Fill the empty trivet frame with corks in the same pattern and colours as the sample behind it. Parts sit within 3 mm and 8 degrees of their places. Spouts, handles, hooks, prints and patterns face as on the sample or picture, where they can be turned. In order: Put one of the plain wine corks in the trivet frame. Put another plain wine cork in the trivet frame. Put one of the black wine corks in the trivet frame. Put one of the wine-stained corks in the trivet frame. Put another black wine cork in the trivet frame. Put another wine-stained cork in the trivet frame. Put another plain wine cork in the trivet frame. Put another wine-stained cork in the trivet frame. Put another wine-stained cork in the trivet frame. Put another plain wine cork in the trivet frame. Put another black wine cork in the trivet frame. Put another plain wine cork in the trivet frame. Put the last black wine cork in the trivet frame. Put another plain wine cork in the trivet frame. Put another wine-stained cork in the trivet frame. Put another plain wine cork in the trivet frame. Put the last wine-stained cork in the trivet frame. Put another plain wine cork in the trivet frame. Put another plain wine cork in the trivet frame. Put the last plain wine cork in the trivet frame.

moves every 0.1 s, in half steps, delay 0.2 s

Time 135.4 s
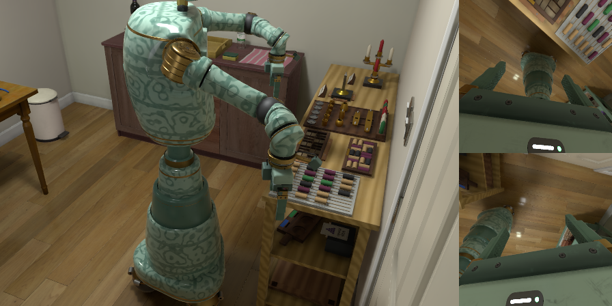C533 R541679460501600500504500400110e539646528 L554683644499600501505501400110e530631712

hold
B500500497
B500500489
B500500479
R498500499 B500499467
B500499457
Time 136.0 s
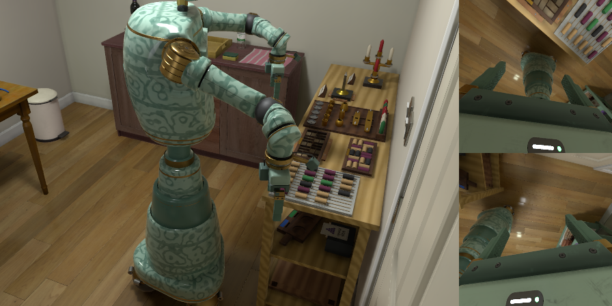C533 R538679458500600500502500400110e538646527 L555683643499600501502501400110e532631711

L498498499 B500499448
B500500440
B500499432
B500499427
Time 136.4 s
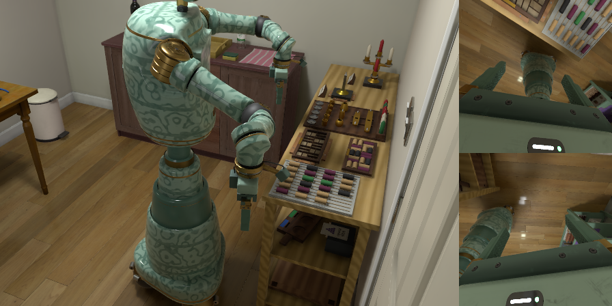C533 R517679448500600500489500401110e528647518 L559683629499600501489501401110e543631701

B500499423
B500499420
B500499419
B500499418
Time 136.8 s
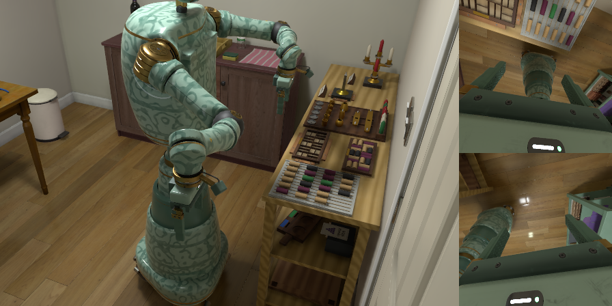C533 R480679439501600500468500405110e507646505 L560683606499600501468501405110e560631681

B500499420
B500499423
B500499429
B500499435
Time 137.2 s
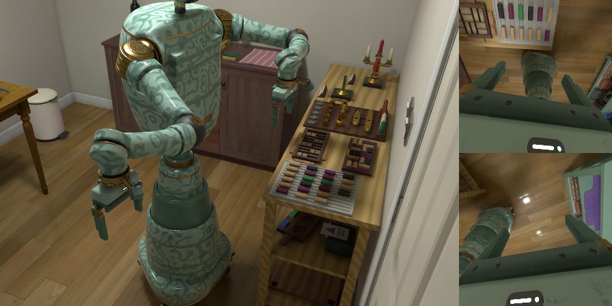C533 R434679438501600500444500417110e474646494 L555683578500600501444501417110e576631647

B500499442
B500499451
B500499460
B500500471
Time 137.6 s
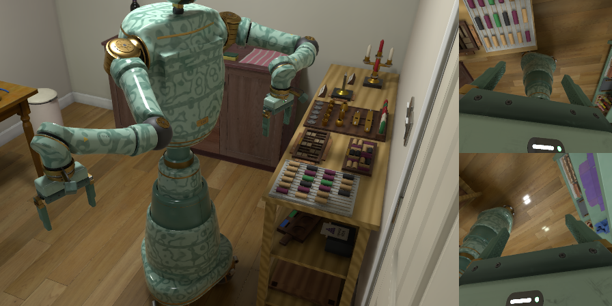C533 R405679445501600500430500428110e453646493 L548683562500600501430501428110e581631625

B500500482
B500500492
hold
hold
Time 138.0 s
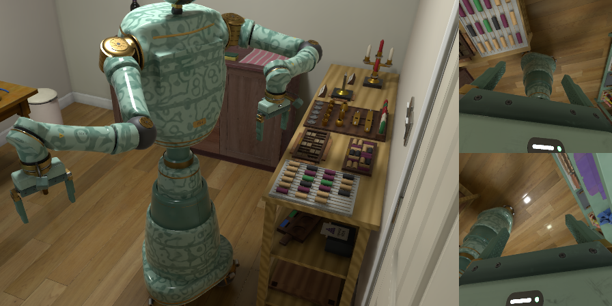C533 R395679448501600500426500433110e447646493 L545683556500600501426501432110e582631618

hold
R500508500e501506498 L500508500e504490498
R500522500e505518496 L500522500e508486496
R500538500e506534495 L500538500e509496494
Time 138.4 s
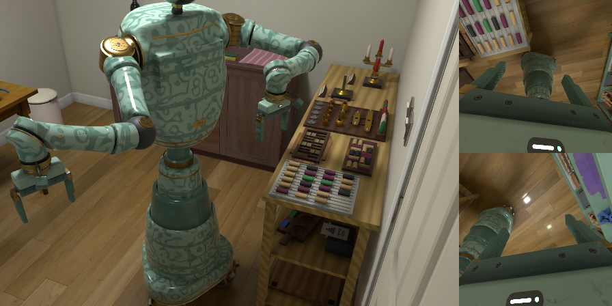C533 R395679448501600500426500433110e446647493 L545683556500600501426501433110e582631618

R500550500e506544495 L500550500e510508493
R500552500e506548495 L500552500e509516492
R500546500e508544493 L500546500e508522493
R499542502e509540492 L499542502e508524493
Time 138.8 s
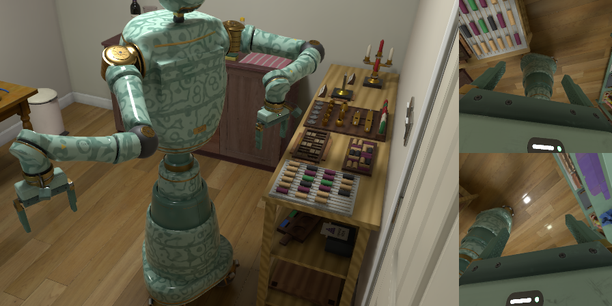C533 R395688448501600500426500433110e447653492 L545692556500600501426501432110e583631617

R500542503e509540492 L499542502502500501500e508524493
R502542501e509540492 L500542500e508524493
R500540500e507538490 L500540500e508524493
R499540502e507538490 L499538502e508522493
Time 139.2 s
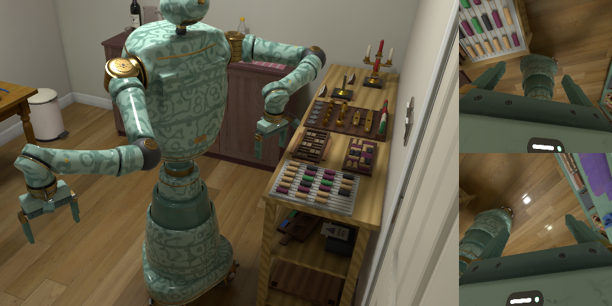C533 R395698448501600500426500433110e449662491 L545702556500600502426501432110e585636615

R499536502e508534489 L499534502e508516493
R499526502e511524486 L499526502498500499500e508508493
Re508510489 Le504496495
hold
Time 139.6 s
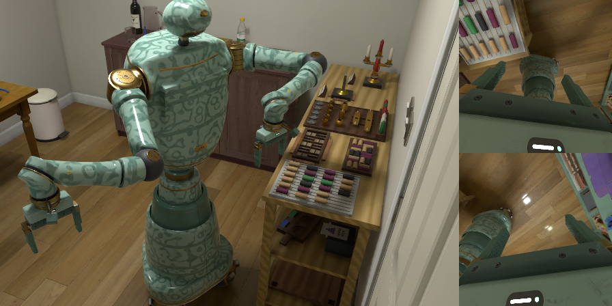C533 R395706448501600500426500433110e451670489 L545710556500600502426501432110e586640613

hold
hold
hold
L502502504500512500460
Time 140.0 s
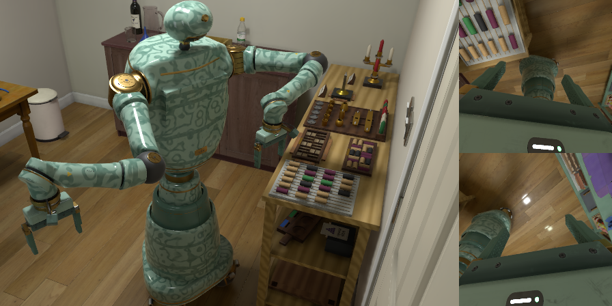C533 R395706448501600500426500433110e452671487 L545710556500600501426501432110e587640613

L506504509498524499460
L511514516498534499460
L516524522500538500480
L520536530500538500500
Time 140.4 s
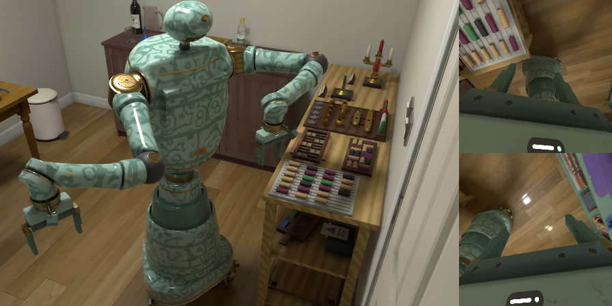C533 R395706448501600500426500433110e452672488 L546712558501600500417501444065e588642615

L522542534500538500500
L526550536500538500500
L526554536500538500500
L527560537501538498500
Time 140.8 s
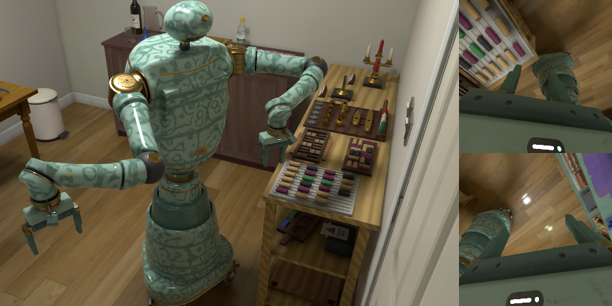C533 R395706448501600500426500433110e452672487 L550719563500600500406500466054e589647621

L527562537501538498500
L526562536500538500500
L524560535498540499500
L520554530498540499500
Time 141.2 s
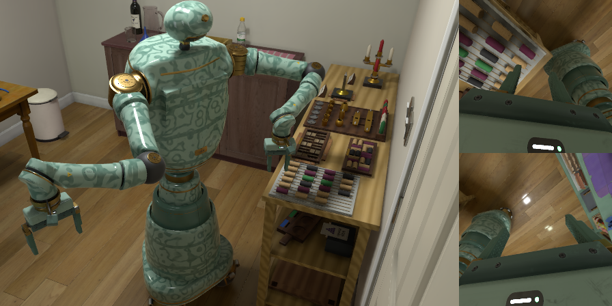C533 R395707448501600500426500433110e452672488 L557734572500600501400500498054e590658633

L517548525501538498500
L513536517501538498500
L507526510500534500500
L504512505500522500500
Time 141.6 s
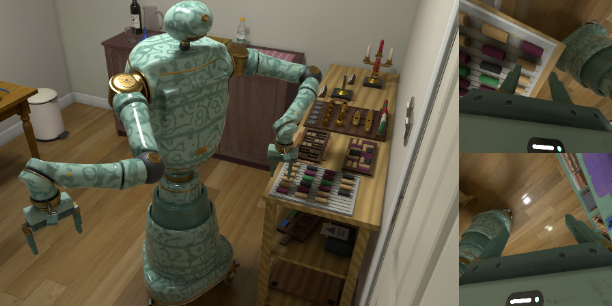C533 R395707448501600500426500433110e452672488 L561744577501600501404501526054e589663638

hold
hold
hold
hold
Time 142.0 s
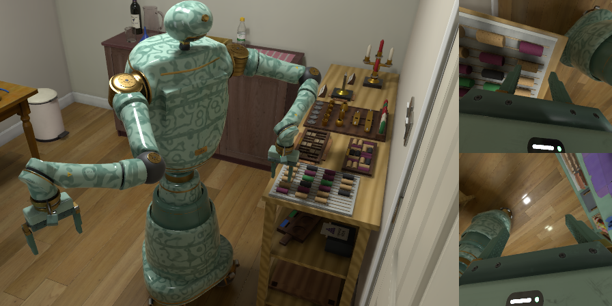C533 R395707448501600500426500433110e452672488 L561745578501600501407500536054e589664639

L517506500
L533512499499500502500
L526522499
L510526500
L500524500
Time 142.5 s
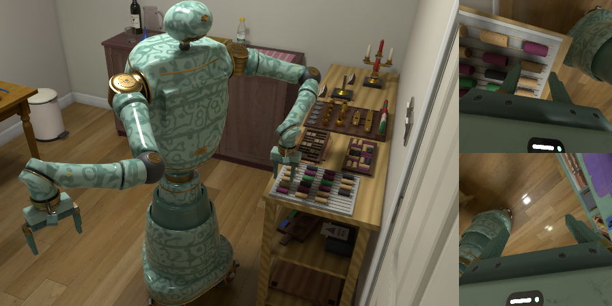C533 R395707448501600500426500433110e452672488 L565747578500600501406500535054e589665640

L499516502
L499508502
L500504500
hold
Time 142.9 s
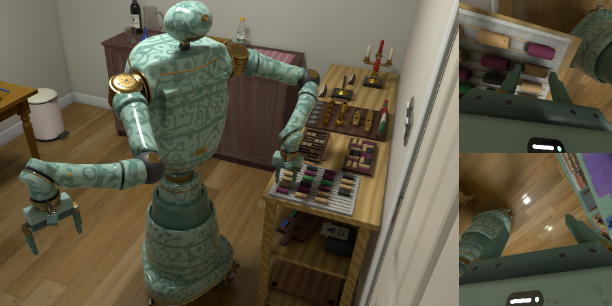C533 R395707448501600500426500433110e452672488 L566752578500600501406500535054e588667639

hold
L499498502500500500483
hold
hold
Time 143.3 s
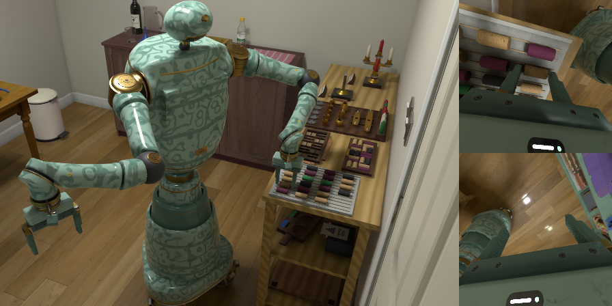C533 R395707448501600500426500433110e452672488 L566752578500600500407500535054e588667639

L500500500
L500496500500500500490
L500480500500494500500
L502464504500486500500
L507462520500474500500
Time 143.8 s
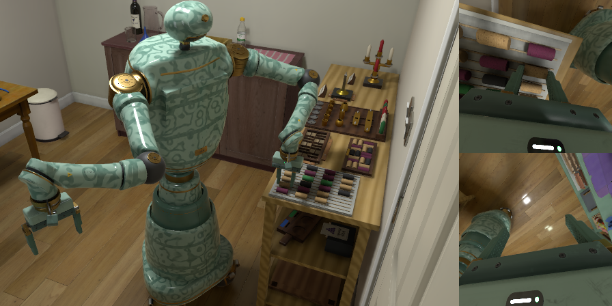C533 R395707448501600500426500433110e452672488 L566752578500600501406500535044e588667639

L514472542500466500500
L523480569500462500500
L532484591500462500500
L537488604502462501500
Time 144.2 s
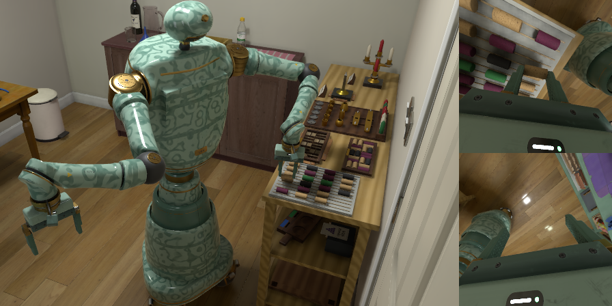C533 R395707448501600500426500433110e452672488 L568745584500600500401500516044e589663645

L539492608502462501500
L538494607500462500500
L538496607501462498500
L538496607503460500500
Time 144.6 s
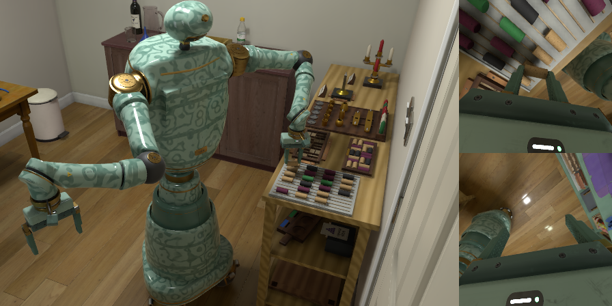C533 R395707448501600500426500433110e452672488 L576742605500600500401500488044e584657667

L538498607502460501500
L541500607500462500500
L539500606500462500500
L538500607501462498500e445476554
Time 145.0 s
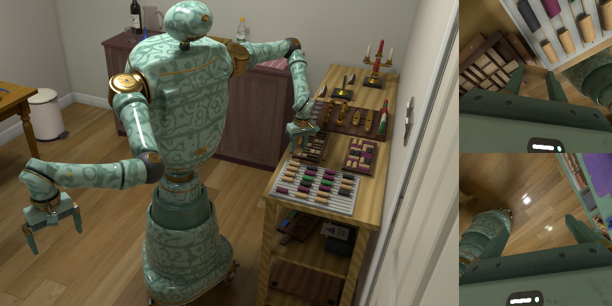C533 R395707448501600500426500433110e452672488 L585742630500600500410500457044e571648689

L538502607501462498500e446484547
L538504607500462500500
L539504606500462500500
L539504606500462500500
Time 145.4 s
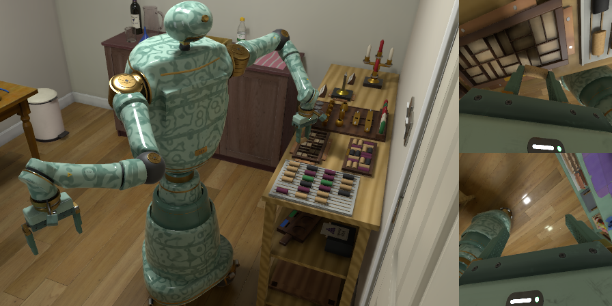C533 R395707448501600500426500433110e452672487 L592742650500600500423500436044e562644698

L538506607500462500500
L537508602501462498500e484502511
L534508589501462498500
L525508568500468500500
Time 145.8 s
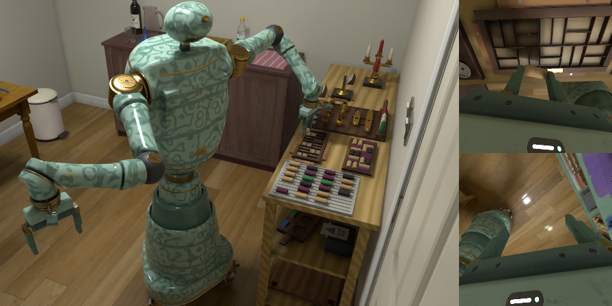C533 R395706448501600500426500433110e452672487 L602744675500600500447500415044e555641703

L514508545502476501500
L509504522503486500500
hold
hold
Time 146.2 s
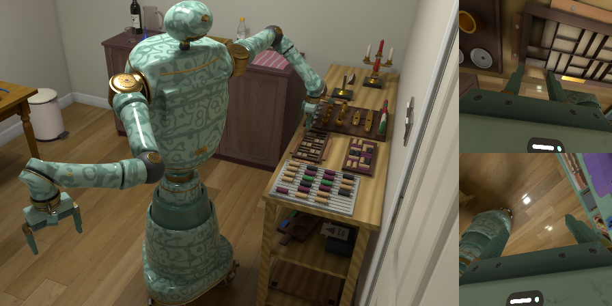C533 R395707448501600500426500433110e452672488 L606745686499600501464501407044e555642703

L498500499
hold
L498500496
L498502493499500502500
L499512494
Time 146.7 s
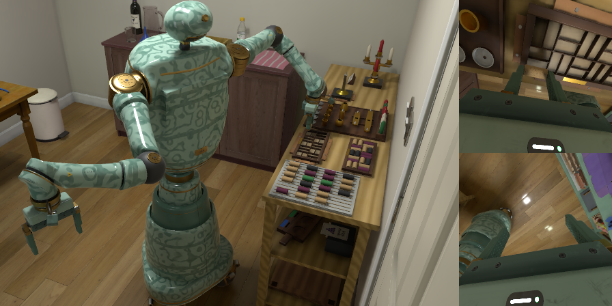C533 R395706448501600500426500433110e452672488 L606745686500600501464501407044e555642703

L500522497
L500524500
L500522500
L500516500
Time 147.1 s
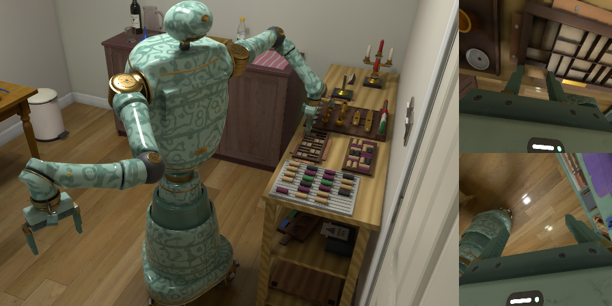C533 R395707448501600500426500433110e452672488 L605749685499600501464500407044e558643701

L499512502
hold
L500502500500500500510
L500500500500500500505
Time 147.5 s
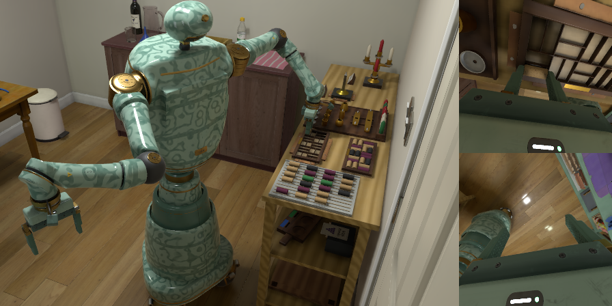C533 R395707448501600500426500433110e452672487 L605752685499600501464500407044e559644700

hold
L500500500
hold
hold
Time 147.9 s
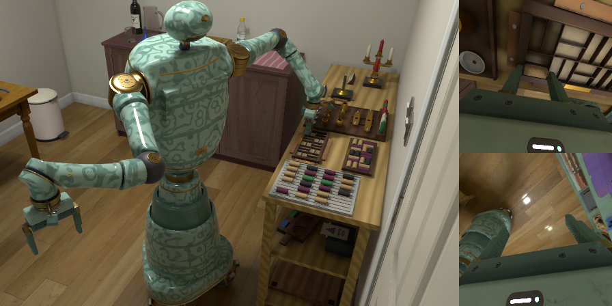C533 R395707448501600500426500433110e452672487 L606752685499600501464500407049e559644700

L499484502500506500500
L498470499501514498505
L494470481501524498500
L492478457500532500500e491498506
L486486428499536502500e500502500
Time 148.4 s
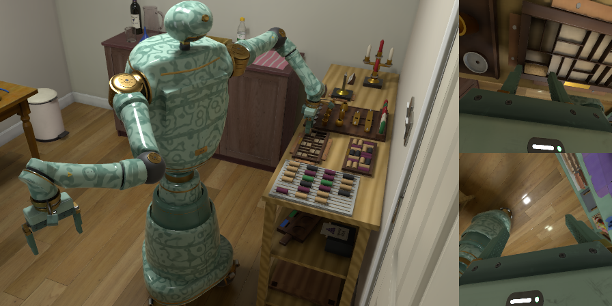C533 R395706448501600500426500433110e452672488 L605749685500600501460501408054e558643701

L482488407500536500500e514506491
L478490395500534500500e525506483
L477492389500534500500e532512477
L476496391499536502500
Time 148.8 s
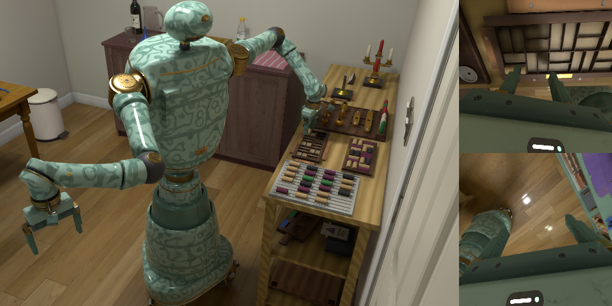C533 R395706448501600500426500433110e452672488 L603746671500600501439501421054e558643701

L477496389499536502500
L476496391500534500500
L477496389500534500500
L476498391499536502500
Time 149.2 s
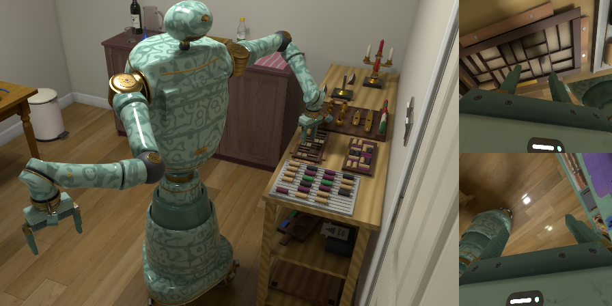C533 R395707448501600500426500433110e452672488 L597744645500600501419500442054e568647692

L476498391499536502500
L476500391498536499500
L476500391498534499500
L476500391500534500500
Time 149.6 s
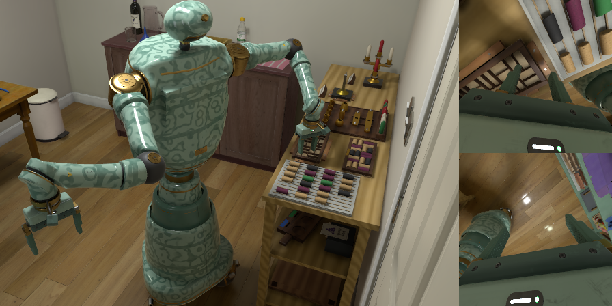C533 R395706448500600500426500433110e452672488 L592744621500600501406500465054e579652679

L476500391500536500500e540520408
L478502392500536500500e535516402
L479502390500536500500
L476502391499534502500
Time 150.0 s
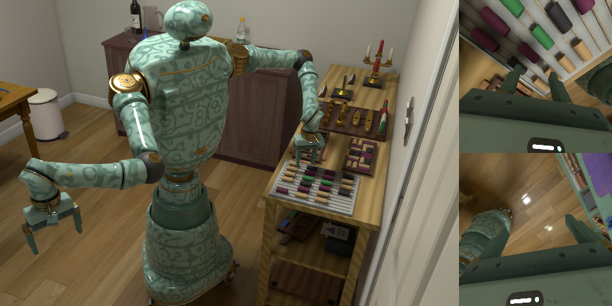C533 R395707448500600500426500433110e452672488 L588745601500600501401500487054e585656665

L478504392497534500500
L479506397498534499500
L480506409498534499500
L484504431500530500500
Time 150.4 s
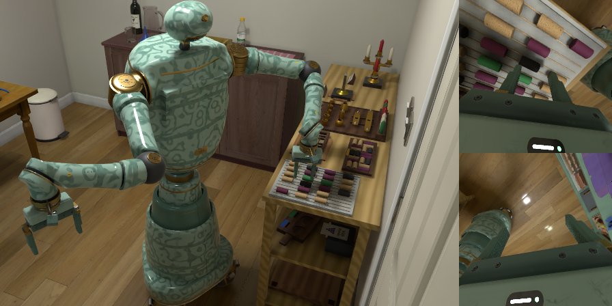C533 R395707448500600500426500433110e452672488 L583746575500600501401499516054e589662637

L490504456500524500500
L495504479
L499502494
hold
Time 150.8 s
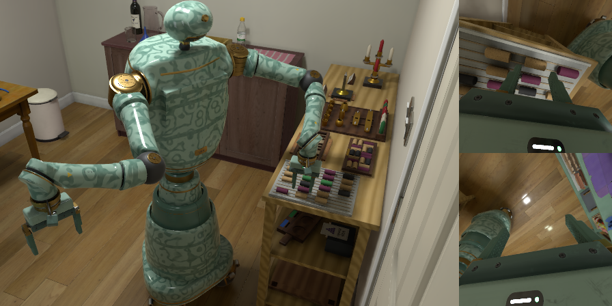C533 R395707448501600500426500433110e452672488 L580747562500600502406499535054e588664628

hold
L499512502
L499522502499502502500
L500524500
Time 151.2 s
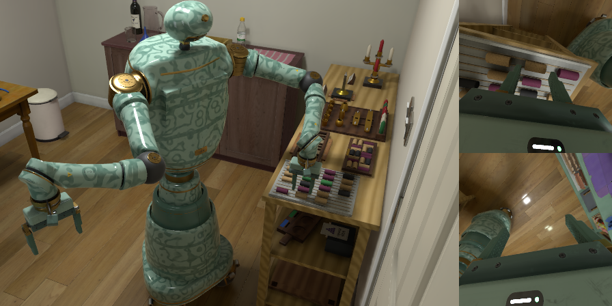C533 R395707448501600500426500433110e452672488 L580747561500600501407500536054e588664627

L501514498
L499508502
L499504502
hold
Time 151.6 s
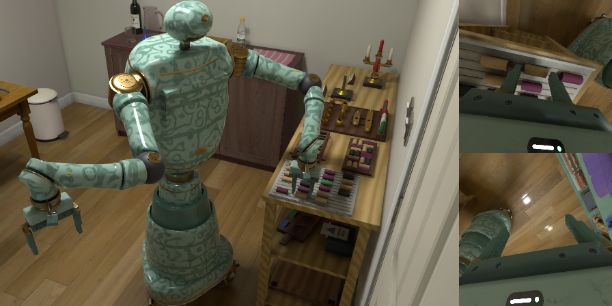C533 R395707448501600500426500433110e452672488 L580752561499600501407499537054e587667626

hold
L500498500498500499483
hold
hold
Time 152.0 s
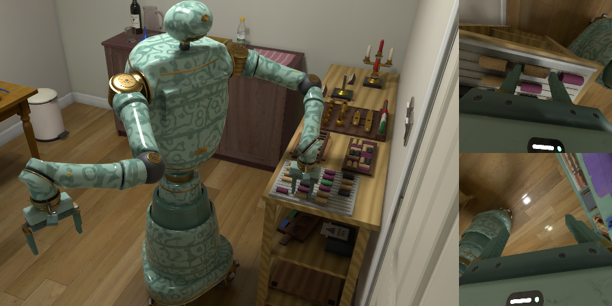C533 R395707448501600500426500433110e452672488 L580752562499600501407499537054e587667626

hold
L499496502500498500490
L499480502500488500490
L500464503500476500500
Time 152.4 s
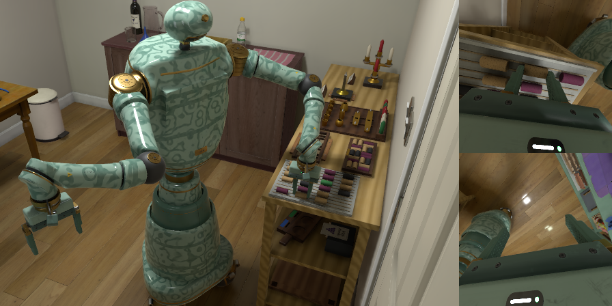C533 R395707448501600500426500433110e452672488 L580752562500600500407500537044e587667627

L500462510502466501500
L502470521502462501500
L503478540500460500500
L506482559500460500500
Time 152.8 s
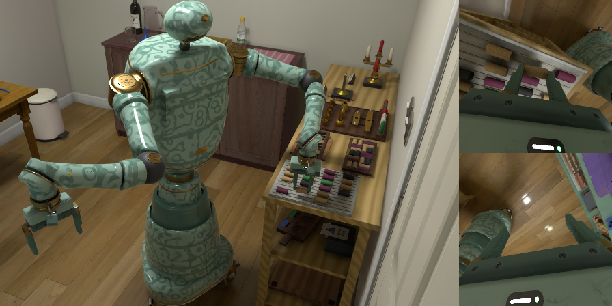C533 R395707448501600500426500433110e452672488 L580746563500600500402499518044e588663628

L507488575502460501500
L508492583502460501500
L508494590500460500500
L509494596500460500500
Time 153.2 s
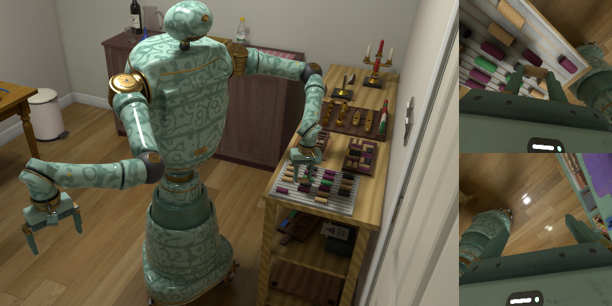C533 R395707448501600500426500433110e452672488 L582742578500600500401500485044e590659644

L508496598502462501500
L509498596502462501500
L509500596500460500500
L510500597500460500500
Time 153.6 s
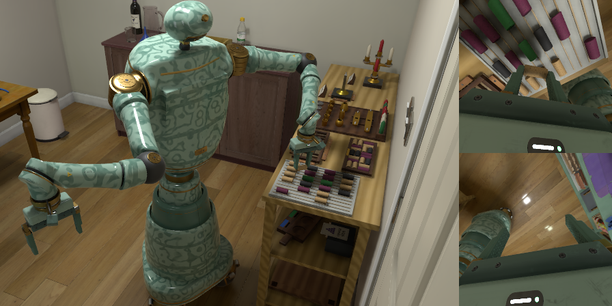C533 R395707448501600500426500433110e452672488 L583741598500600500410500457044e586656664

L509504599502460501500
L509506596502460501500
L508506593500460500500
L509506586500460500500
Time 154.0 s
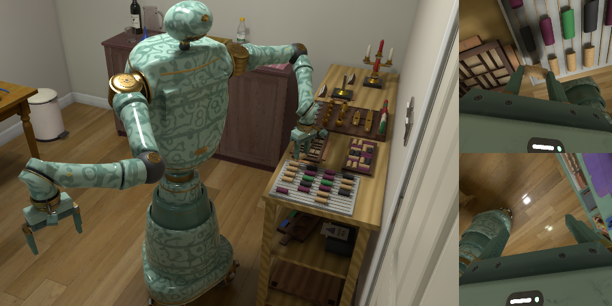C533 R395706448501600500426500433110e452672488 L585742616499600500424500435044e580653677

L507508575500462500500
L507510562501462498500
L505508544503462500500
Re498500499 L503506527502464501500e487500515
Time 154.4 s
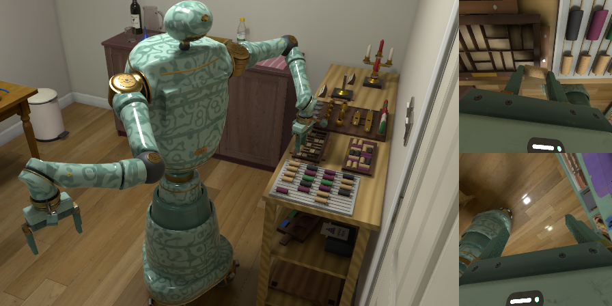C533 R395706448501600500426500433110e452672488 L587743633500600500446500416044e571648690

L501504513500478500500
hold
hold
L500498500500500500500
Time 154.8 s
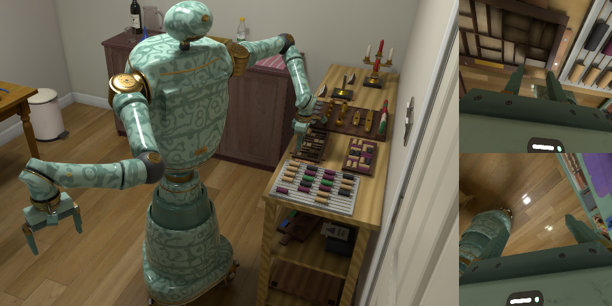C533 R395706448501600500426500433110e452672487 L588745638500600501464500407044e567647693

L500502500
L500514500
L499526502
L499528502
L500522500
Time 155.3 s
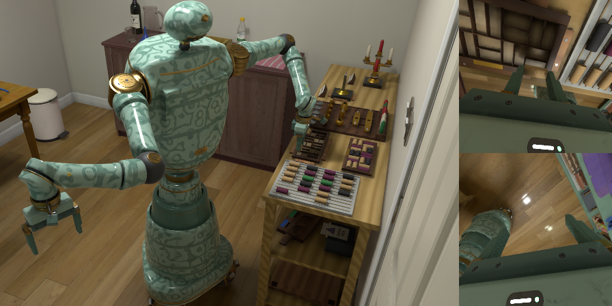C533 R395707448501600500426500433110e452672488 L588748638500600501464501407044e569648692

L500516500
L500512500
L499506502
L499502502500500500510
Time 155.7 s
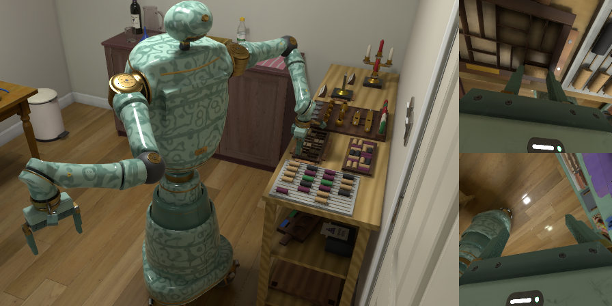C533 R395707448501600500426500433110e452672488 L588752639500600501464501407044e571649690

L500500500500500500505
L500500500
hold
L500496500
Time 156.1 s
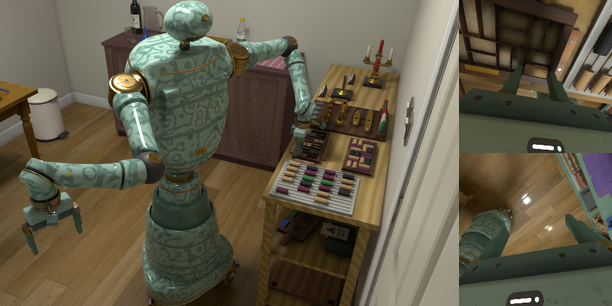C533 R395707448501600500426500433110e452672488 L588752639500600501464501407049e571649690

L500484500500512500500
L500472500500524500505
L503472492500534500500
L510480480500538500500
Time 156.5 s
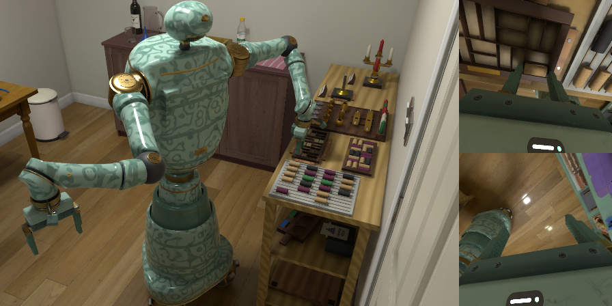C533 R395707448501600500426500433110e452672488 L588749638500600501456501410054e569648691

L517486463500540500500
L526488447500540500500
L533490432500540500500
L537492423500538500500
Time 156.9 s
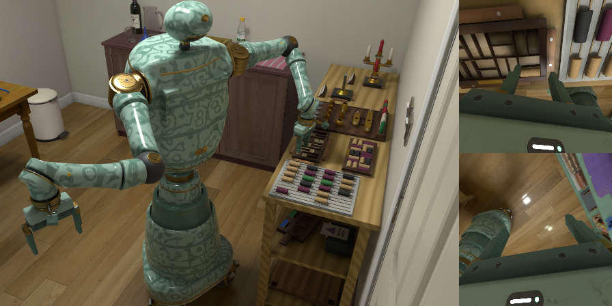C533 R395707448501600500426500433110e452672488 L591746631500600501432500426054e573649687

L540492415500538500500
L542494412500540500500
L544496410500540500500e542514416
L544496410500540500500e536510417
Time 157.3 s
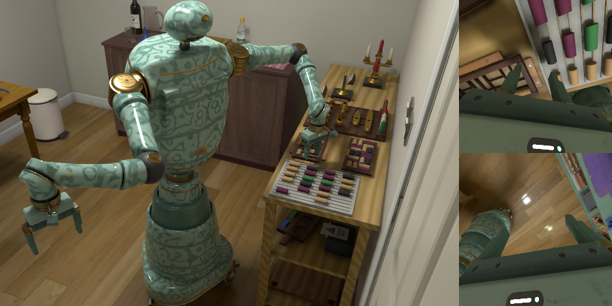C533 R395707448501600500426500433110e452672488 L598744616499600501416500446054e579653677

L544498410498540499500e531510414
L544500410498540499500
L544500410498538499500
L544502410498538499500
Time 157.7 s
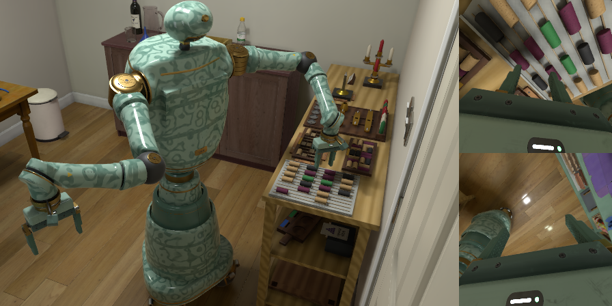C533 R395707448501600500426500433110e452672488 L609744594499600501403499476054e588656655

L542506416501540498500
L539506420501540498500
L534508431498540499500
L529508444498538499500
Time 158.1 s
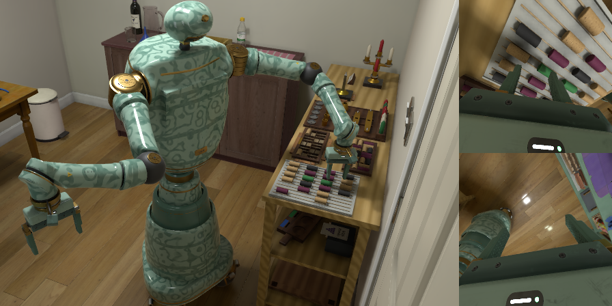C533 R395707448500600500426500433110e452672487 L618745576499600502400499505054e590661635

L519508464500538497500
L514506478500536497500
L507504490498522499500
hold
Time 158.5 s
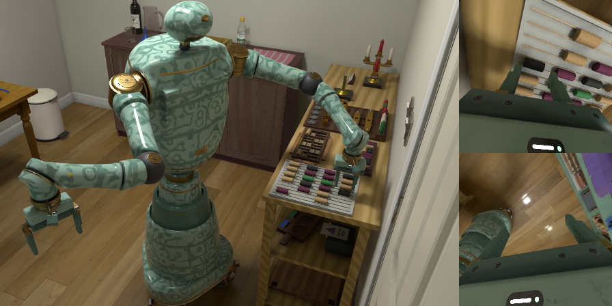C533 R395707448501600500426500433110e452672487 L622747567499600501405499530054e588664625

hold
hold
L499512502
L499522502
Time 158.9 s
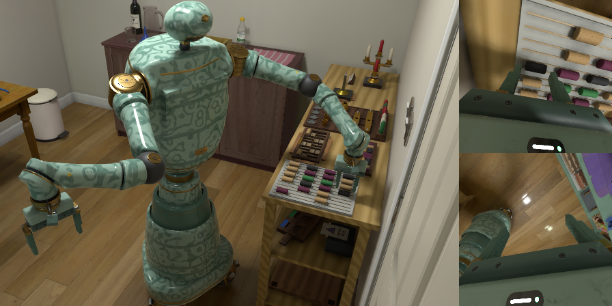C533 R395707448501600500426500433110e452672487 L622747566499600501407499536054e587665623

L499522502
L500516503
L499508502500502500500
L498504499
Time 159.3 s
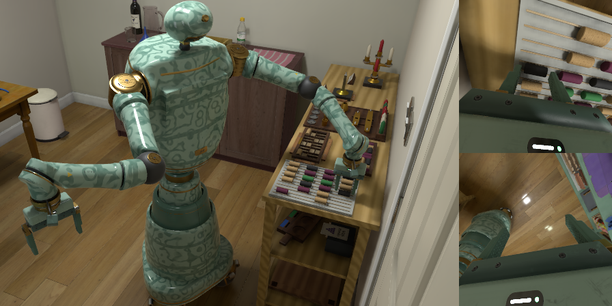C533 R395707448501600500426500433110e452672487 L622752567499600501407499536054e586668622

hold
hold
hold
L500498503500500500483
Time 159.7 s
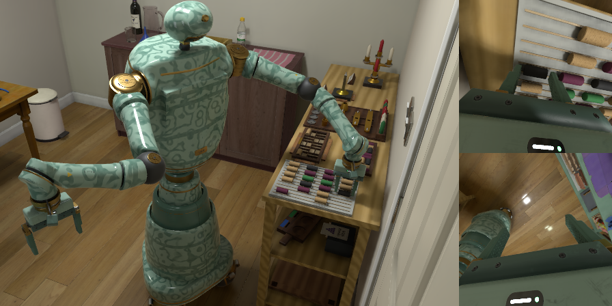C533 R395707448501600500426500433110e452672487 L622752566499600501407499537054e586668621

hold
hold
hold
L500488500500492500490
L500470500500480500490
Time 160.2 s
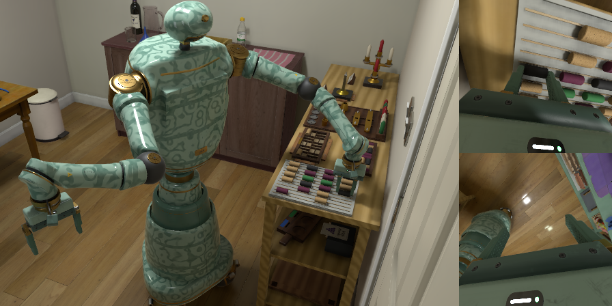C533 R395707448501600500426500433110e452672487 L622752567499600501407499537044e586668621

L499460512500470500500
L496464532500466500500e514466542
L497472558500462500500
L496478584500460500500
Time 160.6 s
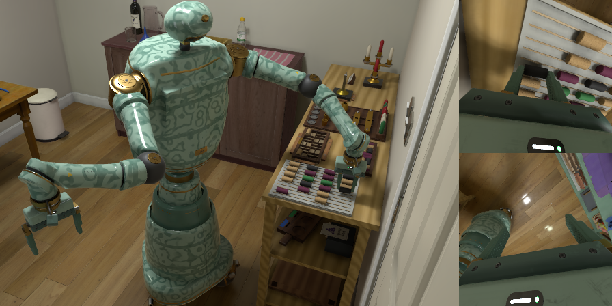C533 R395707448501600500426500433110e452672488 L622746568500600501402499521044e588663627

L494484602502460501500
L494488610500460503500
L494492612500460503500
L494496612500460500500
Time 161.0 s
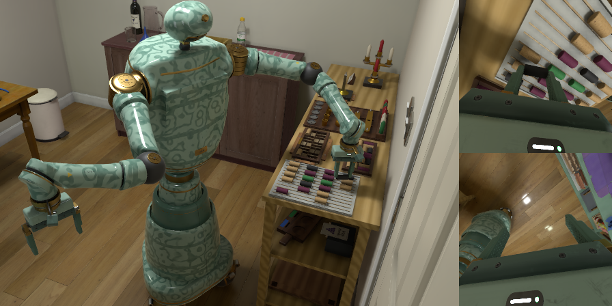C533 R395707448501600500426500433110e452672488 L622742586500600501400500492044e590658646

L494498612500460500500
L495498611500460500500
L495498611502460501500
L494500610502462501500
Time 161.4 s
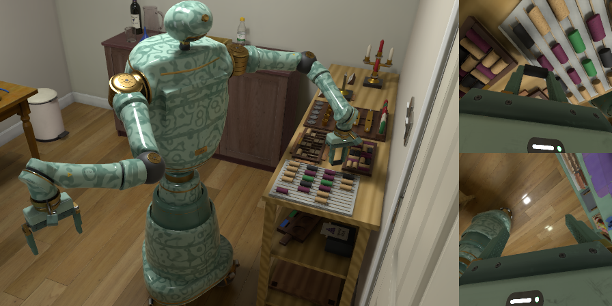C533 R395707448501600500426500433110e452672488 L621741610500600500407500463044e585654666

L494502610502462501500
L494502610500460500500
L495504611500460500500
L495506611500460500500
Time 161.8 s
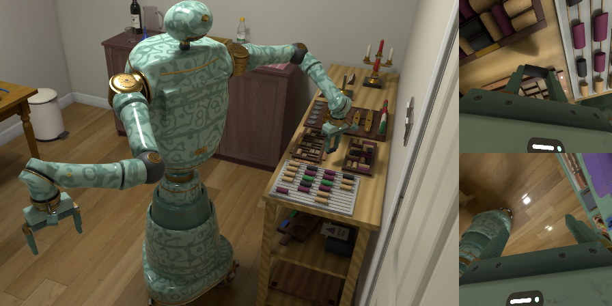C533 R395707448501600500426500433110e452672488 L620741633499600501421500438044e577651681

L495508605500460500500
L496510599500460500500
L496510584502462501500
L496508559502462501500e484498518
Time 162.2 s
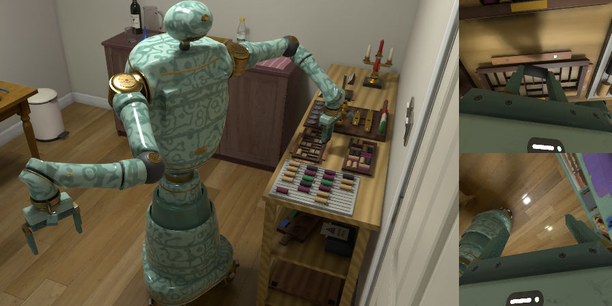C533 R395707448501600500426500433110e452672488 L619743653499600500440500420044e571648689

L498506533501470498500e491500513
L499504512e495502506
L500500503500496500500
hold
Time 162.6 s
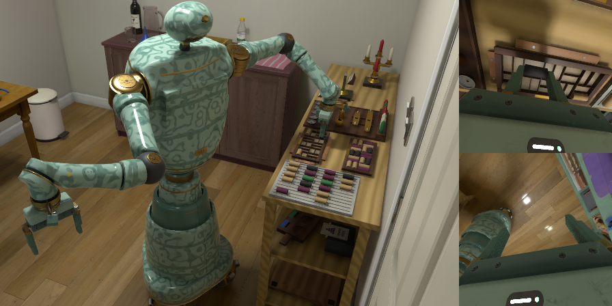C533 R395706448501600500426500433110e452672487 L618745666500600501464501407044e567647693

hold
L499514502
L499526502
L500528500
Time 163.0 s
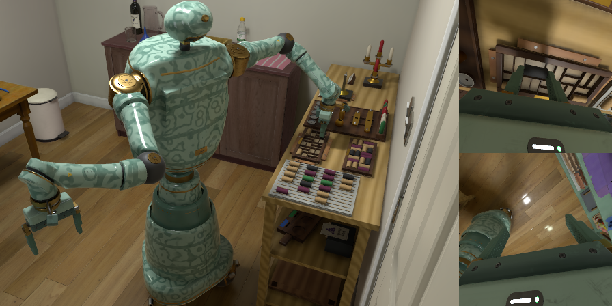C533 R395707448501600500426500433110e452672487 L618745666499600501465501407044e567647693

L498524499
L497516500
L498510499
L500506500
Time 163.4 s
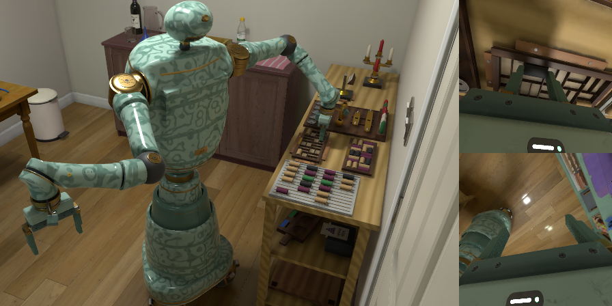C533 R395707448501600500426500433110e452672487 L618750667499600501464501407044e570648691

L500504500500500500510
L499502502500500500505
L499496502500502500500
L500482500500512500500
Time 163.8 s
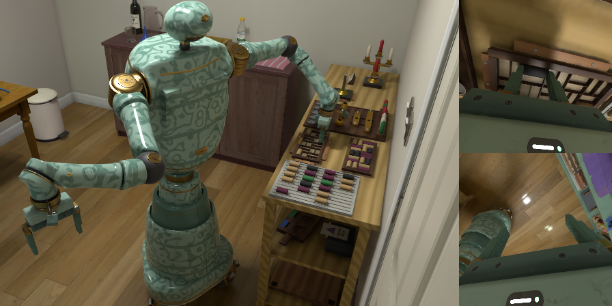C533 R395707448501600500426500433110e452672487 L618752667499600501464501407054e570649690

L500470497500524500500
L496472482500534500510
L494480461500538500505
L491486434500540500500
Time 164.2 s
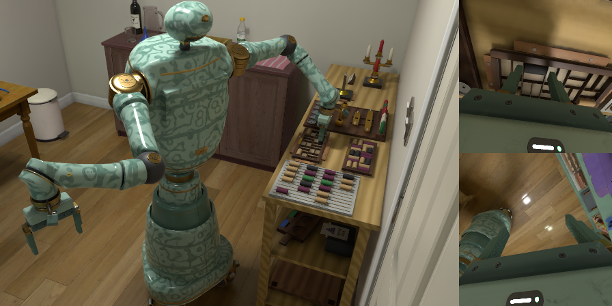C533 R395706448501600500426500433110e452672487 L618748666499600501454501411049e569648692

L488488412500540500500
L485490402500540500500
L485492399500540500500
L486494398499540502500
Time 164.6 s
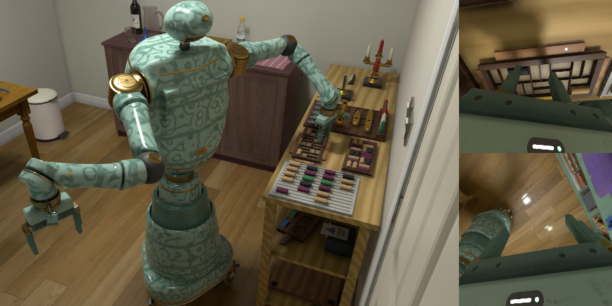C533 R395706448501600500426500433110e452672487 L616745654500600501433500426054e571648690

L484496397499538502500
L485496395500538500500
L484496397500540500500e535510442
L486498398498540499500
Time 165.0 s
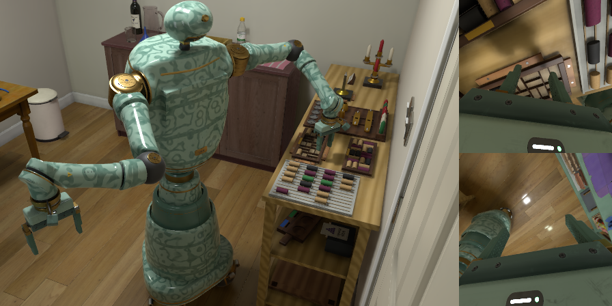C533 R395706448500600500426500433110e452672487 L613744629499600501412500452054e579652678

L486500398498540499500
L485502399500540500500
L485502399500540500500
L486504398499538502500
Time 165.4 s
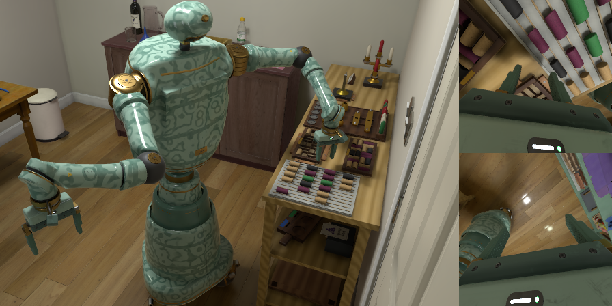C533 R395707448500600500426500433110e452672487 L610744608500600501402500480054e586655663

L485506399499538502500
L486506405498540499500
L487506413498540499500
L490506436500538500500
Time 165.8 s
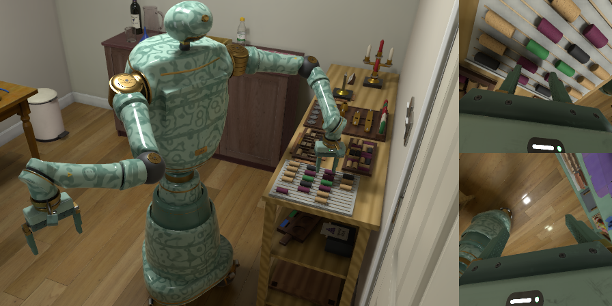C533 R395707448500600500426500433110e452672487 L607746586499600501400499508054e589659646

L494506458500534500500e501504458
L497504480498522499500
hold
hold
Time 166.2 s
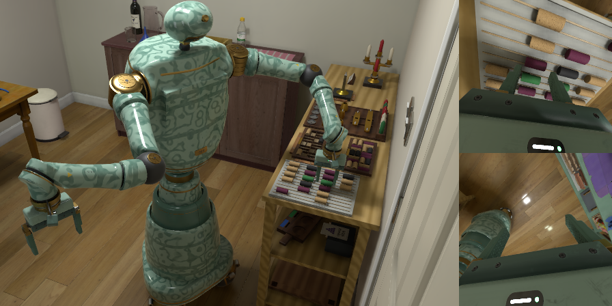C533 R395707448501600500426500433110e452672487 L605747574499600501405499532054e590661637

hold
L500512503
L500522503
L499522502
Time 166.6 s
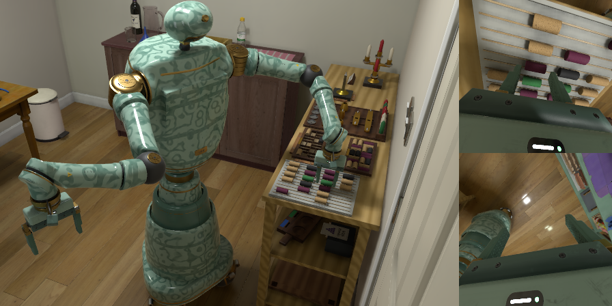C533 R395707448501600500426500433110e452672487 L605747573500600501407499536054e590661636

L498516499
hold
L500504500
hold
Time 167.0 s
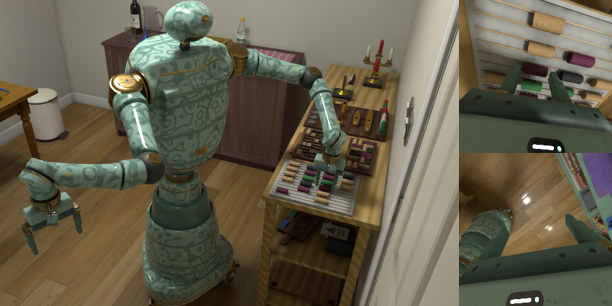C533 R395707448501600500426500433110e452672487 L605751574499600501407499536054e589663635

L499500502501500498483
hold
L500498500500500500500
hold
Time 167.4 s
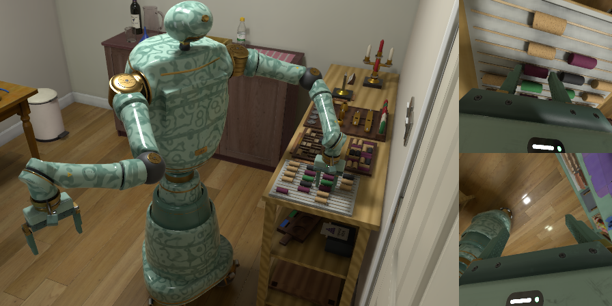C533 R395707448501600500426500433110e452672487 L605752574500600501407500536044e589663635

L499490502500500500490
L499470502
L499460512
L498462533
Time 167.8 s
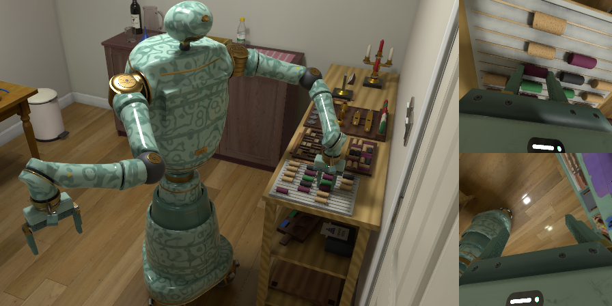C533 R395707448501600500426500433110e452672487 L605751574500600501407500536044e589663635

L497470562
L494476590
L492484608
L492492616
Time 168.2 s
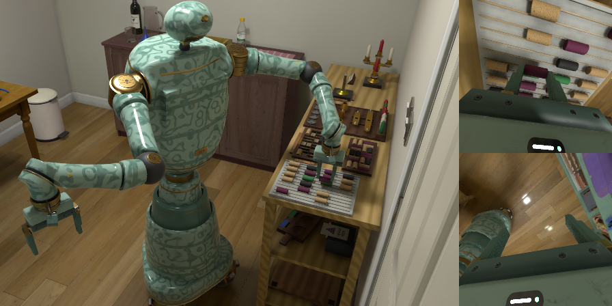C533 R395707448501600500426500433110e452672487 L604744580500600501407500536044e590658644

L492498618
L492502618
L491506613
L492510606
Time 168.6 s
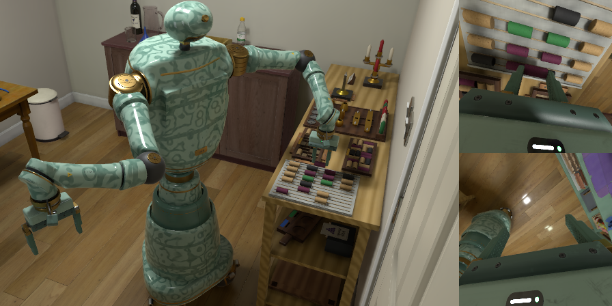C533 R395707448501600500426500433110e452672487 L603742607500600501407500536044e583654671

L493514587
L497514562
L498510536
hold
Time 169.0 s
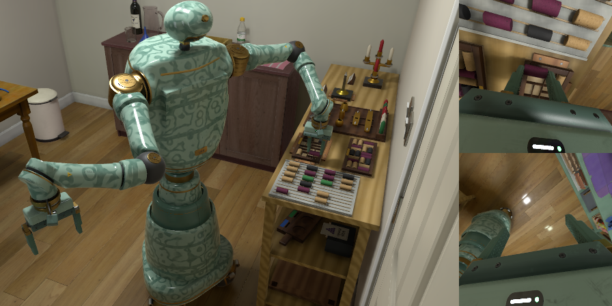C533 R395706448501600500426500433110e452672487 L602744626500600501407500536044e577651682

L499500504
hold
hold
L500512500
L499526502
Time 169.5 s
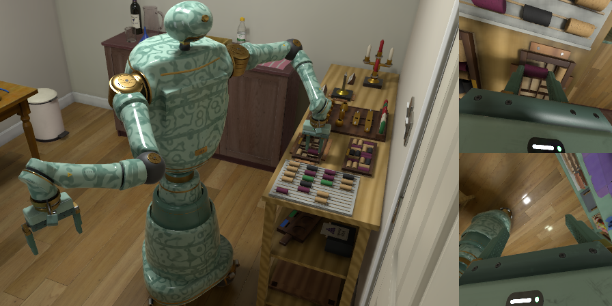C533 R395707448501600500426500433110e452672487 L601745630500600501407499536044e575650684

L497528500
L498522499
L500516500
L500512500
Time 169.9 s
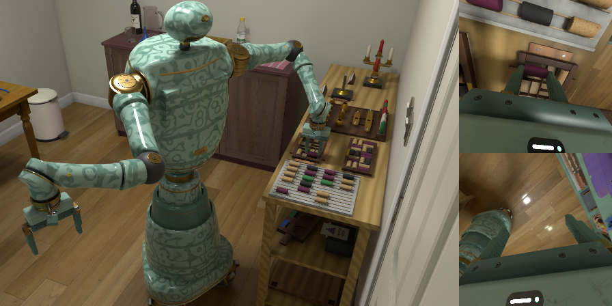C533 R395707448501600500426500433110e452672487 L601750630500600501407499536044e576652682

L500506500
L500502500500500500510
L500500500500500500505
L500498500
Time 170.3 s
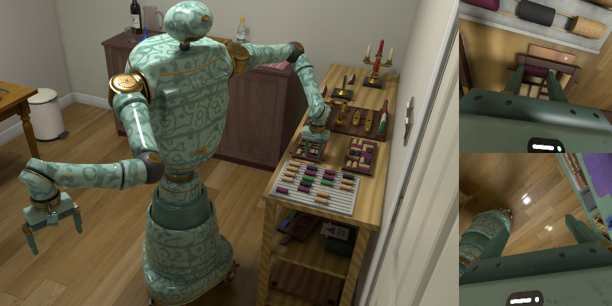C533 R395707448501600500426500433110e452672487 L601752630500600501407499536045e577653681

L499484502
L498468493500500500505
L492462454
L486468415
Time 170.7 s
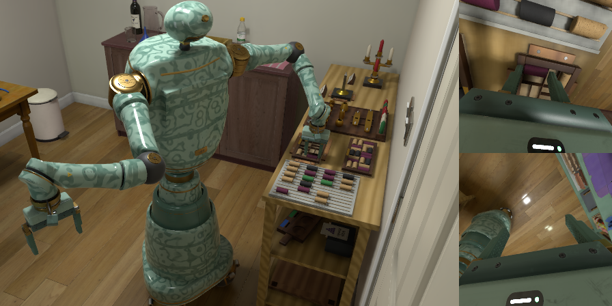C533 R395707448501600500426500433110e452672487 L601751630500600501407499536049e577652682

L483490398e540514432
L484508407
L491510441
hold
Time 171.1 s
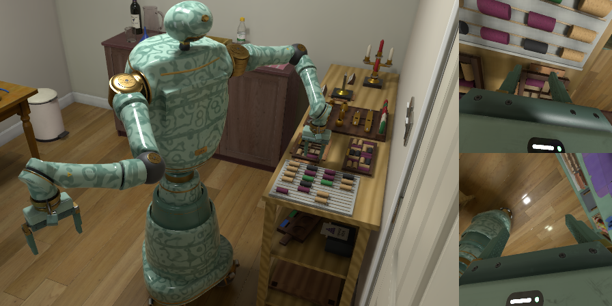C533 R395707448501600500426500433110e452672488 L598746613500600501407499536054e583654671

L498500499
hold
L500502500
L502512501
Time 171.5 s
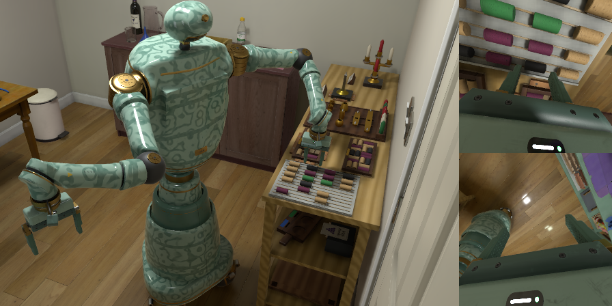C533 R395706448501600500426500433110e452672488 L598747608500600501407499536054e584655668

L500522503
L499522502
L500516500
L500510500
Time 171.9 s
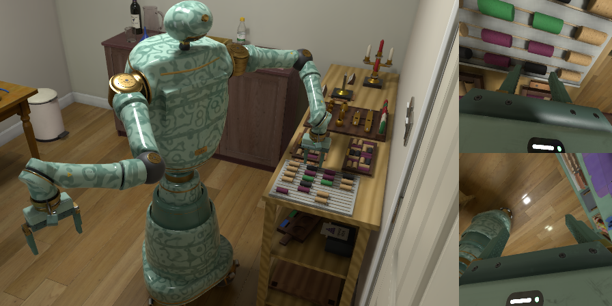C533 R395707448501600500426500433110e452672488 L598749608500600501407499536054e584656667

hold
hold
L500498500498500499483
hold
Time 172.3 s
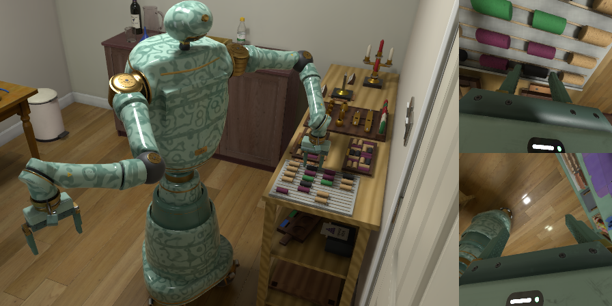C533 R395707448501600500426500433110e452672488 L598752608500600501407499536054e584657666

hold
hold
L499496502500498500490
L499480502500488500500
L500464500500476500500
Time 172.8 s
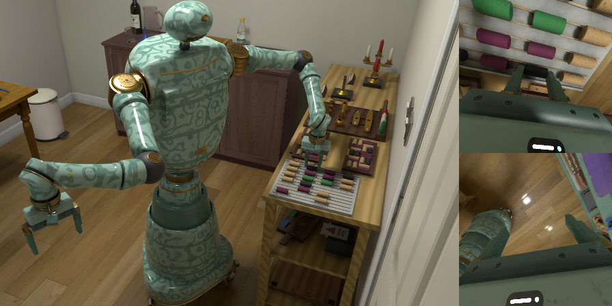C533 R395707448501600500426500433110e452672488 L598752608500600501407500536044e584657667

L501464506500468500500
L502472511500462500500
L506478519500460500500
L508482526500460503500
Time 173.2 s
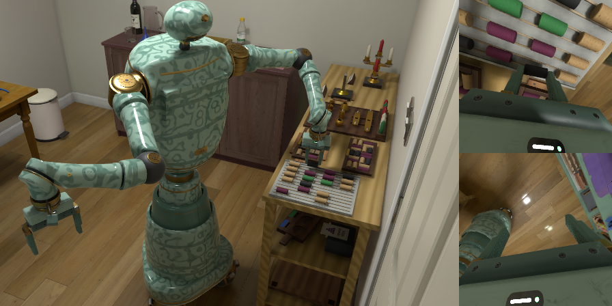C533 R395707448501600500426500433110e452672488 L598746609500600501402500521044e583655669

L511486533499460502500
L513490539500462500500
L514494542500462500500
L515494543500460500500
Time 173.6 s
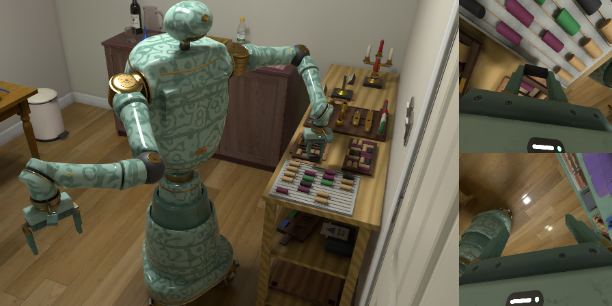C533 R395707448501600500426500433110e452672488 L600742615500600500401500488044e580652676

L514496545500460500500
L514498545500460500500
L514500545500460500500
L514500545501462498500
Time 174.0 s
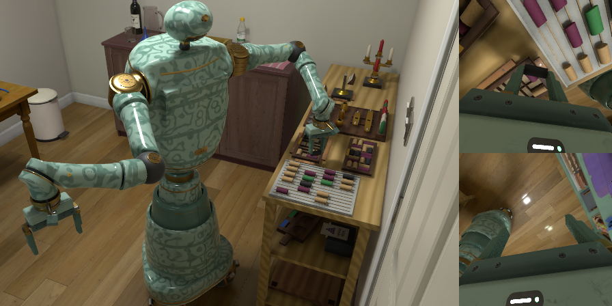C533 R395707448501600500426500433110e452672488 L603741623500600500407500464044e578651681

L514502545501462498500
L515504543500460500500
L514506542500460500500
L513508539500460500500
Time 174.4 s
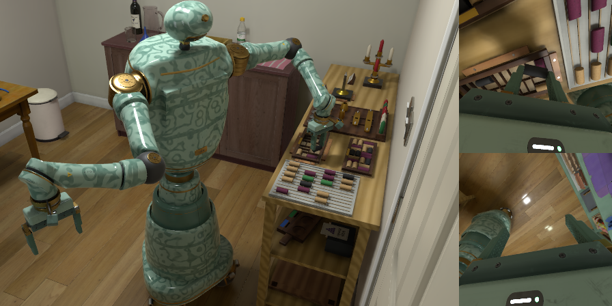C533 R395707448501600500426500433110e452672488 L606742633500600501424501436044e574649686

L509508534500462500500
L509508529500462500500
L506508522500462500500
L503506512500464500500
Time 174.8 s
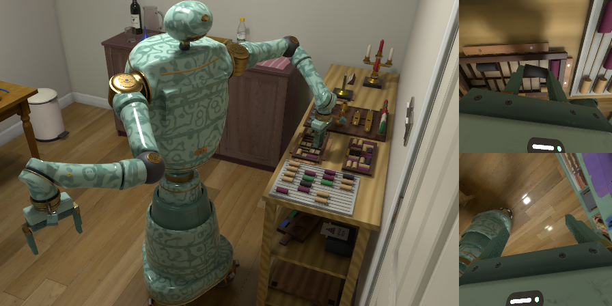C533 R395707448501600500426500433110e452672488 L609743641500600501445501416044e572648688

L501504506500478500500
L502500501500492500500
L500500500
hold
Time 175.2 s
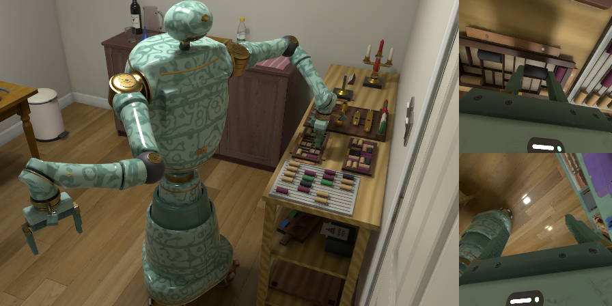C533 R395707448501600500426500433110e452672488 L610745644500600501463501407044e572648689

hold
hold
L499512502
L497526500
L498530499
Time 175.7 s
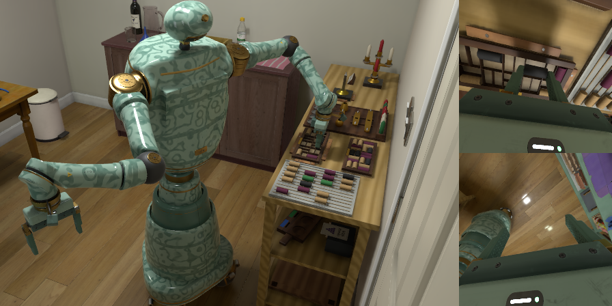C533 R395707448501600500426500433110e452672488 L610745644500600501464501407044e572649688

L500524500
L499516502
L499510502
L500506500
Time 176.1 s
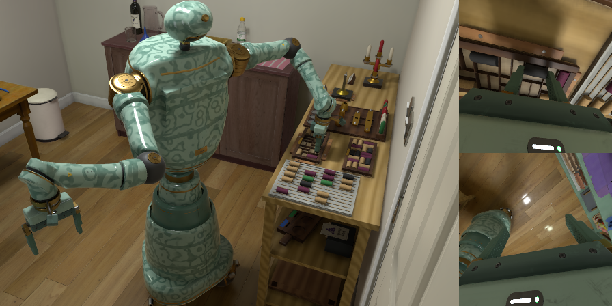C533 R395707448501600500426500433110e452672488 L609750643500600501464501407044e573650686

L500504500500500500510
L500500500500500500505
L500496500500502500500
L500482500500512500500
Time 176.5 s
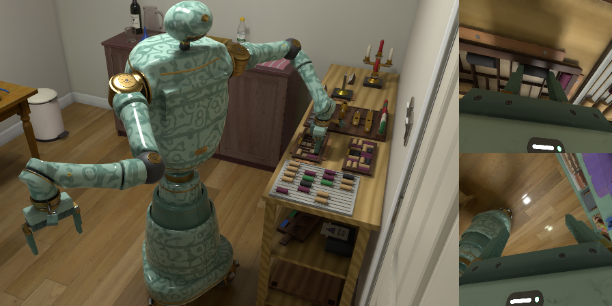C533 R395707448501600500426500433110e452672488 L609752644500600501464501407054e574650686

L498470499500524500505
L496472492500532500500
L491482481500538500500
L487486463500540500500
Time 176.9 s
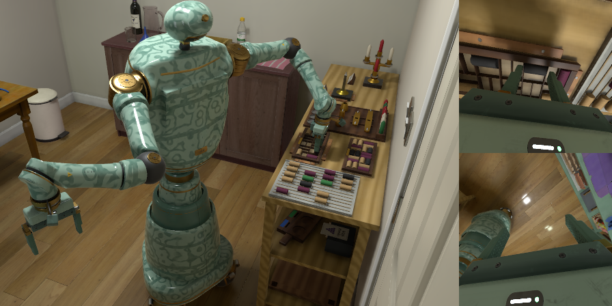C533 R395707448501600500426500433110e452672488 L609748643500600501453501412054e573649687

L482488447500540500500
L475490432500540500500
L471492421500540500500
L470494413500540500500e532510457
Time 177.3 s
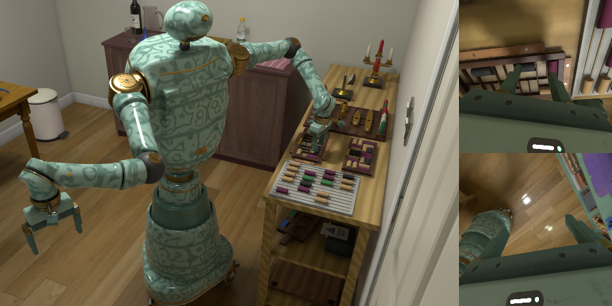C533 R395707448501600500426500433110e452672488 L606745635500600501430501429054e575650684

L469494410500538500500
L469494410500538500500
L466498411500540503500
L466498411499540502500
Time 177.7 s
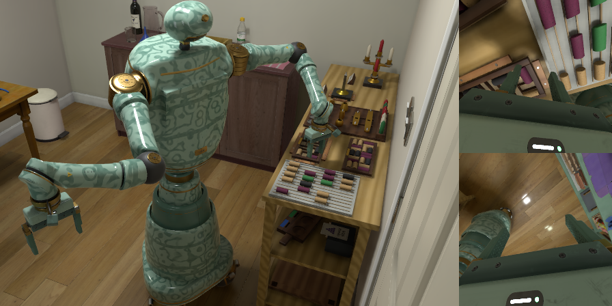C533 R395707448501600500426500433110e452672488 L600744616500600501412501452054e582653673

L468500409500540500500
L468502409500540500500
L468504409500540500500
L467504413498538499500
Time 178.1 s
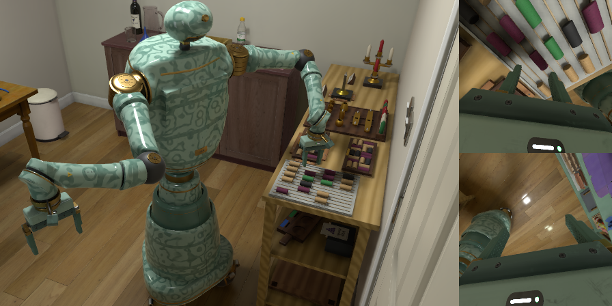C533 R395706448501600500426500433110e452672488 L594744600500600501403500476054e586655662

L469506417497538500500
L475506429499540502500
L480506443500540500500
L486506462500538500500
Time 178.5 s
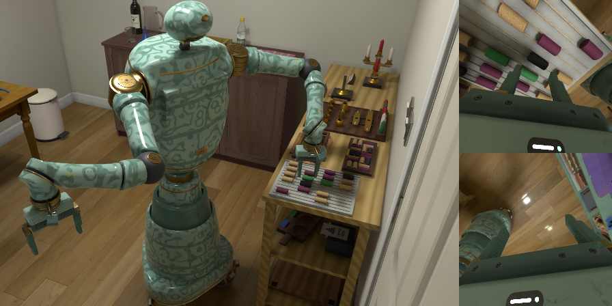C533 R395707448501600500426500433110e452672488 L587745581500600501400500505054e589659646

L491506476498536499500e500502473
L494504488498522499500
L498500496
hold
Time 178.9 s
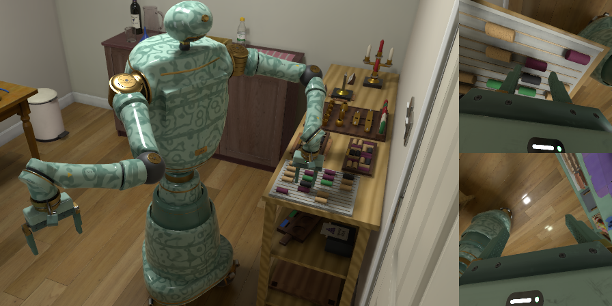C533 R395707448501600500426500433110e452672488 L583747571500600501406500535054e590661636

hold
hold
L500512500
L500524500
L499524502
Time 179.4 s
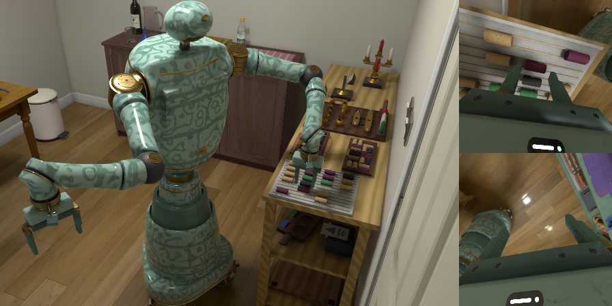C533 R395707448501600500426500433110e452672488 L583747571500600501407500536054e590661636

L500514500
L500508500
L499504502
hold
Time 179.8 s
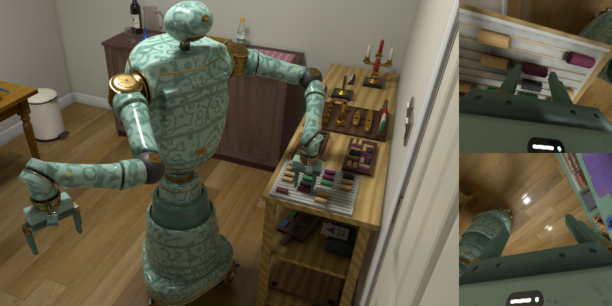C533 R395707448501600500426500433110e452672488 L583751571500600501407500536054e589663635

hold
L500500500500500500483
hold
hold
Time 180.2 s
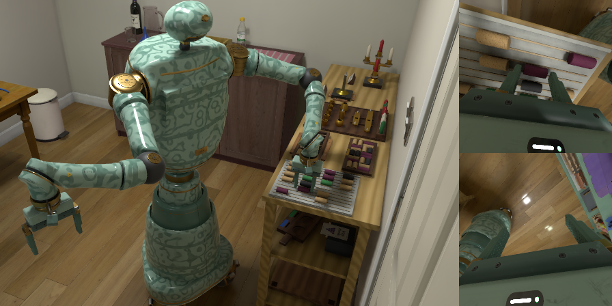C533 R395707448501600500426500433110e452672488 L583752571500600501407500536049e589664634

hold
L500496500500502500490
L499480502
L501462506
L507460520
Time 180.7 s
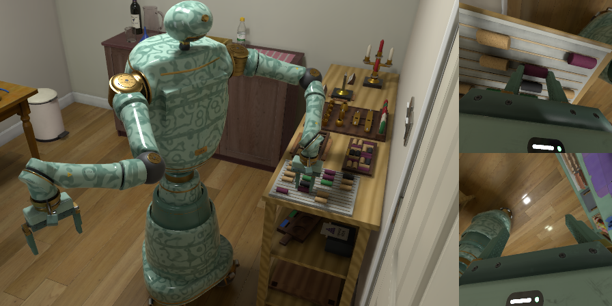C533 R395707448501600500426500433110e452672488 L583752571500600501407500536044e589663634

L513468539
L520476567
L526480589
L530488601
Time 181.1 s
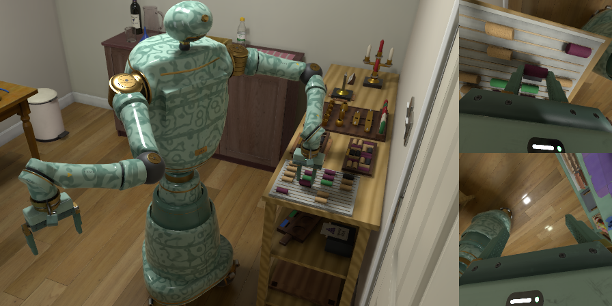C533 R395707448501600500426500433110e452672488 L585745575500600501407500537044e590659640

L531492603
L533496604
L533496604
L533498604
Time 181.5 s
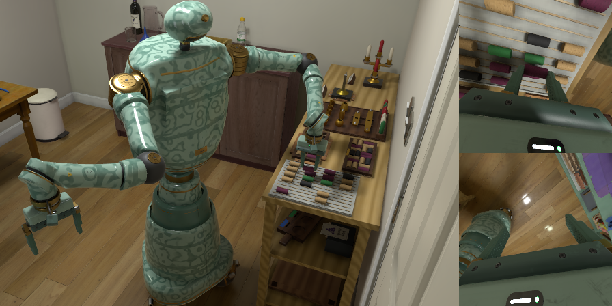C533 R395707448501600500426500433110e452672488 L592741598500600500407500537044e585655665

L531500603
L533502604
L533504604
L533504604
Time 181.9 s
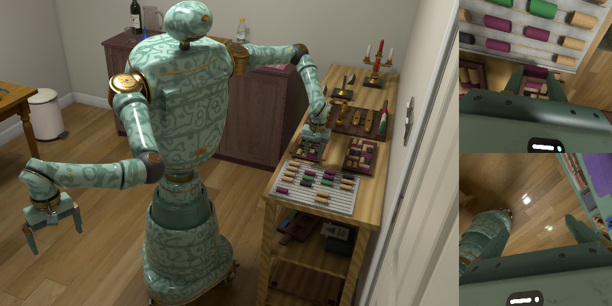C533 R395707448501600500426500433110e452672488 L599741619500600501407499537044e577651681

L532506601
L530508597501498498500
L528510587
L521510565
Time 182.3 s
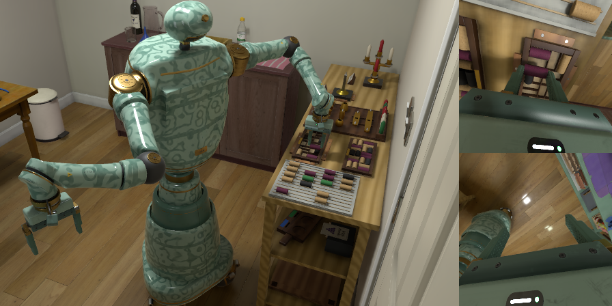C533 R395707448501600500426500433110e452672487 L605742638499600501407499537044e572648689

L514508542
L505506521
hold
hold
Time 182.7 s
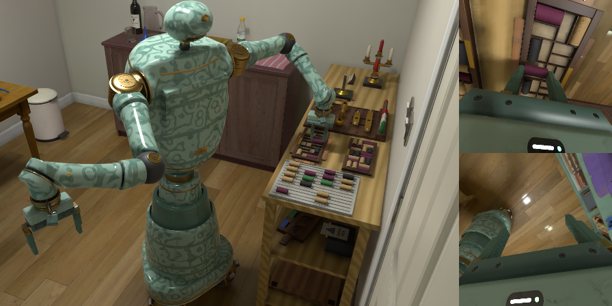C533 R395706448501600500426500433110e452672488 L610744653500600501407500536044e568646692

L500498500
L500500500
L500512500
L498526499499500502500
L500528500
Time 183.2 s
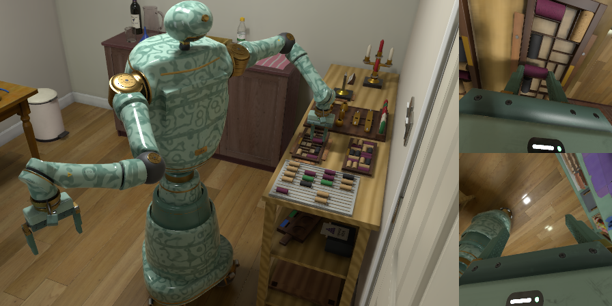C533 R395707448501600500426500433110e452672488 L610745654500600501407500536044e568646693

L499524502
L497516500
L500510500
L502506501
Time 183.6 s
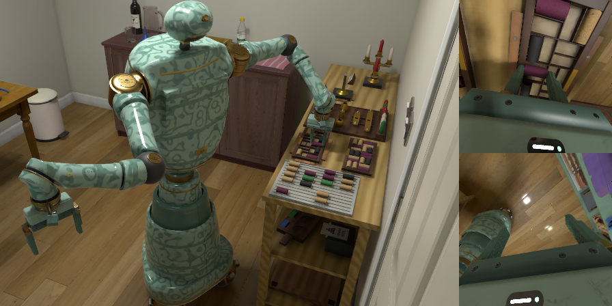C533 R395707448501600500426500433110e452672488 L610750654499600501407499536044e570648690

L500504500500500500510
L500500500500500500505
hold
hold
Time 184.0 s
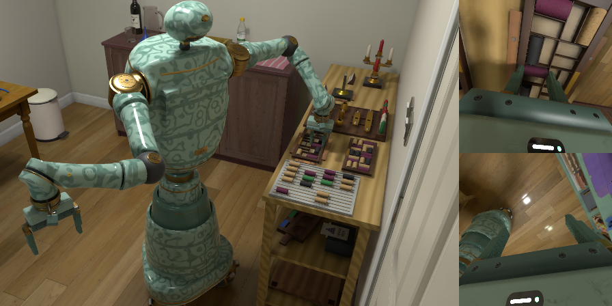C533 R395707448501600500426500433110e452672488 L610752653499600501407499536044e571649689

hold
hold
L497498500
L497484500
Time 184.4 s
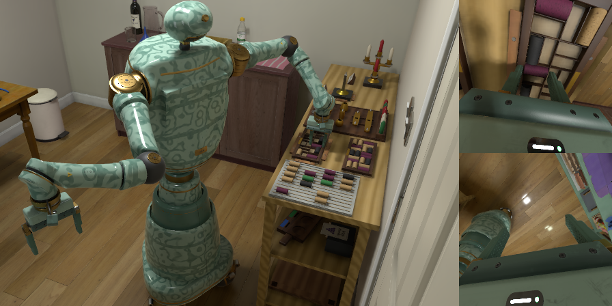C533 R395707448501600500426500433110e452672488 L610752654499600501407499536049e571649689

L497470498500500500505
L490470483
Re502500501 L476476462e494502505
L459482438
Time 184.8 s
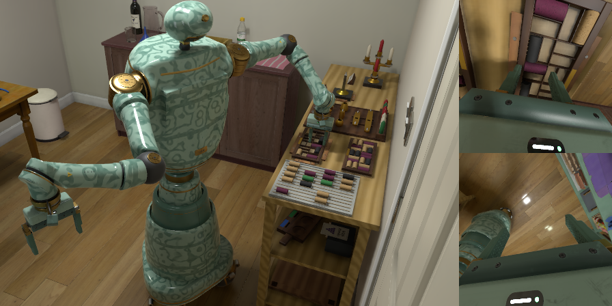C533 R395706448501600500426500433110e452672488 L610748653499600501407499536054e570647691

L446484418
L439490408
L437494404
L438498402
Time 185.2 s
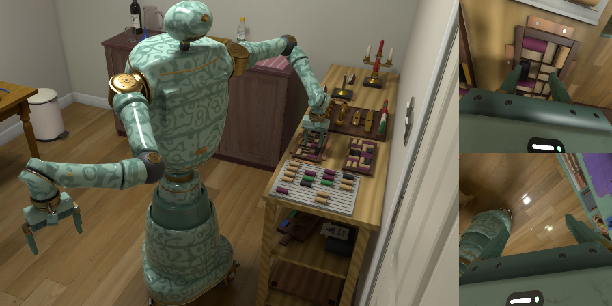C533 R395707448501600500426500433110e452672488 L600744639500600501407499536054e570648690

L437500404
L437502404
L438504405e543522425
L442506410
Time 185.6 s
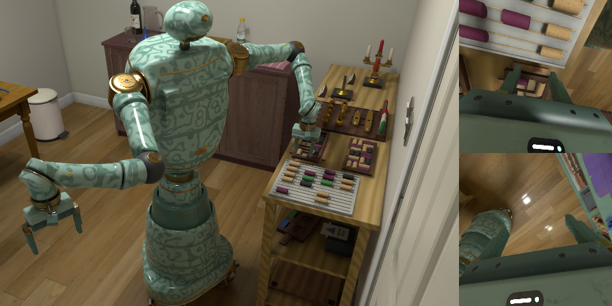C533 R395707448501600500426500433110e452672488 L586744616500600501407499536054e579653678

L449508418
L459510440
L474508461
L487506481
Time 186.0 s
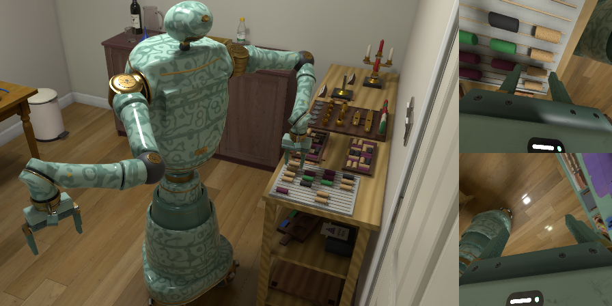C533 R395707448500600500426500433110e452672487 L575746600500600501407499536054e585657665

L495502494
hold
hold
hold
L500512500500502500500
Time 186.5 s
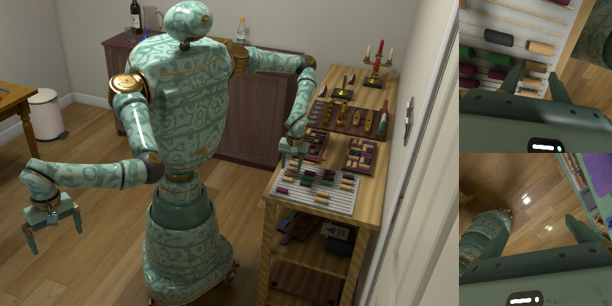C533 R395707448501600500426500433110e452672487 L573747596500600501407499536054e587659659

L499522502
L499522502
L499516502
L498510499
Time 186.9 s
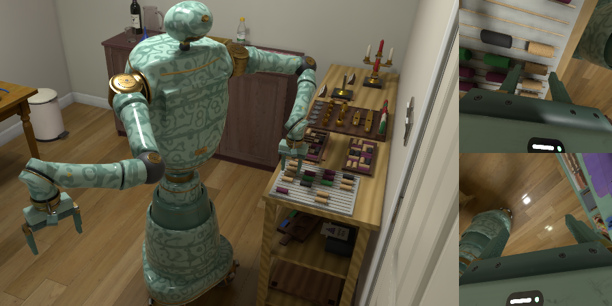C533 R395707448501600500426500433110e452672487 L573750597500600501407499537054e587660658

hold
hold
L500500503500500500483
hold
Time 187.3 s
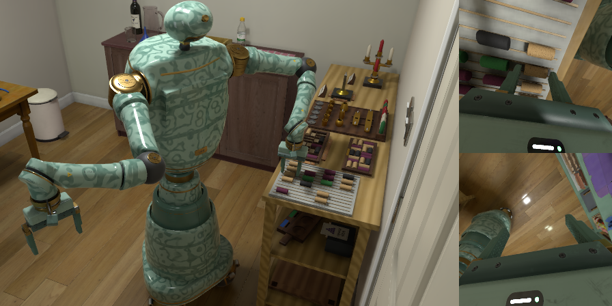C533 R395707448501600500426500433110e452672487 L573752596500600501407499537054e587661657

hold
hold
L500496500500500500490
L500480500500500500490
L500462503
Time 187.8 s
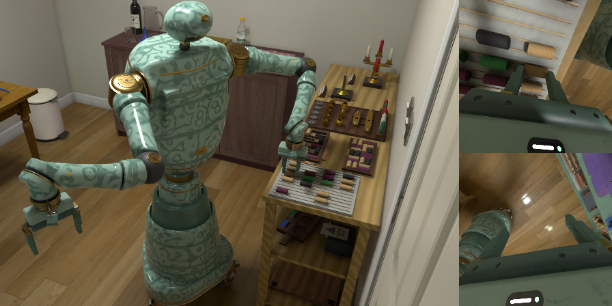C533 R395707448501600500426500433110e452672487 L573752597500600501407499537044e587661657

L509460514
L523466532
L541474552
L552480571
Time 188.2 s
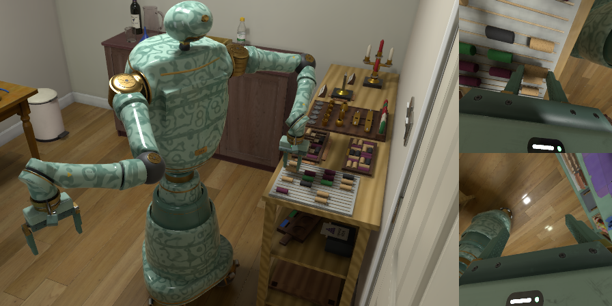C533 R395707448501600500426500433110e452672487 L574745598500600501407499537044e586658661

L560486581
L563494583
L563500583
L564504582
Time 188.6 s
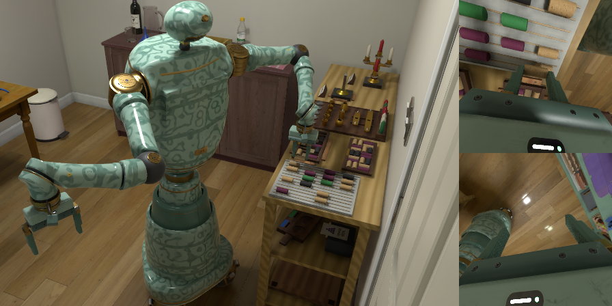C533 R395707448501600500426500433110e452672487 L586741613499600501407499537044e581653675

L559508578501498498500
L553512569
L539512551
L527512535
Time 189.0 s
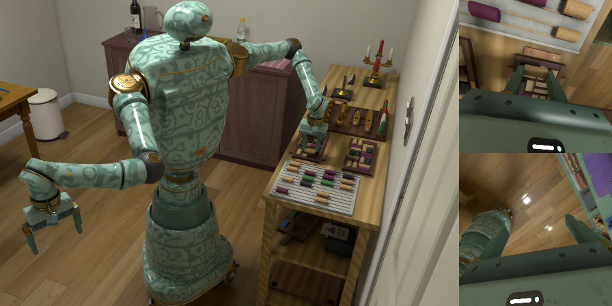C533 R395706448501600500426500433110e452672487 L600743631499600501407499536044e574650686

L511508518
L502502507
hold
hold
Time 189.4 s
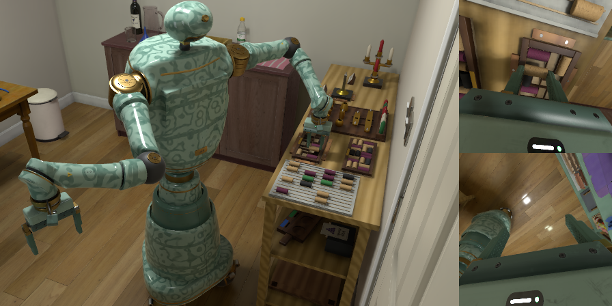C533 R395706448501600500426500433110e452672487 L604745636500600501407499536044e573649687

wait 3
L498498499
hold
hold
L500500500
hold
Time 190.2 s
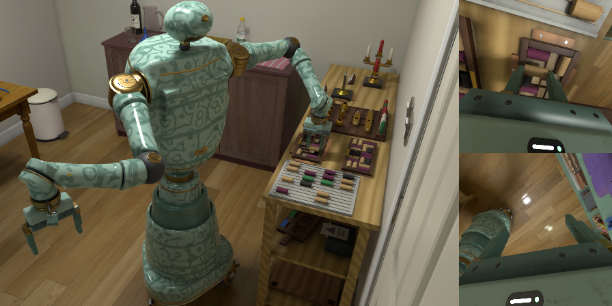C533 R395707448501600500426500433110e452672487 L603745636500600501407499536044e573649687

L500508500
L500520500
L499528502
L499526502
L500520500
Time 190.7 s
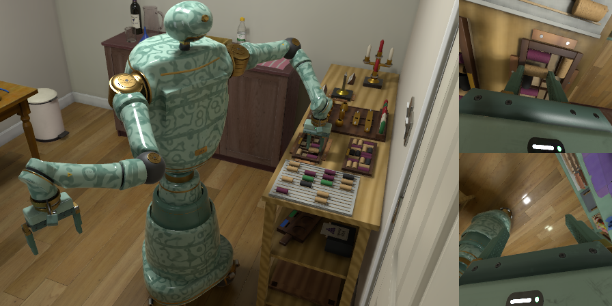C533 R395707448501600500426500433110e452672487 L603747636499600501407499536044e574650686

L500512500
L500508500
hold
L500502500500500500510
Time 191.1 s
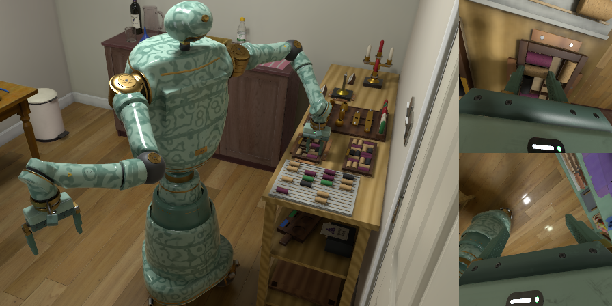C533 R395707448501600500426500433110e452672487 L603751636500600501407499536044e575651684

L500500500500500500505
hold
hold
L499490502
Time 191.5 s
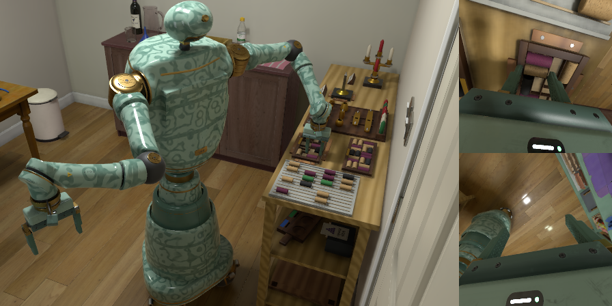C533 R395707448501600500426500433110e452672487 L604752636500600501407499536049e575651684

L499476502
L501470496500500500505
L503474482
L507480463
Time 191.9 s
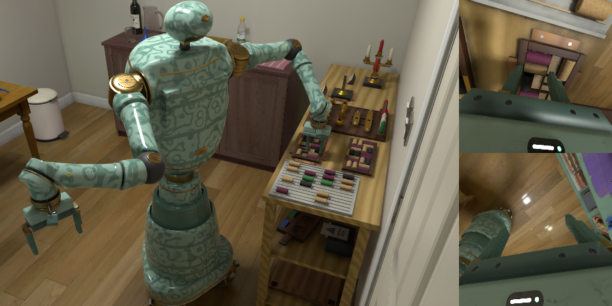C533 R395707448501600500426500433110e452672487 L603749636500600501407499536050e575651685

L511484441
L517486420e536510447
L520490405
L523494395
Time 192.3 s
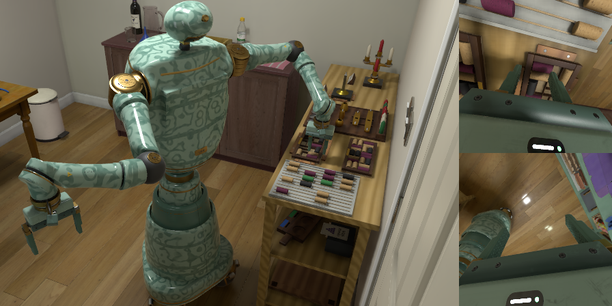C533 R395706448501600500426500433110e452672487 L606745624499600501407499536054e579652679

L518502394
L518504401
L516508415
L513510435
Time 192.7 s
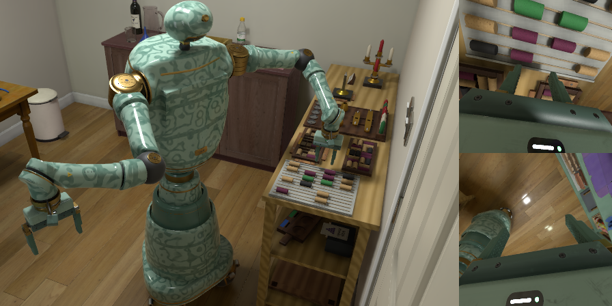C533 R395707448500600500426500433110e452672488 L610745605499600502407499536054e585655665

L508510456
L504506478
L500502493
hold
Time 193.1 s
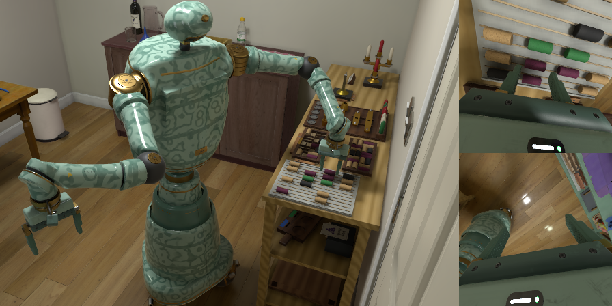C533 R395707448501600500426500433110e452672488 L612747592499600502407499536054e589658652

hold
hold
hold
L500500503
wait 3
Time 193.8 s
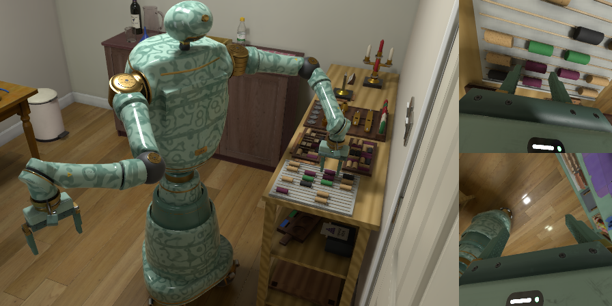C533 R395707448501600500426500433110e452672487 L612747592500600501407499536054e589658651

L499512502
L499522502
L497522500499500502500
L498514499
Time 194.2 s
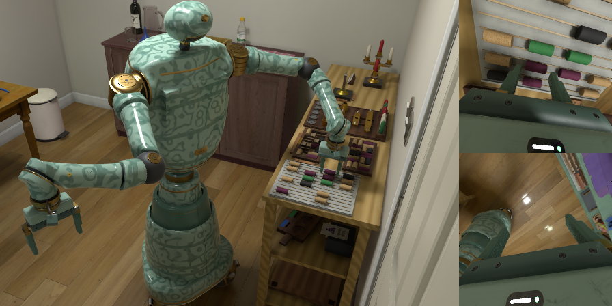C533 R395707448501600500426500433110e452672487 L612749592500600501407499536054e589659651

L500510500
hold
hold
L500498500500500500483
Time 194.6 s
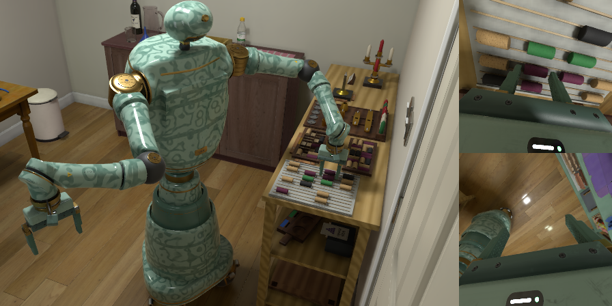C533 R395707448501600500426500433110e452672487 L612752592499600501407499536054e589661649

hold
hold
hold
L499496502498500499490
L499480502
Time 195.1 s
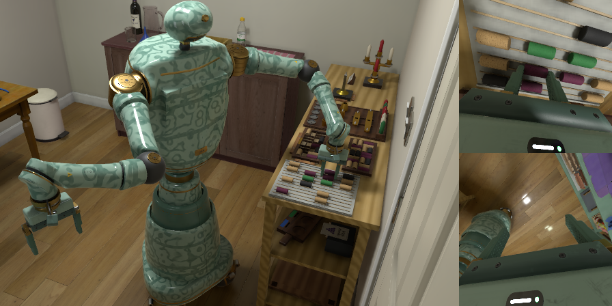C533 R395707448501600500426500433110e452672487 L612752592499600501407499536044e589660649

L499464504
L502462521
L504468545e494476542
L505474574e487478558
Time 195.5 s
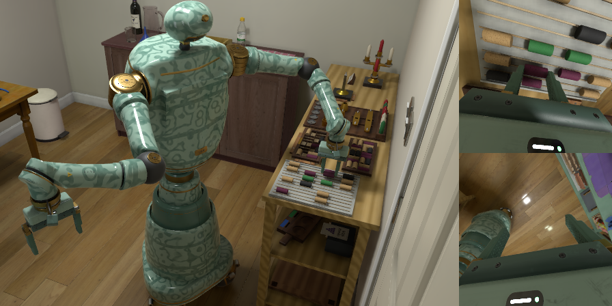C533 R395707448501600500426500433110e452672487 L612746594500600500407500536044e588658653

L509480596e478480573
L509488609
L510492614
L511494613
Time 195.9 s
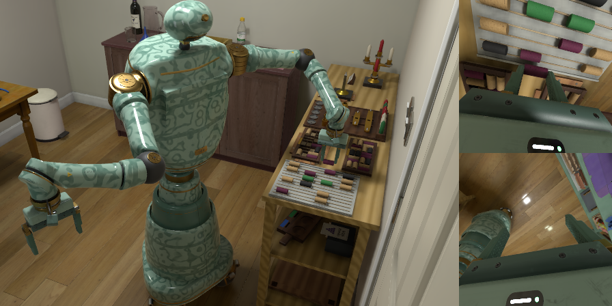C533 R395707448501600500426500433110e452672488 L614742609499600500407499536044e586654664

L511496613503500500500
L511498613
L510500614
L510502614
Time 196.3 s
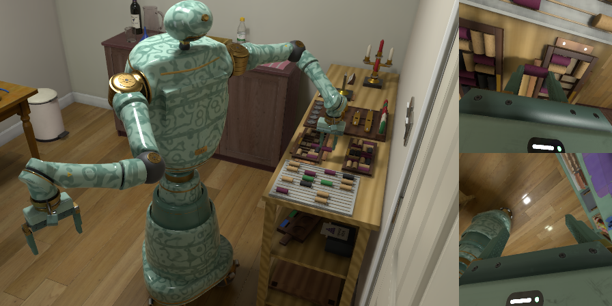C533 R395707448501600500426500433110e452672488 L617741636499600501407499536044e576650683

L511504613
L511504613
L510506612e469494532
L510508604e477500525
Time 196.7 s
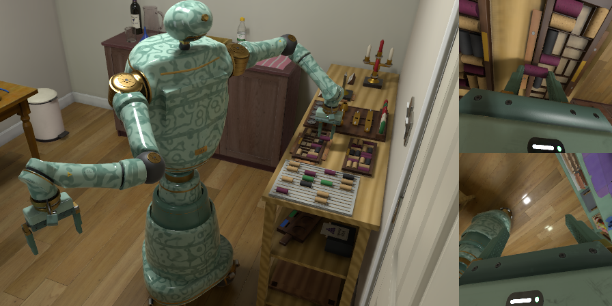C533 R395707448501600500426500433110e452672488 L619742660499600501407499536044e569647692

L510510594
L508510573
L503510550
L502504524
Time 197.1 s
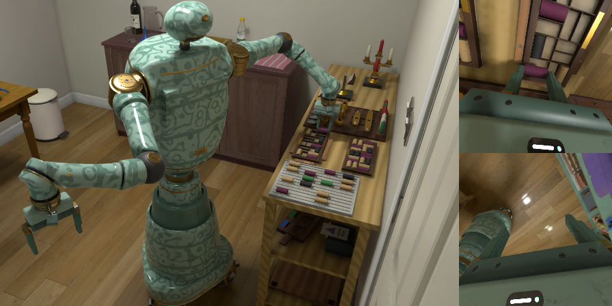C533 R395706448501600500426500433110e452672487 L621744680499600501407499536044e565647695

hold
hold
L498500499
L498502499
L498514499
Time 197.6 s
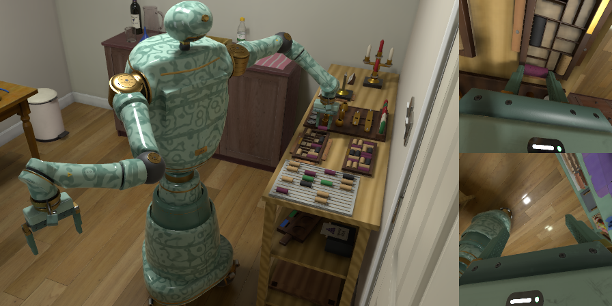C533 R395707448501600500426500433110e452672487 L621744683499600501407499536044e565647695

L500526500
L500528500
L499524502
L500516500
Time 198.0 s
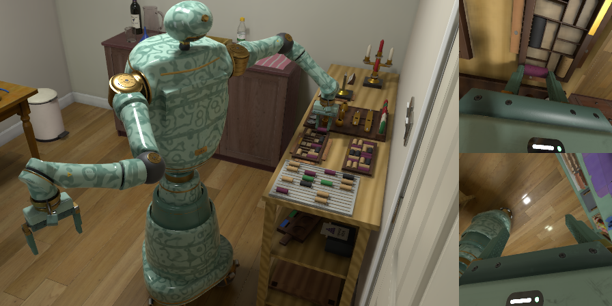C533 R395707448501600500426500433110e452672487 L621747682499600501407499536044e566648694

L500510500
L500506500
L499504502500500500510
L499500502500500500505
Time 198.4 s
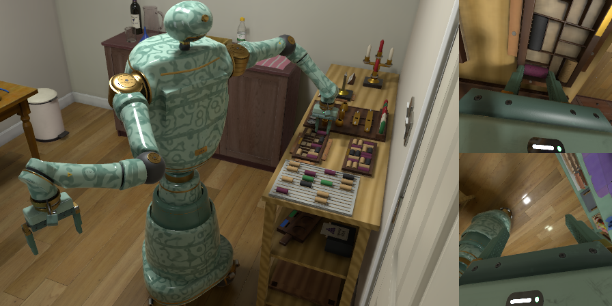C533 R395707448501600500426500433110e452672487 L621752682499600501407499536044e568649692

hold
hold
L500498500
L500484500
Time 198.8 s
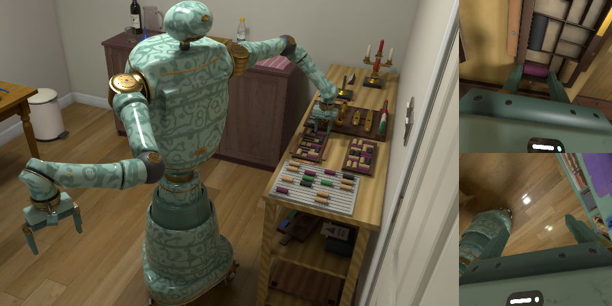C533 R395707448501600500426500433110e452672487 L621752683499600501407499536049e569649692

L500470497500500500505
L498470479
L496478455
L496484425
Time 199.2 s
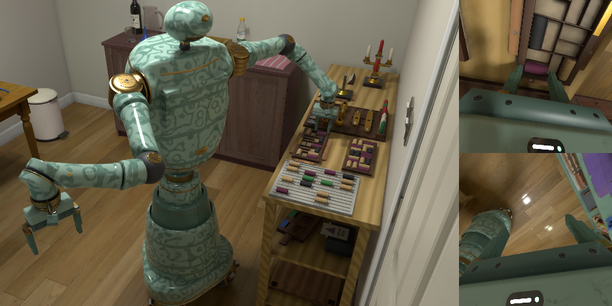C533 R395706448501600500426500433110e452672487 L621748682499600501407499536054e567647694

L494486401
L491490387
L491492384
L491496384
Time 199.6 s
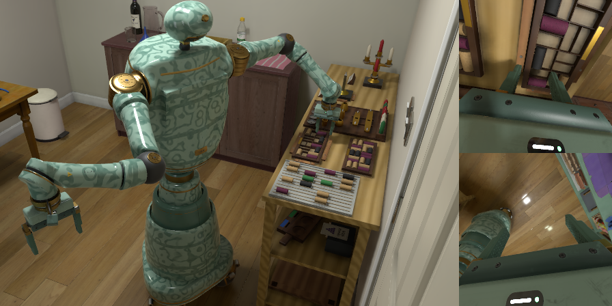C533 R395706448501600500426500433110e452672487 L620745668499600501407499536054e568647692

L492498382
L492500382497500500500
L491500384
L491502384e541514431
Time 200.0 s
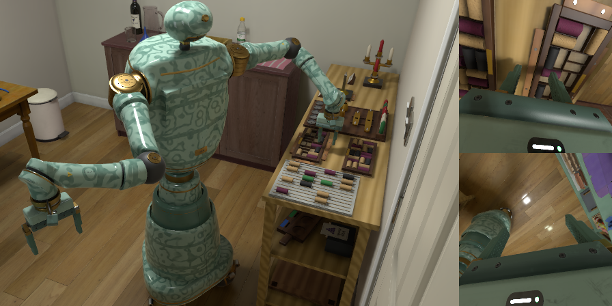C533 R395707448500600500426500433110e452672488 L618744640499600501407499536054e577651682

L493504385e541510424
L495506392
L492508402
L493508425
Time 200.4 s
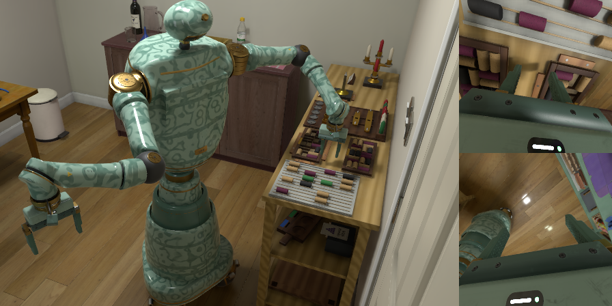C533 R395707448501600500426500433110e452672488 L616745616499600501407499536054e585654666

L496508452
L499504477
hold
hold
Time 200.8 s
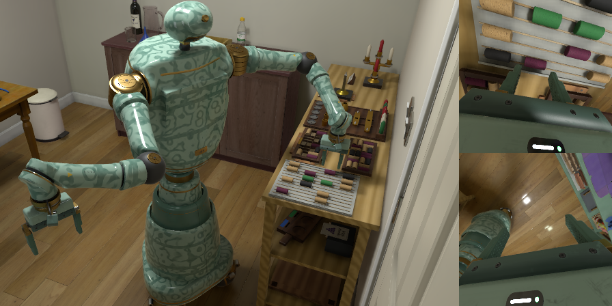C533 R395707448501600500426500433110e452672487 L615747602499600501407499536054e588656658

hold
L499512502
L497524500
L497524500
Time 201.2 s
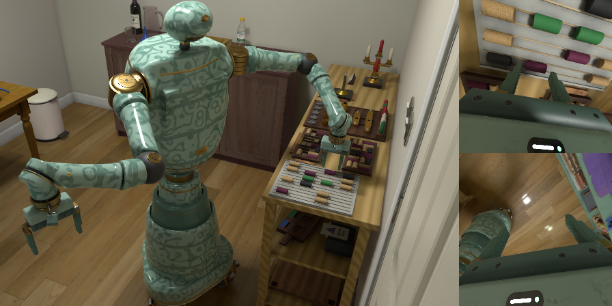C533 R395707448501600500426500433110e452672487 L616747601499600500407499536054e588656657

L500514500
L502508501
L500504500
hold
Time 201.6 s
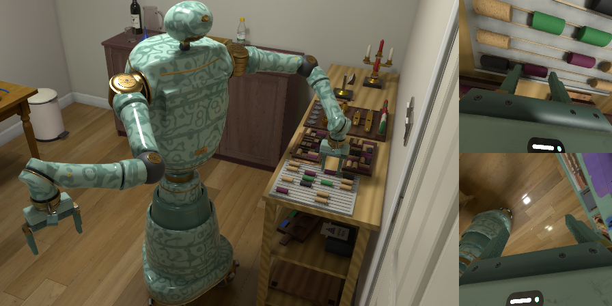C533 R395707448501600500426500433110e452672487 L615752601499600501407499536054e588658655

hold
L499498502500500500483
hold
hold
hold
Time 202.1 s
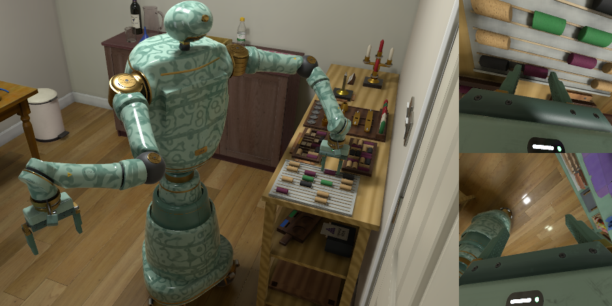C533 R395707448501600500426500433110e452672487 L615752601499600501407499536052e588658655

L500496500500500500490
L500480500500500500490
L499464504
L499460519
L497466538
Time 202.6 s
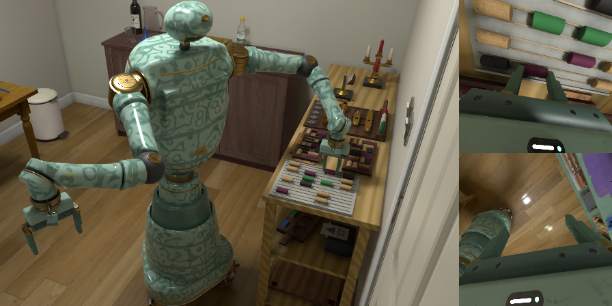C533 R395707448501600500426500433110e452672487 L615749601499600500407499536044e588657657

L495474564
L494478585
L494486595
L493492597
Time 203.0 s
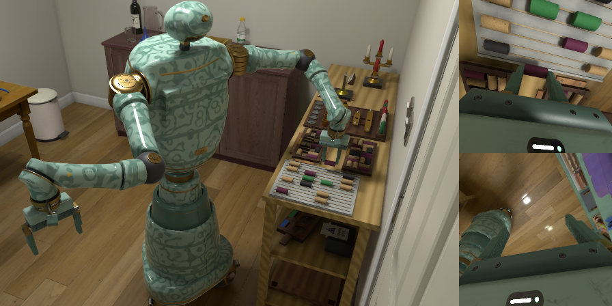C533 R395707448501600500426500433110e452672487 L615743609500600500407499536044e585654665

L493498597
L494500600
L494502600
L493506597
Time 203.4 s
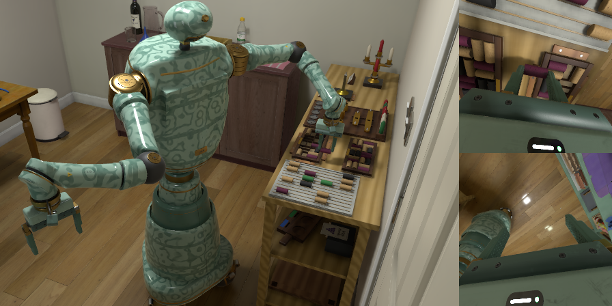C533 R395707448501600500426500433110e452672487 L614741632499600500407499536044e576650684

L495510591503500500500
L496512584
L495512564
L496510542
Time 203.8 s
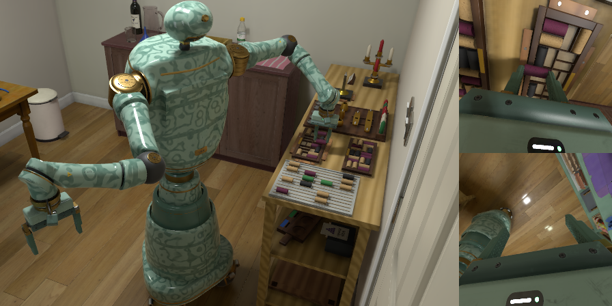C533 R395706448501600500426500433110e452672487 L613742649499600501407499536044e570648691

L497506520
hold
L500500500
hold
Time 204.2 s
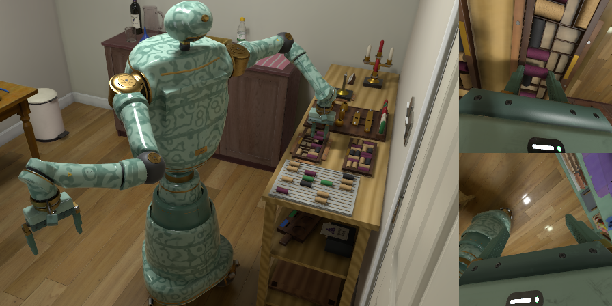C533 R395706448501600500426500433110e452672487 L612745659499600501407499536044e566646694

L500502500
L500512500
L501524498498500499500
L501528498
L500524500
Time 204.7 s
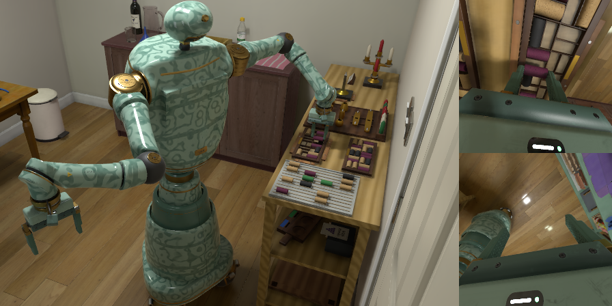C533 R395707448501600500426500433110e452672487 L612747659499600501407499536044e568647693

L497516500
L500516500
hold
L500502500500500500510
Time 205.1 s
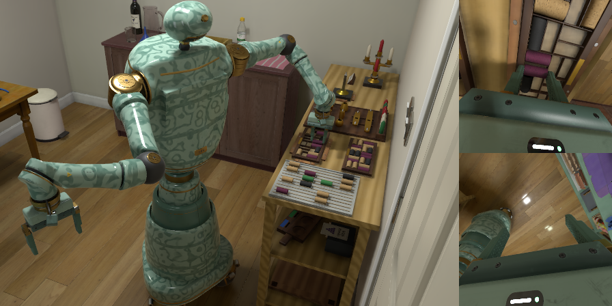C533 R395707448501600500426500433110e452672487 L612751659500600501407499536044e569648691

L497500500500500500505
hold
hold
L500496500
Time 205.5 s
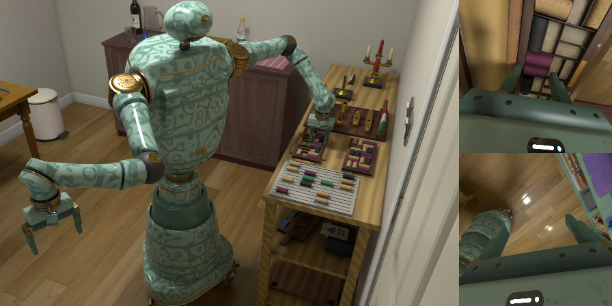C533 R395707448501600500426500433110e452672487 L612752659500600501407499536049e570648691

L500484500
L502470497500500500505
L504470481
L508478462
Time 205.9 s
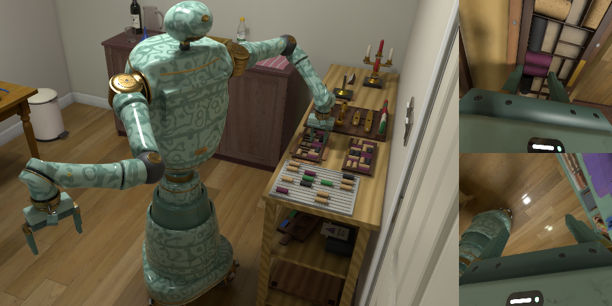C533 R395707448501600500426500433110e452672487 L612750659500600501407499536050e568647692

L515484432
L522486409
L524490396
L525492395e547518436
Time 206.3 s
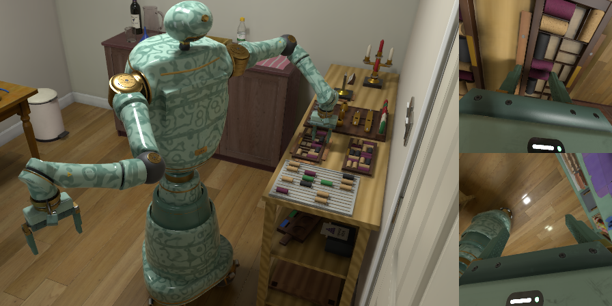C533 R395706448501600500426500433110e452672487 L614746651500600501407499536054e571648690

L525494395e547514426
L525496395e545510422
L524500393
L527500393
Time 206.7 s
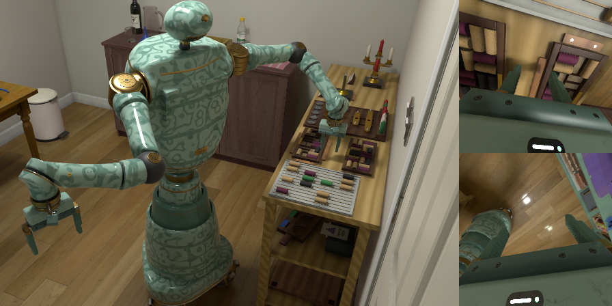C533 R395706448501600500426500433110e452672488 L620744626499600501407499536054e583652672

L525502395
L523506395
L524506401
L521508411
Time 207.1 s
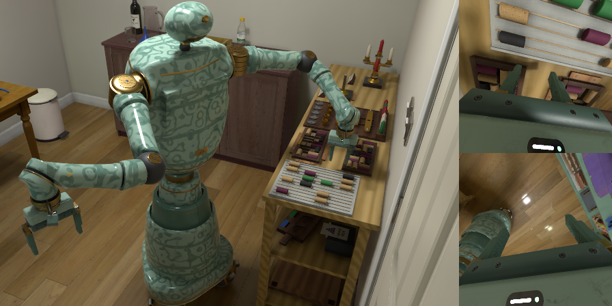C533 R395706448500600500426500433110e452672487 L625745606499600501407499536054e588655657

L514508433
L509508457498502499500
R499498502 L505504479
hold
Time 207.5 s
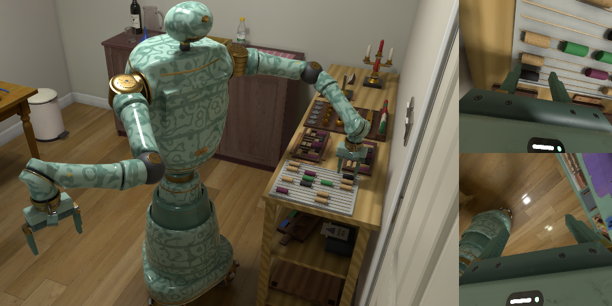C533 R395707448500600500426500433110e452672487 L629746588499600501407499536054e590659639

L502500501500500500500
hold
hold
L497510500
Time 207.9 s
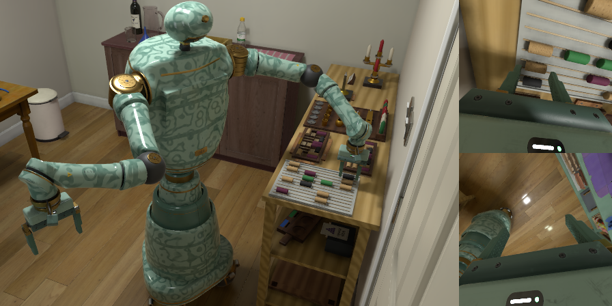C533 R395706448501600500426500433110e452672487 L630747585499600501407499537054e590660635

L497522500
L499522502
L500516500
L499508502
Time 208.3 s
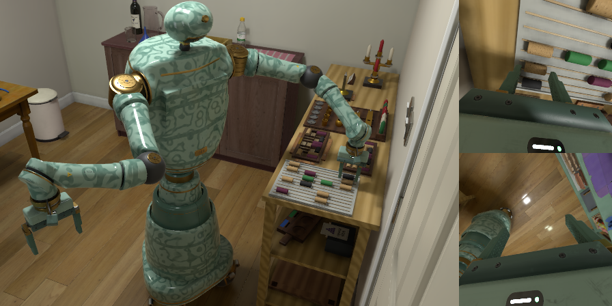C533 R395706448501600500426500433110e452672487 L629750585499600501407499537054e590662635

L499504502e499496494
hold
hold
L500500500
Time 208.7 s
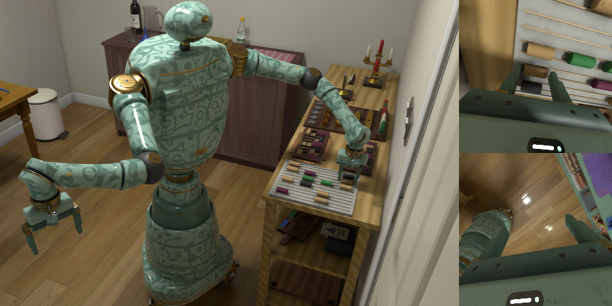C533 R395706448501600500426500433110e452672487 L629752585499600501407499537054e589663634

L500498500500500500483
hold
hold
hold
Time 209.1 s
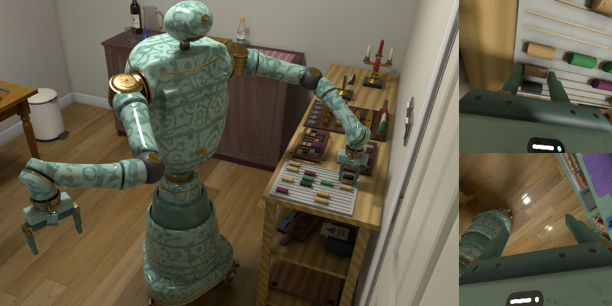C533 R395706448501600500426500433110e452672488 L630752585499600501407499537044e589662633

L500496500500500500490
L500480500
L499464504
L496460522
L494466545
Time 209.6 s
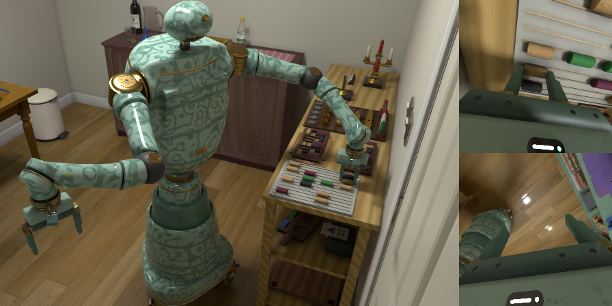C533 R395706448501600500426500433110e452672488 L630751585499600501407499537044e589661634

L491474576
L488480598
L485486611
L484492613499498502500
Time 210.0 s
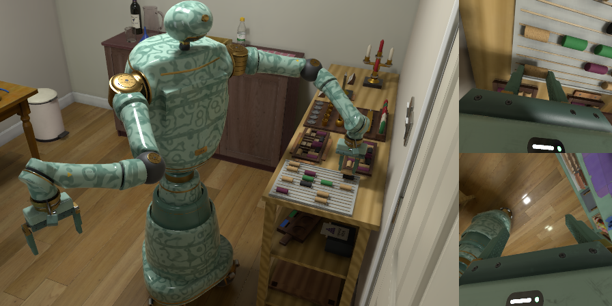C533 R395707448501600500426500433110e452672488 L629743594500600501407499537044e590656645

L485496615
L485496615
L486498614
L486500614
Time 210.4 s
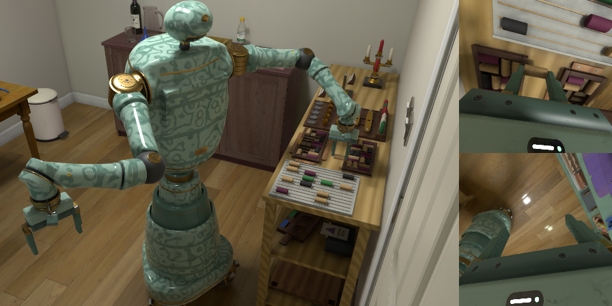C533 R395706448501600500426500433110e452672487 L626741617499600500407499536044e585653667

L486502614
L486502614501500498500
L486504614
L486508614
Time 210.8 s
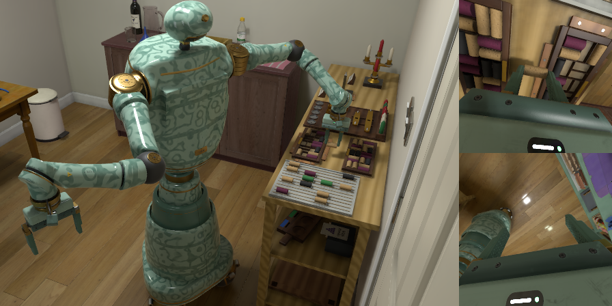C533 R395706448501600500426500433110e452672487 L623741641499600500407499536044e576650683

Re500500500 L488510608e462494539
L488510598e466498532
L491510573e476498522
L493508547
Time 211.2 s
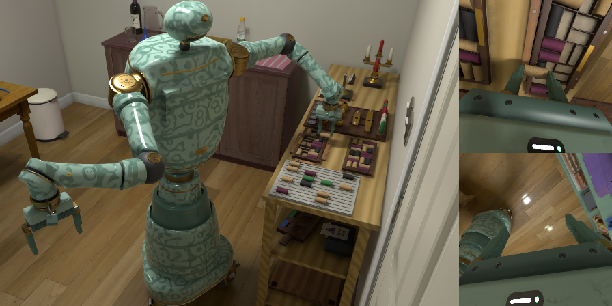C533 R395706448501600500426500433110e452672487 L620743665500600500407499536044e567647693

L496504522
hold
hold
L500500500
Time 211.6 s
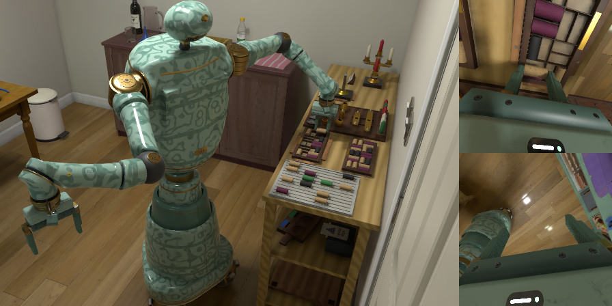C533 R395706448501600500426500433110e452672487 L619744676500600500407500536044e564647696

L500502500
L502514501
L502526501
L500528500
L500524500500498500500
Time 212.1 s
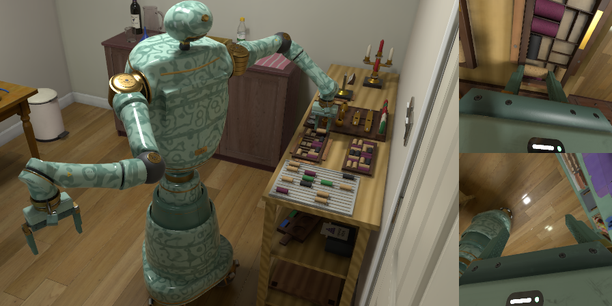C533 R395706448501600500426500433110e452672487 L619746677500600501407499536044e565647696

L500516500
L499510502
L499506502
L500504500500500500510
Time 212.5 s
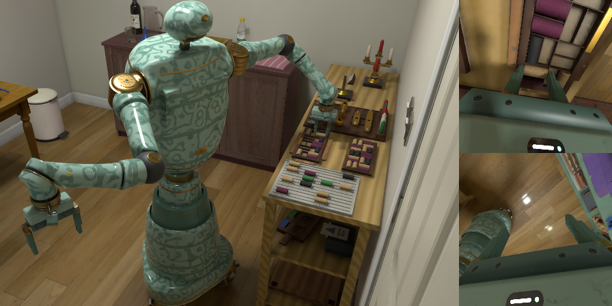C533 R395706448501600500426500433110e452672488 L619751677499600501406499535044e567648693

L500500500500500500505
hold
hold
hold
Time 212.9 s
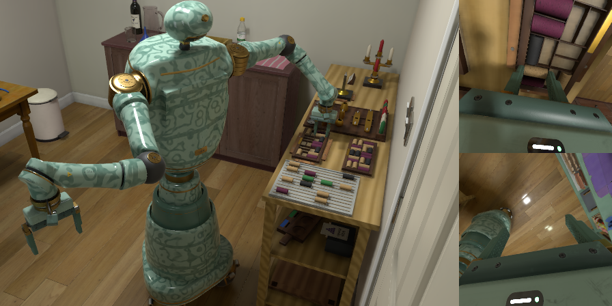C533 R395706448501600500426500433110e452672487 L619752677499600501406499535044e568649693

hold
L500498500
L500484500
L500470497500500500505
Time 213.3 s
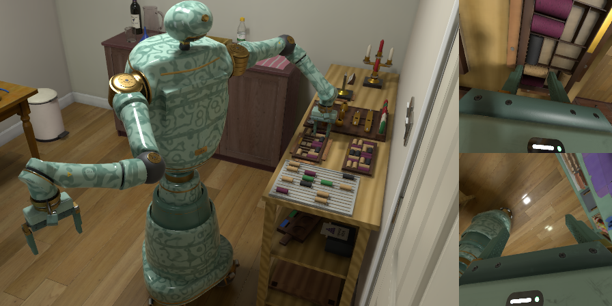C533 R395706448501600500426500433110e452672488 L619752677499600501406499535049e568649693

L501470481
L507478460
L511486434
L514488413500502500500
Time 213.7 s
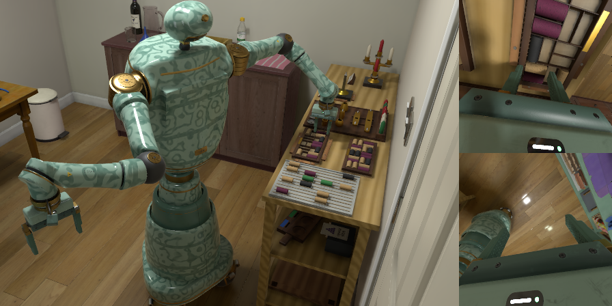C533 R395706448501600500426500433110e452672487 L619747675499600501406499535049e566648694

L518490401
L519492397
L519494397
L518496399
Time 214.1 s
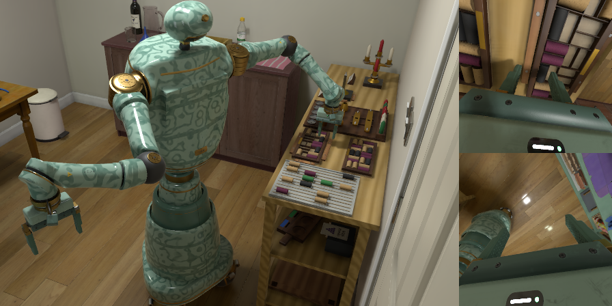C533 R395706448501600500426500433110e452672488 L623745656500600501407499536054e573650686

L518498399
L518500399e541508431
L518500399
L519500397
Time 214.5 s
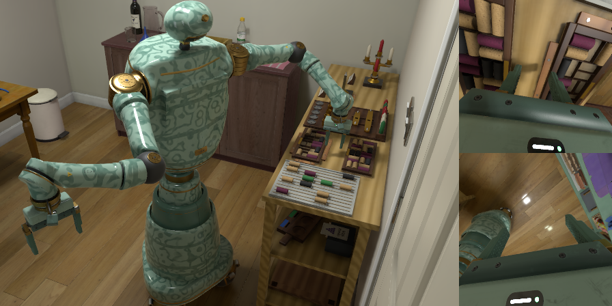C533 R395706448501600500426500433110e452672488 L626744637499600501407499536054e580652677

L516504397
L518504399
L516506405
L514508413
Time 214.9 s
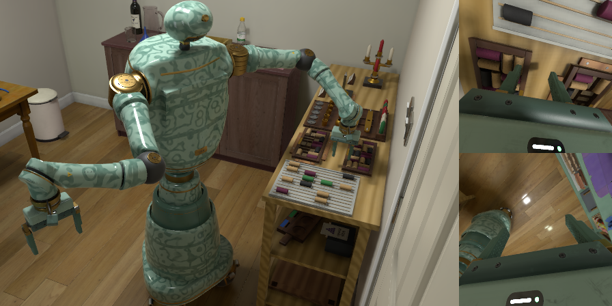C533 R395706448501600500426500433110e452672487 L630745615499600501407499536054e587654660

L510508436
L508506459
L504504481
hold
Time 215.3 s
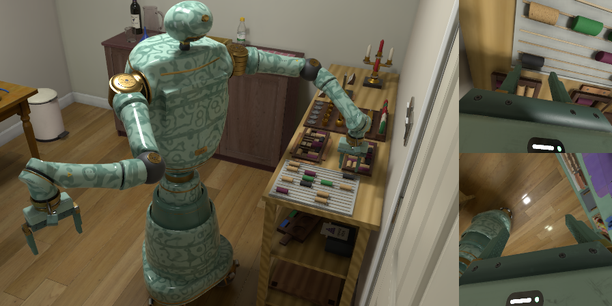C533 R395707448500600500426500433110e452672487 L633747597499600501407499536054e590658644

hold
hold
L499510502
L500522500
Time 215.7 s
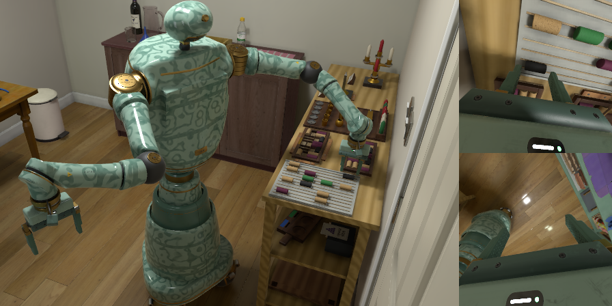C533 R395706448501600500426500433110e452672487 L633747594500600501407500536054e590659641

L500524500
L500516500
L499508502
hold
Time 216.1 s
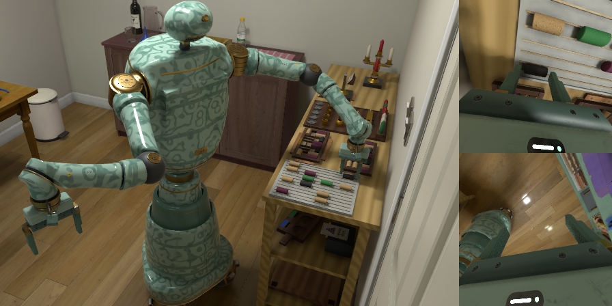C533 R395706448501600500426500433110e452672487 L633752594500600501407499536054e589661640

L500500500
L500500500500502500483
hold
hold
hold
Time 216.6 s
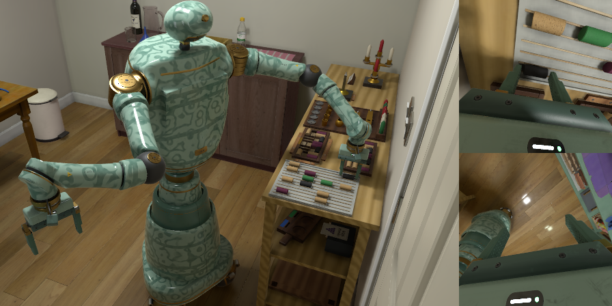C533 R395706448501600500426500433110e452672487 L633752594500600501407499537044e589662639

L500496500500496500490
L500480500500486500490e503482502
L498462503500476500500
L493460510500468500500
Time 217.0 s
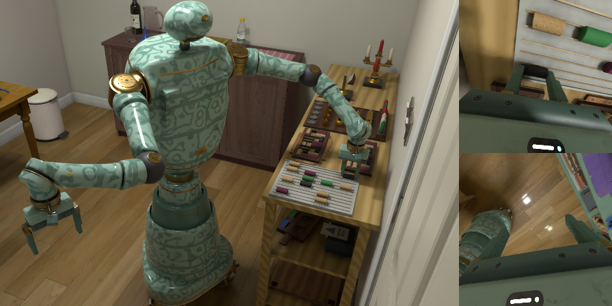C533 R395706448501600500426500433110e452672487 L633751594500600501406500533044e590660640

L487470521500462503500
L481478536500460503500
L473484550500460500500
L465486564500460500500
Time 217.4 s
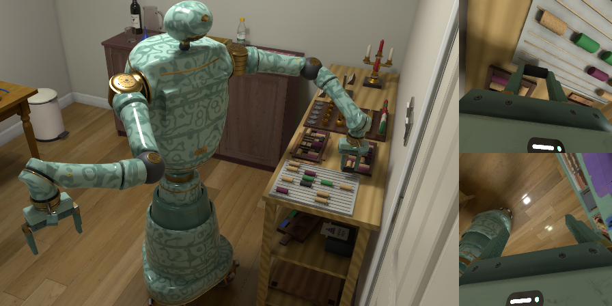C533 R395706448501600500426500433110e452672488 L632744597499600501401499511044e590656644

L459490572500460500500
L456492580500462500500
L454494583500462503500
L454496586500460503500
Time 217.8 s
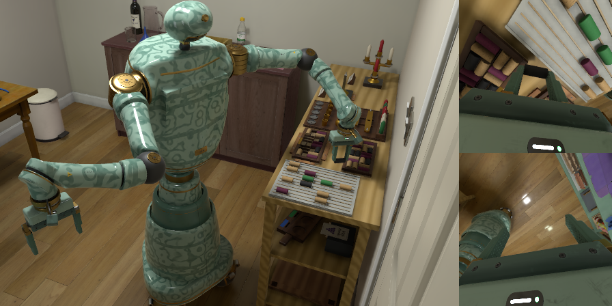C533 R395706448501600500426500433110e452672488 L623742613500600501402500478044e586651664

L454498586500460500500
L454500586500460500500
L453500584502460501500
L453504584502460501500
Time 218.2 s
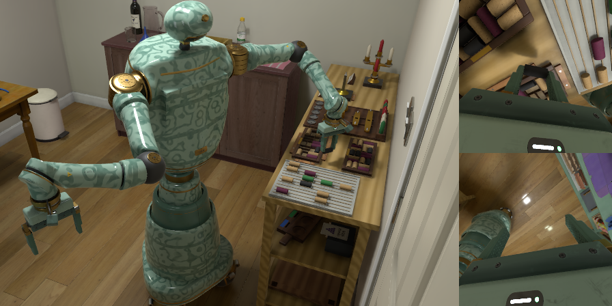C533 R395706448501600500426500433110e452672487 L615741629500600500411500454044e580650678

L454506586500460500500e438496564
L457506582500460500500e439498562
L459508576499460502500e441500553
L464508566499460502500
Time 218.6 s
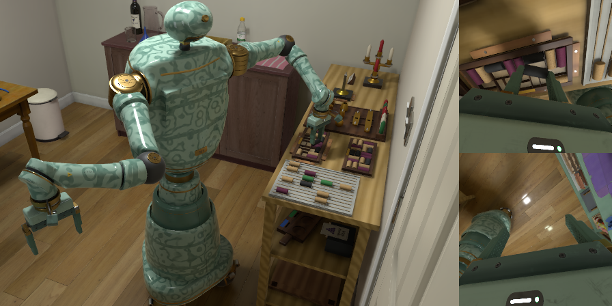C533 R395707448501600500426500433110e452672487 L604742649500600501431501427044e565649696

L470510555500460500500
L479508539502462501500
L488506523502466501500
L494504511500478500500
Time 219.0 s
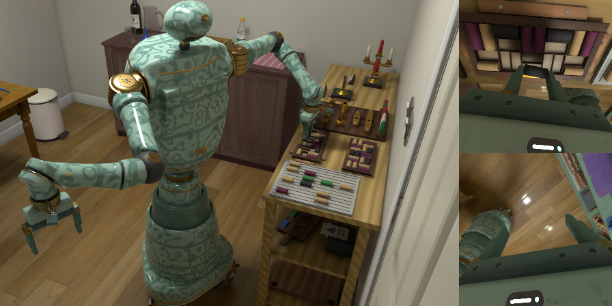C533 R395706448501600500426500433110e452672488 L598744661499600500455500411044e556648702

hold
hold
hold
hold
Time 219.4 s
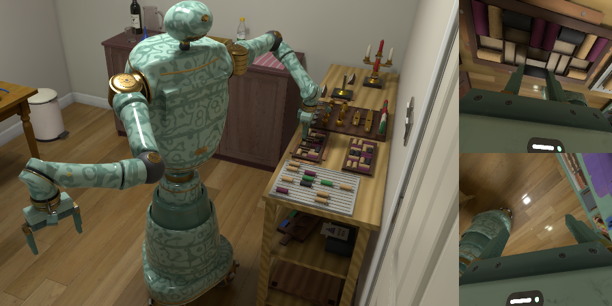C533 R395706448501600500426500433110e452672488 L597745662499600500464500407044e555648703

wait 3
L498514499
L497526498
L498528499
L498524499
L497516500
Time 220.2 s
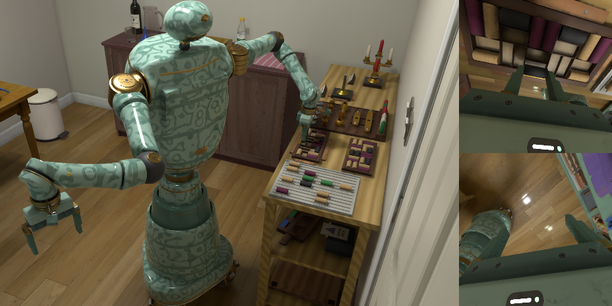C533 R395706448501600500426500433110e452672488 L597749662499600501464500407044e558648701

L499510502
L500508500
L500504500500500500510
L500500500500500500505
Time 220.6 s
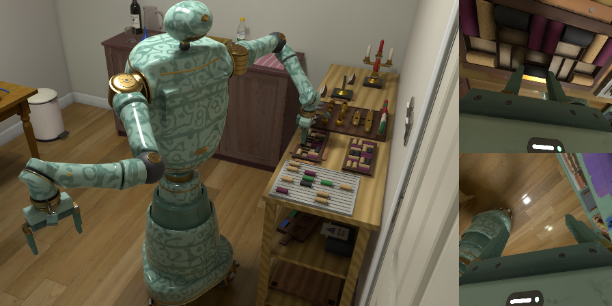C533 R395706448501600500426500433110e452672488 L596752662499600501464500407044e559648700

hold
hold
L500498500500502500500
L500484500500512500500
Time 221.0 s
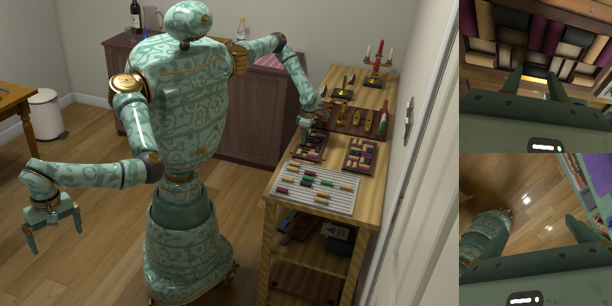C533 R395706448501600500426500433110e452672488 L597752662499600501464500407049e560648700

L498470499500524500505
L502472491500532500500
L508482476500538500500
L516488455500540500500
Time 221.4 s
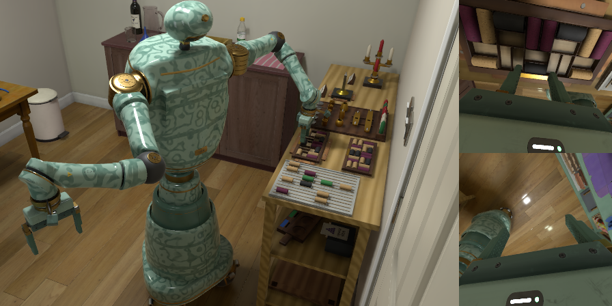C533 R395706448501600500426500433110e452672488 L597747661499600500451500413054e558648701

L522488437500540500500
L528488421500540500500
L532492409500540500500
L535494399500540500500
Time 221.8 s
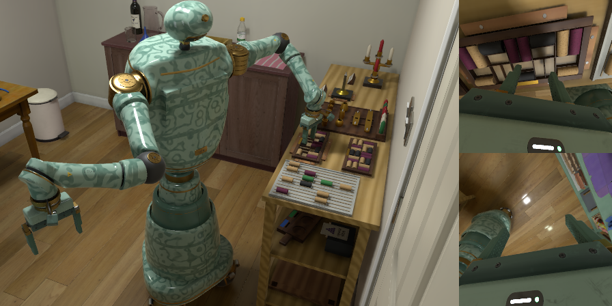C533 R395706448501600500426500433110e452672488 L600745651499600501430500429054e563648697

L537494393500540500500
L538494391500538500500
L537496393498538499500
L537498393498540499500e550506405
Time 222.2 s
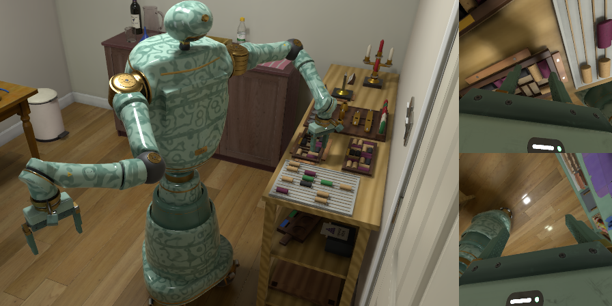C533 R395706448500600500426500433110e452672488 L608744629499600501412500452054e576650683

L537500393500540500500
L538500394500540500500
L535504394498540499500
L535504399498538499500
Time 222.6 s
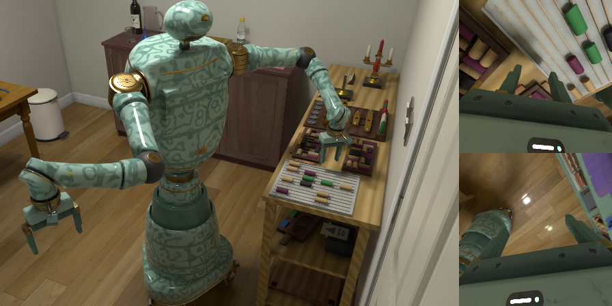C533 R395706448500600500426500433110e452672488 L617744603498600501401499484054e588653658

L534506403498538499500
L529506417498540499500
L524508433500540497500
L518506456500538497500
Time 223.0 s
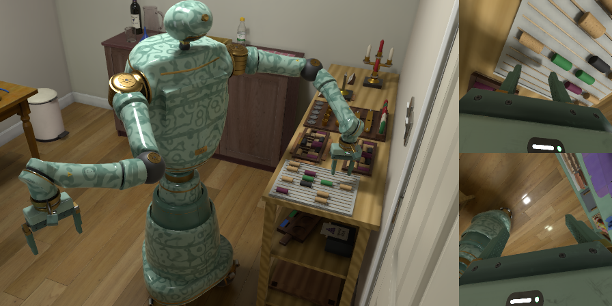C533 R395706448500600500426500433110e452672488 L623746583498600501401498513054e590658637

L510506473498536499500
L506504489500522500500
hold
hold
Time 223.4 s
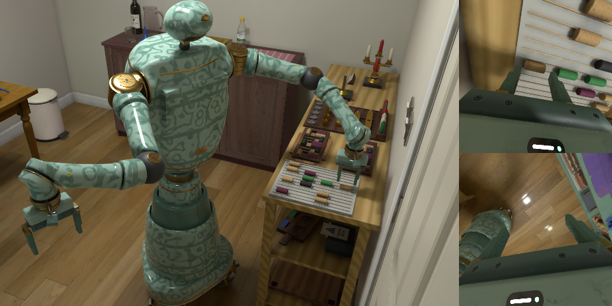C533 R395706448501600500426500433110e452672488 L626747576499600501406499535054e589661629

hold
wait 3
L500498503
hold
hold
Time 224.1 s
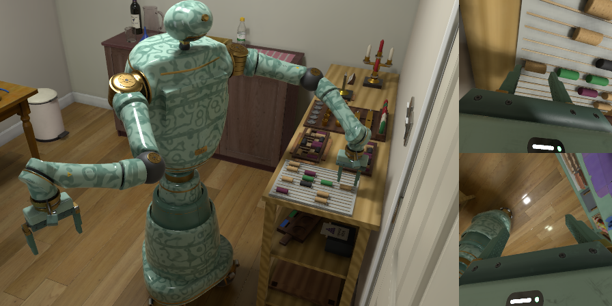C533 R395706448501600500426500433110e452672488 L626747576499600501407499536054e589661629

hold
L499512502e500500493
L497524500
L498522499498500499500
L498516499
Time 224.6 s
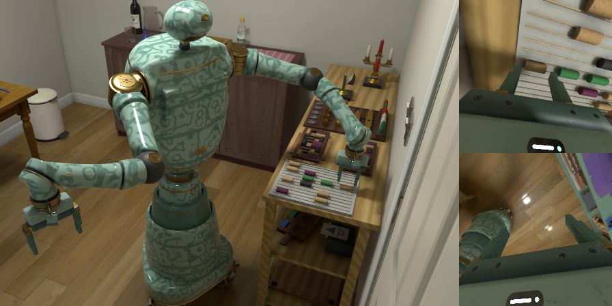C533 R395706448501600500426500433110e452672488 L626748576499600501407499536054e589661628

L500508500
hold
hold
L499500502500500500483
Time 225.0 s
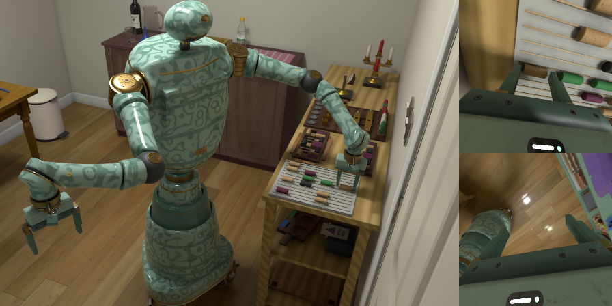C533 R395706448501600500426500433110e452672488 L626752576499600500407499536054e588663627

hold
hold
hold
L500496500500500500490
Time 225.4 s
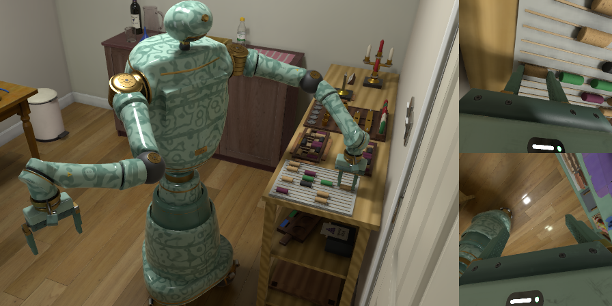C533 R395706448501600500426500433110e452672488 L626752576499600500407499536044e588663627

L500480500500494500490
L499464504500484500500
L497460520500474500500
L494466542500466500500
L489476569502462501500
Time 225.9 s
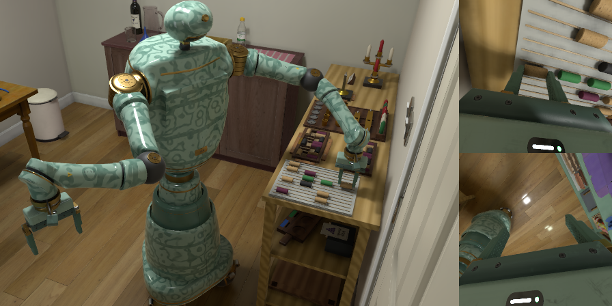C533 R395706448501600500426500433110e452672488 L626747576500600500404500529044e590659631

L486482589502462501500
L485486601499462502500
L485490605499462502500
L483494607502462501500
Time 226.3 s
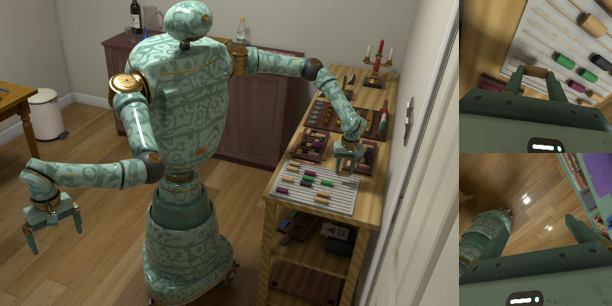C533 R395707448501600500426500433110e452672488 L624743589500600501400500505044e590655644

L485496605502462501500
L485498605500462500500
L483498607500462500500
L483498607502460501500
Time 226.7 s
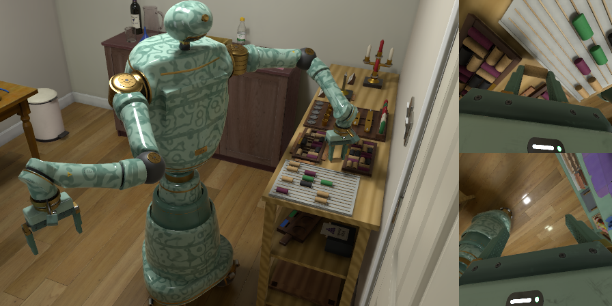C533 R395706448501600500426500433110e452672488 L621741614500600500404500474044e584652669

L485500605502462501500
L486502604500462500500
L485502605500462500500
L485502605500462500500e448494556
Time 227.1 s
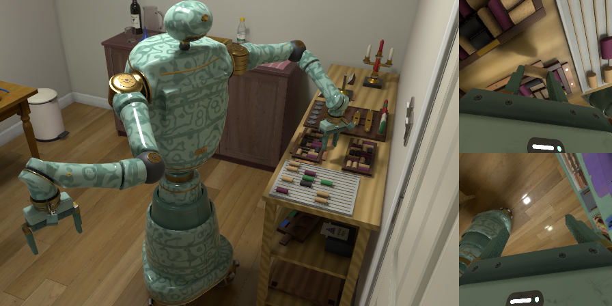C533 R395706448501600500426500433110e452672488 L618741634500600501413500450044e577650681

L485504605500462500500e449498552
L485506605500462500500e450498548
L485506605502460501500e452494542
L486508599502462501500e459496532
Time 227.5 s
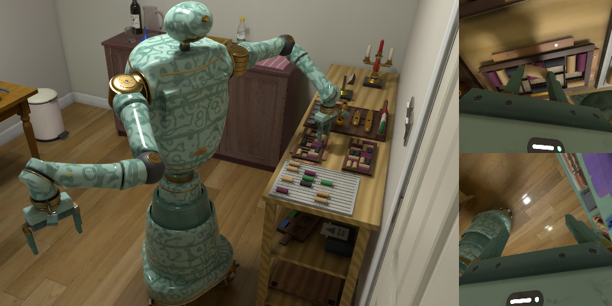C533 R395707448501600500426500433110e452672487 L614742659500600500433500426044e564648696

L486510589500464500500
L490510567500468500500
L494508545500474500500
L497504520500486500500
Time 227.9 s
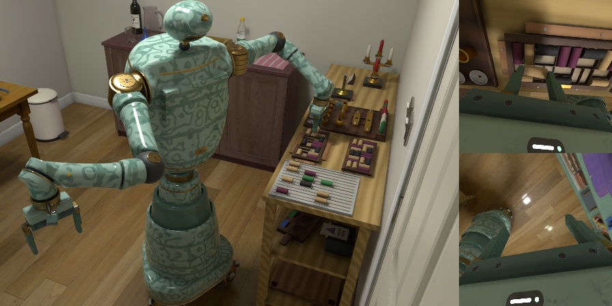C533 R395706448501600500426500433110e452672488 L612744679499600500456500410044e557648702

hold
L500498500
hold
hold
hold
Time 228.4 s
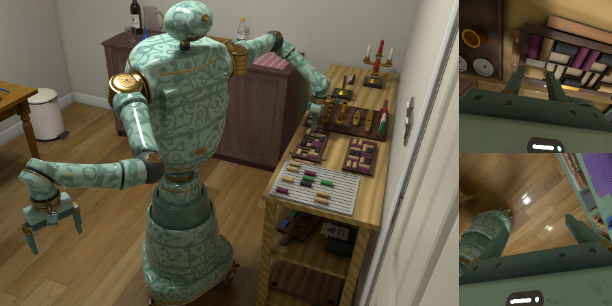C533 R395706448501600500426500433110e452672488 L611744683499600500464500407044e556648702

hold
L500500497
hold
L500500500
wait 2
L500514500
L501528498
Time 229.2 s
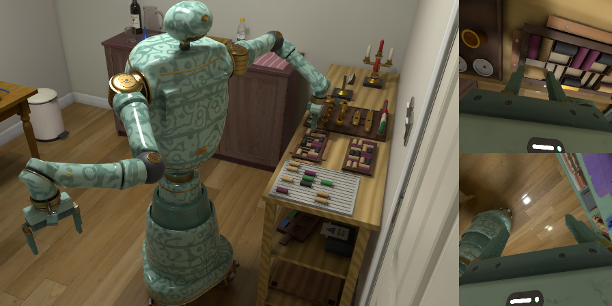C533 R395706448501600500426500433110e452672488 L611745683499600500464500407044e556648702

L501530498
L500522500
L499516502
L499510502
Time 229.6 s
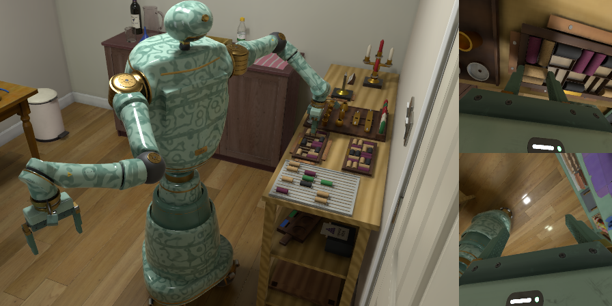C533 R395706448501600500426500433110e452672488 L611750682499600500464500407044e560648700

L500506500
L498504499500500500510
L500500500500500500505
L499496502
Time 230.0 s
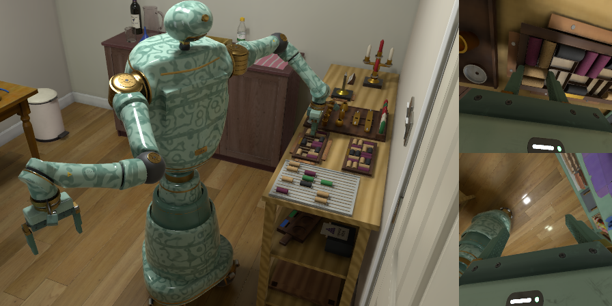C533 R395706448501600500426500433110e452672488 L611752682499600500464500407047e560649699

L499484502500512500500
L497472498500524500505
L495472479500534500500
L489478457500538500500
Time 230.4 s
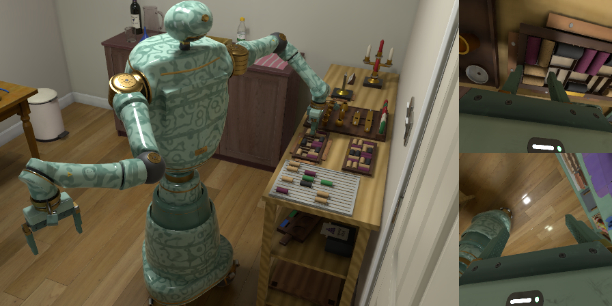C533 R395706448501600500426500433110e452672488 L611750682499600500459500409051e560648700

L483484425500540500500e505500496
L477488403500540500500e516504489
L475490392500540500500e523504482
L475492389500540500500e535506473
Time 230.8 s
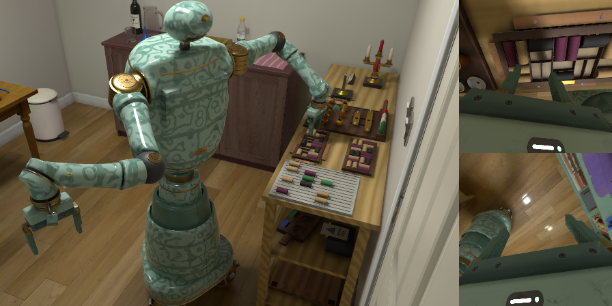C533 R395706448501600500426500433110e452672488 L609746671499600500435500424054e558648701

L474494387500540500500
L474496387500538500500
L473498385499540502500
L471498387499540502500
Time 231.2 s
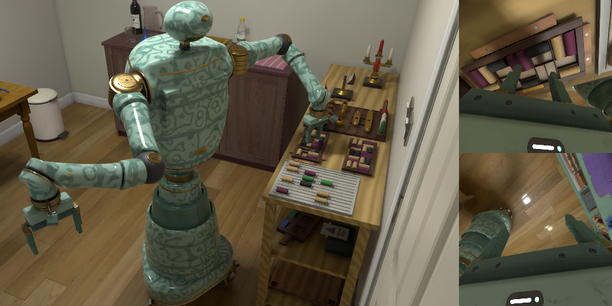C533 R395706448501600500426500433110e452672487 L603744647500600501416500446054e565649695

L471498387499540502500
L471500387500540500500
L473502388498540499500e552506416
L473502388497538500500
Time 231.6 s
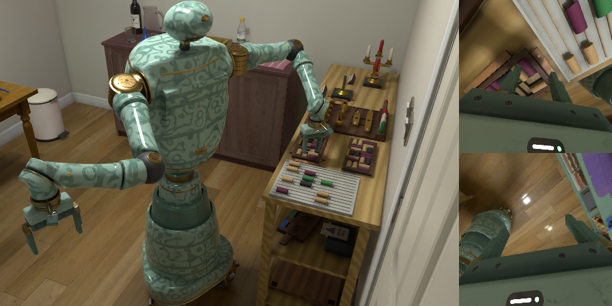C533 R395706448500600500426500433110e452672487 L597744623499600501404500473054e576650683

L476502388499538502500
L473504391500540500500
L474506394498540499500
L476506405498540499500
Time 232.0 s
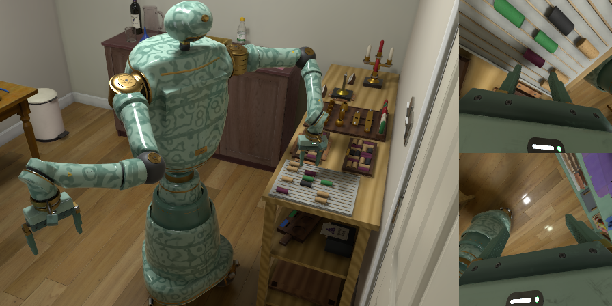C533 R395706448500600500426500433110e452672487 L592745600499600501400499501054e586652663

L482506430499538502500
L489506454499536502500
L494504478498522499500
L499500494498508499500
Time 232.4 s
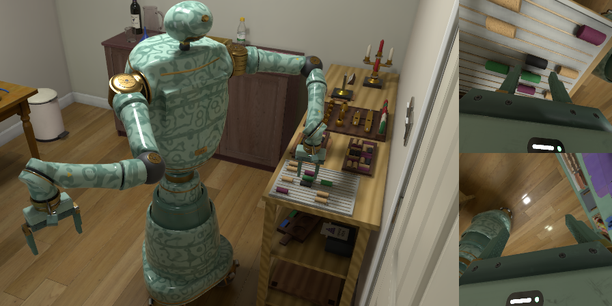C533 R395707448501600500426500433110e452672487 L587747582499600501405499530054e590655645

hold
hold
L500500500
hold
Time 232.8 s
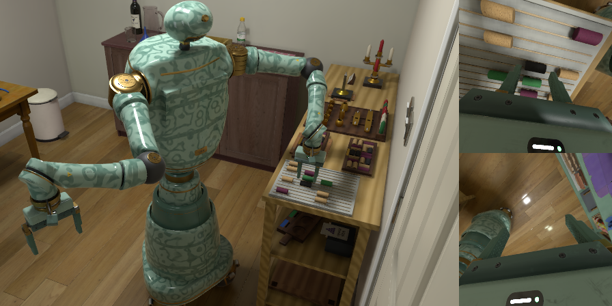C533 R395706448501600500426500433110e452672487 L587747580499600500407499536054e590655642

L500506500
L499518502
L499524502
L500520500
L500512500
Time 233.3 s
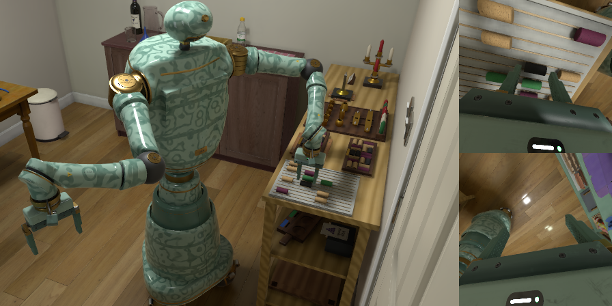C533 R395706448501600500426500433110e452672487 L587750580499600501407499536054e590657641

hold
L499502502
L499500502500500500483
hold
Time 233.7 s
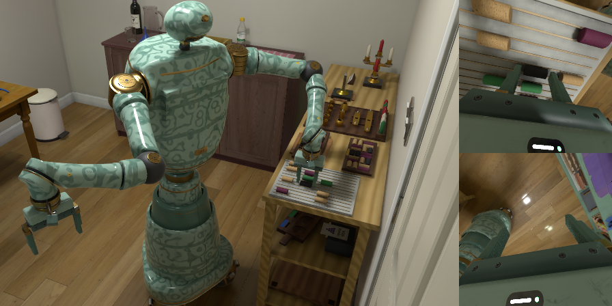C533 R395706448501600500426500433110e452672487 L587752580499600500407499536054e590658641

hold
hold
hold
hold
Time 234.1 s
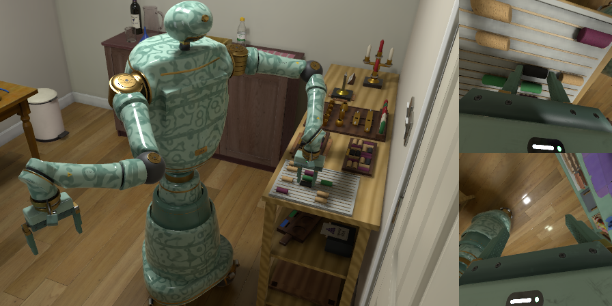C533 R395706448501600500426500433110e452672487 L587752580499600500407499536044e590658641

L500496500500498500490
L500480500500488500490
L500464503500476500500
L502462511500466500500
L503470522502462501500
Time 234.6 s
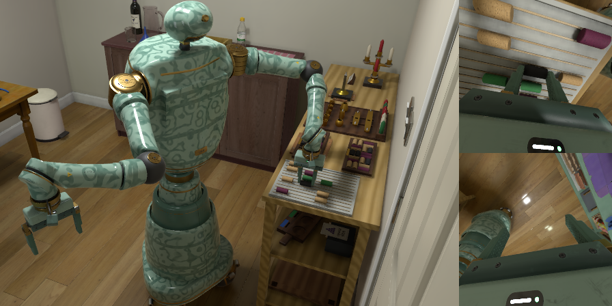C533 R395706448501600500426500433110e452672487 L587751580499600501406499533044e590657641

L508478540502460501500
L511484560500460500500e492482554
L513486577500460500500
L515490588500460500500
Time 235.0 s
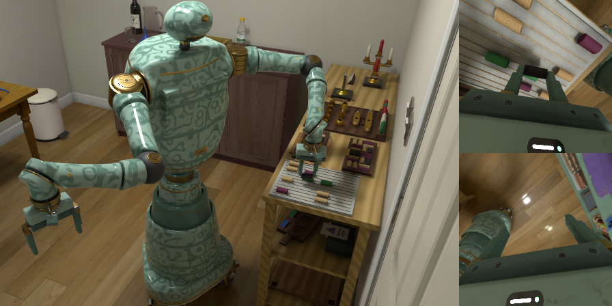C533 R395707448501600500426500433110e452672487 L588744585499600501400499507044e590654647

L517494595502462501500
L518496597503462500500
L519496599501460498500
L520498601500460500500
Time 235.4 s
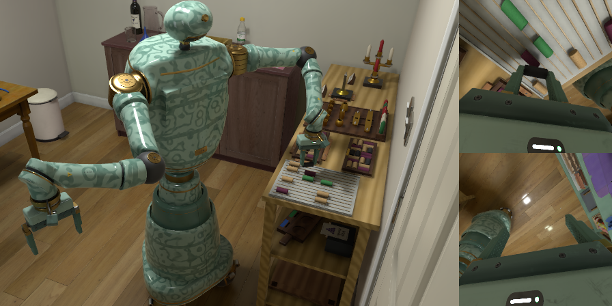C533 R395706448501600500426500433110e452672488 L591742602499600500403499478044e586651665

L518500600500460500500
L518502600502460501500
L518502600503460500500
L518504600501460498500
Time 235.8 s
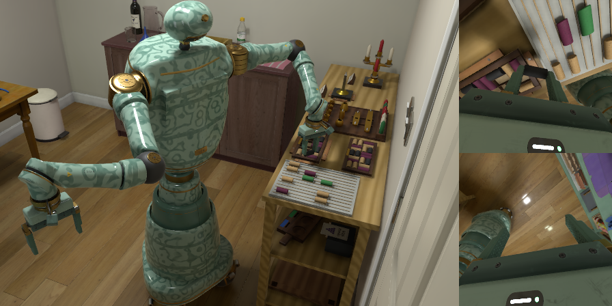C533 R395706448501600500426500433110e452672487 L596741626499600500415500447044e574650686

L518506597500460500500e450496548
L518508590500460500500e458500541
L516508576500462500500e466502529
L511508563500462500500e476502519
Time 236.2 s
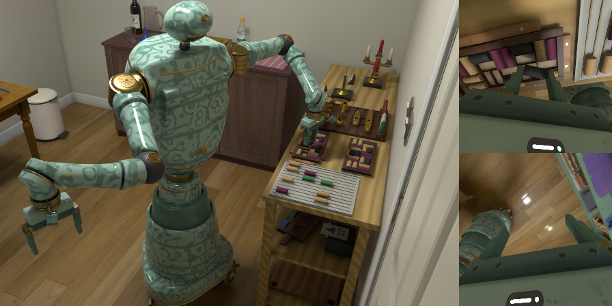C533 R395707448501600500426500433110e452672487 L600742647499600500435500424044e563649697

L508508546501462498500
L504508528503464500500
L502504514502478501500
L502500504500492500500
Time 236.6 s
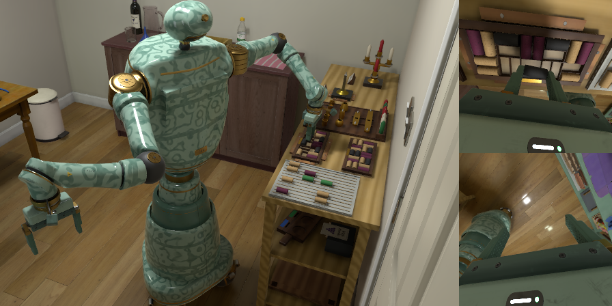C533 R395706448501600500426500433110e452672488 L602744658499600500455500411044e560649700

hold
hold
L498514499
L500528500
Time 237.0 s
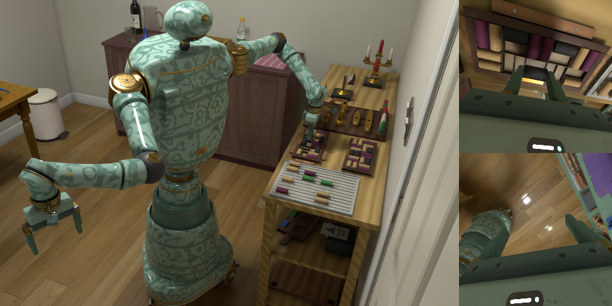C533 R395706448501600500426500433110e452672488 L602745660499600501465501406044e560648700

L500528500
L500522500
L500516500
L500512500
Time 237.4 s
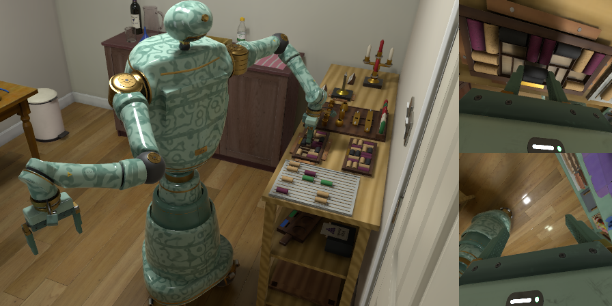C533 R395706448501600500426500433110e452672488 L602750659499600501464501407044e563649697

L500506500
L500502500500500500510
L498500499500500500505
L498498499500502500500
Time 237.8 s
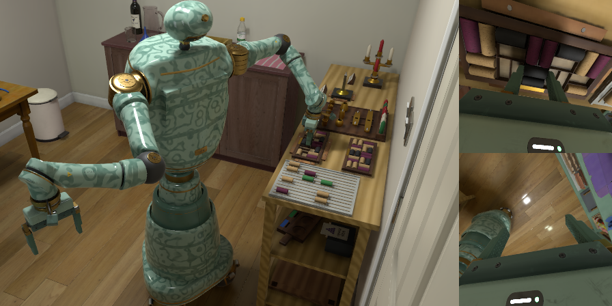C533 R395706448501600500426500433110e452672488 L602752659499600501464501407047e564649696

L500484500500512500500
L500470497500524500505
L497470480500534500500
L498480456500538500500
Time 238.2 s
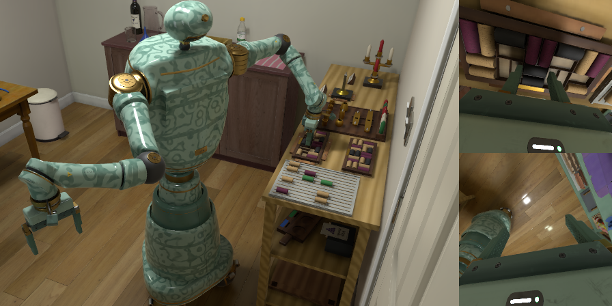C533 R395706448501600500426500433110e452672488 L602751659499600501461501408049e563649697

L499486424500540500500
L495488402500540500500
L495490389500540500500
L494492386499540502500
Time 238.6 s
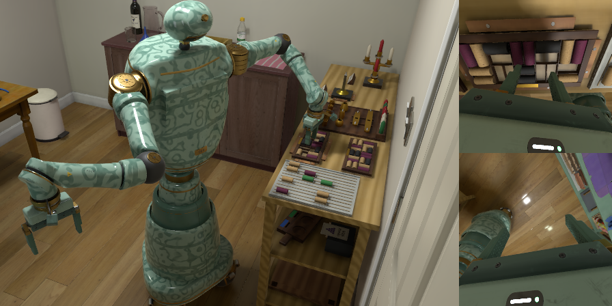C533 R395706448501600500426500433110e452672488 L602746648499600501435501424054e568649692

L495494385499540502500
L495494385500540500500
L493496385498540499500
L493498385497540500500
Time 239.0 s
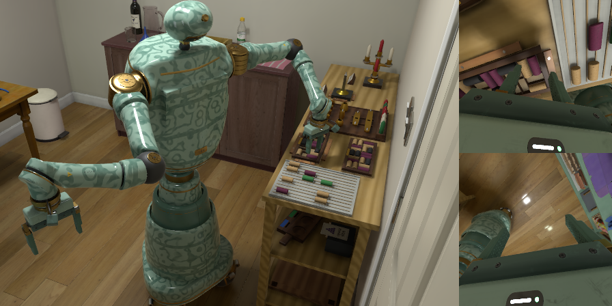C533 R395706448500600500426500433110e452672488 L601744623499600501416500446054e580651677

L494500386500540500500
L495500385500540500500e535506394
L494500386498538499500
L495500385498538499500
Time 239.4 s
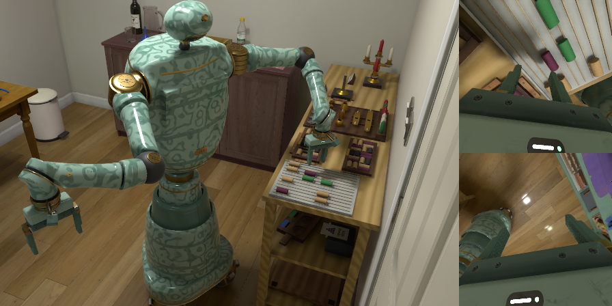C533 R395706448500600500426500433110e452672488 L600744602499600501405500470054e586653662

L494502386498540499500
L494504386499540502500
L495506395499540502500
L496508405498540499500
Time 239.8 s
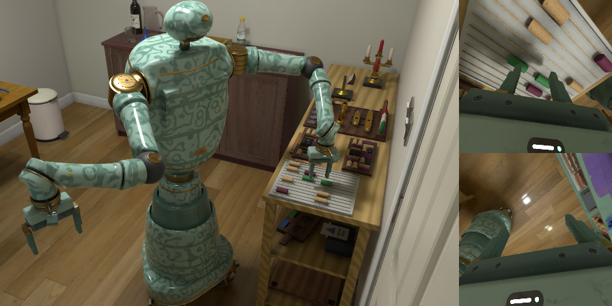C533 R395706448500600500426500433110e452672488 L598745575500600501400500502054e590656634

L498506429498538499500
L499506454498536499500
L501504478498522499500
hold
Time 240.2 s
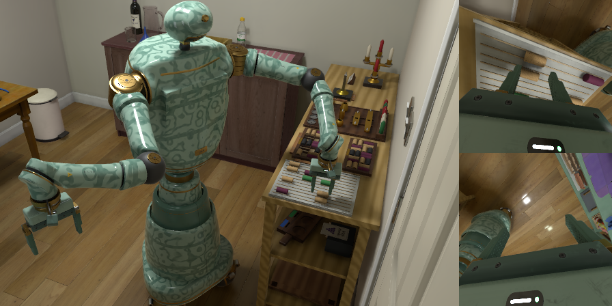C533 R395707448500600500426500433110e452672487 L597747557499600501404498527054e588659621

hold
hold
hold
hold
L499498502
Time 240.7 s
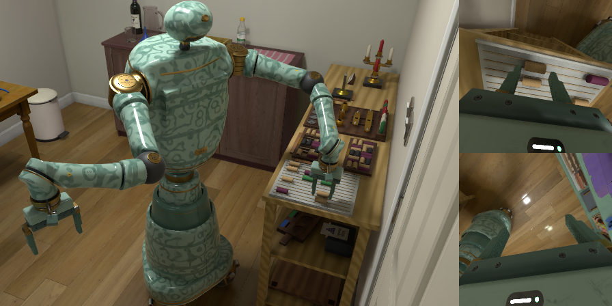C533 R395706448501600500426500433110e452672487 L597747555499600501407499537054e587660618

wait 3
L500512503
L500524503
L499524502
L498514499
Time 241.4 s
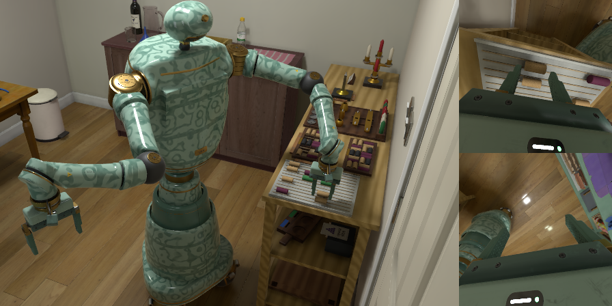C533 R395706448501600500426500433110e452672487 L597749555499600501407499537054e587661618

L500508500
L500504500
hold
hold
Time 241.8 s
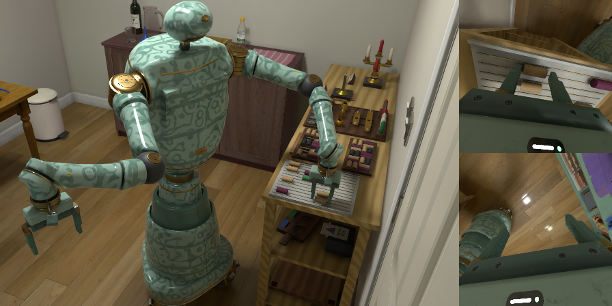C533 R395706448501600500426500433110e452672487 L597752555499600501407499537054e587663617

L499498502501500498483
hold
hold
hold
L500496500500498500490
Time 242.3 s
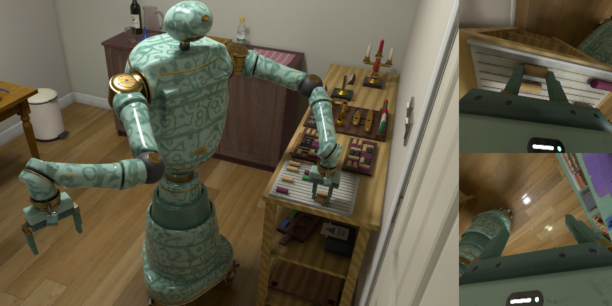C533 R395706448501600500426500433110e452672487 L597752555500600501407499537044e586663617

L500480500500488500500
L500464503500476500500e507470508
L499462512500468500500
L498470523499462502500
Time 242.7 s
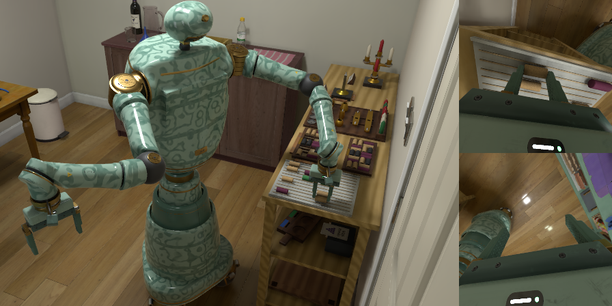C533 R395706448501600500426500433110e452672487 L597749555500600501405500531044e587662618

L498478543500460500500
L497482562500460500500
L495486578500460500500
L494490590502460501500
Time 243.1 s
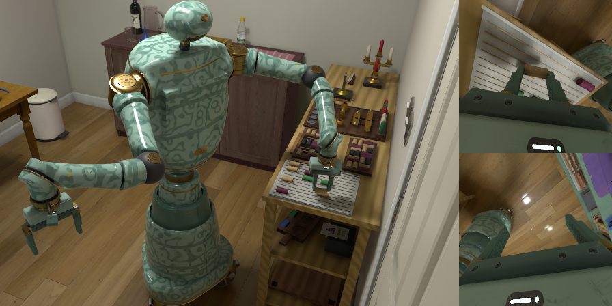C533 R395707448501600500426500433110e452672488 L597743563500600501400500500044e590655627

L493492597502460501500
L495494601502460501500
L494496602500460500500
L494498602500460500500
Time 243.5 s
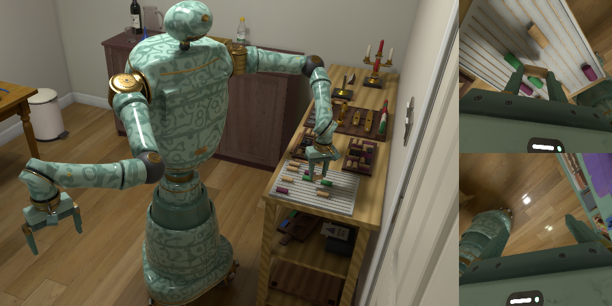C533 R395707448501600500426500433110e452672488 L596741583500600501404500471044e590652646

L493500604502462501500
L494502602502462501500
L494504602500460500500
L494504602500460500500
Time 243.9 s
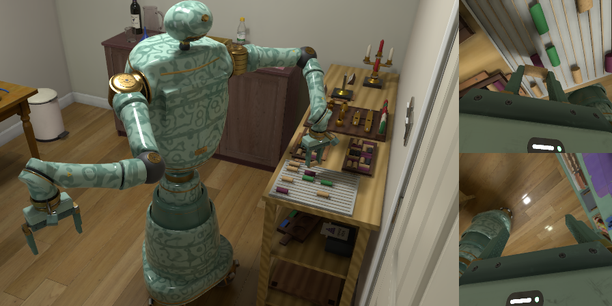C533 R395706448501600500426500433110e452672488 L595741602500600501415500448044e587651662

L495506598500460500500
L496508594502460501500
L496510579502460501500
L496508566500460500500
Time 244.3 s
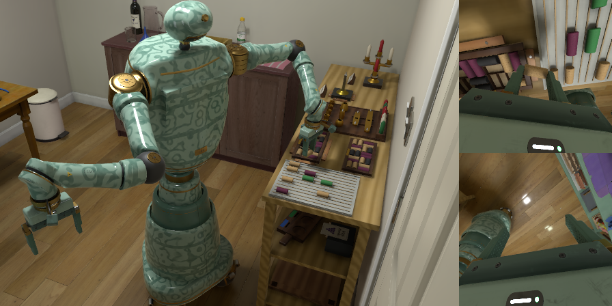C533 R395706448501600500426500433110e452672488 L594742623500600501434500425044e578650681

L497508548500462500500
L497508530500464500500
L501504513500478500500
hold
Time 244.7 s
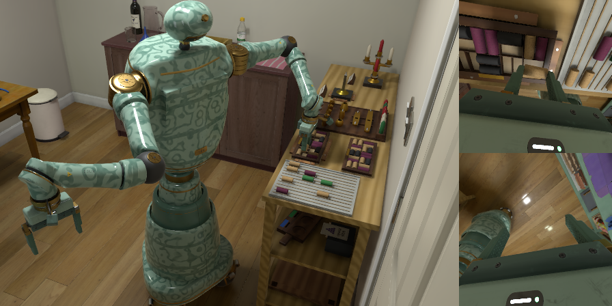C533 R395706448501600500426500433110e452672488 L593744636499600501458500409044e570649690

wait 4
L498500499
hold
hold
hold
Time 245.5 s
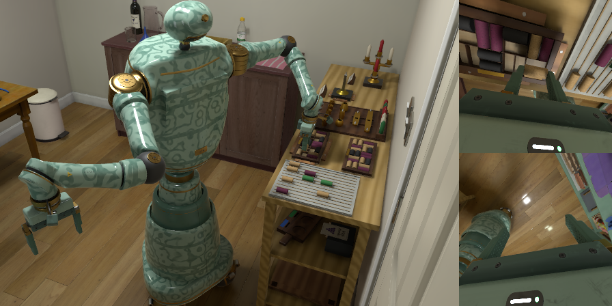C533 R395706448501600500426500433110e452672488 L594745637499600501464500407044e569649691

L500514500
L500528500
L500530500
L500522500
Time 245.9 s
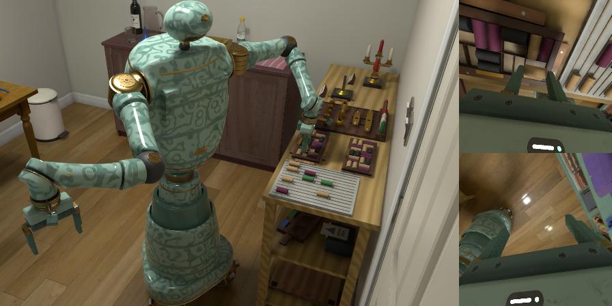C533 R395706448501600500426500433110e452672488 L593747636499600501464500407044e570649690

L497516500
L499510502
L500506500
L500502500500498500510
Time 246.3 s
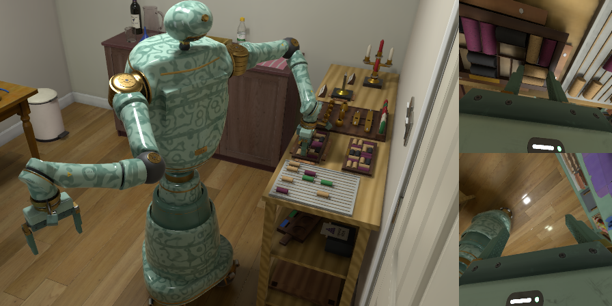C533 R395706448501600500426500433110e452672488 L593751636499600501464501407044e572650688

L500500500500498500505
L500496500500502500500
L500484500500514500500
L498472499500524500505
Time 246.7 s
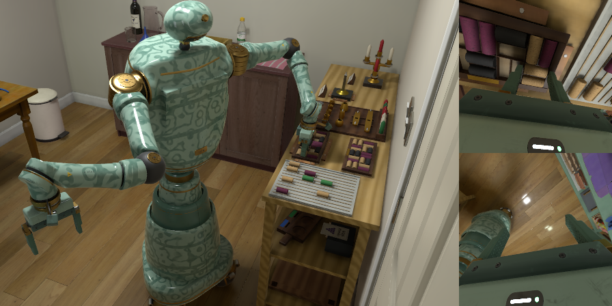C533 R395706448501600500426500433110e452672488 L593752636499600501464501407049e573650687

L496472492500532500500
L491480481500538500500
L483486465500540500500
L477488451500540500500
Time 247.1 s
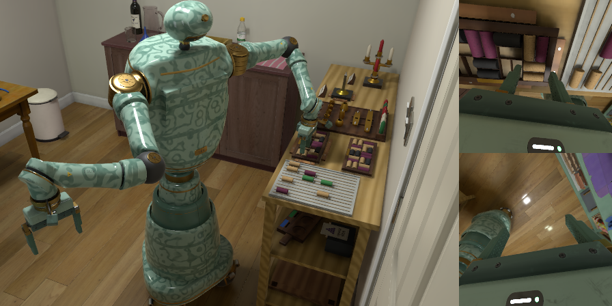C533 R395706448501600500426500433110e452672488 L593747634499600501444500417054e571649689

L470490436500540500500
L465492427500540500500
L462494420500540500500
L462494417500540500500e542508429
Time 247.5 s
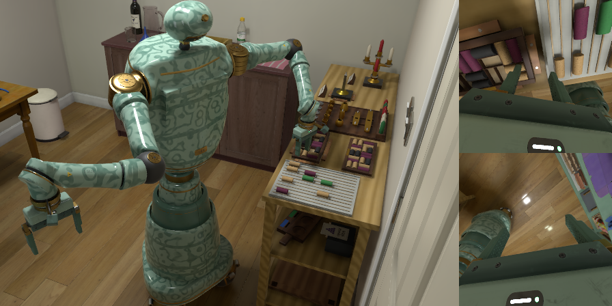C533 R395706448501600500426500433110e452672488 L587745622500600501422500437054e577651682

L460496416500538500500
L461496414500538500500
L458500415499540502500
L460500416499540502500
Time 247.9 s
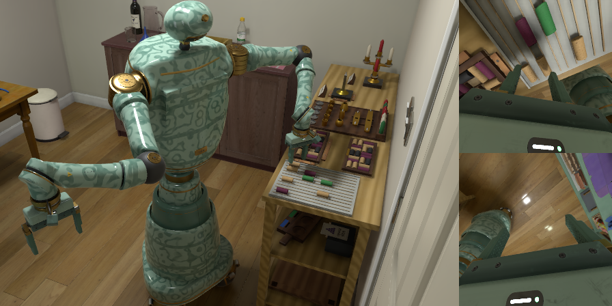C533 R395706448500600500426500433110e452672488 L579744606500600501409501458054e583652670

L462502417500540500500
L461502414500540500500
L462504417499540502500e510508406
L464506424499540502500
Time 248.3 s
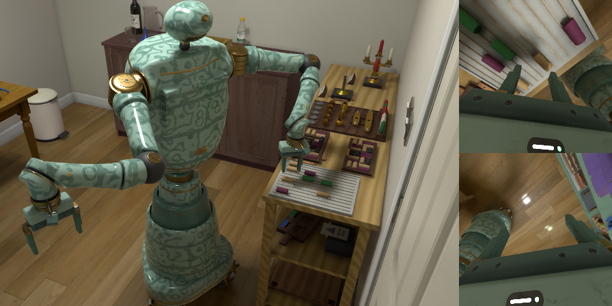C533 R395706448500600500426500433110e452672488 L571745588500600502401500487054e589655651

L469506435498540499500
L475506447498538499500
L483506463497538500500
L489506477499536502500
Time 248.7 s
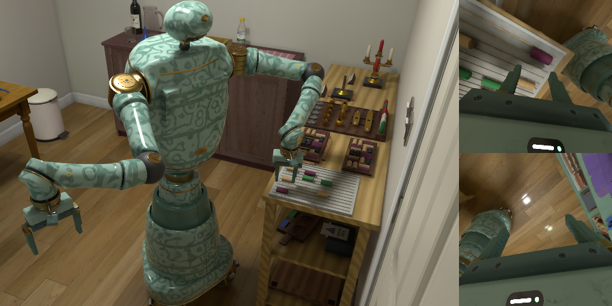C533 R395706448501600500426500433110e452672488 L563746572500600501402500520054e590658629

L494502491500522500500
L497500498
hold
hold
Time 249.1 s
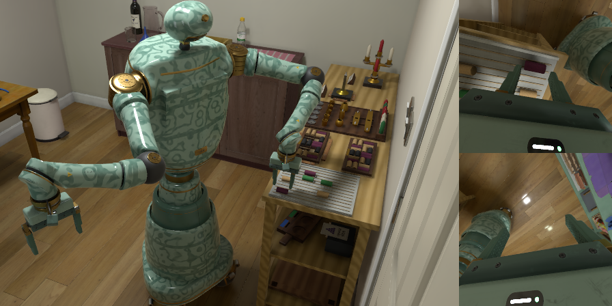C533 R395706448501600500426500433110e452672488 L562747568500600501407499536054e589659626

hold
hold
hold
L500498503
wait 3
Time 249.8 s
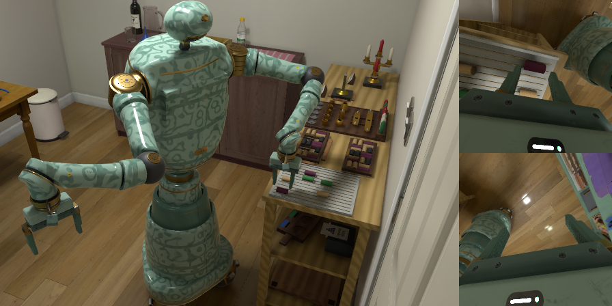C533 R395706448501600500426500433110e452672488 L562747569500600501407499536054e589659626

L500512500
L500524500
L500524500499502502500
L500516500
L500508500
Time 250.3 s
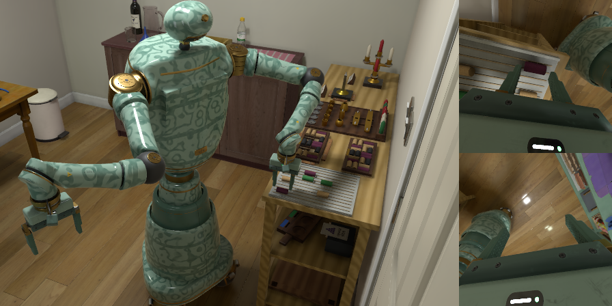C533 R395706448501600500426500433110e452672488 L562749569500600501407499536054e589660626

L499504502
hold
hold
L500500500500500500483
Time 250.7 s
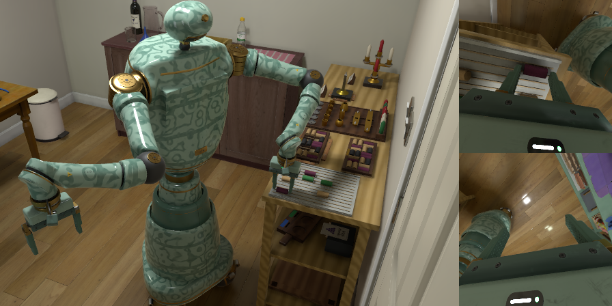C533 R395706448501600500426500433110e452672488 L562752569499600501407499536054e589662626

hold
hold
hold
L500496500500500500490
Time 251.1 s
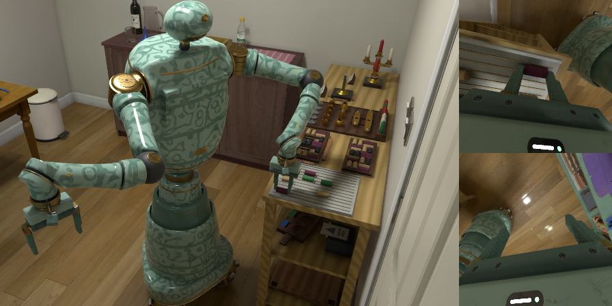C533 R395706448501600500426500433110e452672488 L562752569499600501407499536044e589662626

L499480502
L499464504
L507462520
L516468542
L528476570
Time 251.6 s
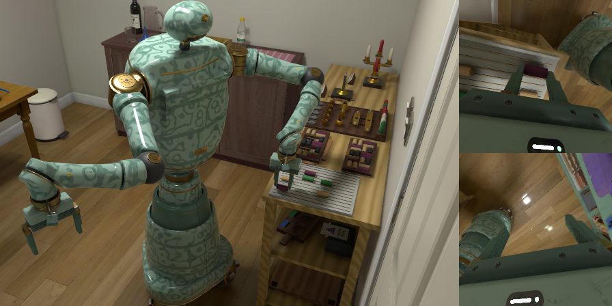C533 R395706448501600500426500433110e452672488 L562747569499600500407499536044e589660627

L535482590
L540488601
L540492604501498498500
L542494605
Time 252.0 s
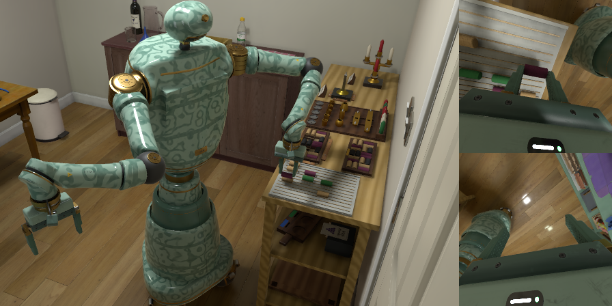C533 R395706448501600500426500433110e452672488 L568742585499600500407499536044e590656643

L542496605
L542498608
L541498607
L542498605
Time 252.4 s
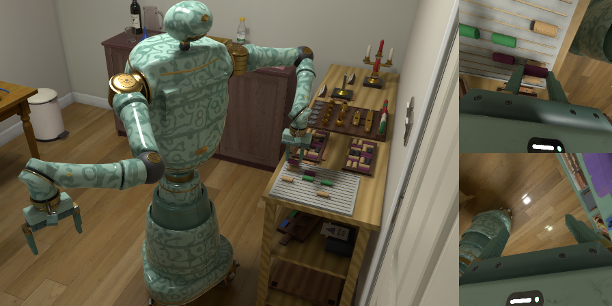C533 R395706448501600500426500433110e452672488 L577741607499600500407499536044e584653667

L542500605
L540500604
Re498500499 L542502605e439492562
L542504605e442498555
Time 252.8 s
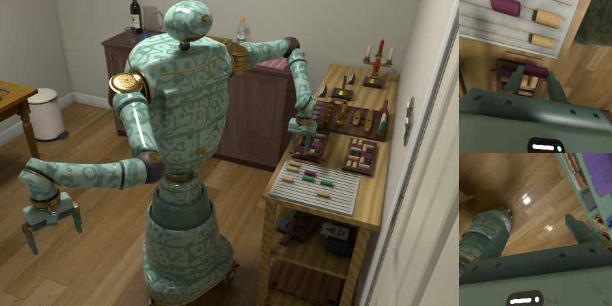C533 R395706448501600500426500433110e452672488 L586741629499600501407499536044e573649687

L542504605
L542506605
L542506605
L539506598e471504519
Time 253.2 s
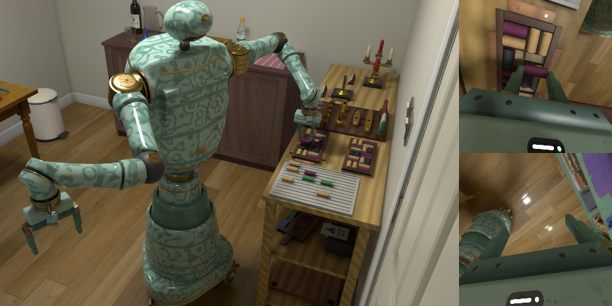C533 R395706448501600500426500433110e452672488 L595742652499600500407499535044e561648699

L535508590
L527510567
L517508545501500498500
L509504522
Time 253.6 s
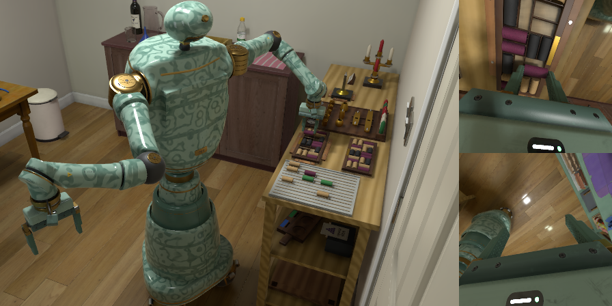C533 R395706448501600500426500433110e452672487 L603744671499600500407499535044e554648703

L502500507
hold
hold
hold
hold
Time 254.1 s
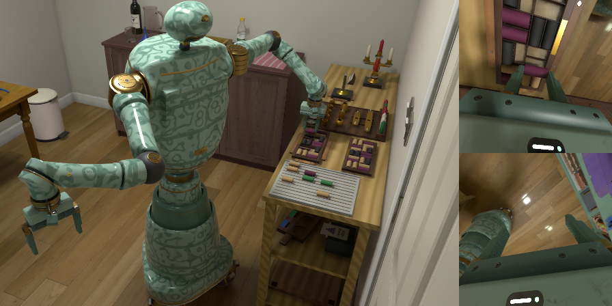C533 R395706448501600500426500433110e452672487 L605745675499600501406499535044e554648704

hold
L500500497
hold
L500500500
hold
L499502502
L500514500
L502526501
L502528501
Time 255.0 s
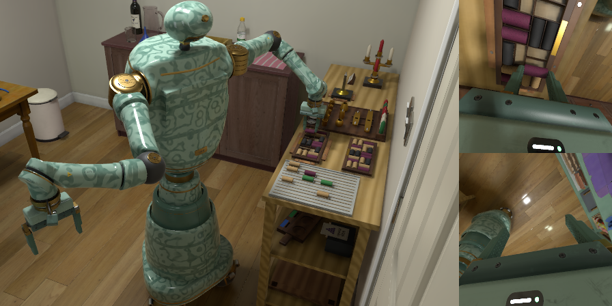C533 R395706448501600500426500433110e452672487 L605745675499600501406499535044e555648703

L499522502
L497516500
L497510500
L500506500
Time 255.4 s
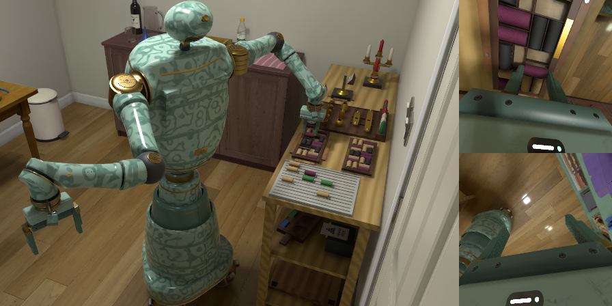C533 R395706448501600500426500433110e452672487 L605751675499600501406499535044e558649701

L500502500500500500510
L500500500500502500505
hold
L500500500
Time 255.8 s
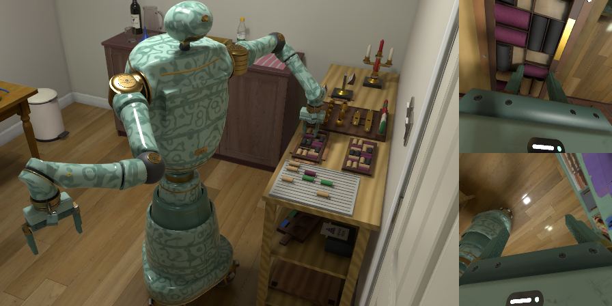C533 R395706448501600500426500433110e452672487 L605752675499600501407499535052e558649701

L500498500
L500484500
L497470498500498500505e481498513
L491470481e481500513
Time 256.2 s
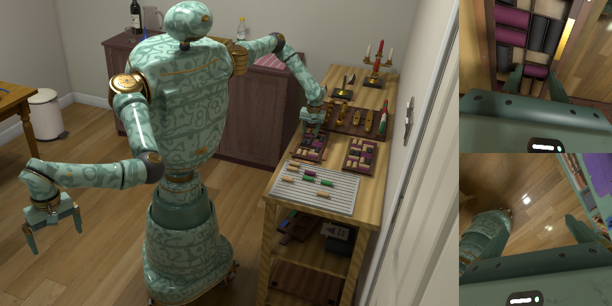C533 R395706448501600500426500433110e452672487 L605752675499600501407499536049e558649701

L484476461
L474482434
L464486414
L458490402
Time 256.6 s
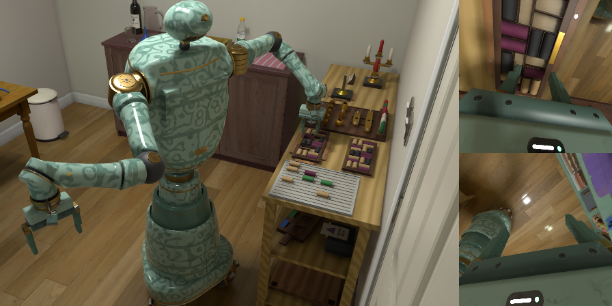C533 R395706448501600500426500433110e452672488 L603746669499600501406499535054e555648703

L458494399
L456496398
L457498396
L456502398
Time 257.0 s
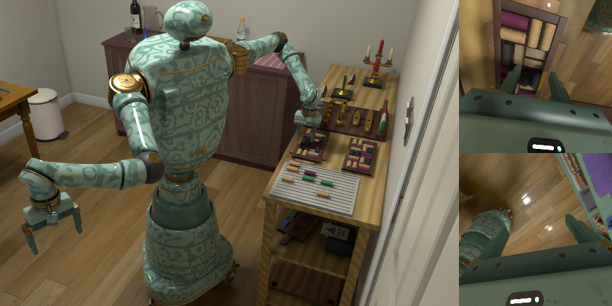C533 R395706448501600500426500433110e452672488 L594744649500600501407499536054e561648699

L458506399499502502500
L461508404
L464508414
L473508435
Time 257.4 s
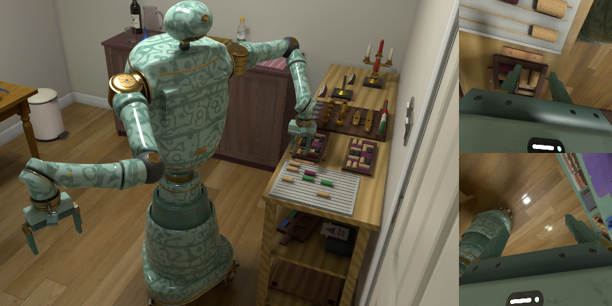C533 R395706448500600500426500433110e452672488 L584745625499600501407499537054e575651684

L481508459e526504457
L490506480
hold
hold
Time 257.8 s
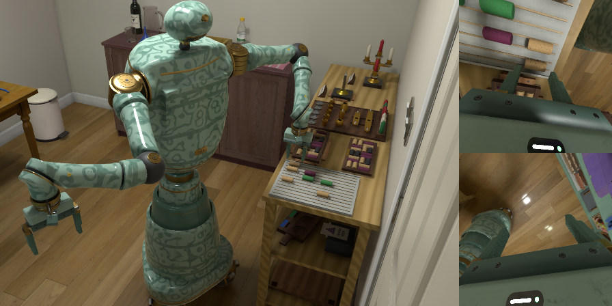C533 R395706448501600500426500433110e452672488 L580747615500600501407499536054e581652675

hold
hold
L500512500
L500522500
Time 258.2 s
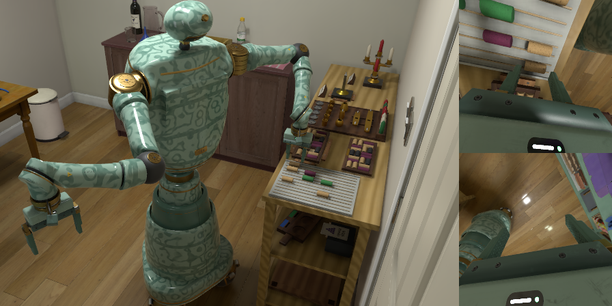C533 R395706448501600500426500433110e452672488 L580747615499600501407499536054e581652675

L500522500
L499516502
L499508502
L500504500
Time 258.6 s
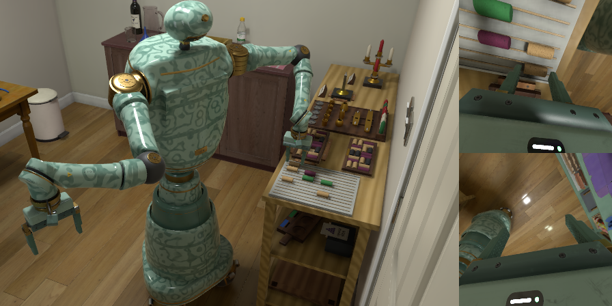C533 R395706448501600500426500433110e452672488 L580751615499600501407499536054e582653673

hold
hold
L500498503500500500483
hold
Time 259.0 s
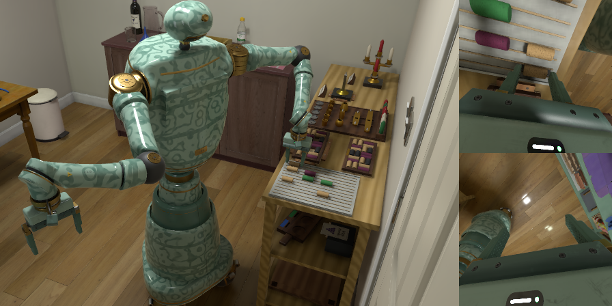C533 R395706448501600500426500433110e452672488 L580752615499600501407499536054e582654672

L500500500
hold
L500496500500500500490
L500480500500500500490
L500464503
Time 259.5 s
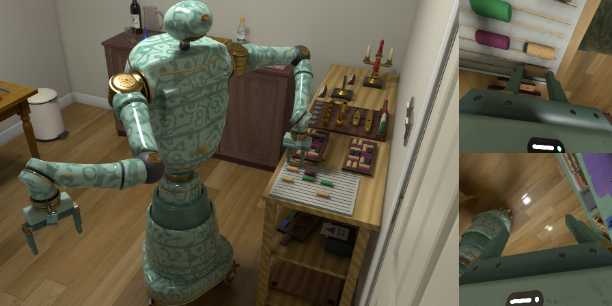C533 R395706448501600500426500433110e452672488 L580752615499600501407499537044e582653672

L505460516
L514468538
L525474561
L533480579500498500500
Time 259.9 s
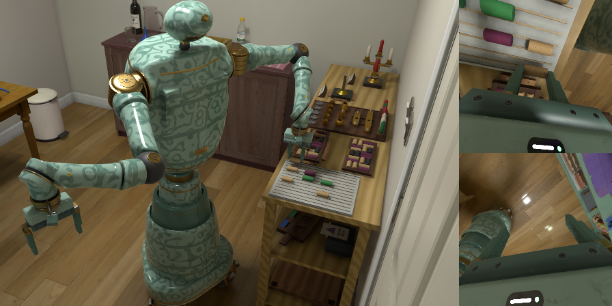C533 R395707448501600500426500433110e452672488 L581745617499600501407499537044e578651680

L536486589
L537492592e439492559
L537498594501500498500e445498554
L538500593e449498542
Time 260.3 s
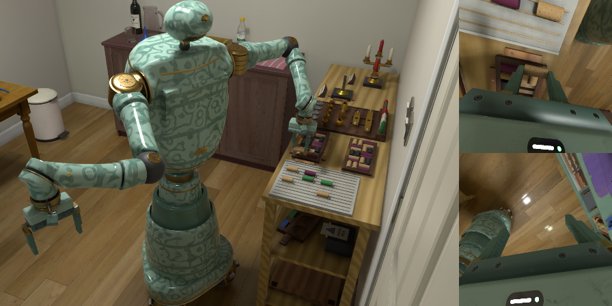C533 R395706448501600500426500433110e452672488 L588741634499600500407499536044e567649694

L538502593e459496532
L537506592e463498527
L536510586e470502520
L533512579
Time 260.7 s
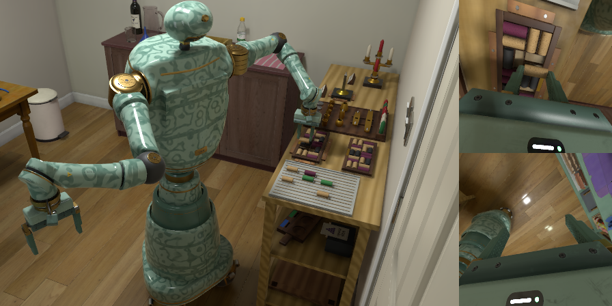C533 R395706448501600500426500433110e452672488 L595741651499600500407499536044e559648700

L525512558
L514510538
L507506520
hold
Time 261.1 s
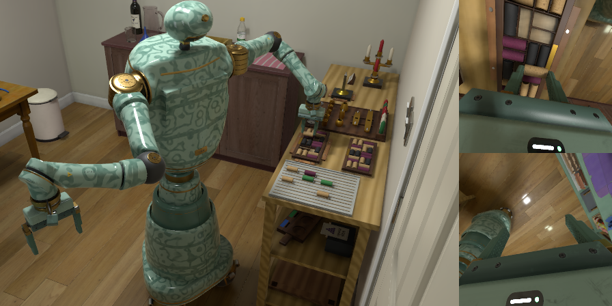C533 R395706448501600500426500433110e452672488 L602744667499600500407499536044e555649703

hold
hold
L500514500
L500526500
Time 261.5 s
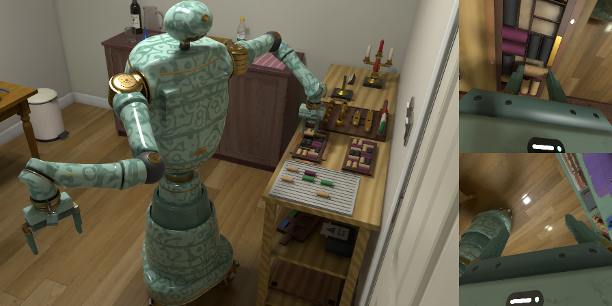C533 R395706448501600500426500433110e452672488 L603745669499600501407499536044e554649703

L500528500
L500522500
L499516502
L500512500
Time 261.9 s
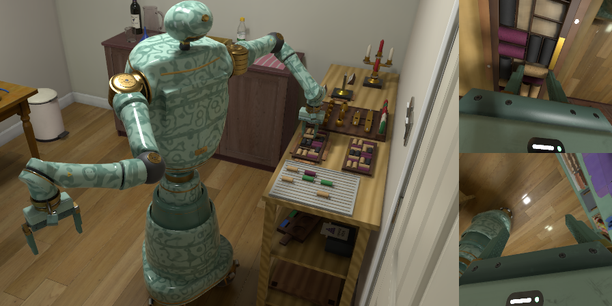C533 R395706448501600500426500433110e452672488 L603750669499600501407499536044e557649702

hold
L498502499500500500510e506494495
L497500500500500500505
L500498500
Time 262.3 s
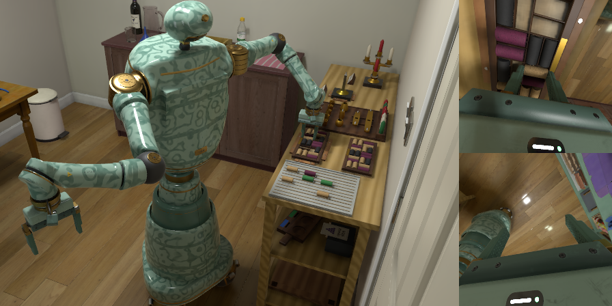C533 R395706448501600500426500433110e452672488 L603752669499600501407499536045e559649700

L502484501
L500470497500500500505
L496470482
L494478461
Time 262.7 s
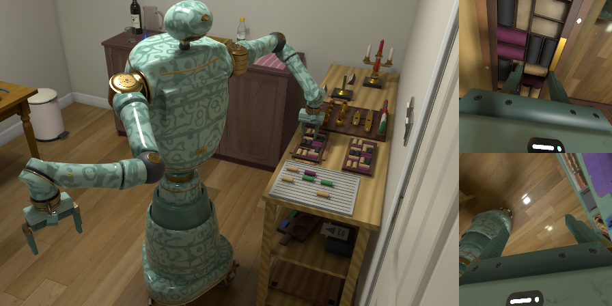C533 R395706448501600500426500433110e452672488 L603749669499600501407499536054e558648701

L493484435
L490486416
L488488402
L486492398
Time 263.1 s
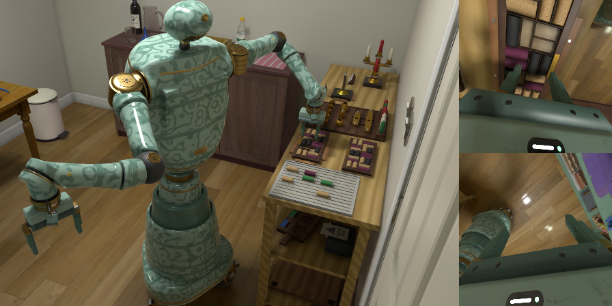C533 R395706448501600500426500433110e452672488 L602745659499600501407499536054e559647700

L488496399
L488498399
L488500399
L488500399
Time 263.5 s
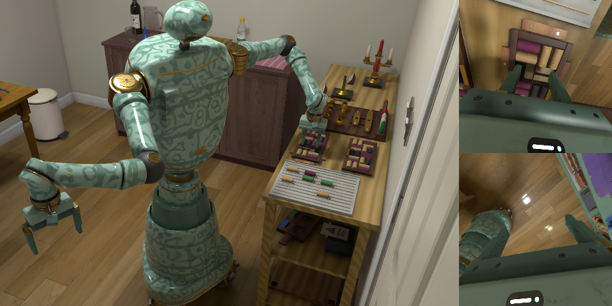C533 R395706448501600500426500433110e452672488 L599744638500600501407499536054e569649691

L488502399
L486504401
L487506406e541506421
L490508416
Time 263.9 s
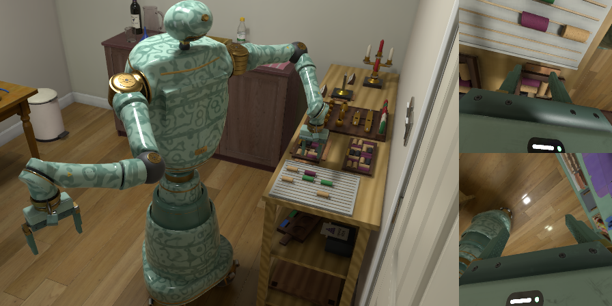C533 R395706448500600500426500433110e452672488 L596745616500600501407499536054e580651677

L493508435
L492508460
L496504482
L499500494
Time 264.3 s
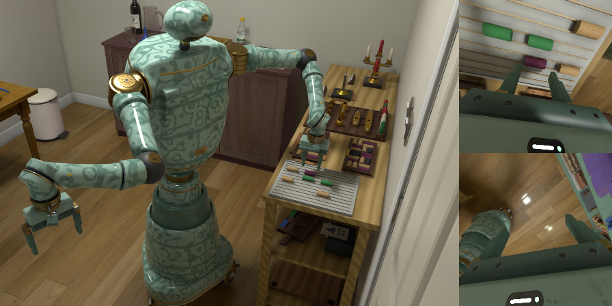C533 R395707448501600500426500433110e452672488 L594747599500600501407499536054e587653660

hold
hold
L499512502
L500524503
L502524501
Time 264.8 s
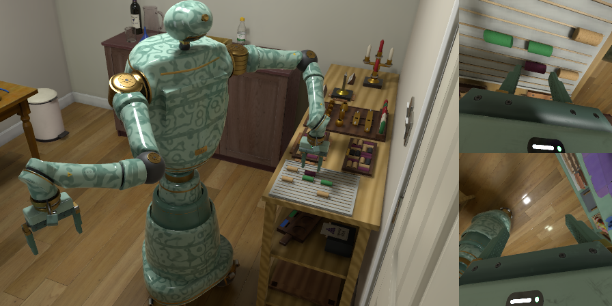C533 R395706448501600500426500433110e452672488 L594747599500600501407499536054e587654659

L502516501
L500508500
L499504502
hold
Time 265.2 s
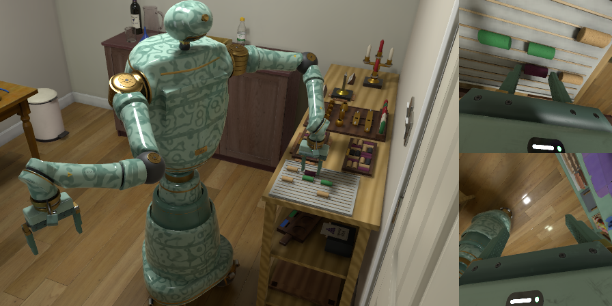C533 R395706448501600500426500433110e452672488 L594751599500600501407499536054e588655657

hold
L498500499500500500483
hold
hold
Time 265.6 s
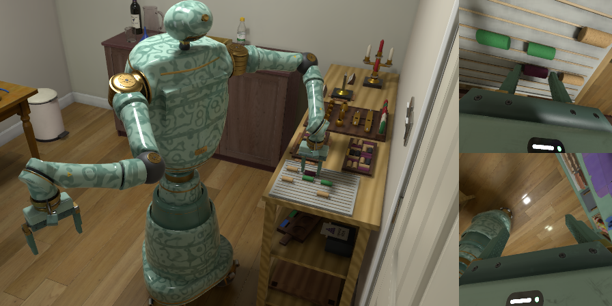C533 R395706448501600500426500433110e452672488 L594752599500600501407499536054e588656657

hold
L499496502500500500490
L499480502
L500462503
L499460514
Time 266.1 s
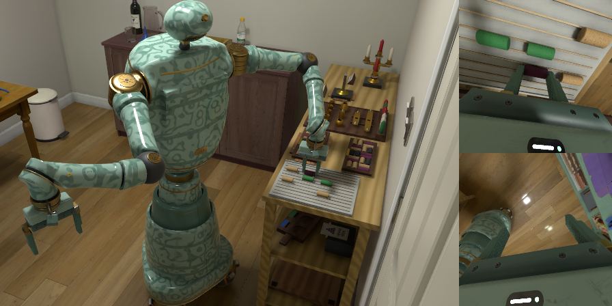C533 R395706448501600500426500433110e452672488 L594751599500600501407499536044e588656657

L500468530
L501474553
L500478574
L499486596
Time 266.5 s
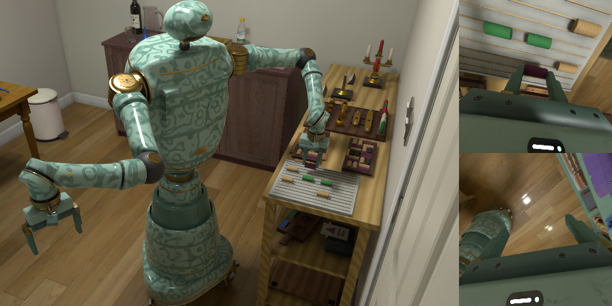C533 R395707448501600500426500433110e452672488 L594744603500600501407499536044e586653663

L499492609
L499500613
L499504613
L499510599e441492563
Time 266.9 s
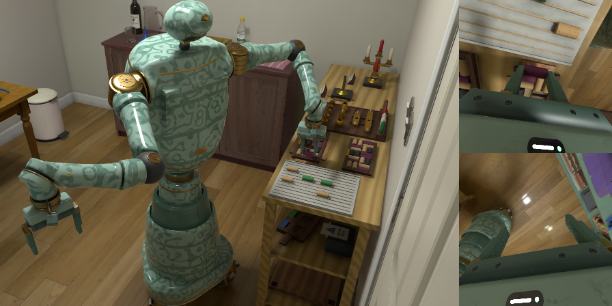C533 R395706448501600500426500433110e452672488 L594741624500600501407499536044e578650681

L500512582e454496546
L500512557e470498530
L500510537e483498517
L500508517e494500508
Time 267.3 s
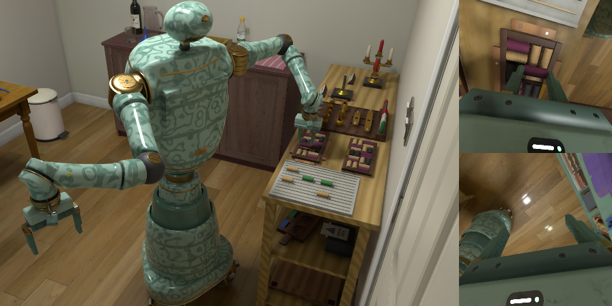C533 R395706448501600500426500433110e452672487 L594744644499600501407499536044e565648696

hold
hold
hold
L500512500
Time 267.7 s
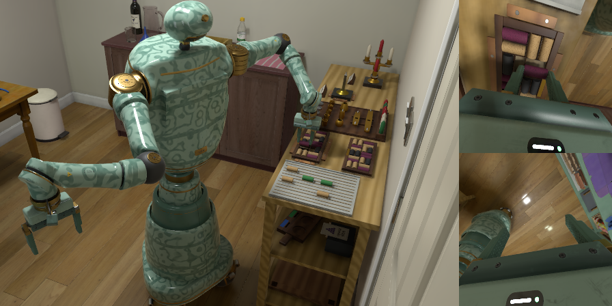C533 R395706448501600500426500433110e452672487 L594745646499600501407499536044e564648696

L500526500
L500530500
L499524502
L498516499
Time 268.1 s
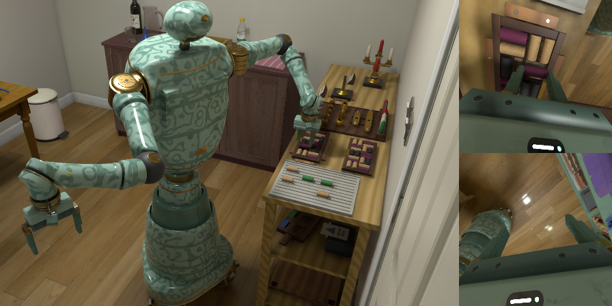C533 R395706448501600500426500433110e452672487 L594748646499600501407499536044e565649695

L498510499
L500506500
L499502502500500500510
L499500502500500500505
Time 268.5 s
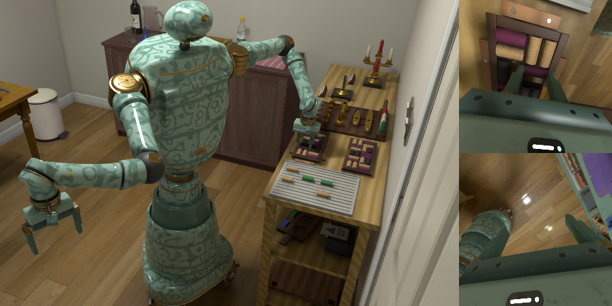C533 R395706448501600500426500433110e452672487 L594752646499600501407499536044e567649693

hold
hold
L500498500
L500484500
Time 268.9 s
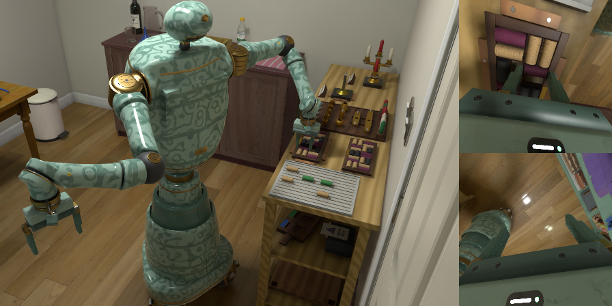C533 R395706448501600500426500433110e452672487 L594752646499600501407499536049e567649693

L498470496500500500505
L491468481
L482474460
L469480430
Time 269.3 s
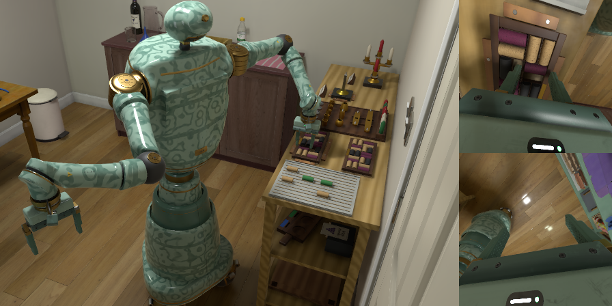C533 R395706448501600500426500433110e452672487 L594748646499600501407499536054e566649694

L460484409
L456490398
L454498397
L455506400e558512418
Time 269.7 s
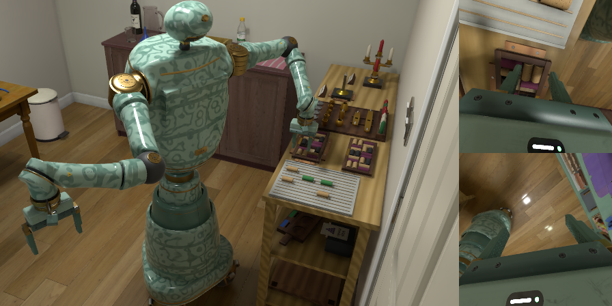C533 R395706448501600500426500433110e452672487 L587744630500600501407499536054e571649689

L460510409e552510412
L471510431
L480510456
L490506480
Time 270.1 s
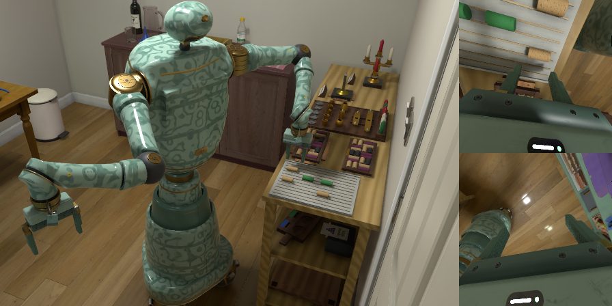C533 R395707448500600500426500433110e452672487 L578746609500600502407499536054e584653669

L496502495
hold
hold
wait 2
L500500503
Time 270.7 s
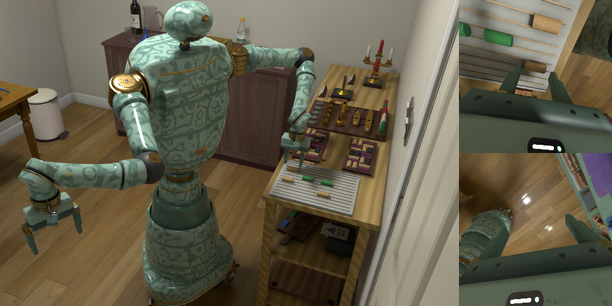C533 R395706448501600500426500433110e452672487 L576747606500600501407499536054e585653666

hold
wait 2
L498512499
L498524499
L499522502
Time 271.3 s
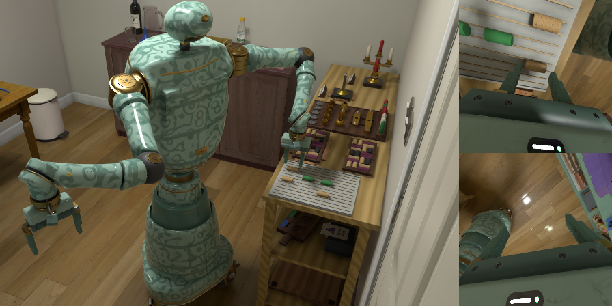C533 R395706448501600500426500433110e452672487 L577747606500600501407499536054e585653666

L499516502
L500508500
L500504500
hold
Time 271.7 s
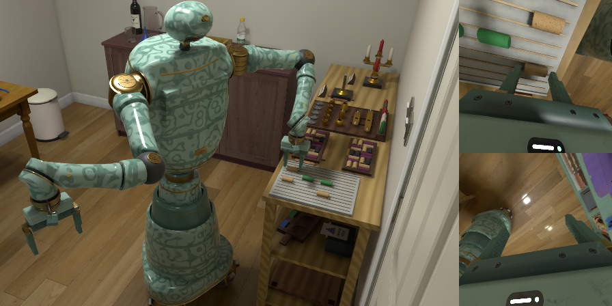C533 R395706448501600500426500433110e452672487 L576752606500600501407499536054e586655664

hold
L500498500499500502483
hold
hold
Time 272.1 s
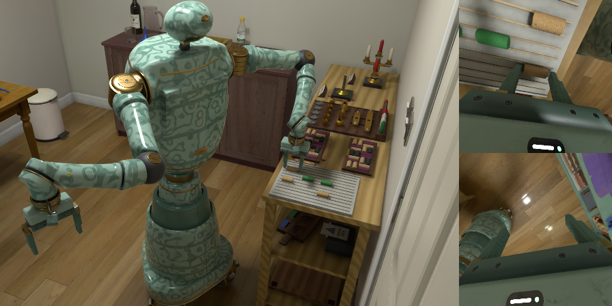C533 R395706448501600500426500433110e452672487 L576752606500600501407499536054e586655664

hold
hold
hold
hold
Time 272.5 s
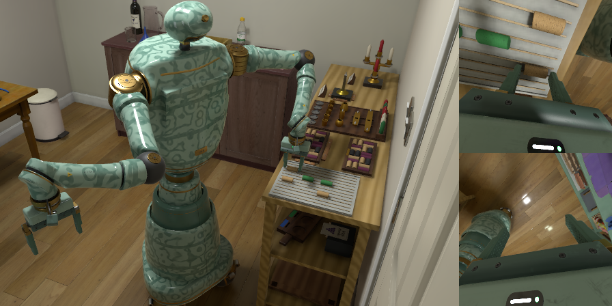C533 R395706448501600500426500433110e452672487 L576752606499600501407499536054e586655664

hold
L499496502500500500490
L499480502
L500464503
L507460518
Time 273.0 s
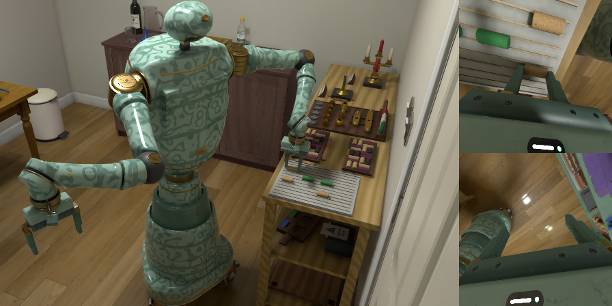C533 R395706448501600500426500433110e452672487 L576751606499600501407499536044e586655664

L514466538
L527474562
L534480582501500498500
L538486593
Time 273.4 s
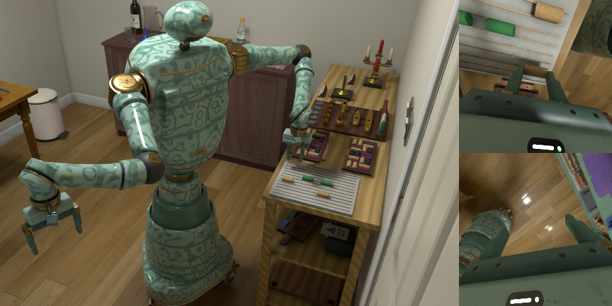C533 R395707448501600500426500433110e452672487 L579744611499600501407499536044e583652671

L540494594
L542500595
L540504597
L537508592e454496543
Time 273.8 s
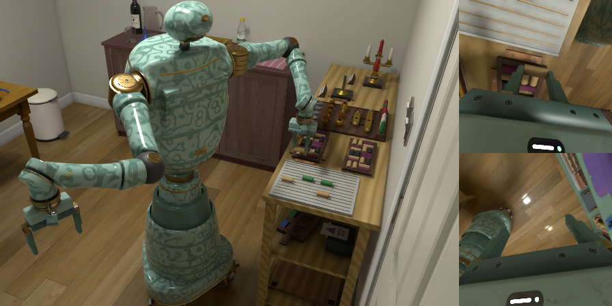C533 R395706448501600500426500433110e452672487 L587741630499600501407499536044e572650688

L533512579e462500534
L526514559
L518512540
L509508522
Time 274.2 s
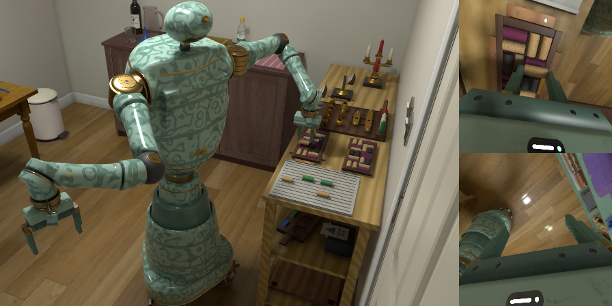C533 R395706448501600500426500433110e452672487 L595744649499600501407499536044e561649698

L502502507
hold
hold
hold
hold
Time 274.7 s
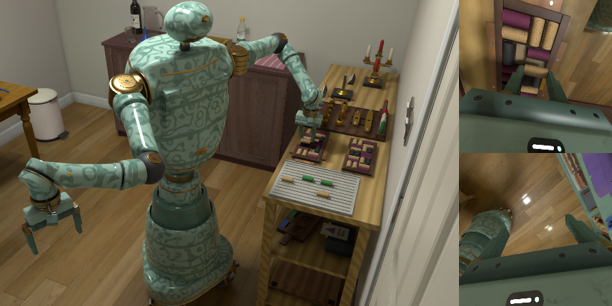C533 R395706448501600500426500433110e452672487 L596745652499600501407499536044e561649699

L498500499
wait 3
L500512500
L500526500
L500528500
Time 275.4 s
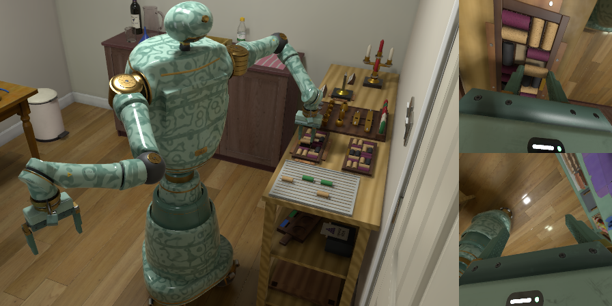C533 R395706448501600500426500433110e452672487 L596745652499600501407499536044e561649699

L500524500
L500516500
L498510499
L498506499
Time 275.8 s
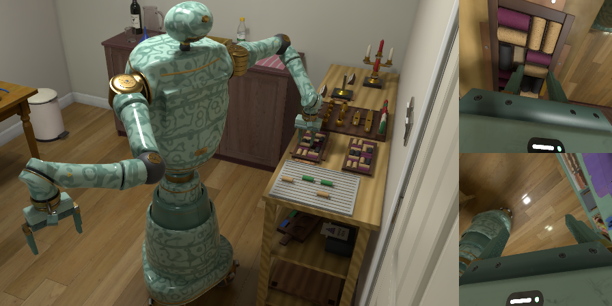C533 R395706448501600500426500433110e452672487 L596750652499600501407499536044e564649696

L500504500498500499510
L499500502498500499505
L499496502
L500484500
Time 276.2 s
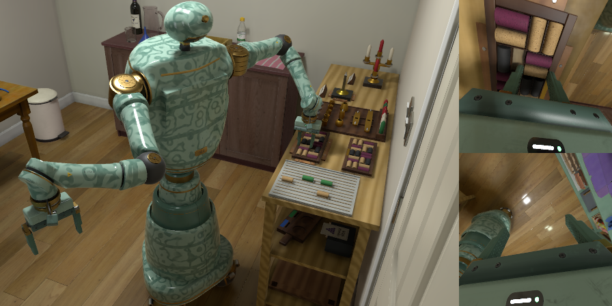C533 R395706448501600500426500433110e452672487 L596752652499600501407499536054e565649695

L500472497500500500505
L492470484
L483476465
L475482439
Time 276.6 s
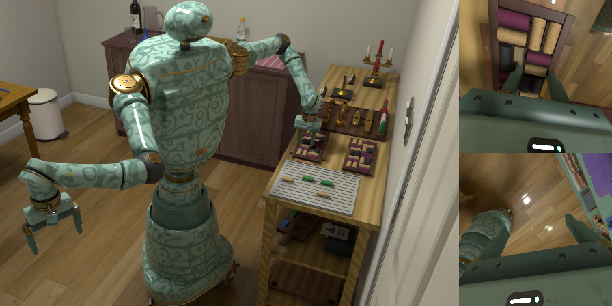C533 R395706448501600500426500433110e452672487 L596749651500600501407499536051e563649697

L468486419
L464490411
L460494409
L460496406
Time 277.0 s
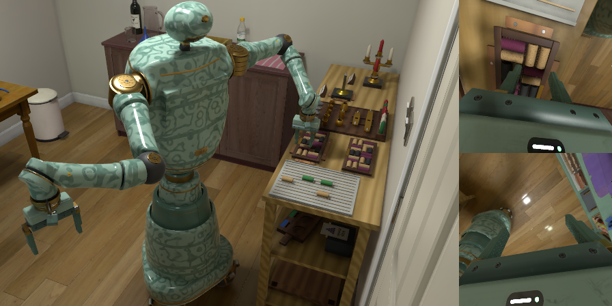C533 R395706448501600500426500433110e452672487 L590745638500600501407500536054e569649691

L460496406
L460498406e553510422
L462500407
L463502408
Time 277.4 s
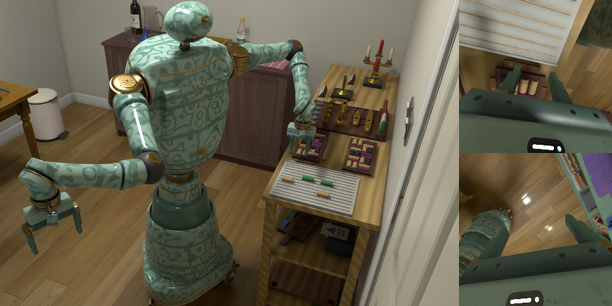C533 R395706448500600500426500433110e452672487 L583744620500600501407500536054e577652681

L460506409499500502500
L463508416
L465508422
L475508442
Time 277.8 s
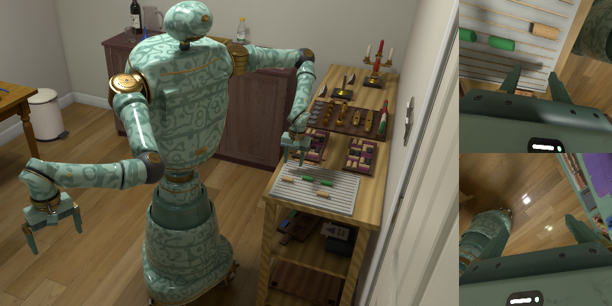C533 R395706448500600500426500433110e452672487 L575745601500600501407500536054e586654662

L484506461
L491504481
hold
hold
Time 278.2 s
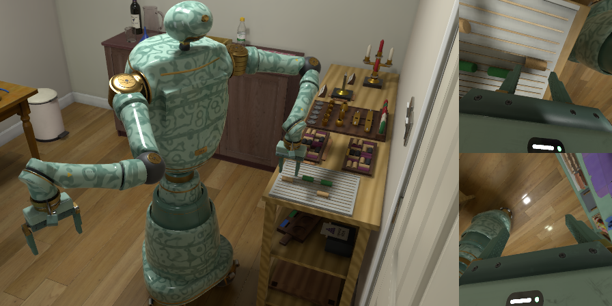C533 R395707448501600500426500433110e452672487 L569747588500600501407500536054e589657648

hold
hold
L502510501
L502522501
L499522502502500501500e501504488
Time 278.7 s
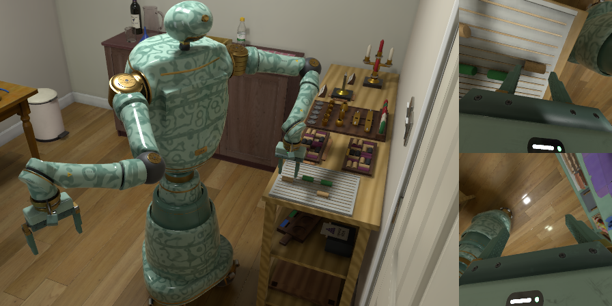C533 R395706448501600500426500433110e452672487 L569747587500600500407500536054e590657647

L500516500
L500508500500500500500
hold
L500500500
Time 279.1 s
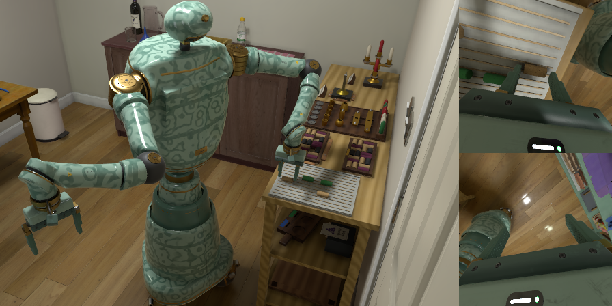C533 R395706448501600500426500433110e452672487 L569751587499600501407499536054e590659645

L500500500
L500500500500500500483
hold
hold
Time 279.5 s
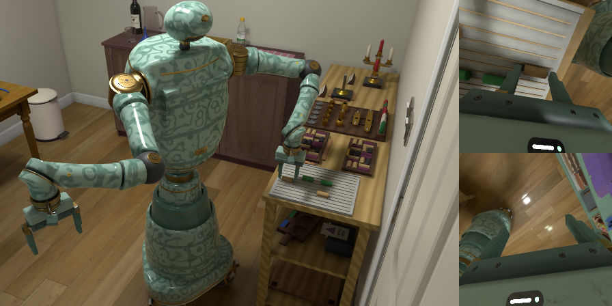C533 R395706448501600500426500433110e452672487 L569752587499600501407499536045e589659645

hold
L499488502500494500490
L499470502500482500490
L502462507500472500500
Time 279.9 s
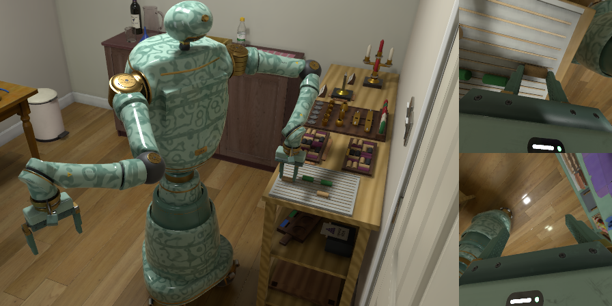C533 R395706448501600500426500433110e452672487 L569752587499600501407499536044e589659645

L508468516500464500500
L516476532500460500500
L526480552500460500500
L535484570500460500500
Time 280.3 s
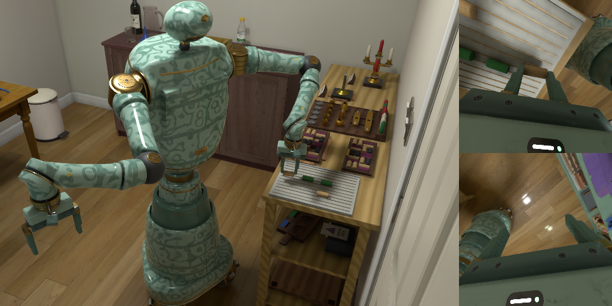C533 R395707448501600500426500433110e452672487 L571744590499600501401499510044e589655652

L544488585500460500500
L547492594502462501500
L551494600503462500500
L554496602501460498500
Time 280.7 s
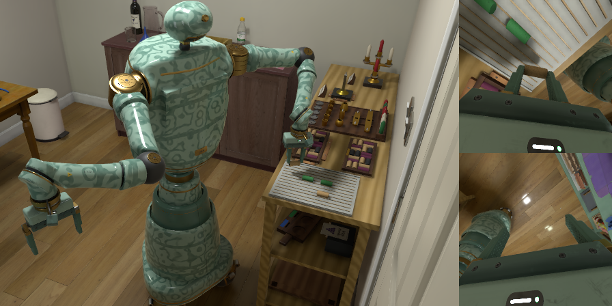C533 R395706448501600500426500433110e452672487 L580741607499600500402499481044e583652671

L554498602501460498500
L553498604500460500500
L553500604500460500500
L553502604501460498500
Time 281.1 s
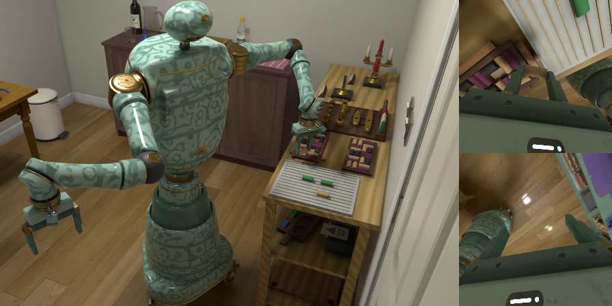C533 R395706448501600500426500433110e452672487 L590741626499600500410499457044e575650684

Re502500501 L554504602503460500500e460498538
L552506601500462500500
L550508597500462500500
L545508588501460498500
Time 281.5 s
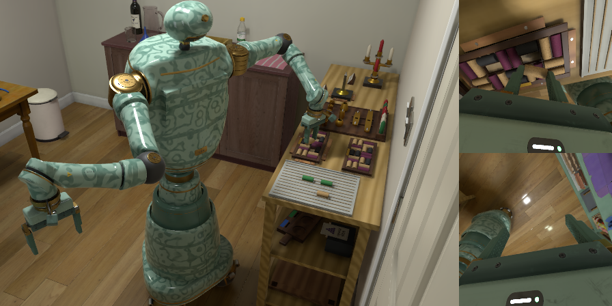C533 R395706448501600500426500433110e452672487 L601742648499600500426499432044e565648695

L539508571501460498500
L530508557501460498500
L519508539500462500500
L509504522500470500500e503506500
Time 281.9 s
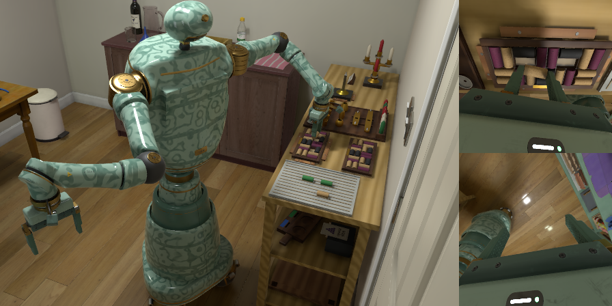C533 R395706448501600500426500433110e452672487 L611743665499600500449500414044e562648698

L504502508e499506502
hold
hold
hold
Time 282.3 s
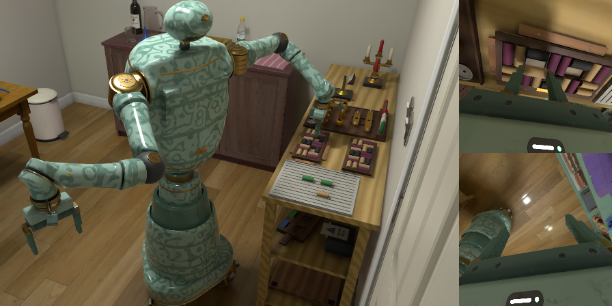C533 R395706448501600500426500433110e452672488 L613744669499600500464500407044e562648698

L500512500
L501524498
L501526498
L500520500
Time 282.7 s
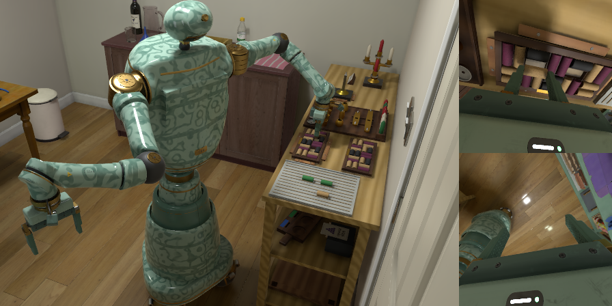C533 R395706448501600500426500433110e452672488 L613747669499600500464500407044e563648697

L500514500
L498508499
L500504500
L499502502500500500510
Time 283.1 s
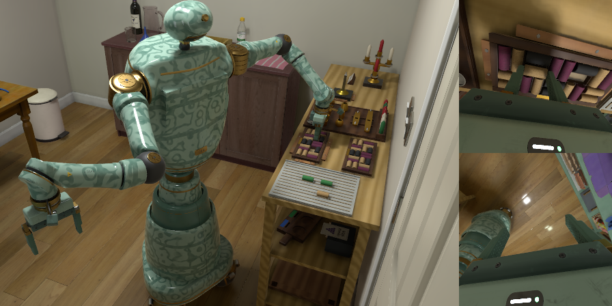C533 R395706448501600500426500433110e452672488 L613750668499600500464500407044e565649696

L499502502500500500505
hold
hold
L500496500
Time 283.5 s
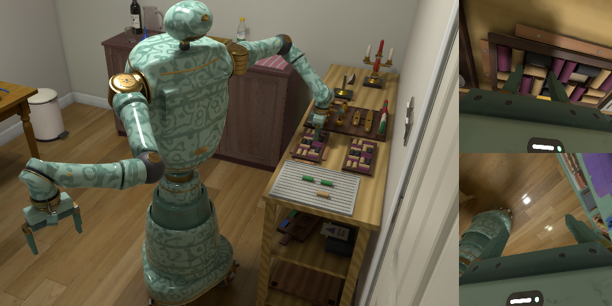C533 R395706448501600500426500433110e452672488 L613751669499600500464500407049e565649695

L500484500500512500500
L500470497500524500505
L497474480500534500500
L495484456500538500500
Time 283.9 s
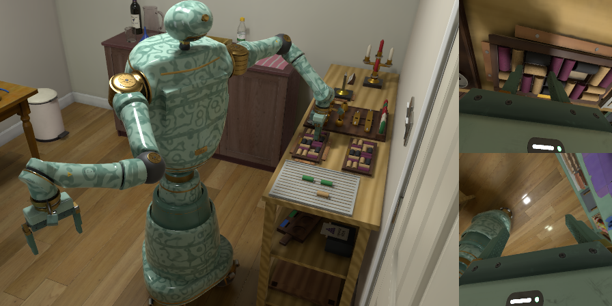C533 R395706448501600500426500433110e452672488 L613749669499600500459500409051e564649696

L491490424500540500500
L489490400500540500500
L487492389500540500500
L487494386500540500500
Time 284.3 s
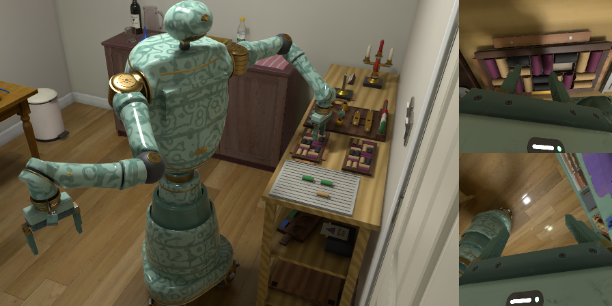C533 R395706448501600500426500433110e452672488 L611745657499600500435500424054e565648695

L487494386500540500500
L488494384500540500500
L487496383499540502500
L487498386499538502500e547502423
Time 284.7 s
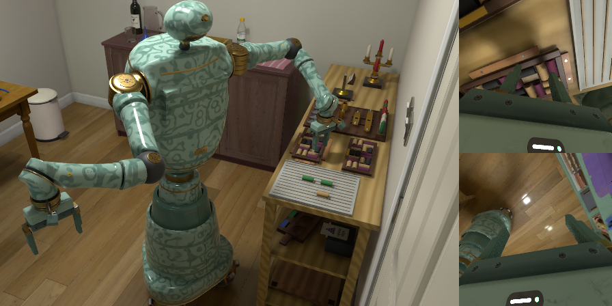C533 R395706448501600500426500433110e452672488 L609744633500600501416500446054e575650685

L487500386500538500500
L490498386498540499500
L485502385500540500500
L487502386500540500500
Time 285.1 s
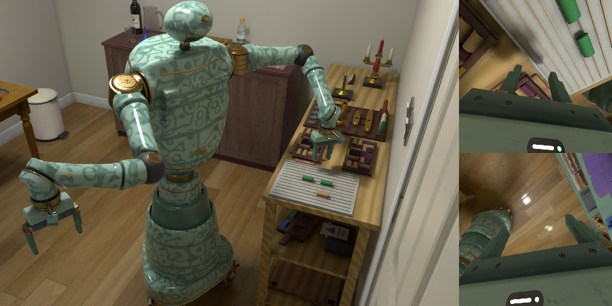C533 R395706448500600500426500433110e452672487 L606744605499600501403500476054e586651663

L487504386498540499500
L487504386497540500500
L487506393499540502500
L490506403498538499500
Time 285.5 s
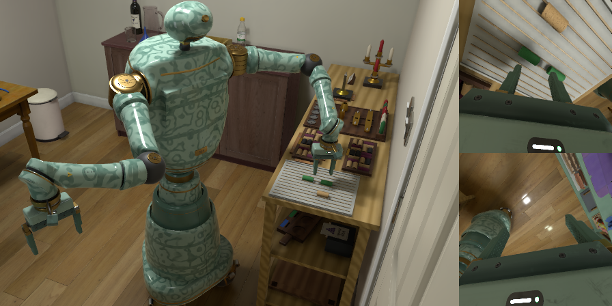C533 R395706448500600500426500433110e452672487 L603745581499600501400499506054e590654642

L493508428498538499500
L494506454498536499500
L498504479498522499500
L499500494498508499500
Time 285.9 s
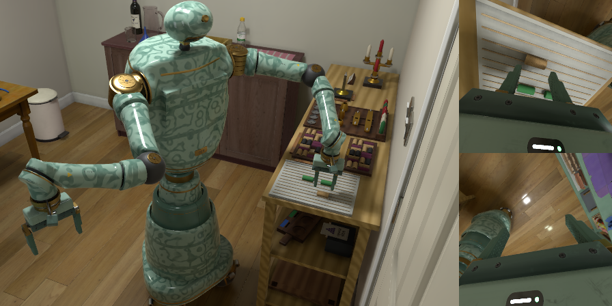C533 R395707448501600500426500433110e452672487 L601747566499600501405499530054e590657629

hold
hold
hold
hold
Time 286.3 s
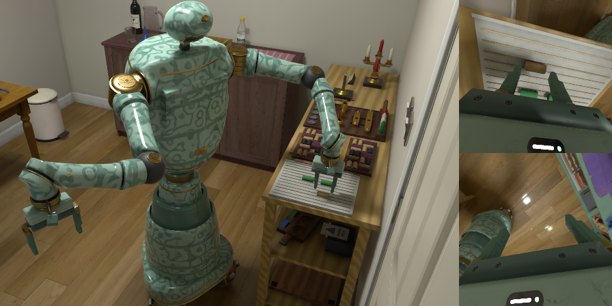C533 R395706448501600500426500433110e452672487 L601747564500600501407499537054e589658626

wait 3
L499510502
L499522502
L499522502
L500514500
L500508500
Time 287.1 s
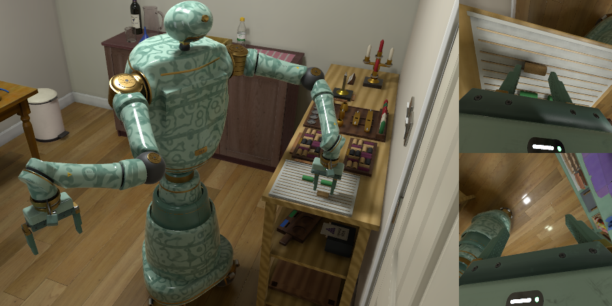C533 R395706448501600500426500433110e452672487 L601750564499600501407499537054e589659626

L500504500
hold
hold
L499500502500500500483
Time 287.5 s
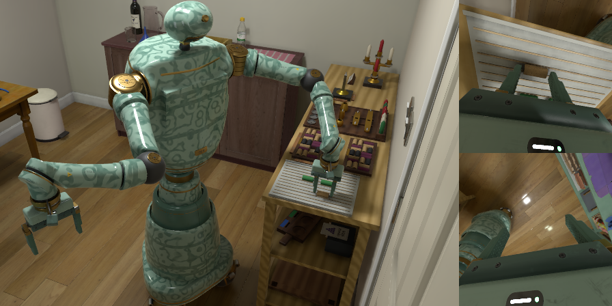C533 R395706448501600500426500433110e452672487 L601752564500600501407499537054e589661625

hold
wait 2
L500496500502498501490
L500480500502488501500e502482501
L500462503500476500500e505470506
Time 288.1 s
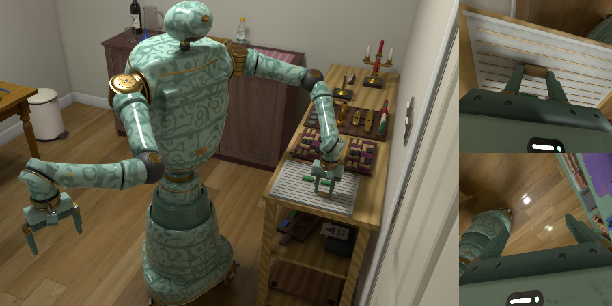C533 R395706448501600500426500433110e452672487 L601752564500600501407499537044e589661625

L499462512500466500500
L499470524500462500500
L501478543500462500500
L502482561500460500500
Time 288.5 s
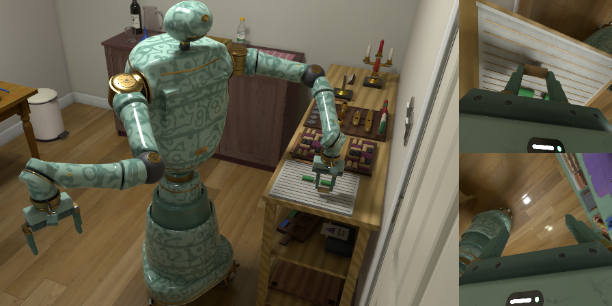C533 R395706448501600500426500433110e452672488 L601745566499600501402499518044e590655629

L502486578502460501500
L502490588502460501500
L502492596500460500500
L502494601500460500500
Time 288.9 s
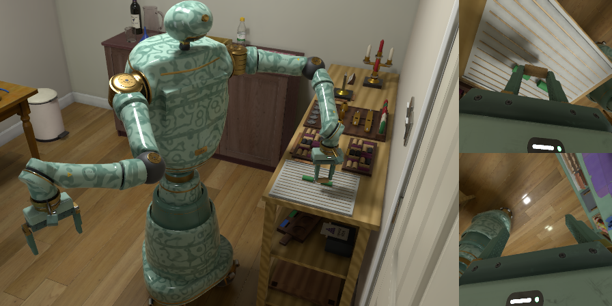C533 R395706448501600500426500433110e452672488 L602742577500600501400500492044e591652639

L501496603502462501500
L501498603502462501500
L501500603500460500500
L503502604500460500500
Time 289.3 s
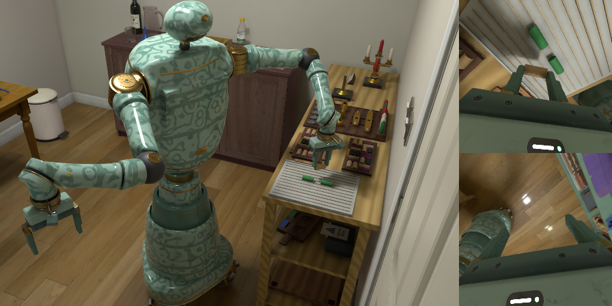C533 R395706448501600500426500433110e452672487 L602741598499600501407500464044e588650659

L503504604502460501500
L502504601502460501500
L503506597500460500500
L502508591501460498500
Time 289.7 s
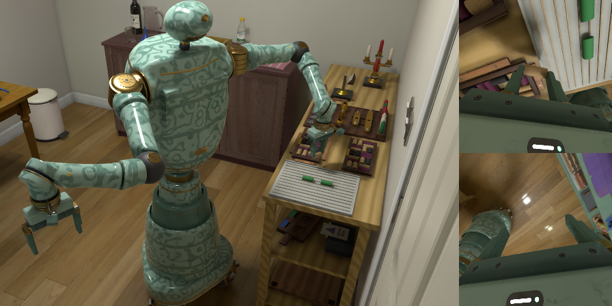C533 R395706448501600500426500433110e452672487 L603741619499600501421500438044e580650677

L502510581501460498500
L501508566500460500500
L502508548502462501500
L500506530502466501500e483504513
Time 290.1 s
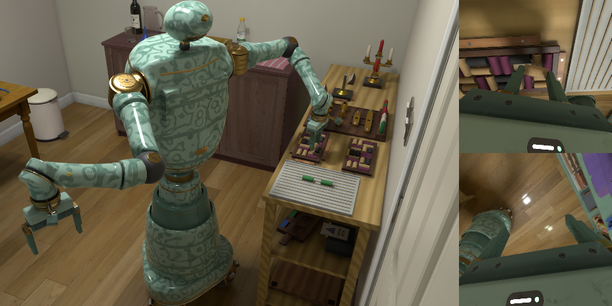C533 R395706448501600500426500433110e452672487 L604743640500600500446500416044e569649691

L501504513500478500500
hold
hold
hold
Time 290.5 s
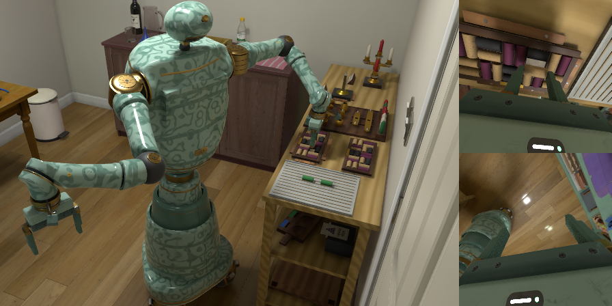C533 R395707448501600500426500433110e452672487 L604744646499600501464500407044e567650693

hold
L500512500
L500524500
L500526500
L500522500
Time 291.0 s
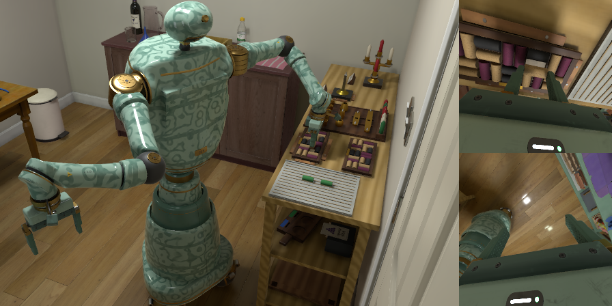C533 R395706448501600500426500433110e452672487 L604746646499600501464500407044e568650693

L499514502
L499508502
L499504502
L500504500500500500510
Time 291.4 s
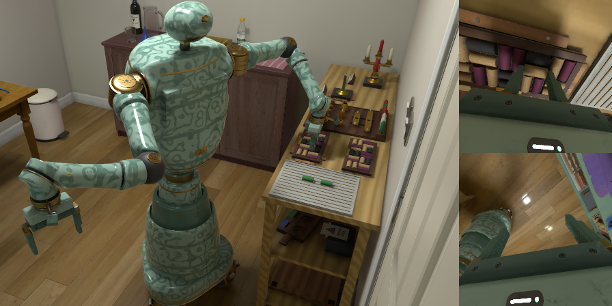C533 R395706448501600500426500433110e452672487 L604750646499600501464500407044e570650690

L500502500500500500505
hold
hold
hold
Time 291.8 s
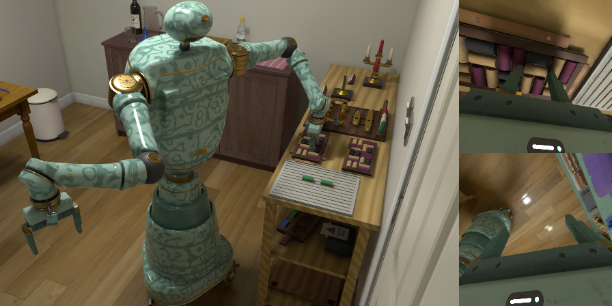C533 R395706448501600500426500433110e452672487 L604751646499600501464501407049e570650690

hold
hold
L500484500500504500500
L500466500500510500531
L493452502500518500500
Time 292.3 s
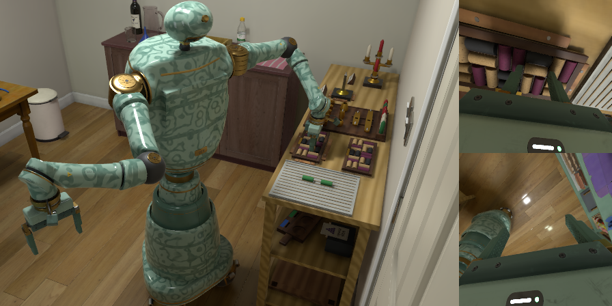C533 R395706448501600500426500433110e452672487 L604751646499600501464501407049e570650690

L486444505500522500500
L480428510500526500500
L473412513500526500500
L471402513500526500500
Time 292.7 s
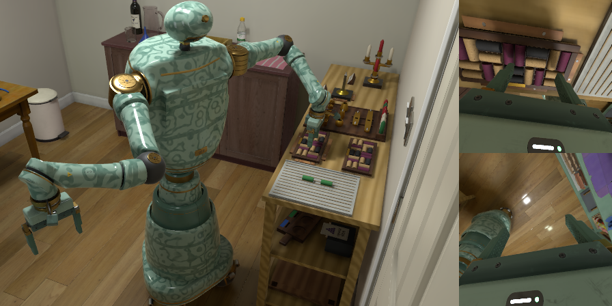C533 R395706448501600500426500433110e452672487 L603742646499600501454501411080e566649695

L471404513500524500500
L477426511502522501500
L485452507502518501500e483498510
L492476501e492506504
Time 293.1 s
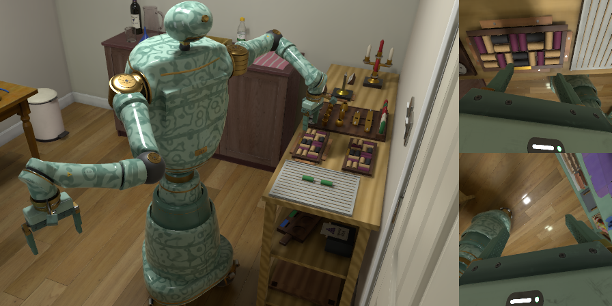C533 R395706448501600500426500433110e452672487 L597722649500600500438500422080e555646703

L497492500e496504502
hold
hold
hold
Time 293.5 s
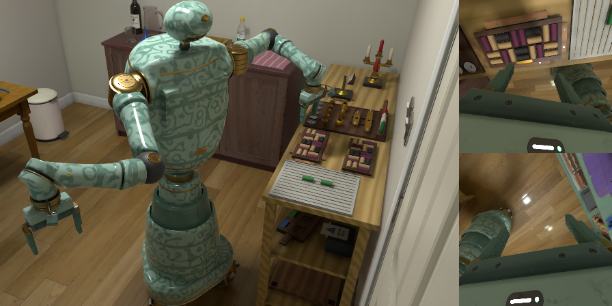C533 R395707448501600500426500433110e452672487 L595716649500600501432500427080e552646705

hold
hold
hold
hold
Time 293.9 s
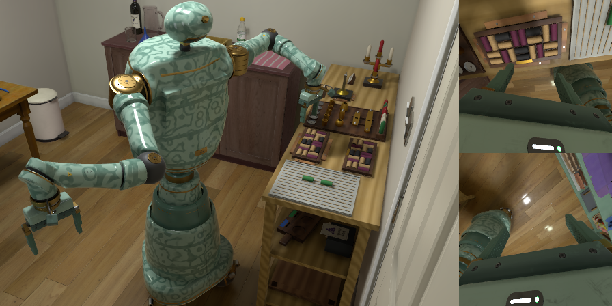C533 R395706448501600500426500433110e452672487 L595716649500600501432500427080e552646705

hold
hold
hold
hold
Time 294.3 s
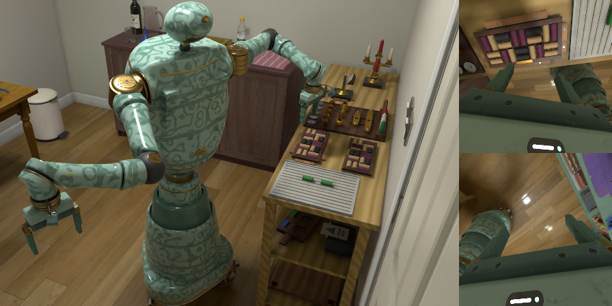C533 R395706448501600500426500433110e452672487 L595716649500600501432500427080e552646705

hold
hold
hold
hold
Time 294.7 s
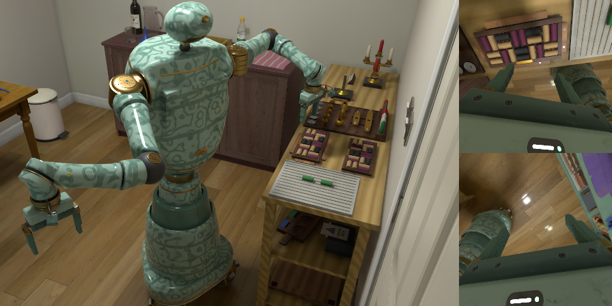C533 R395706448501600500426500433110e452672487 L595716649500600501432500427080e552646705

done
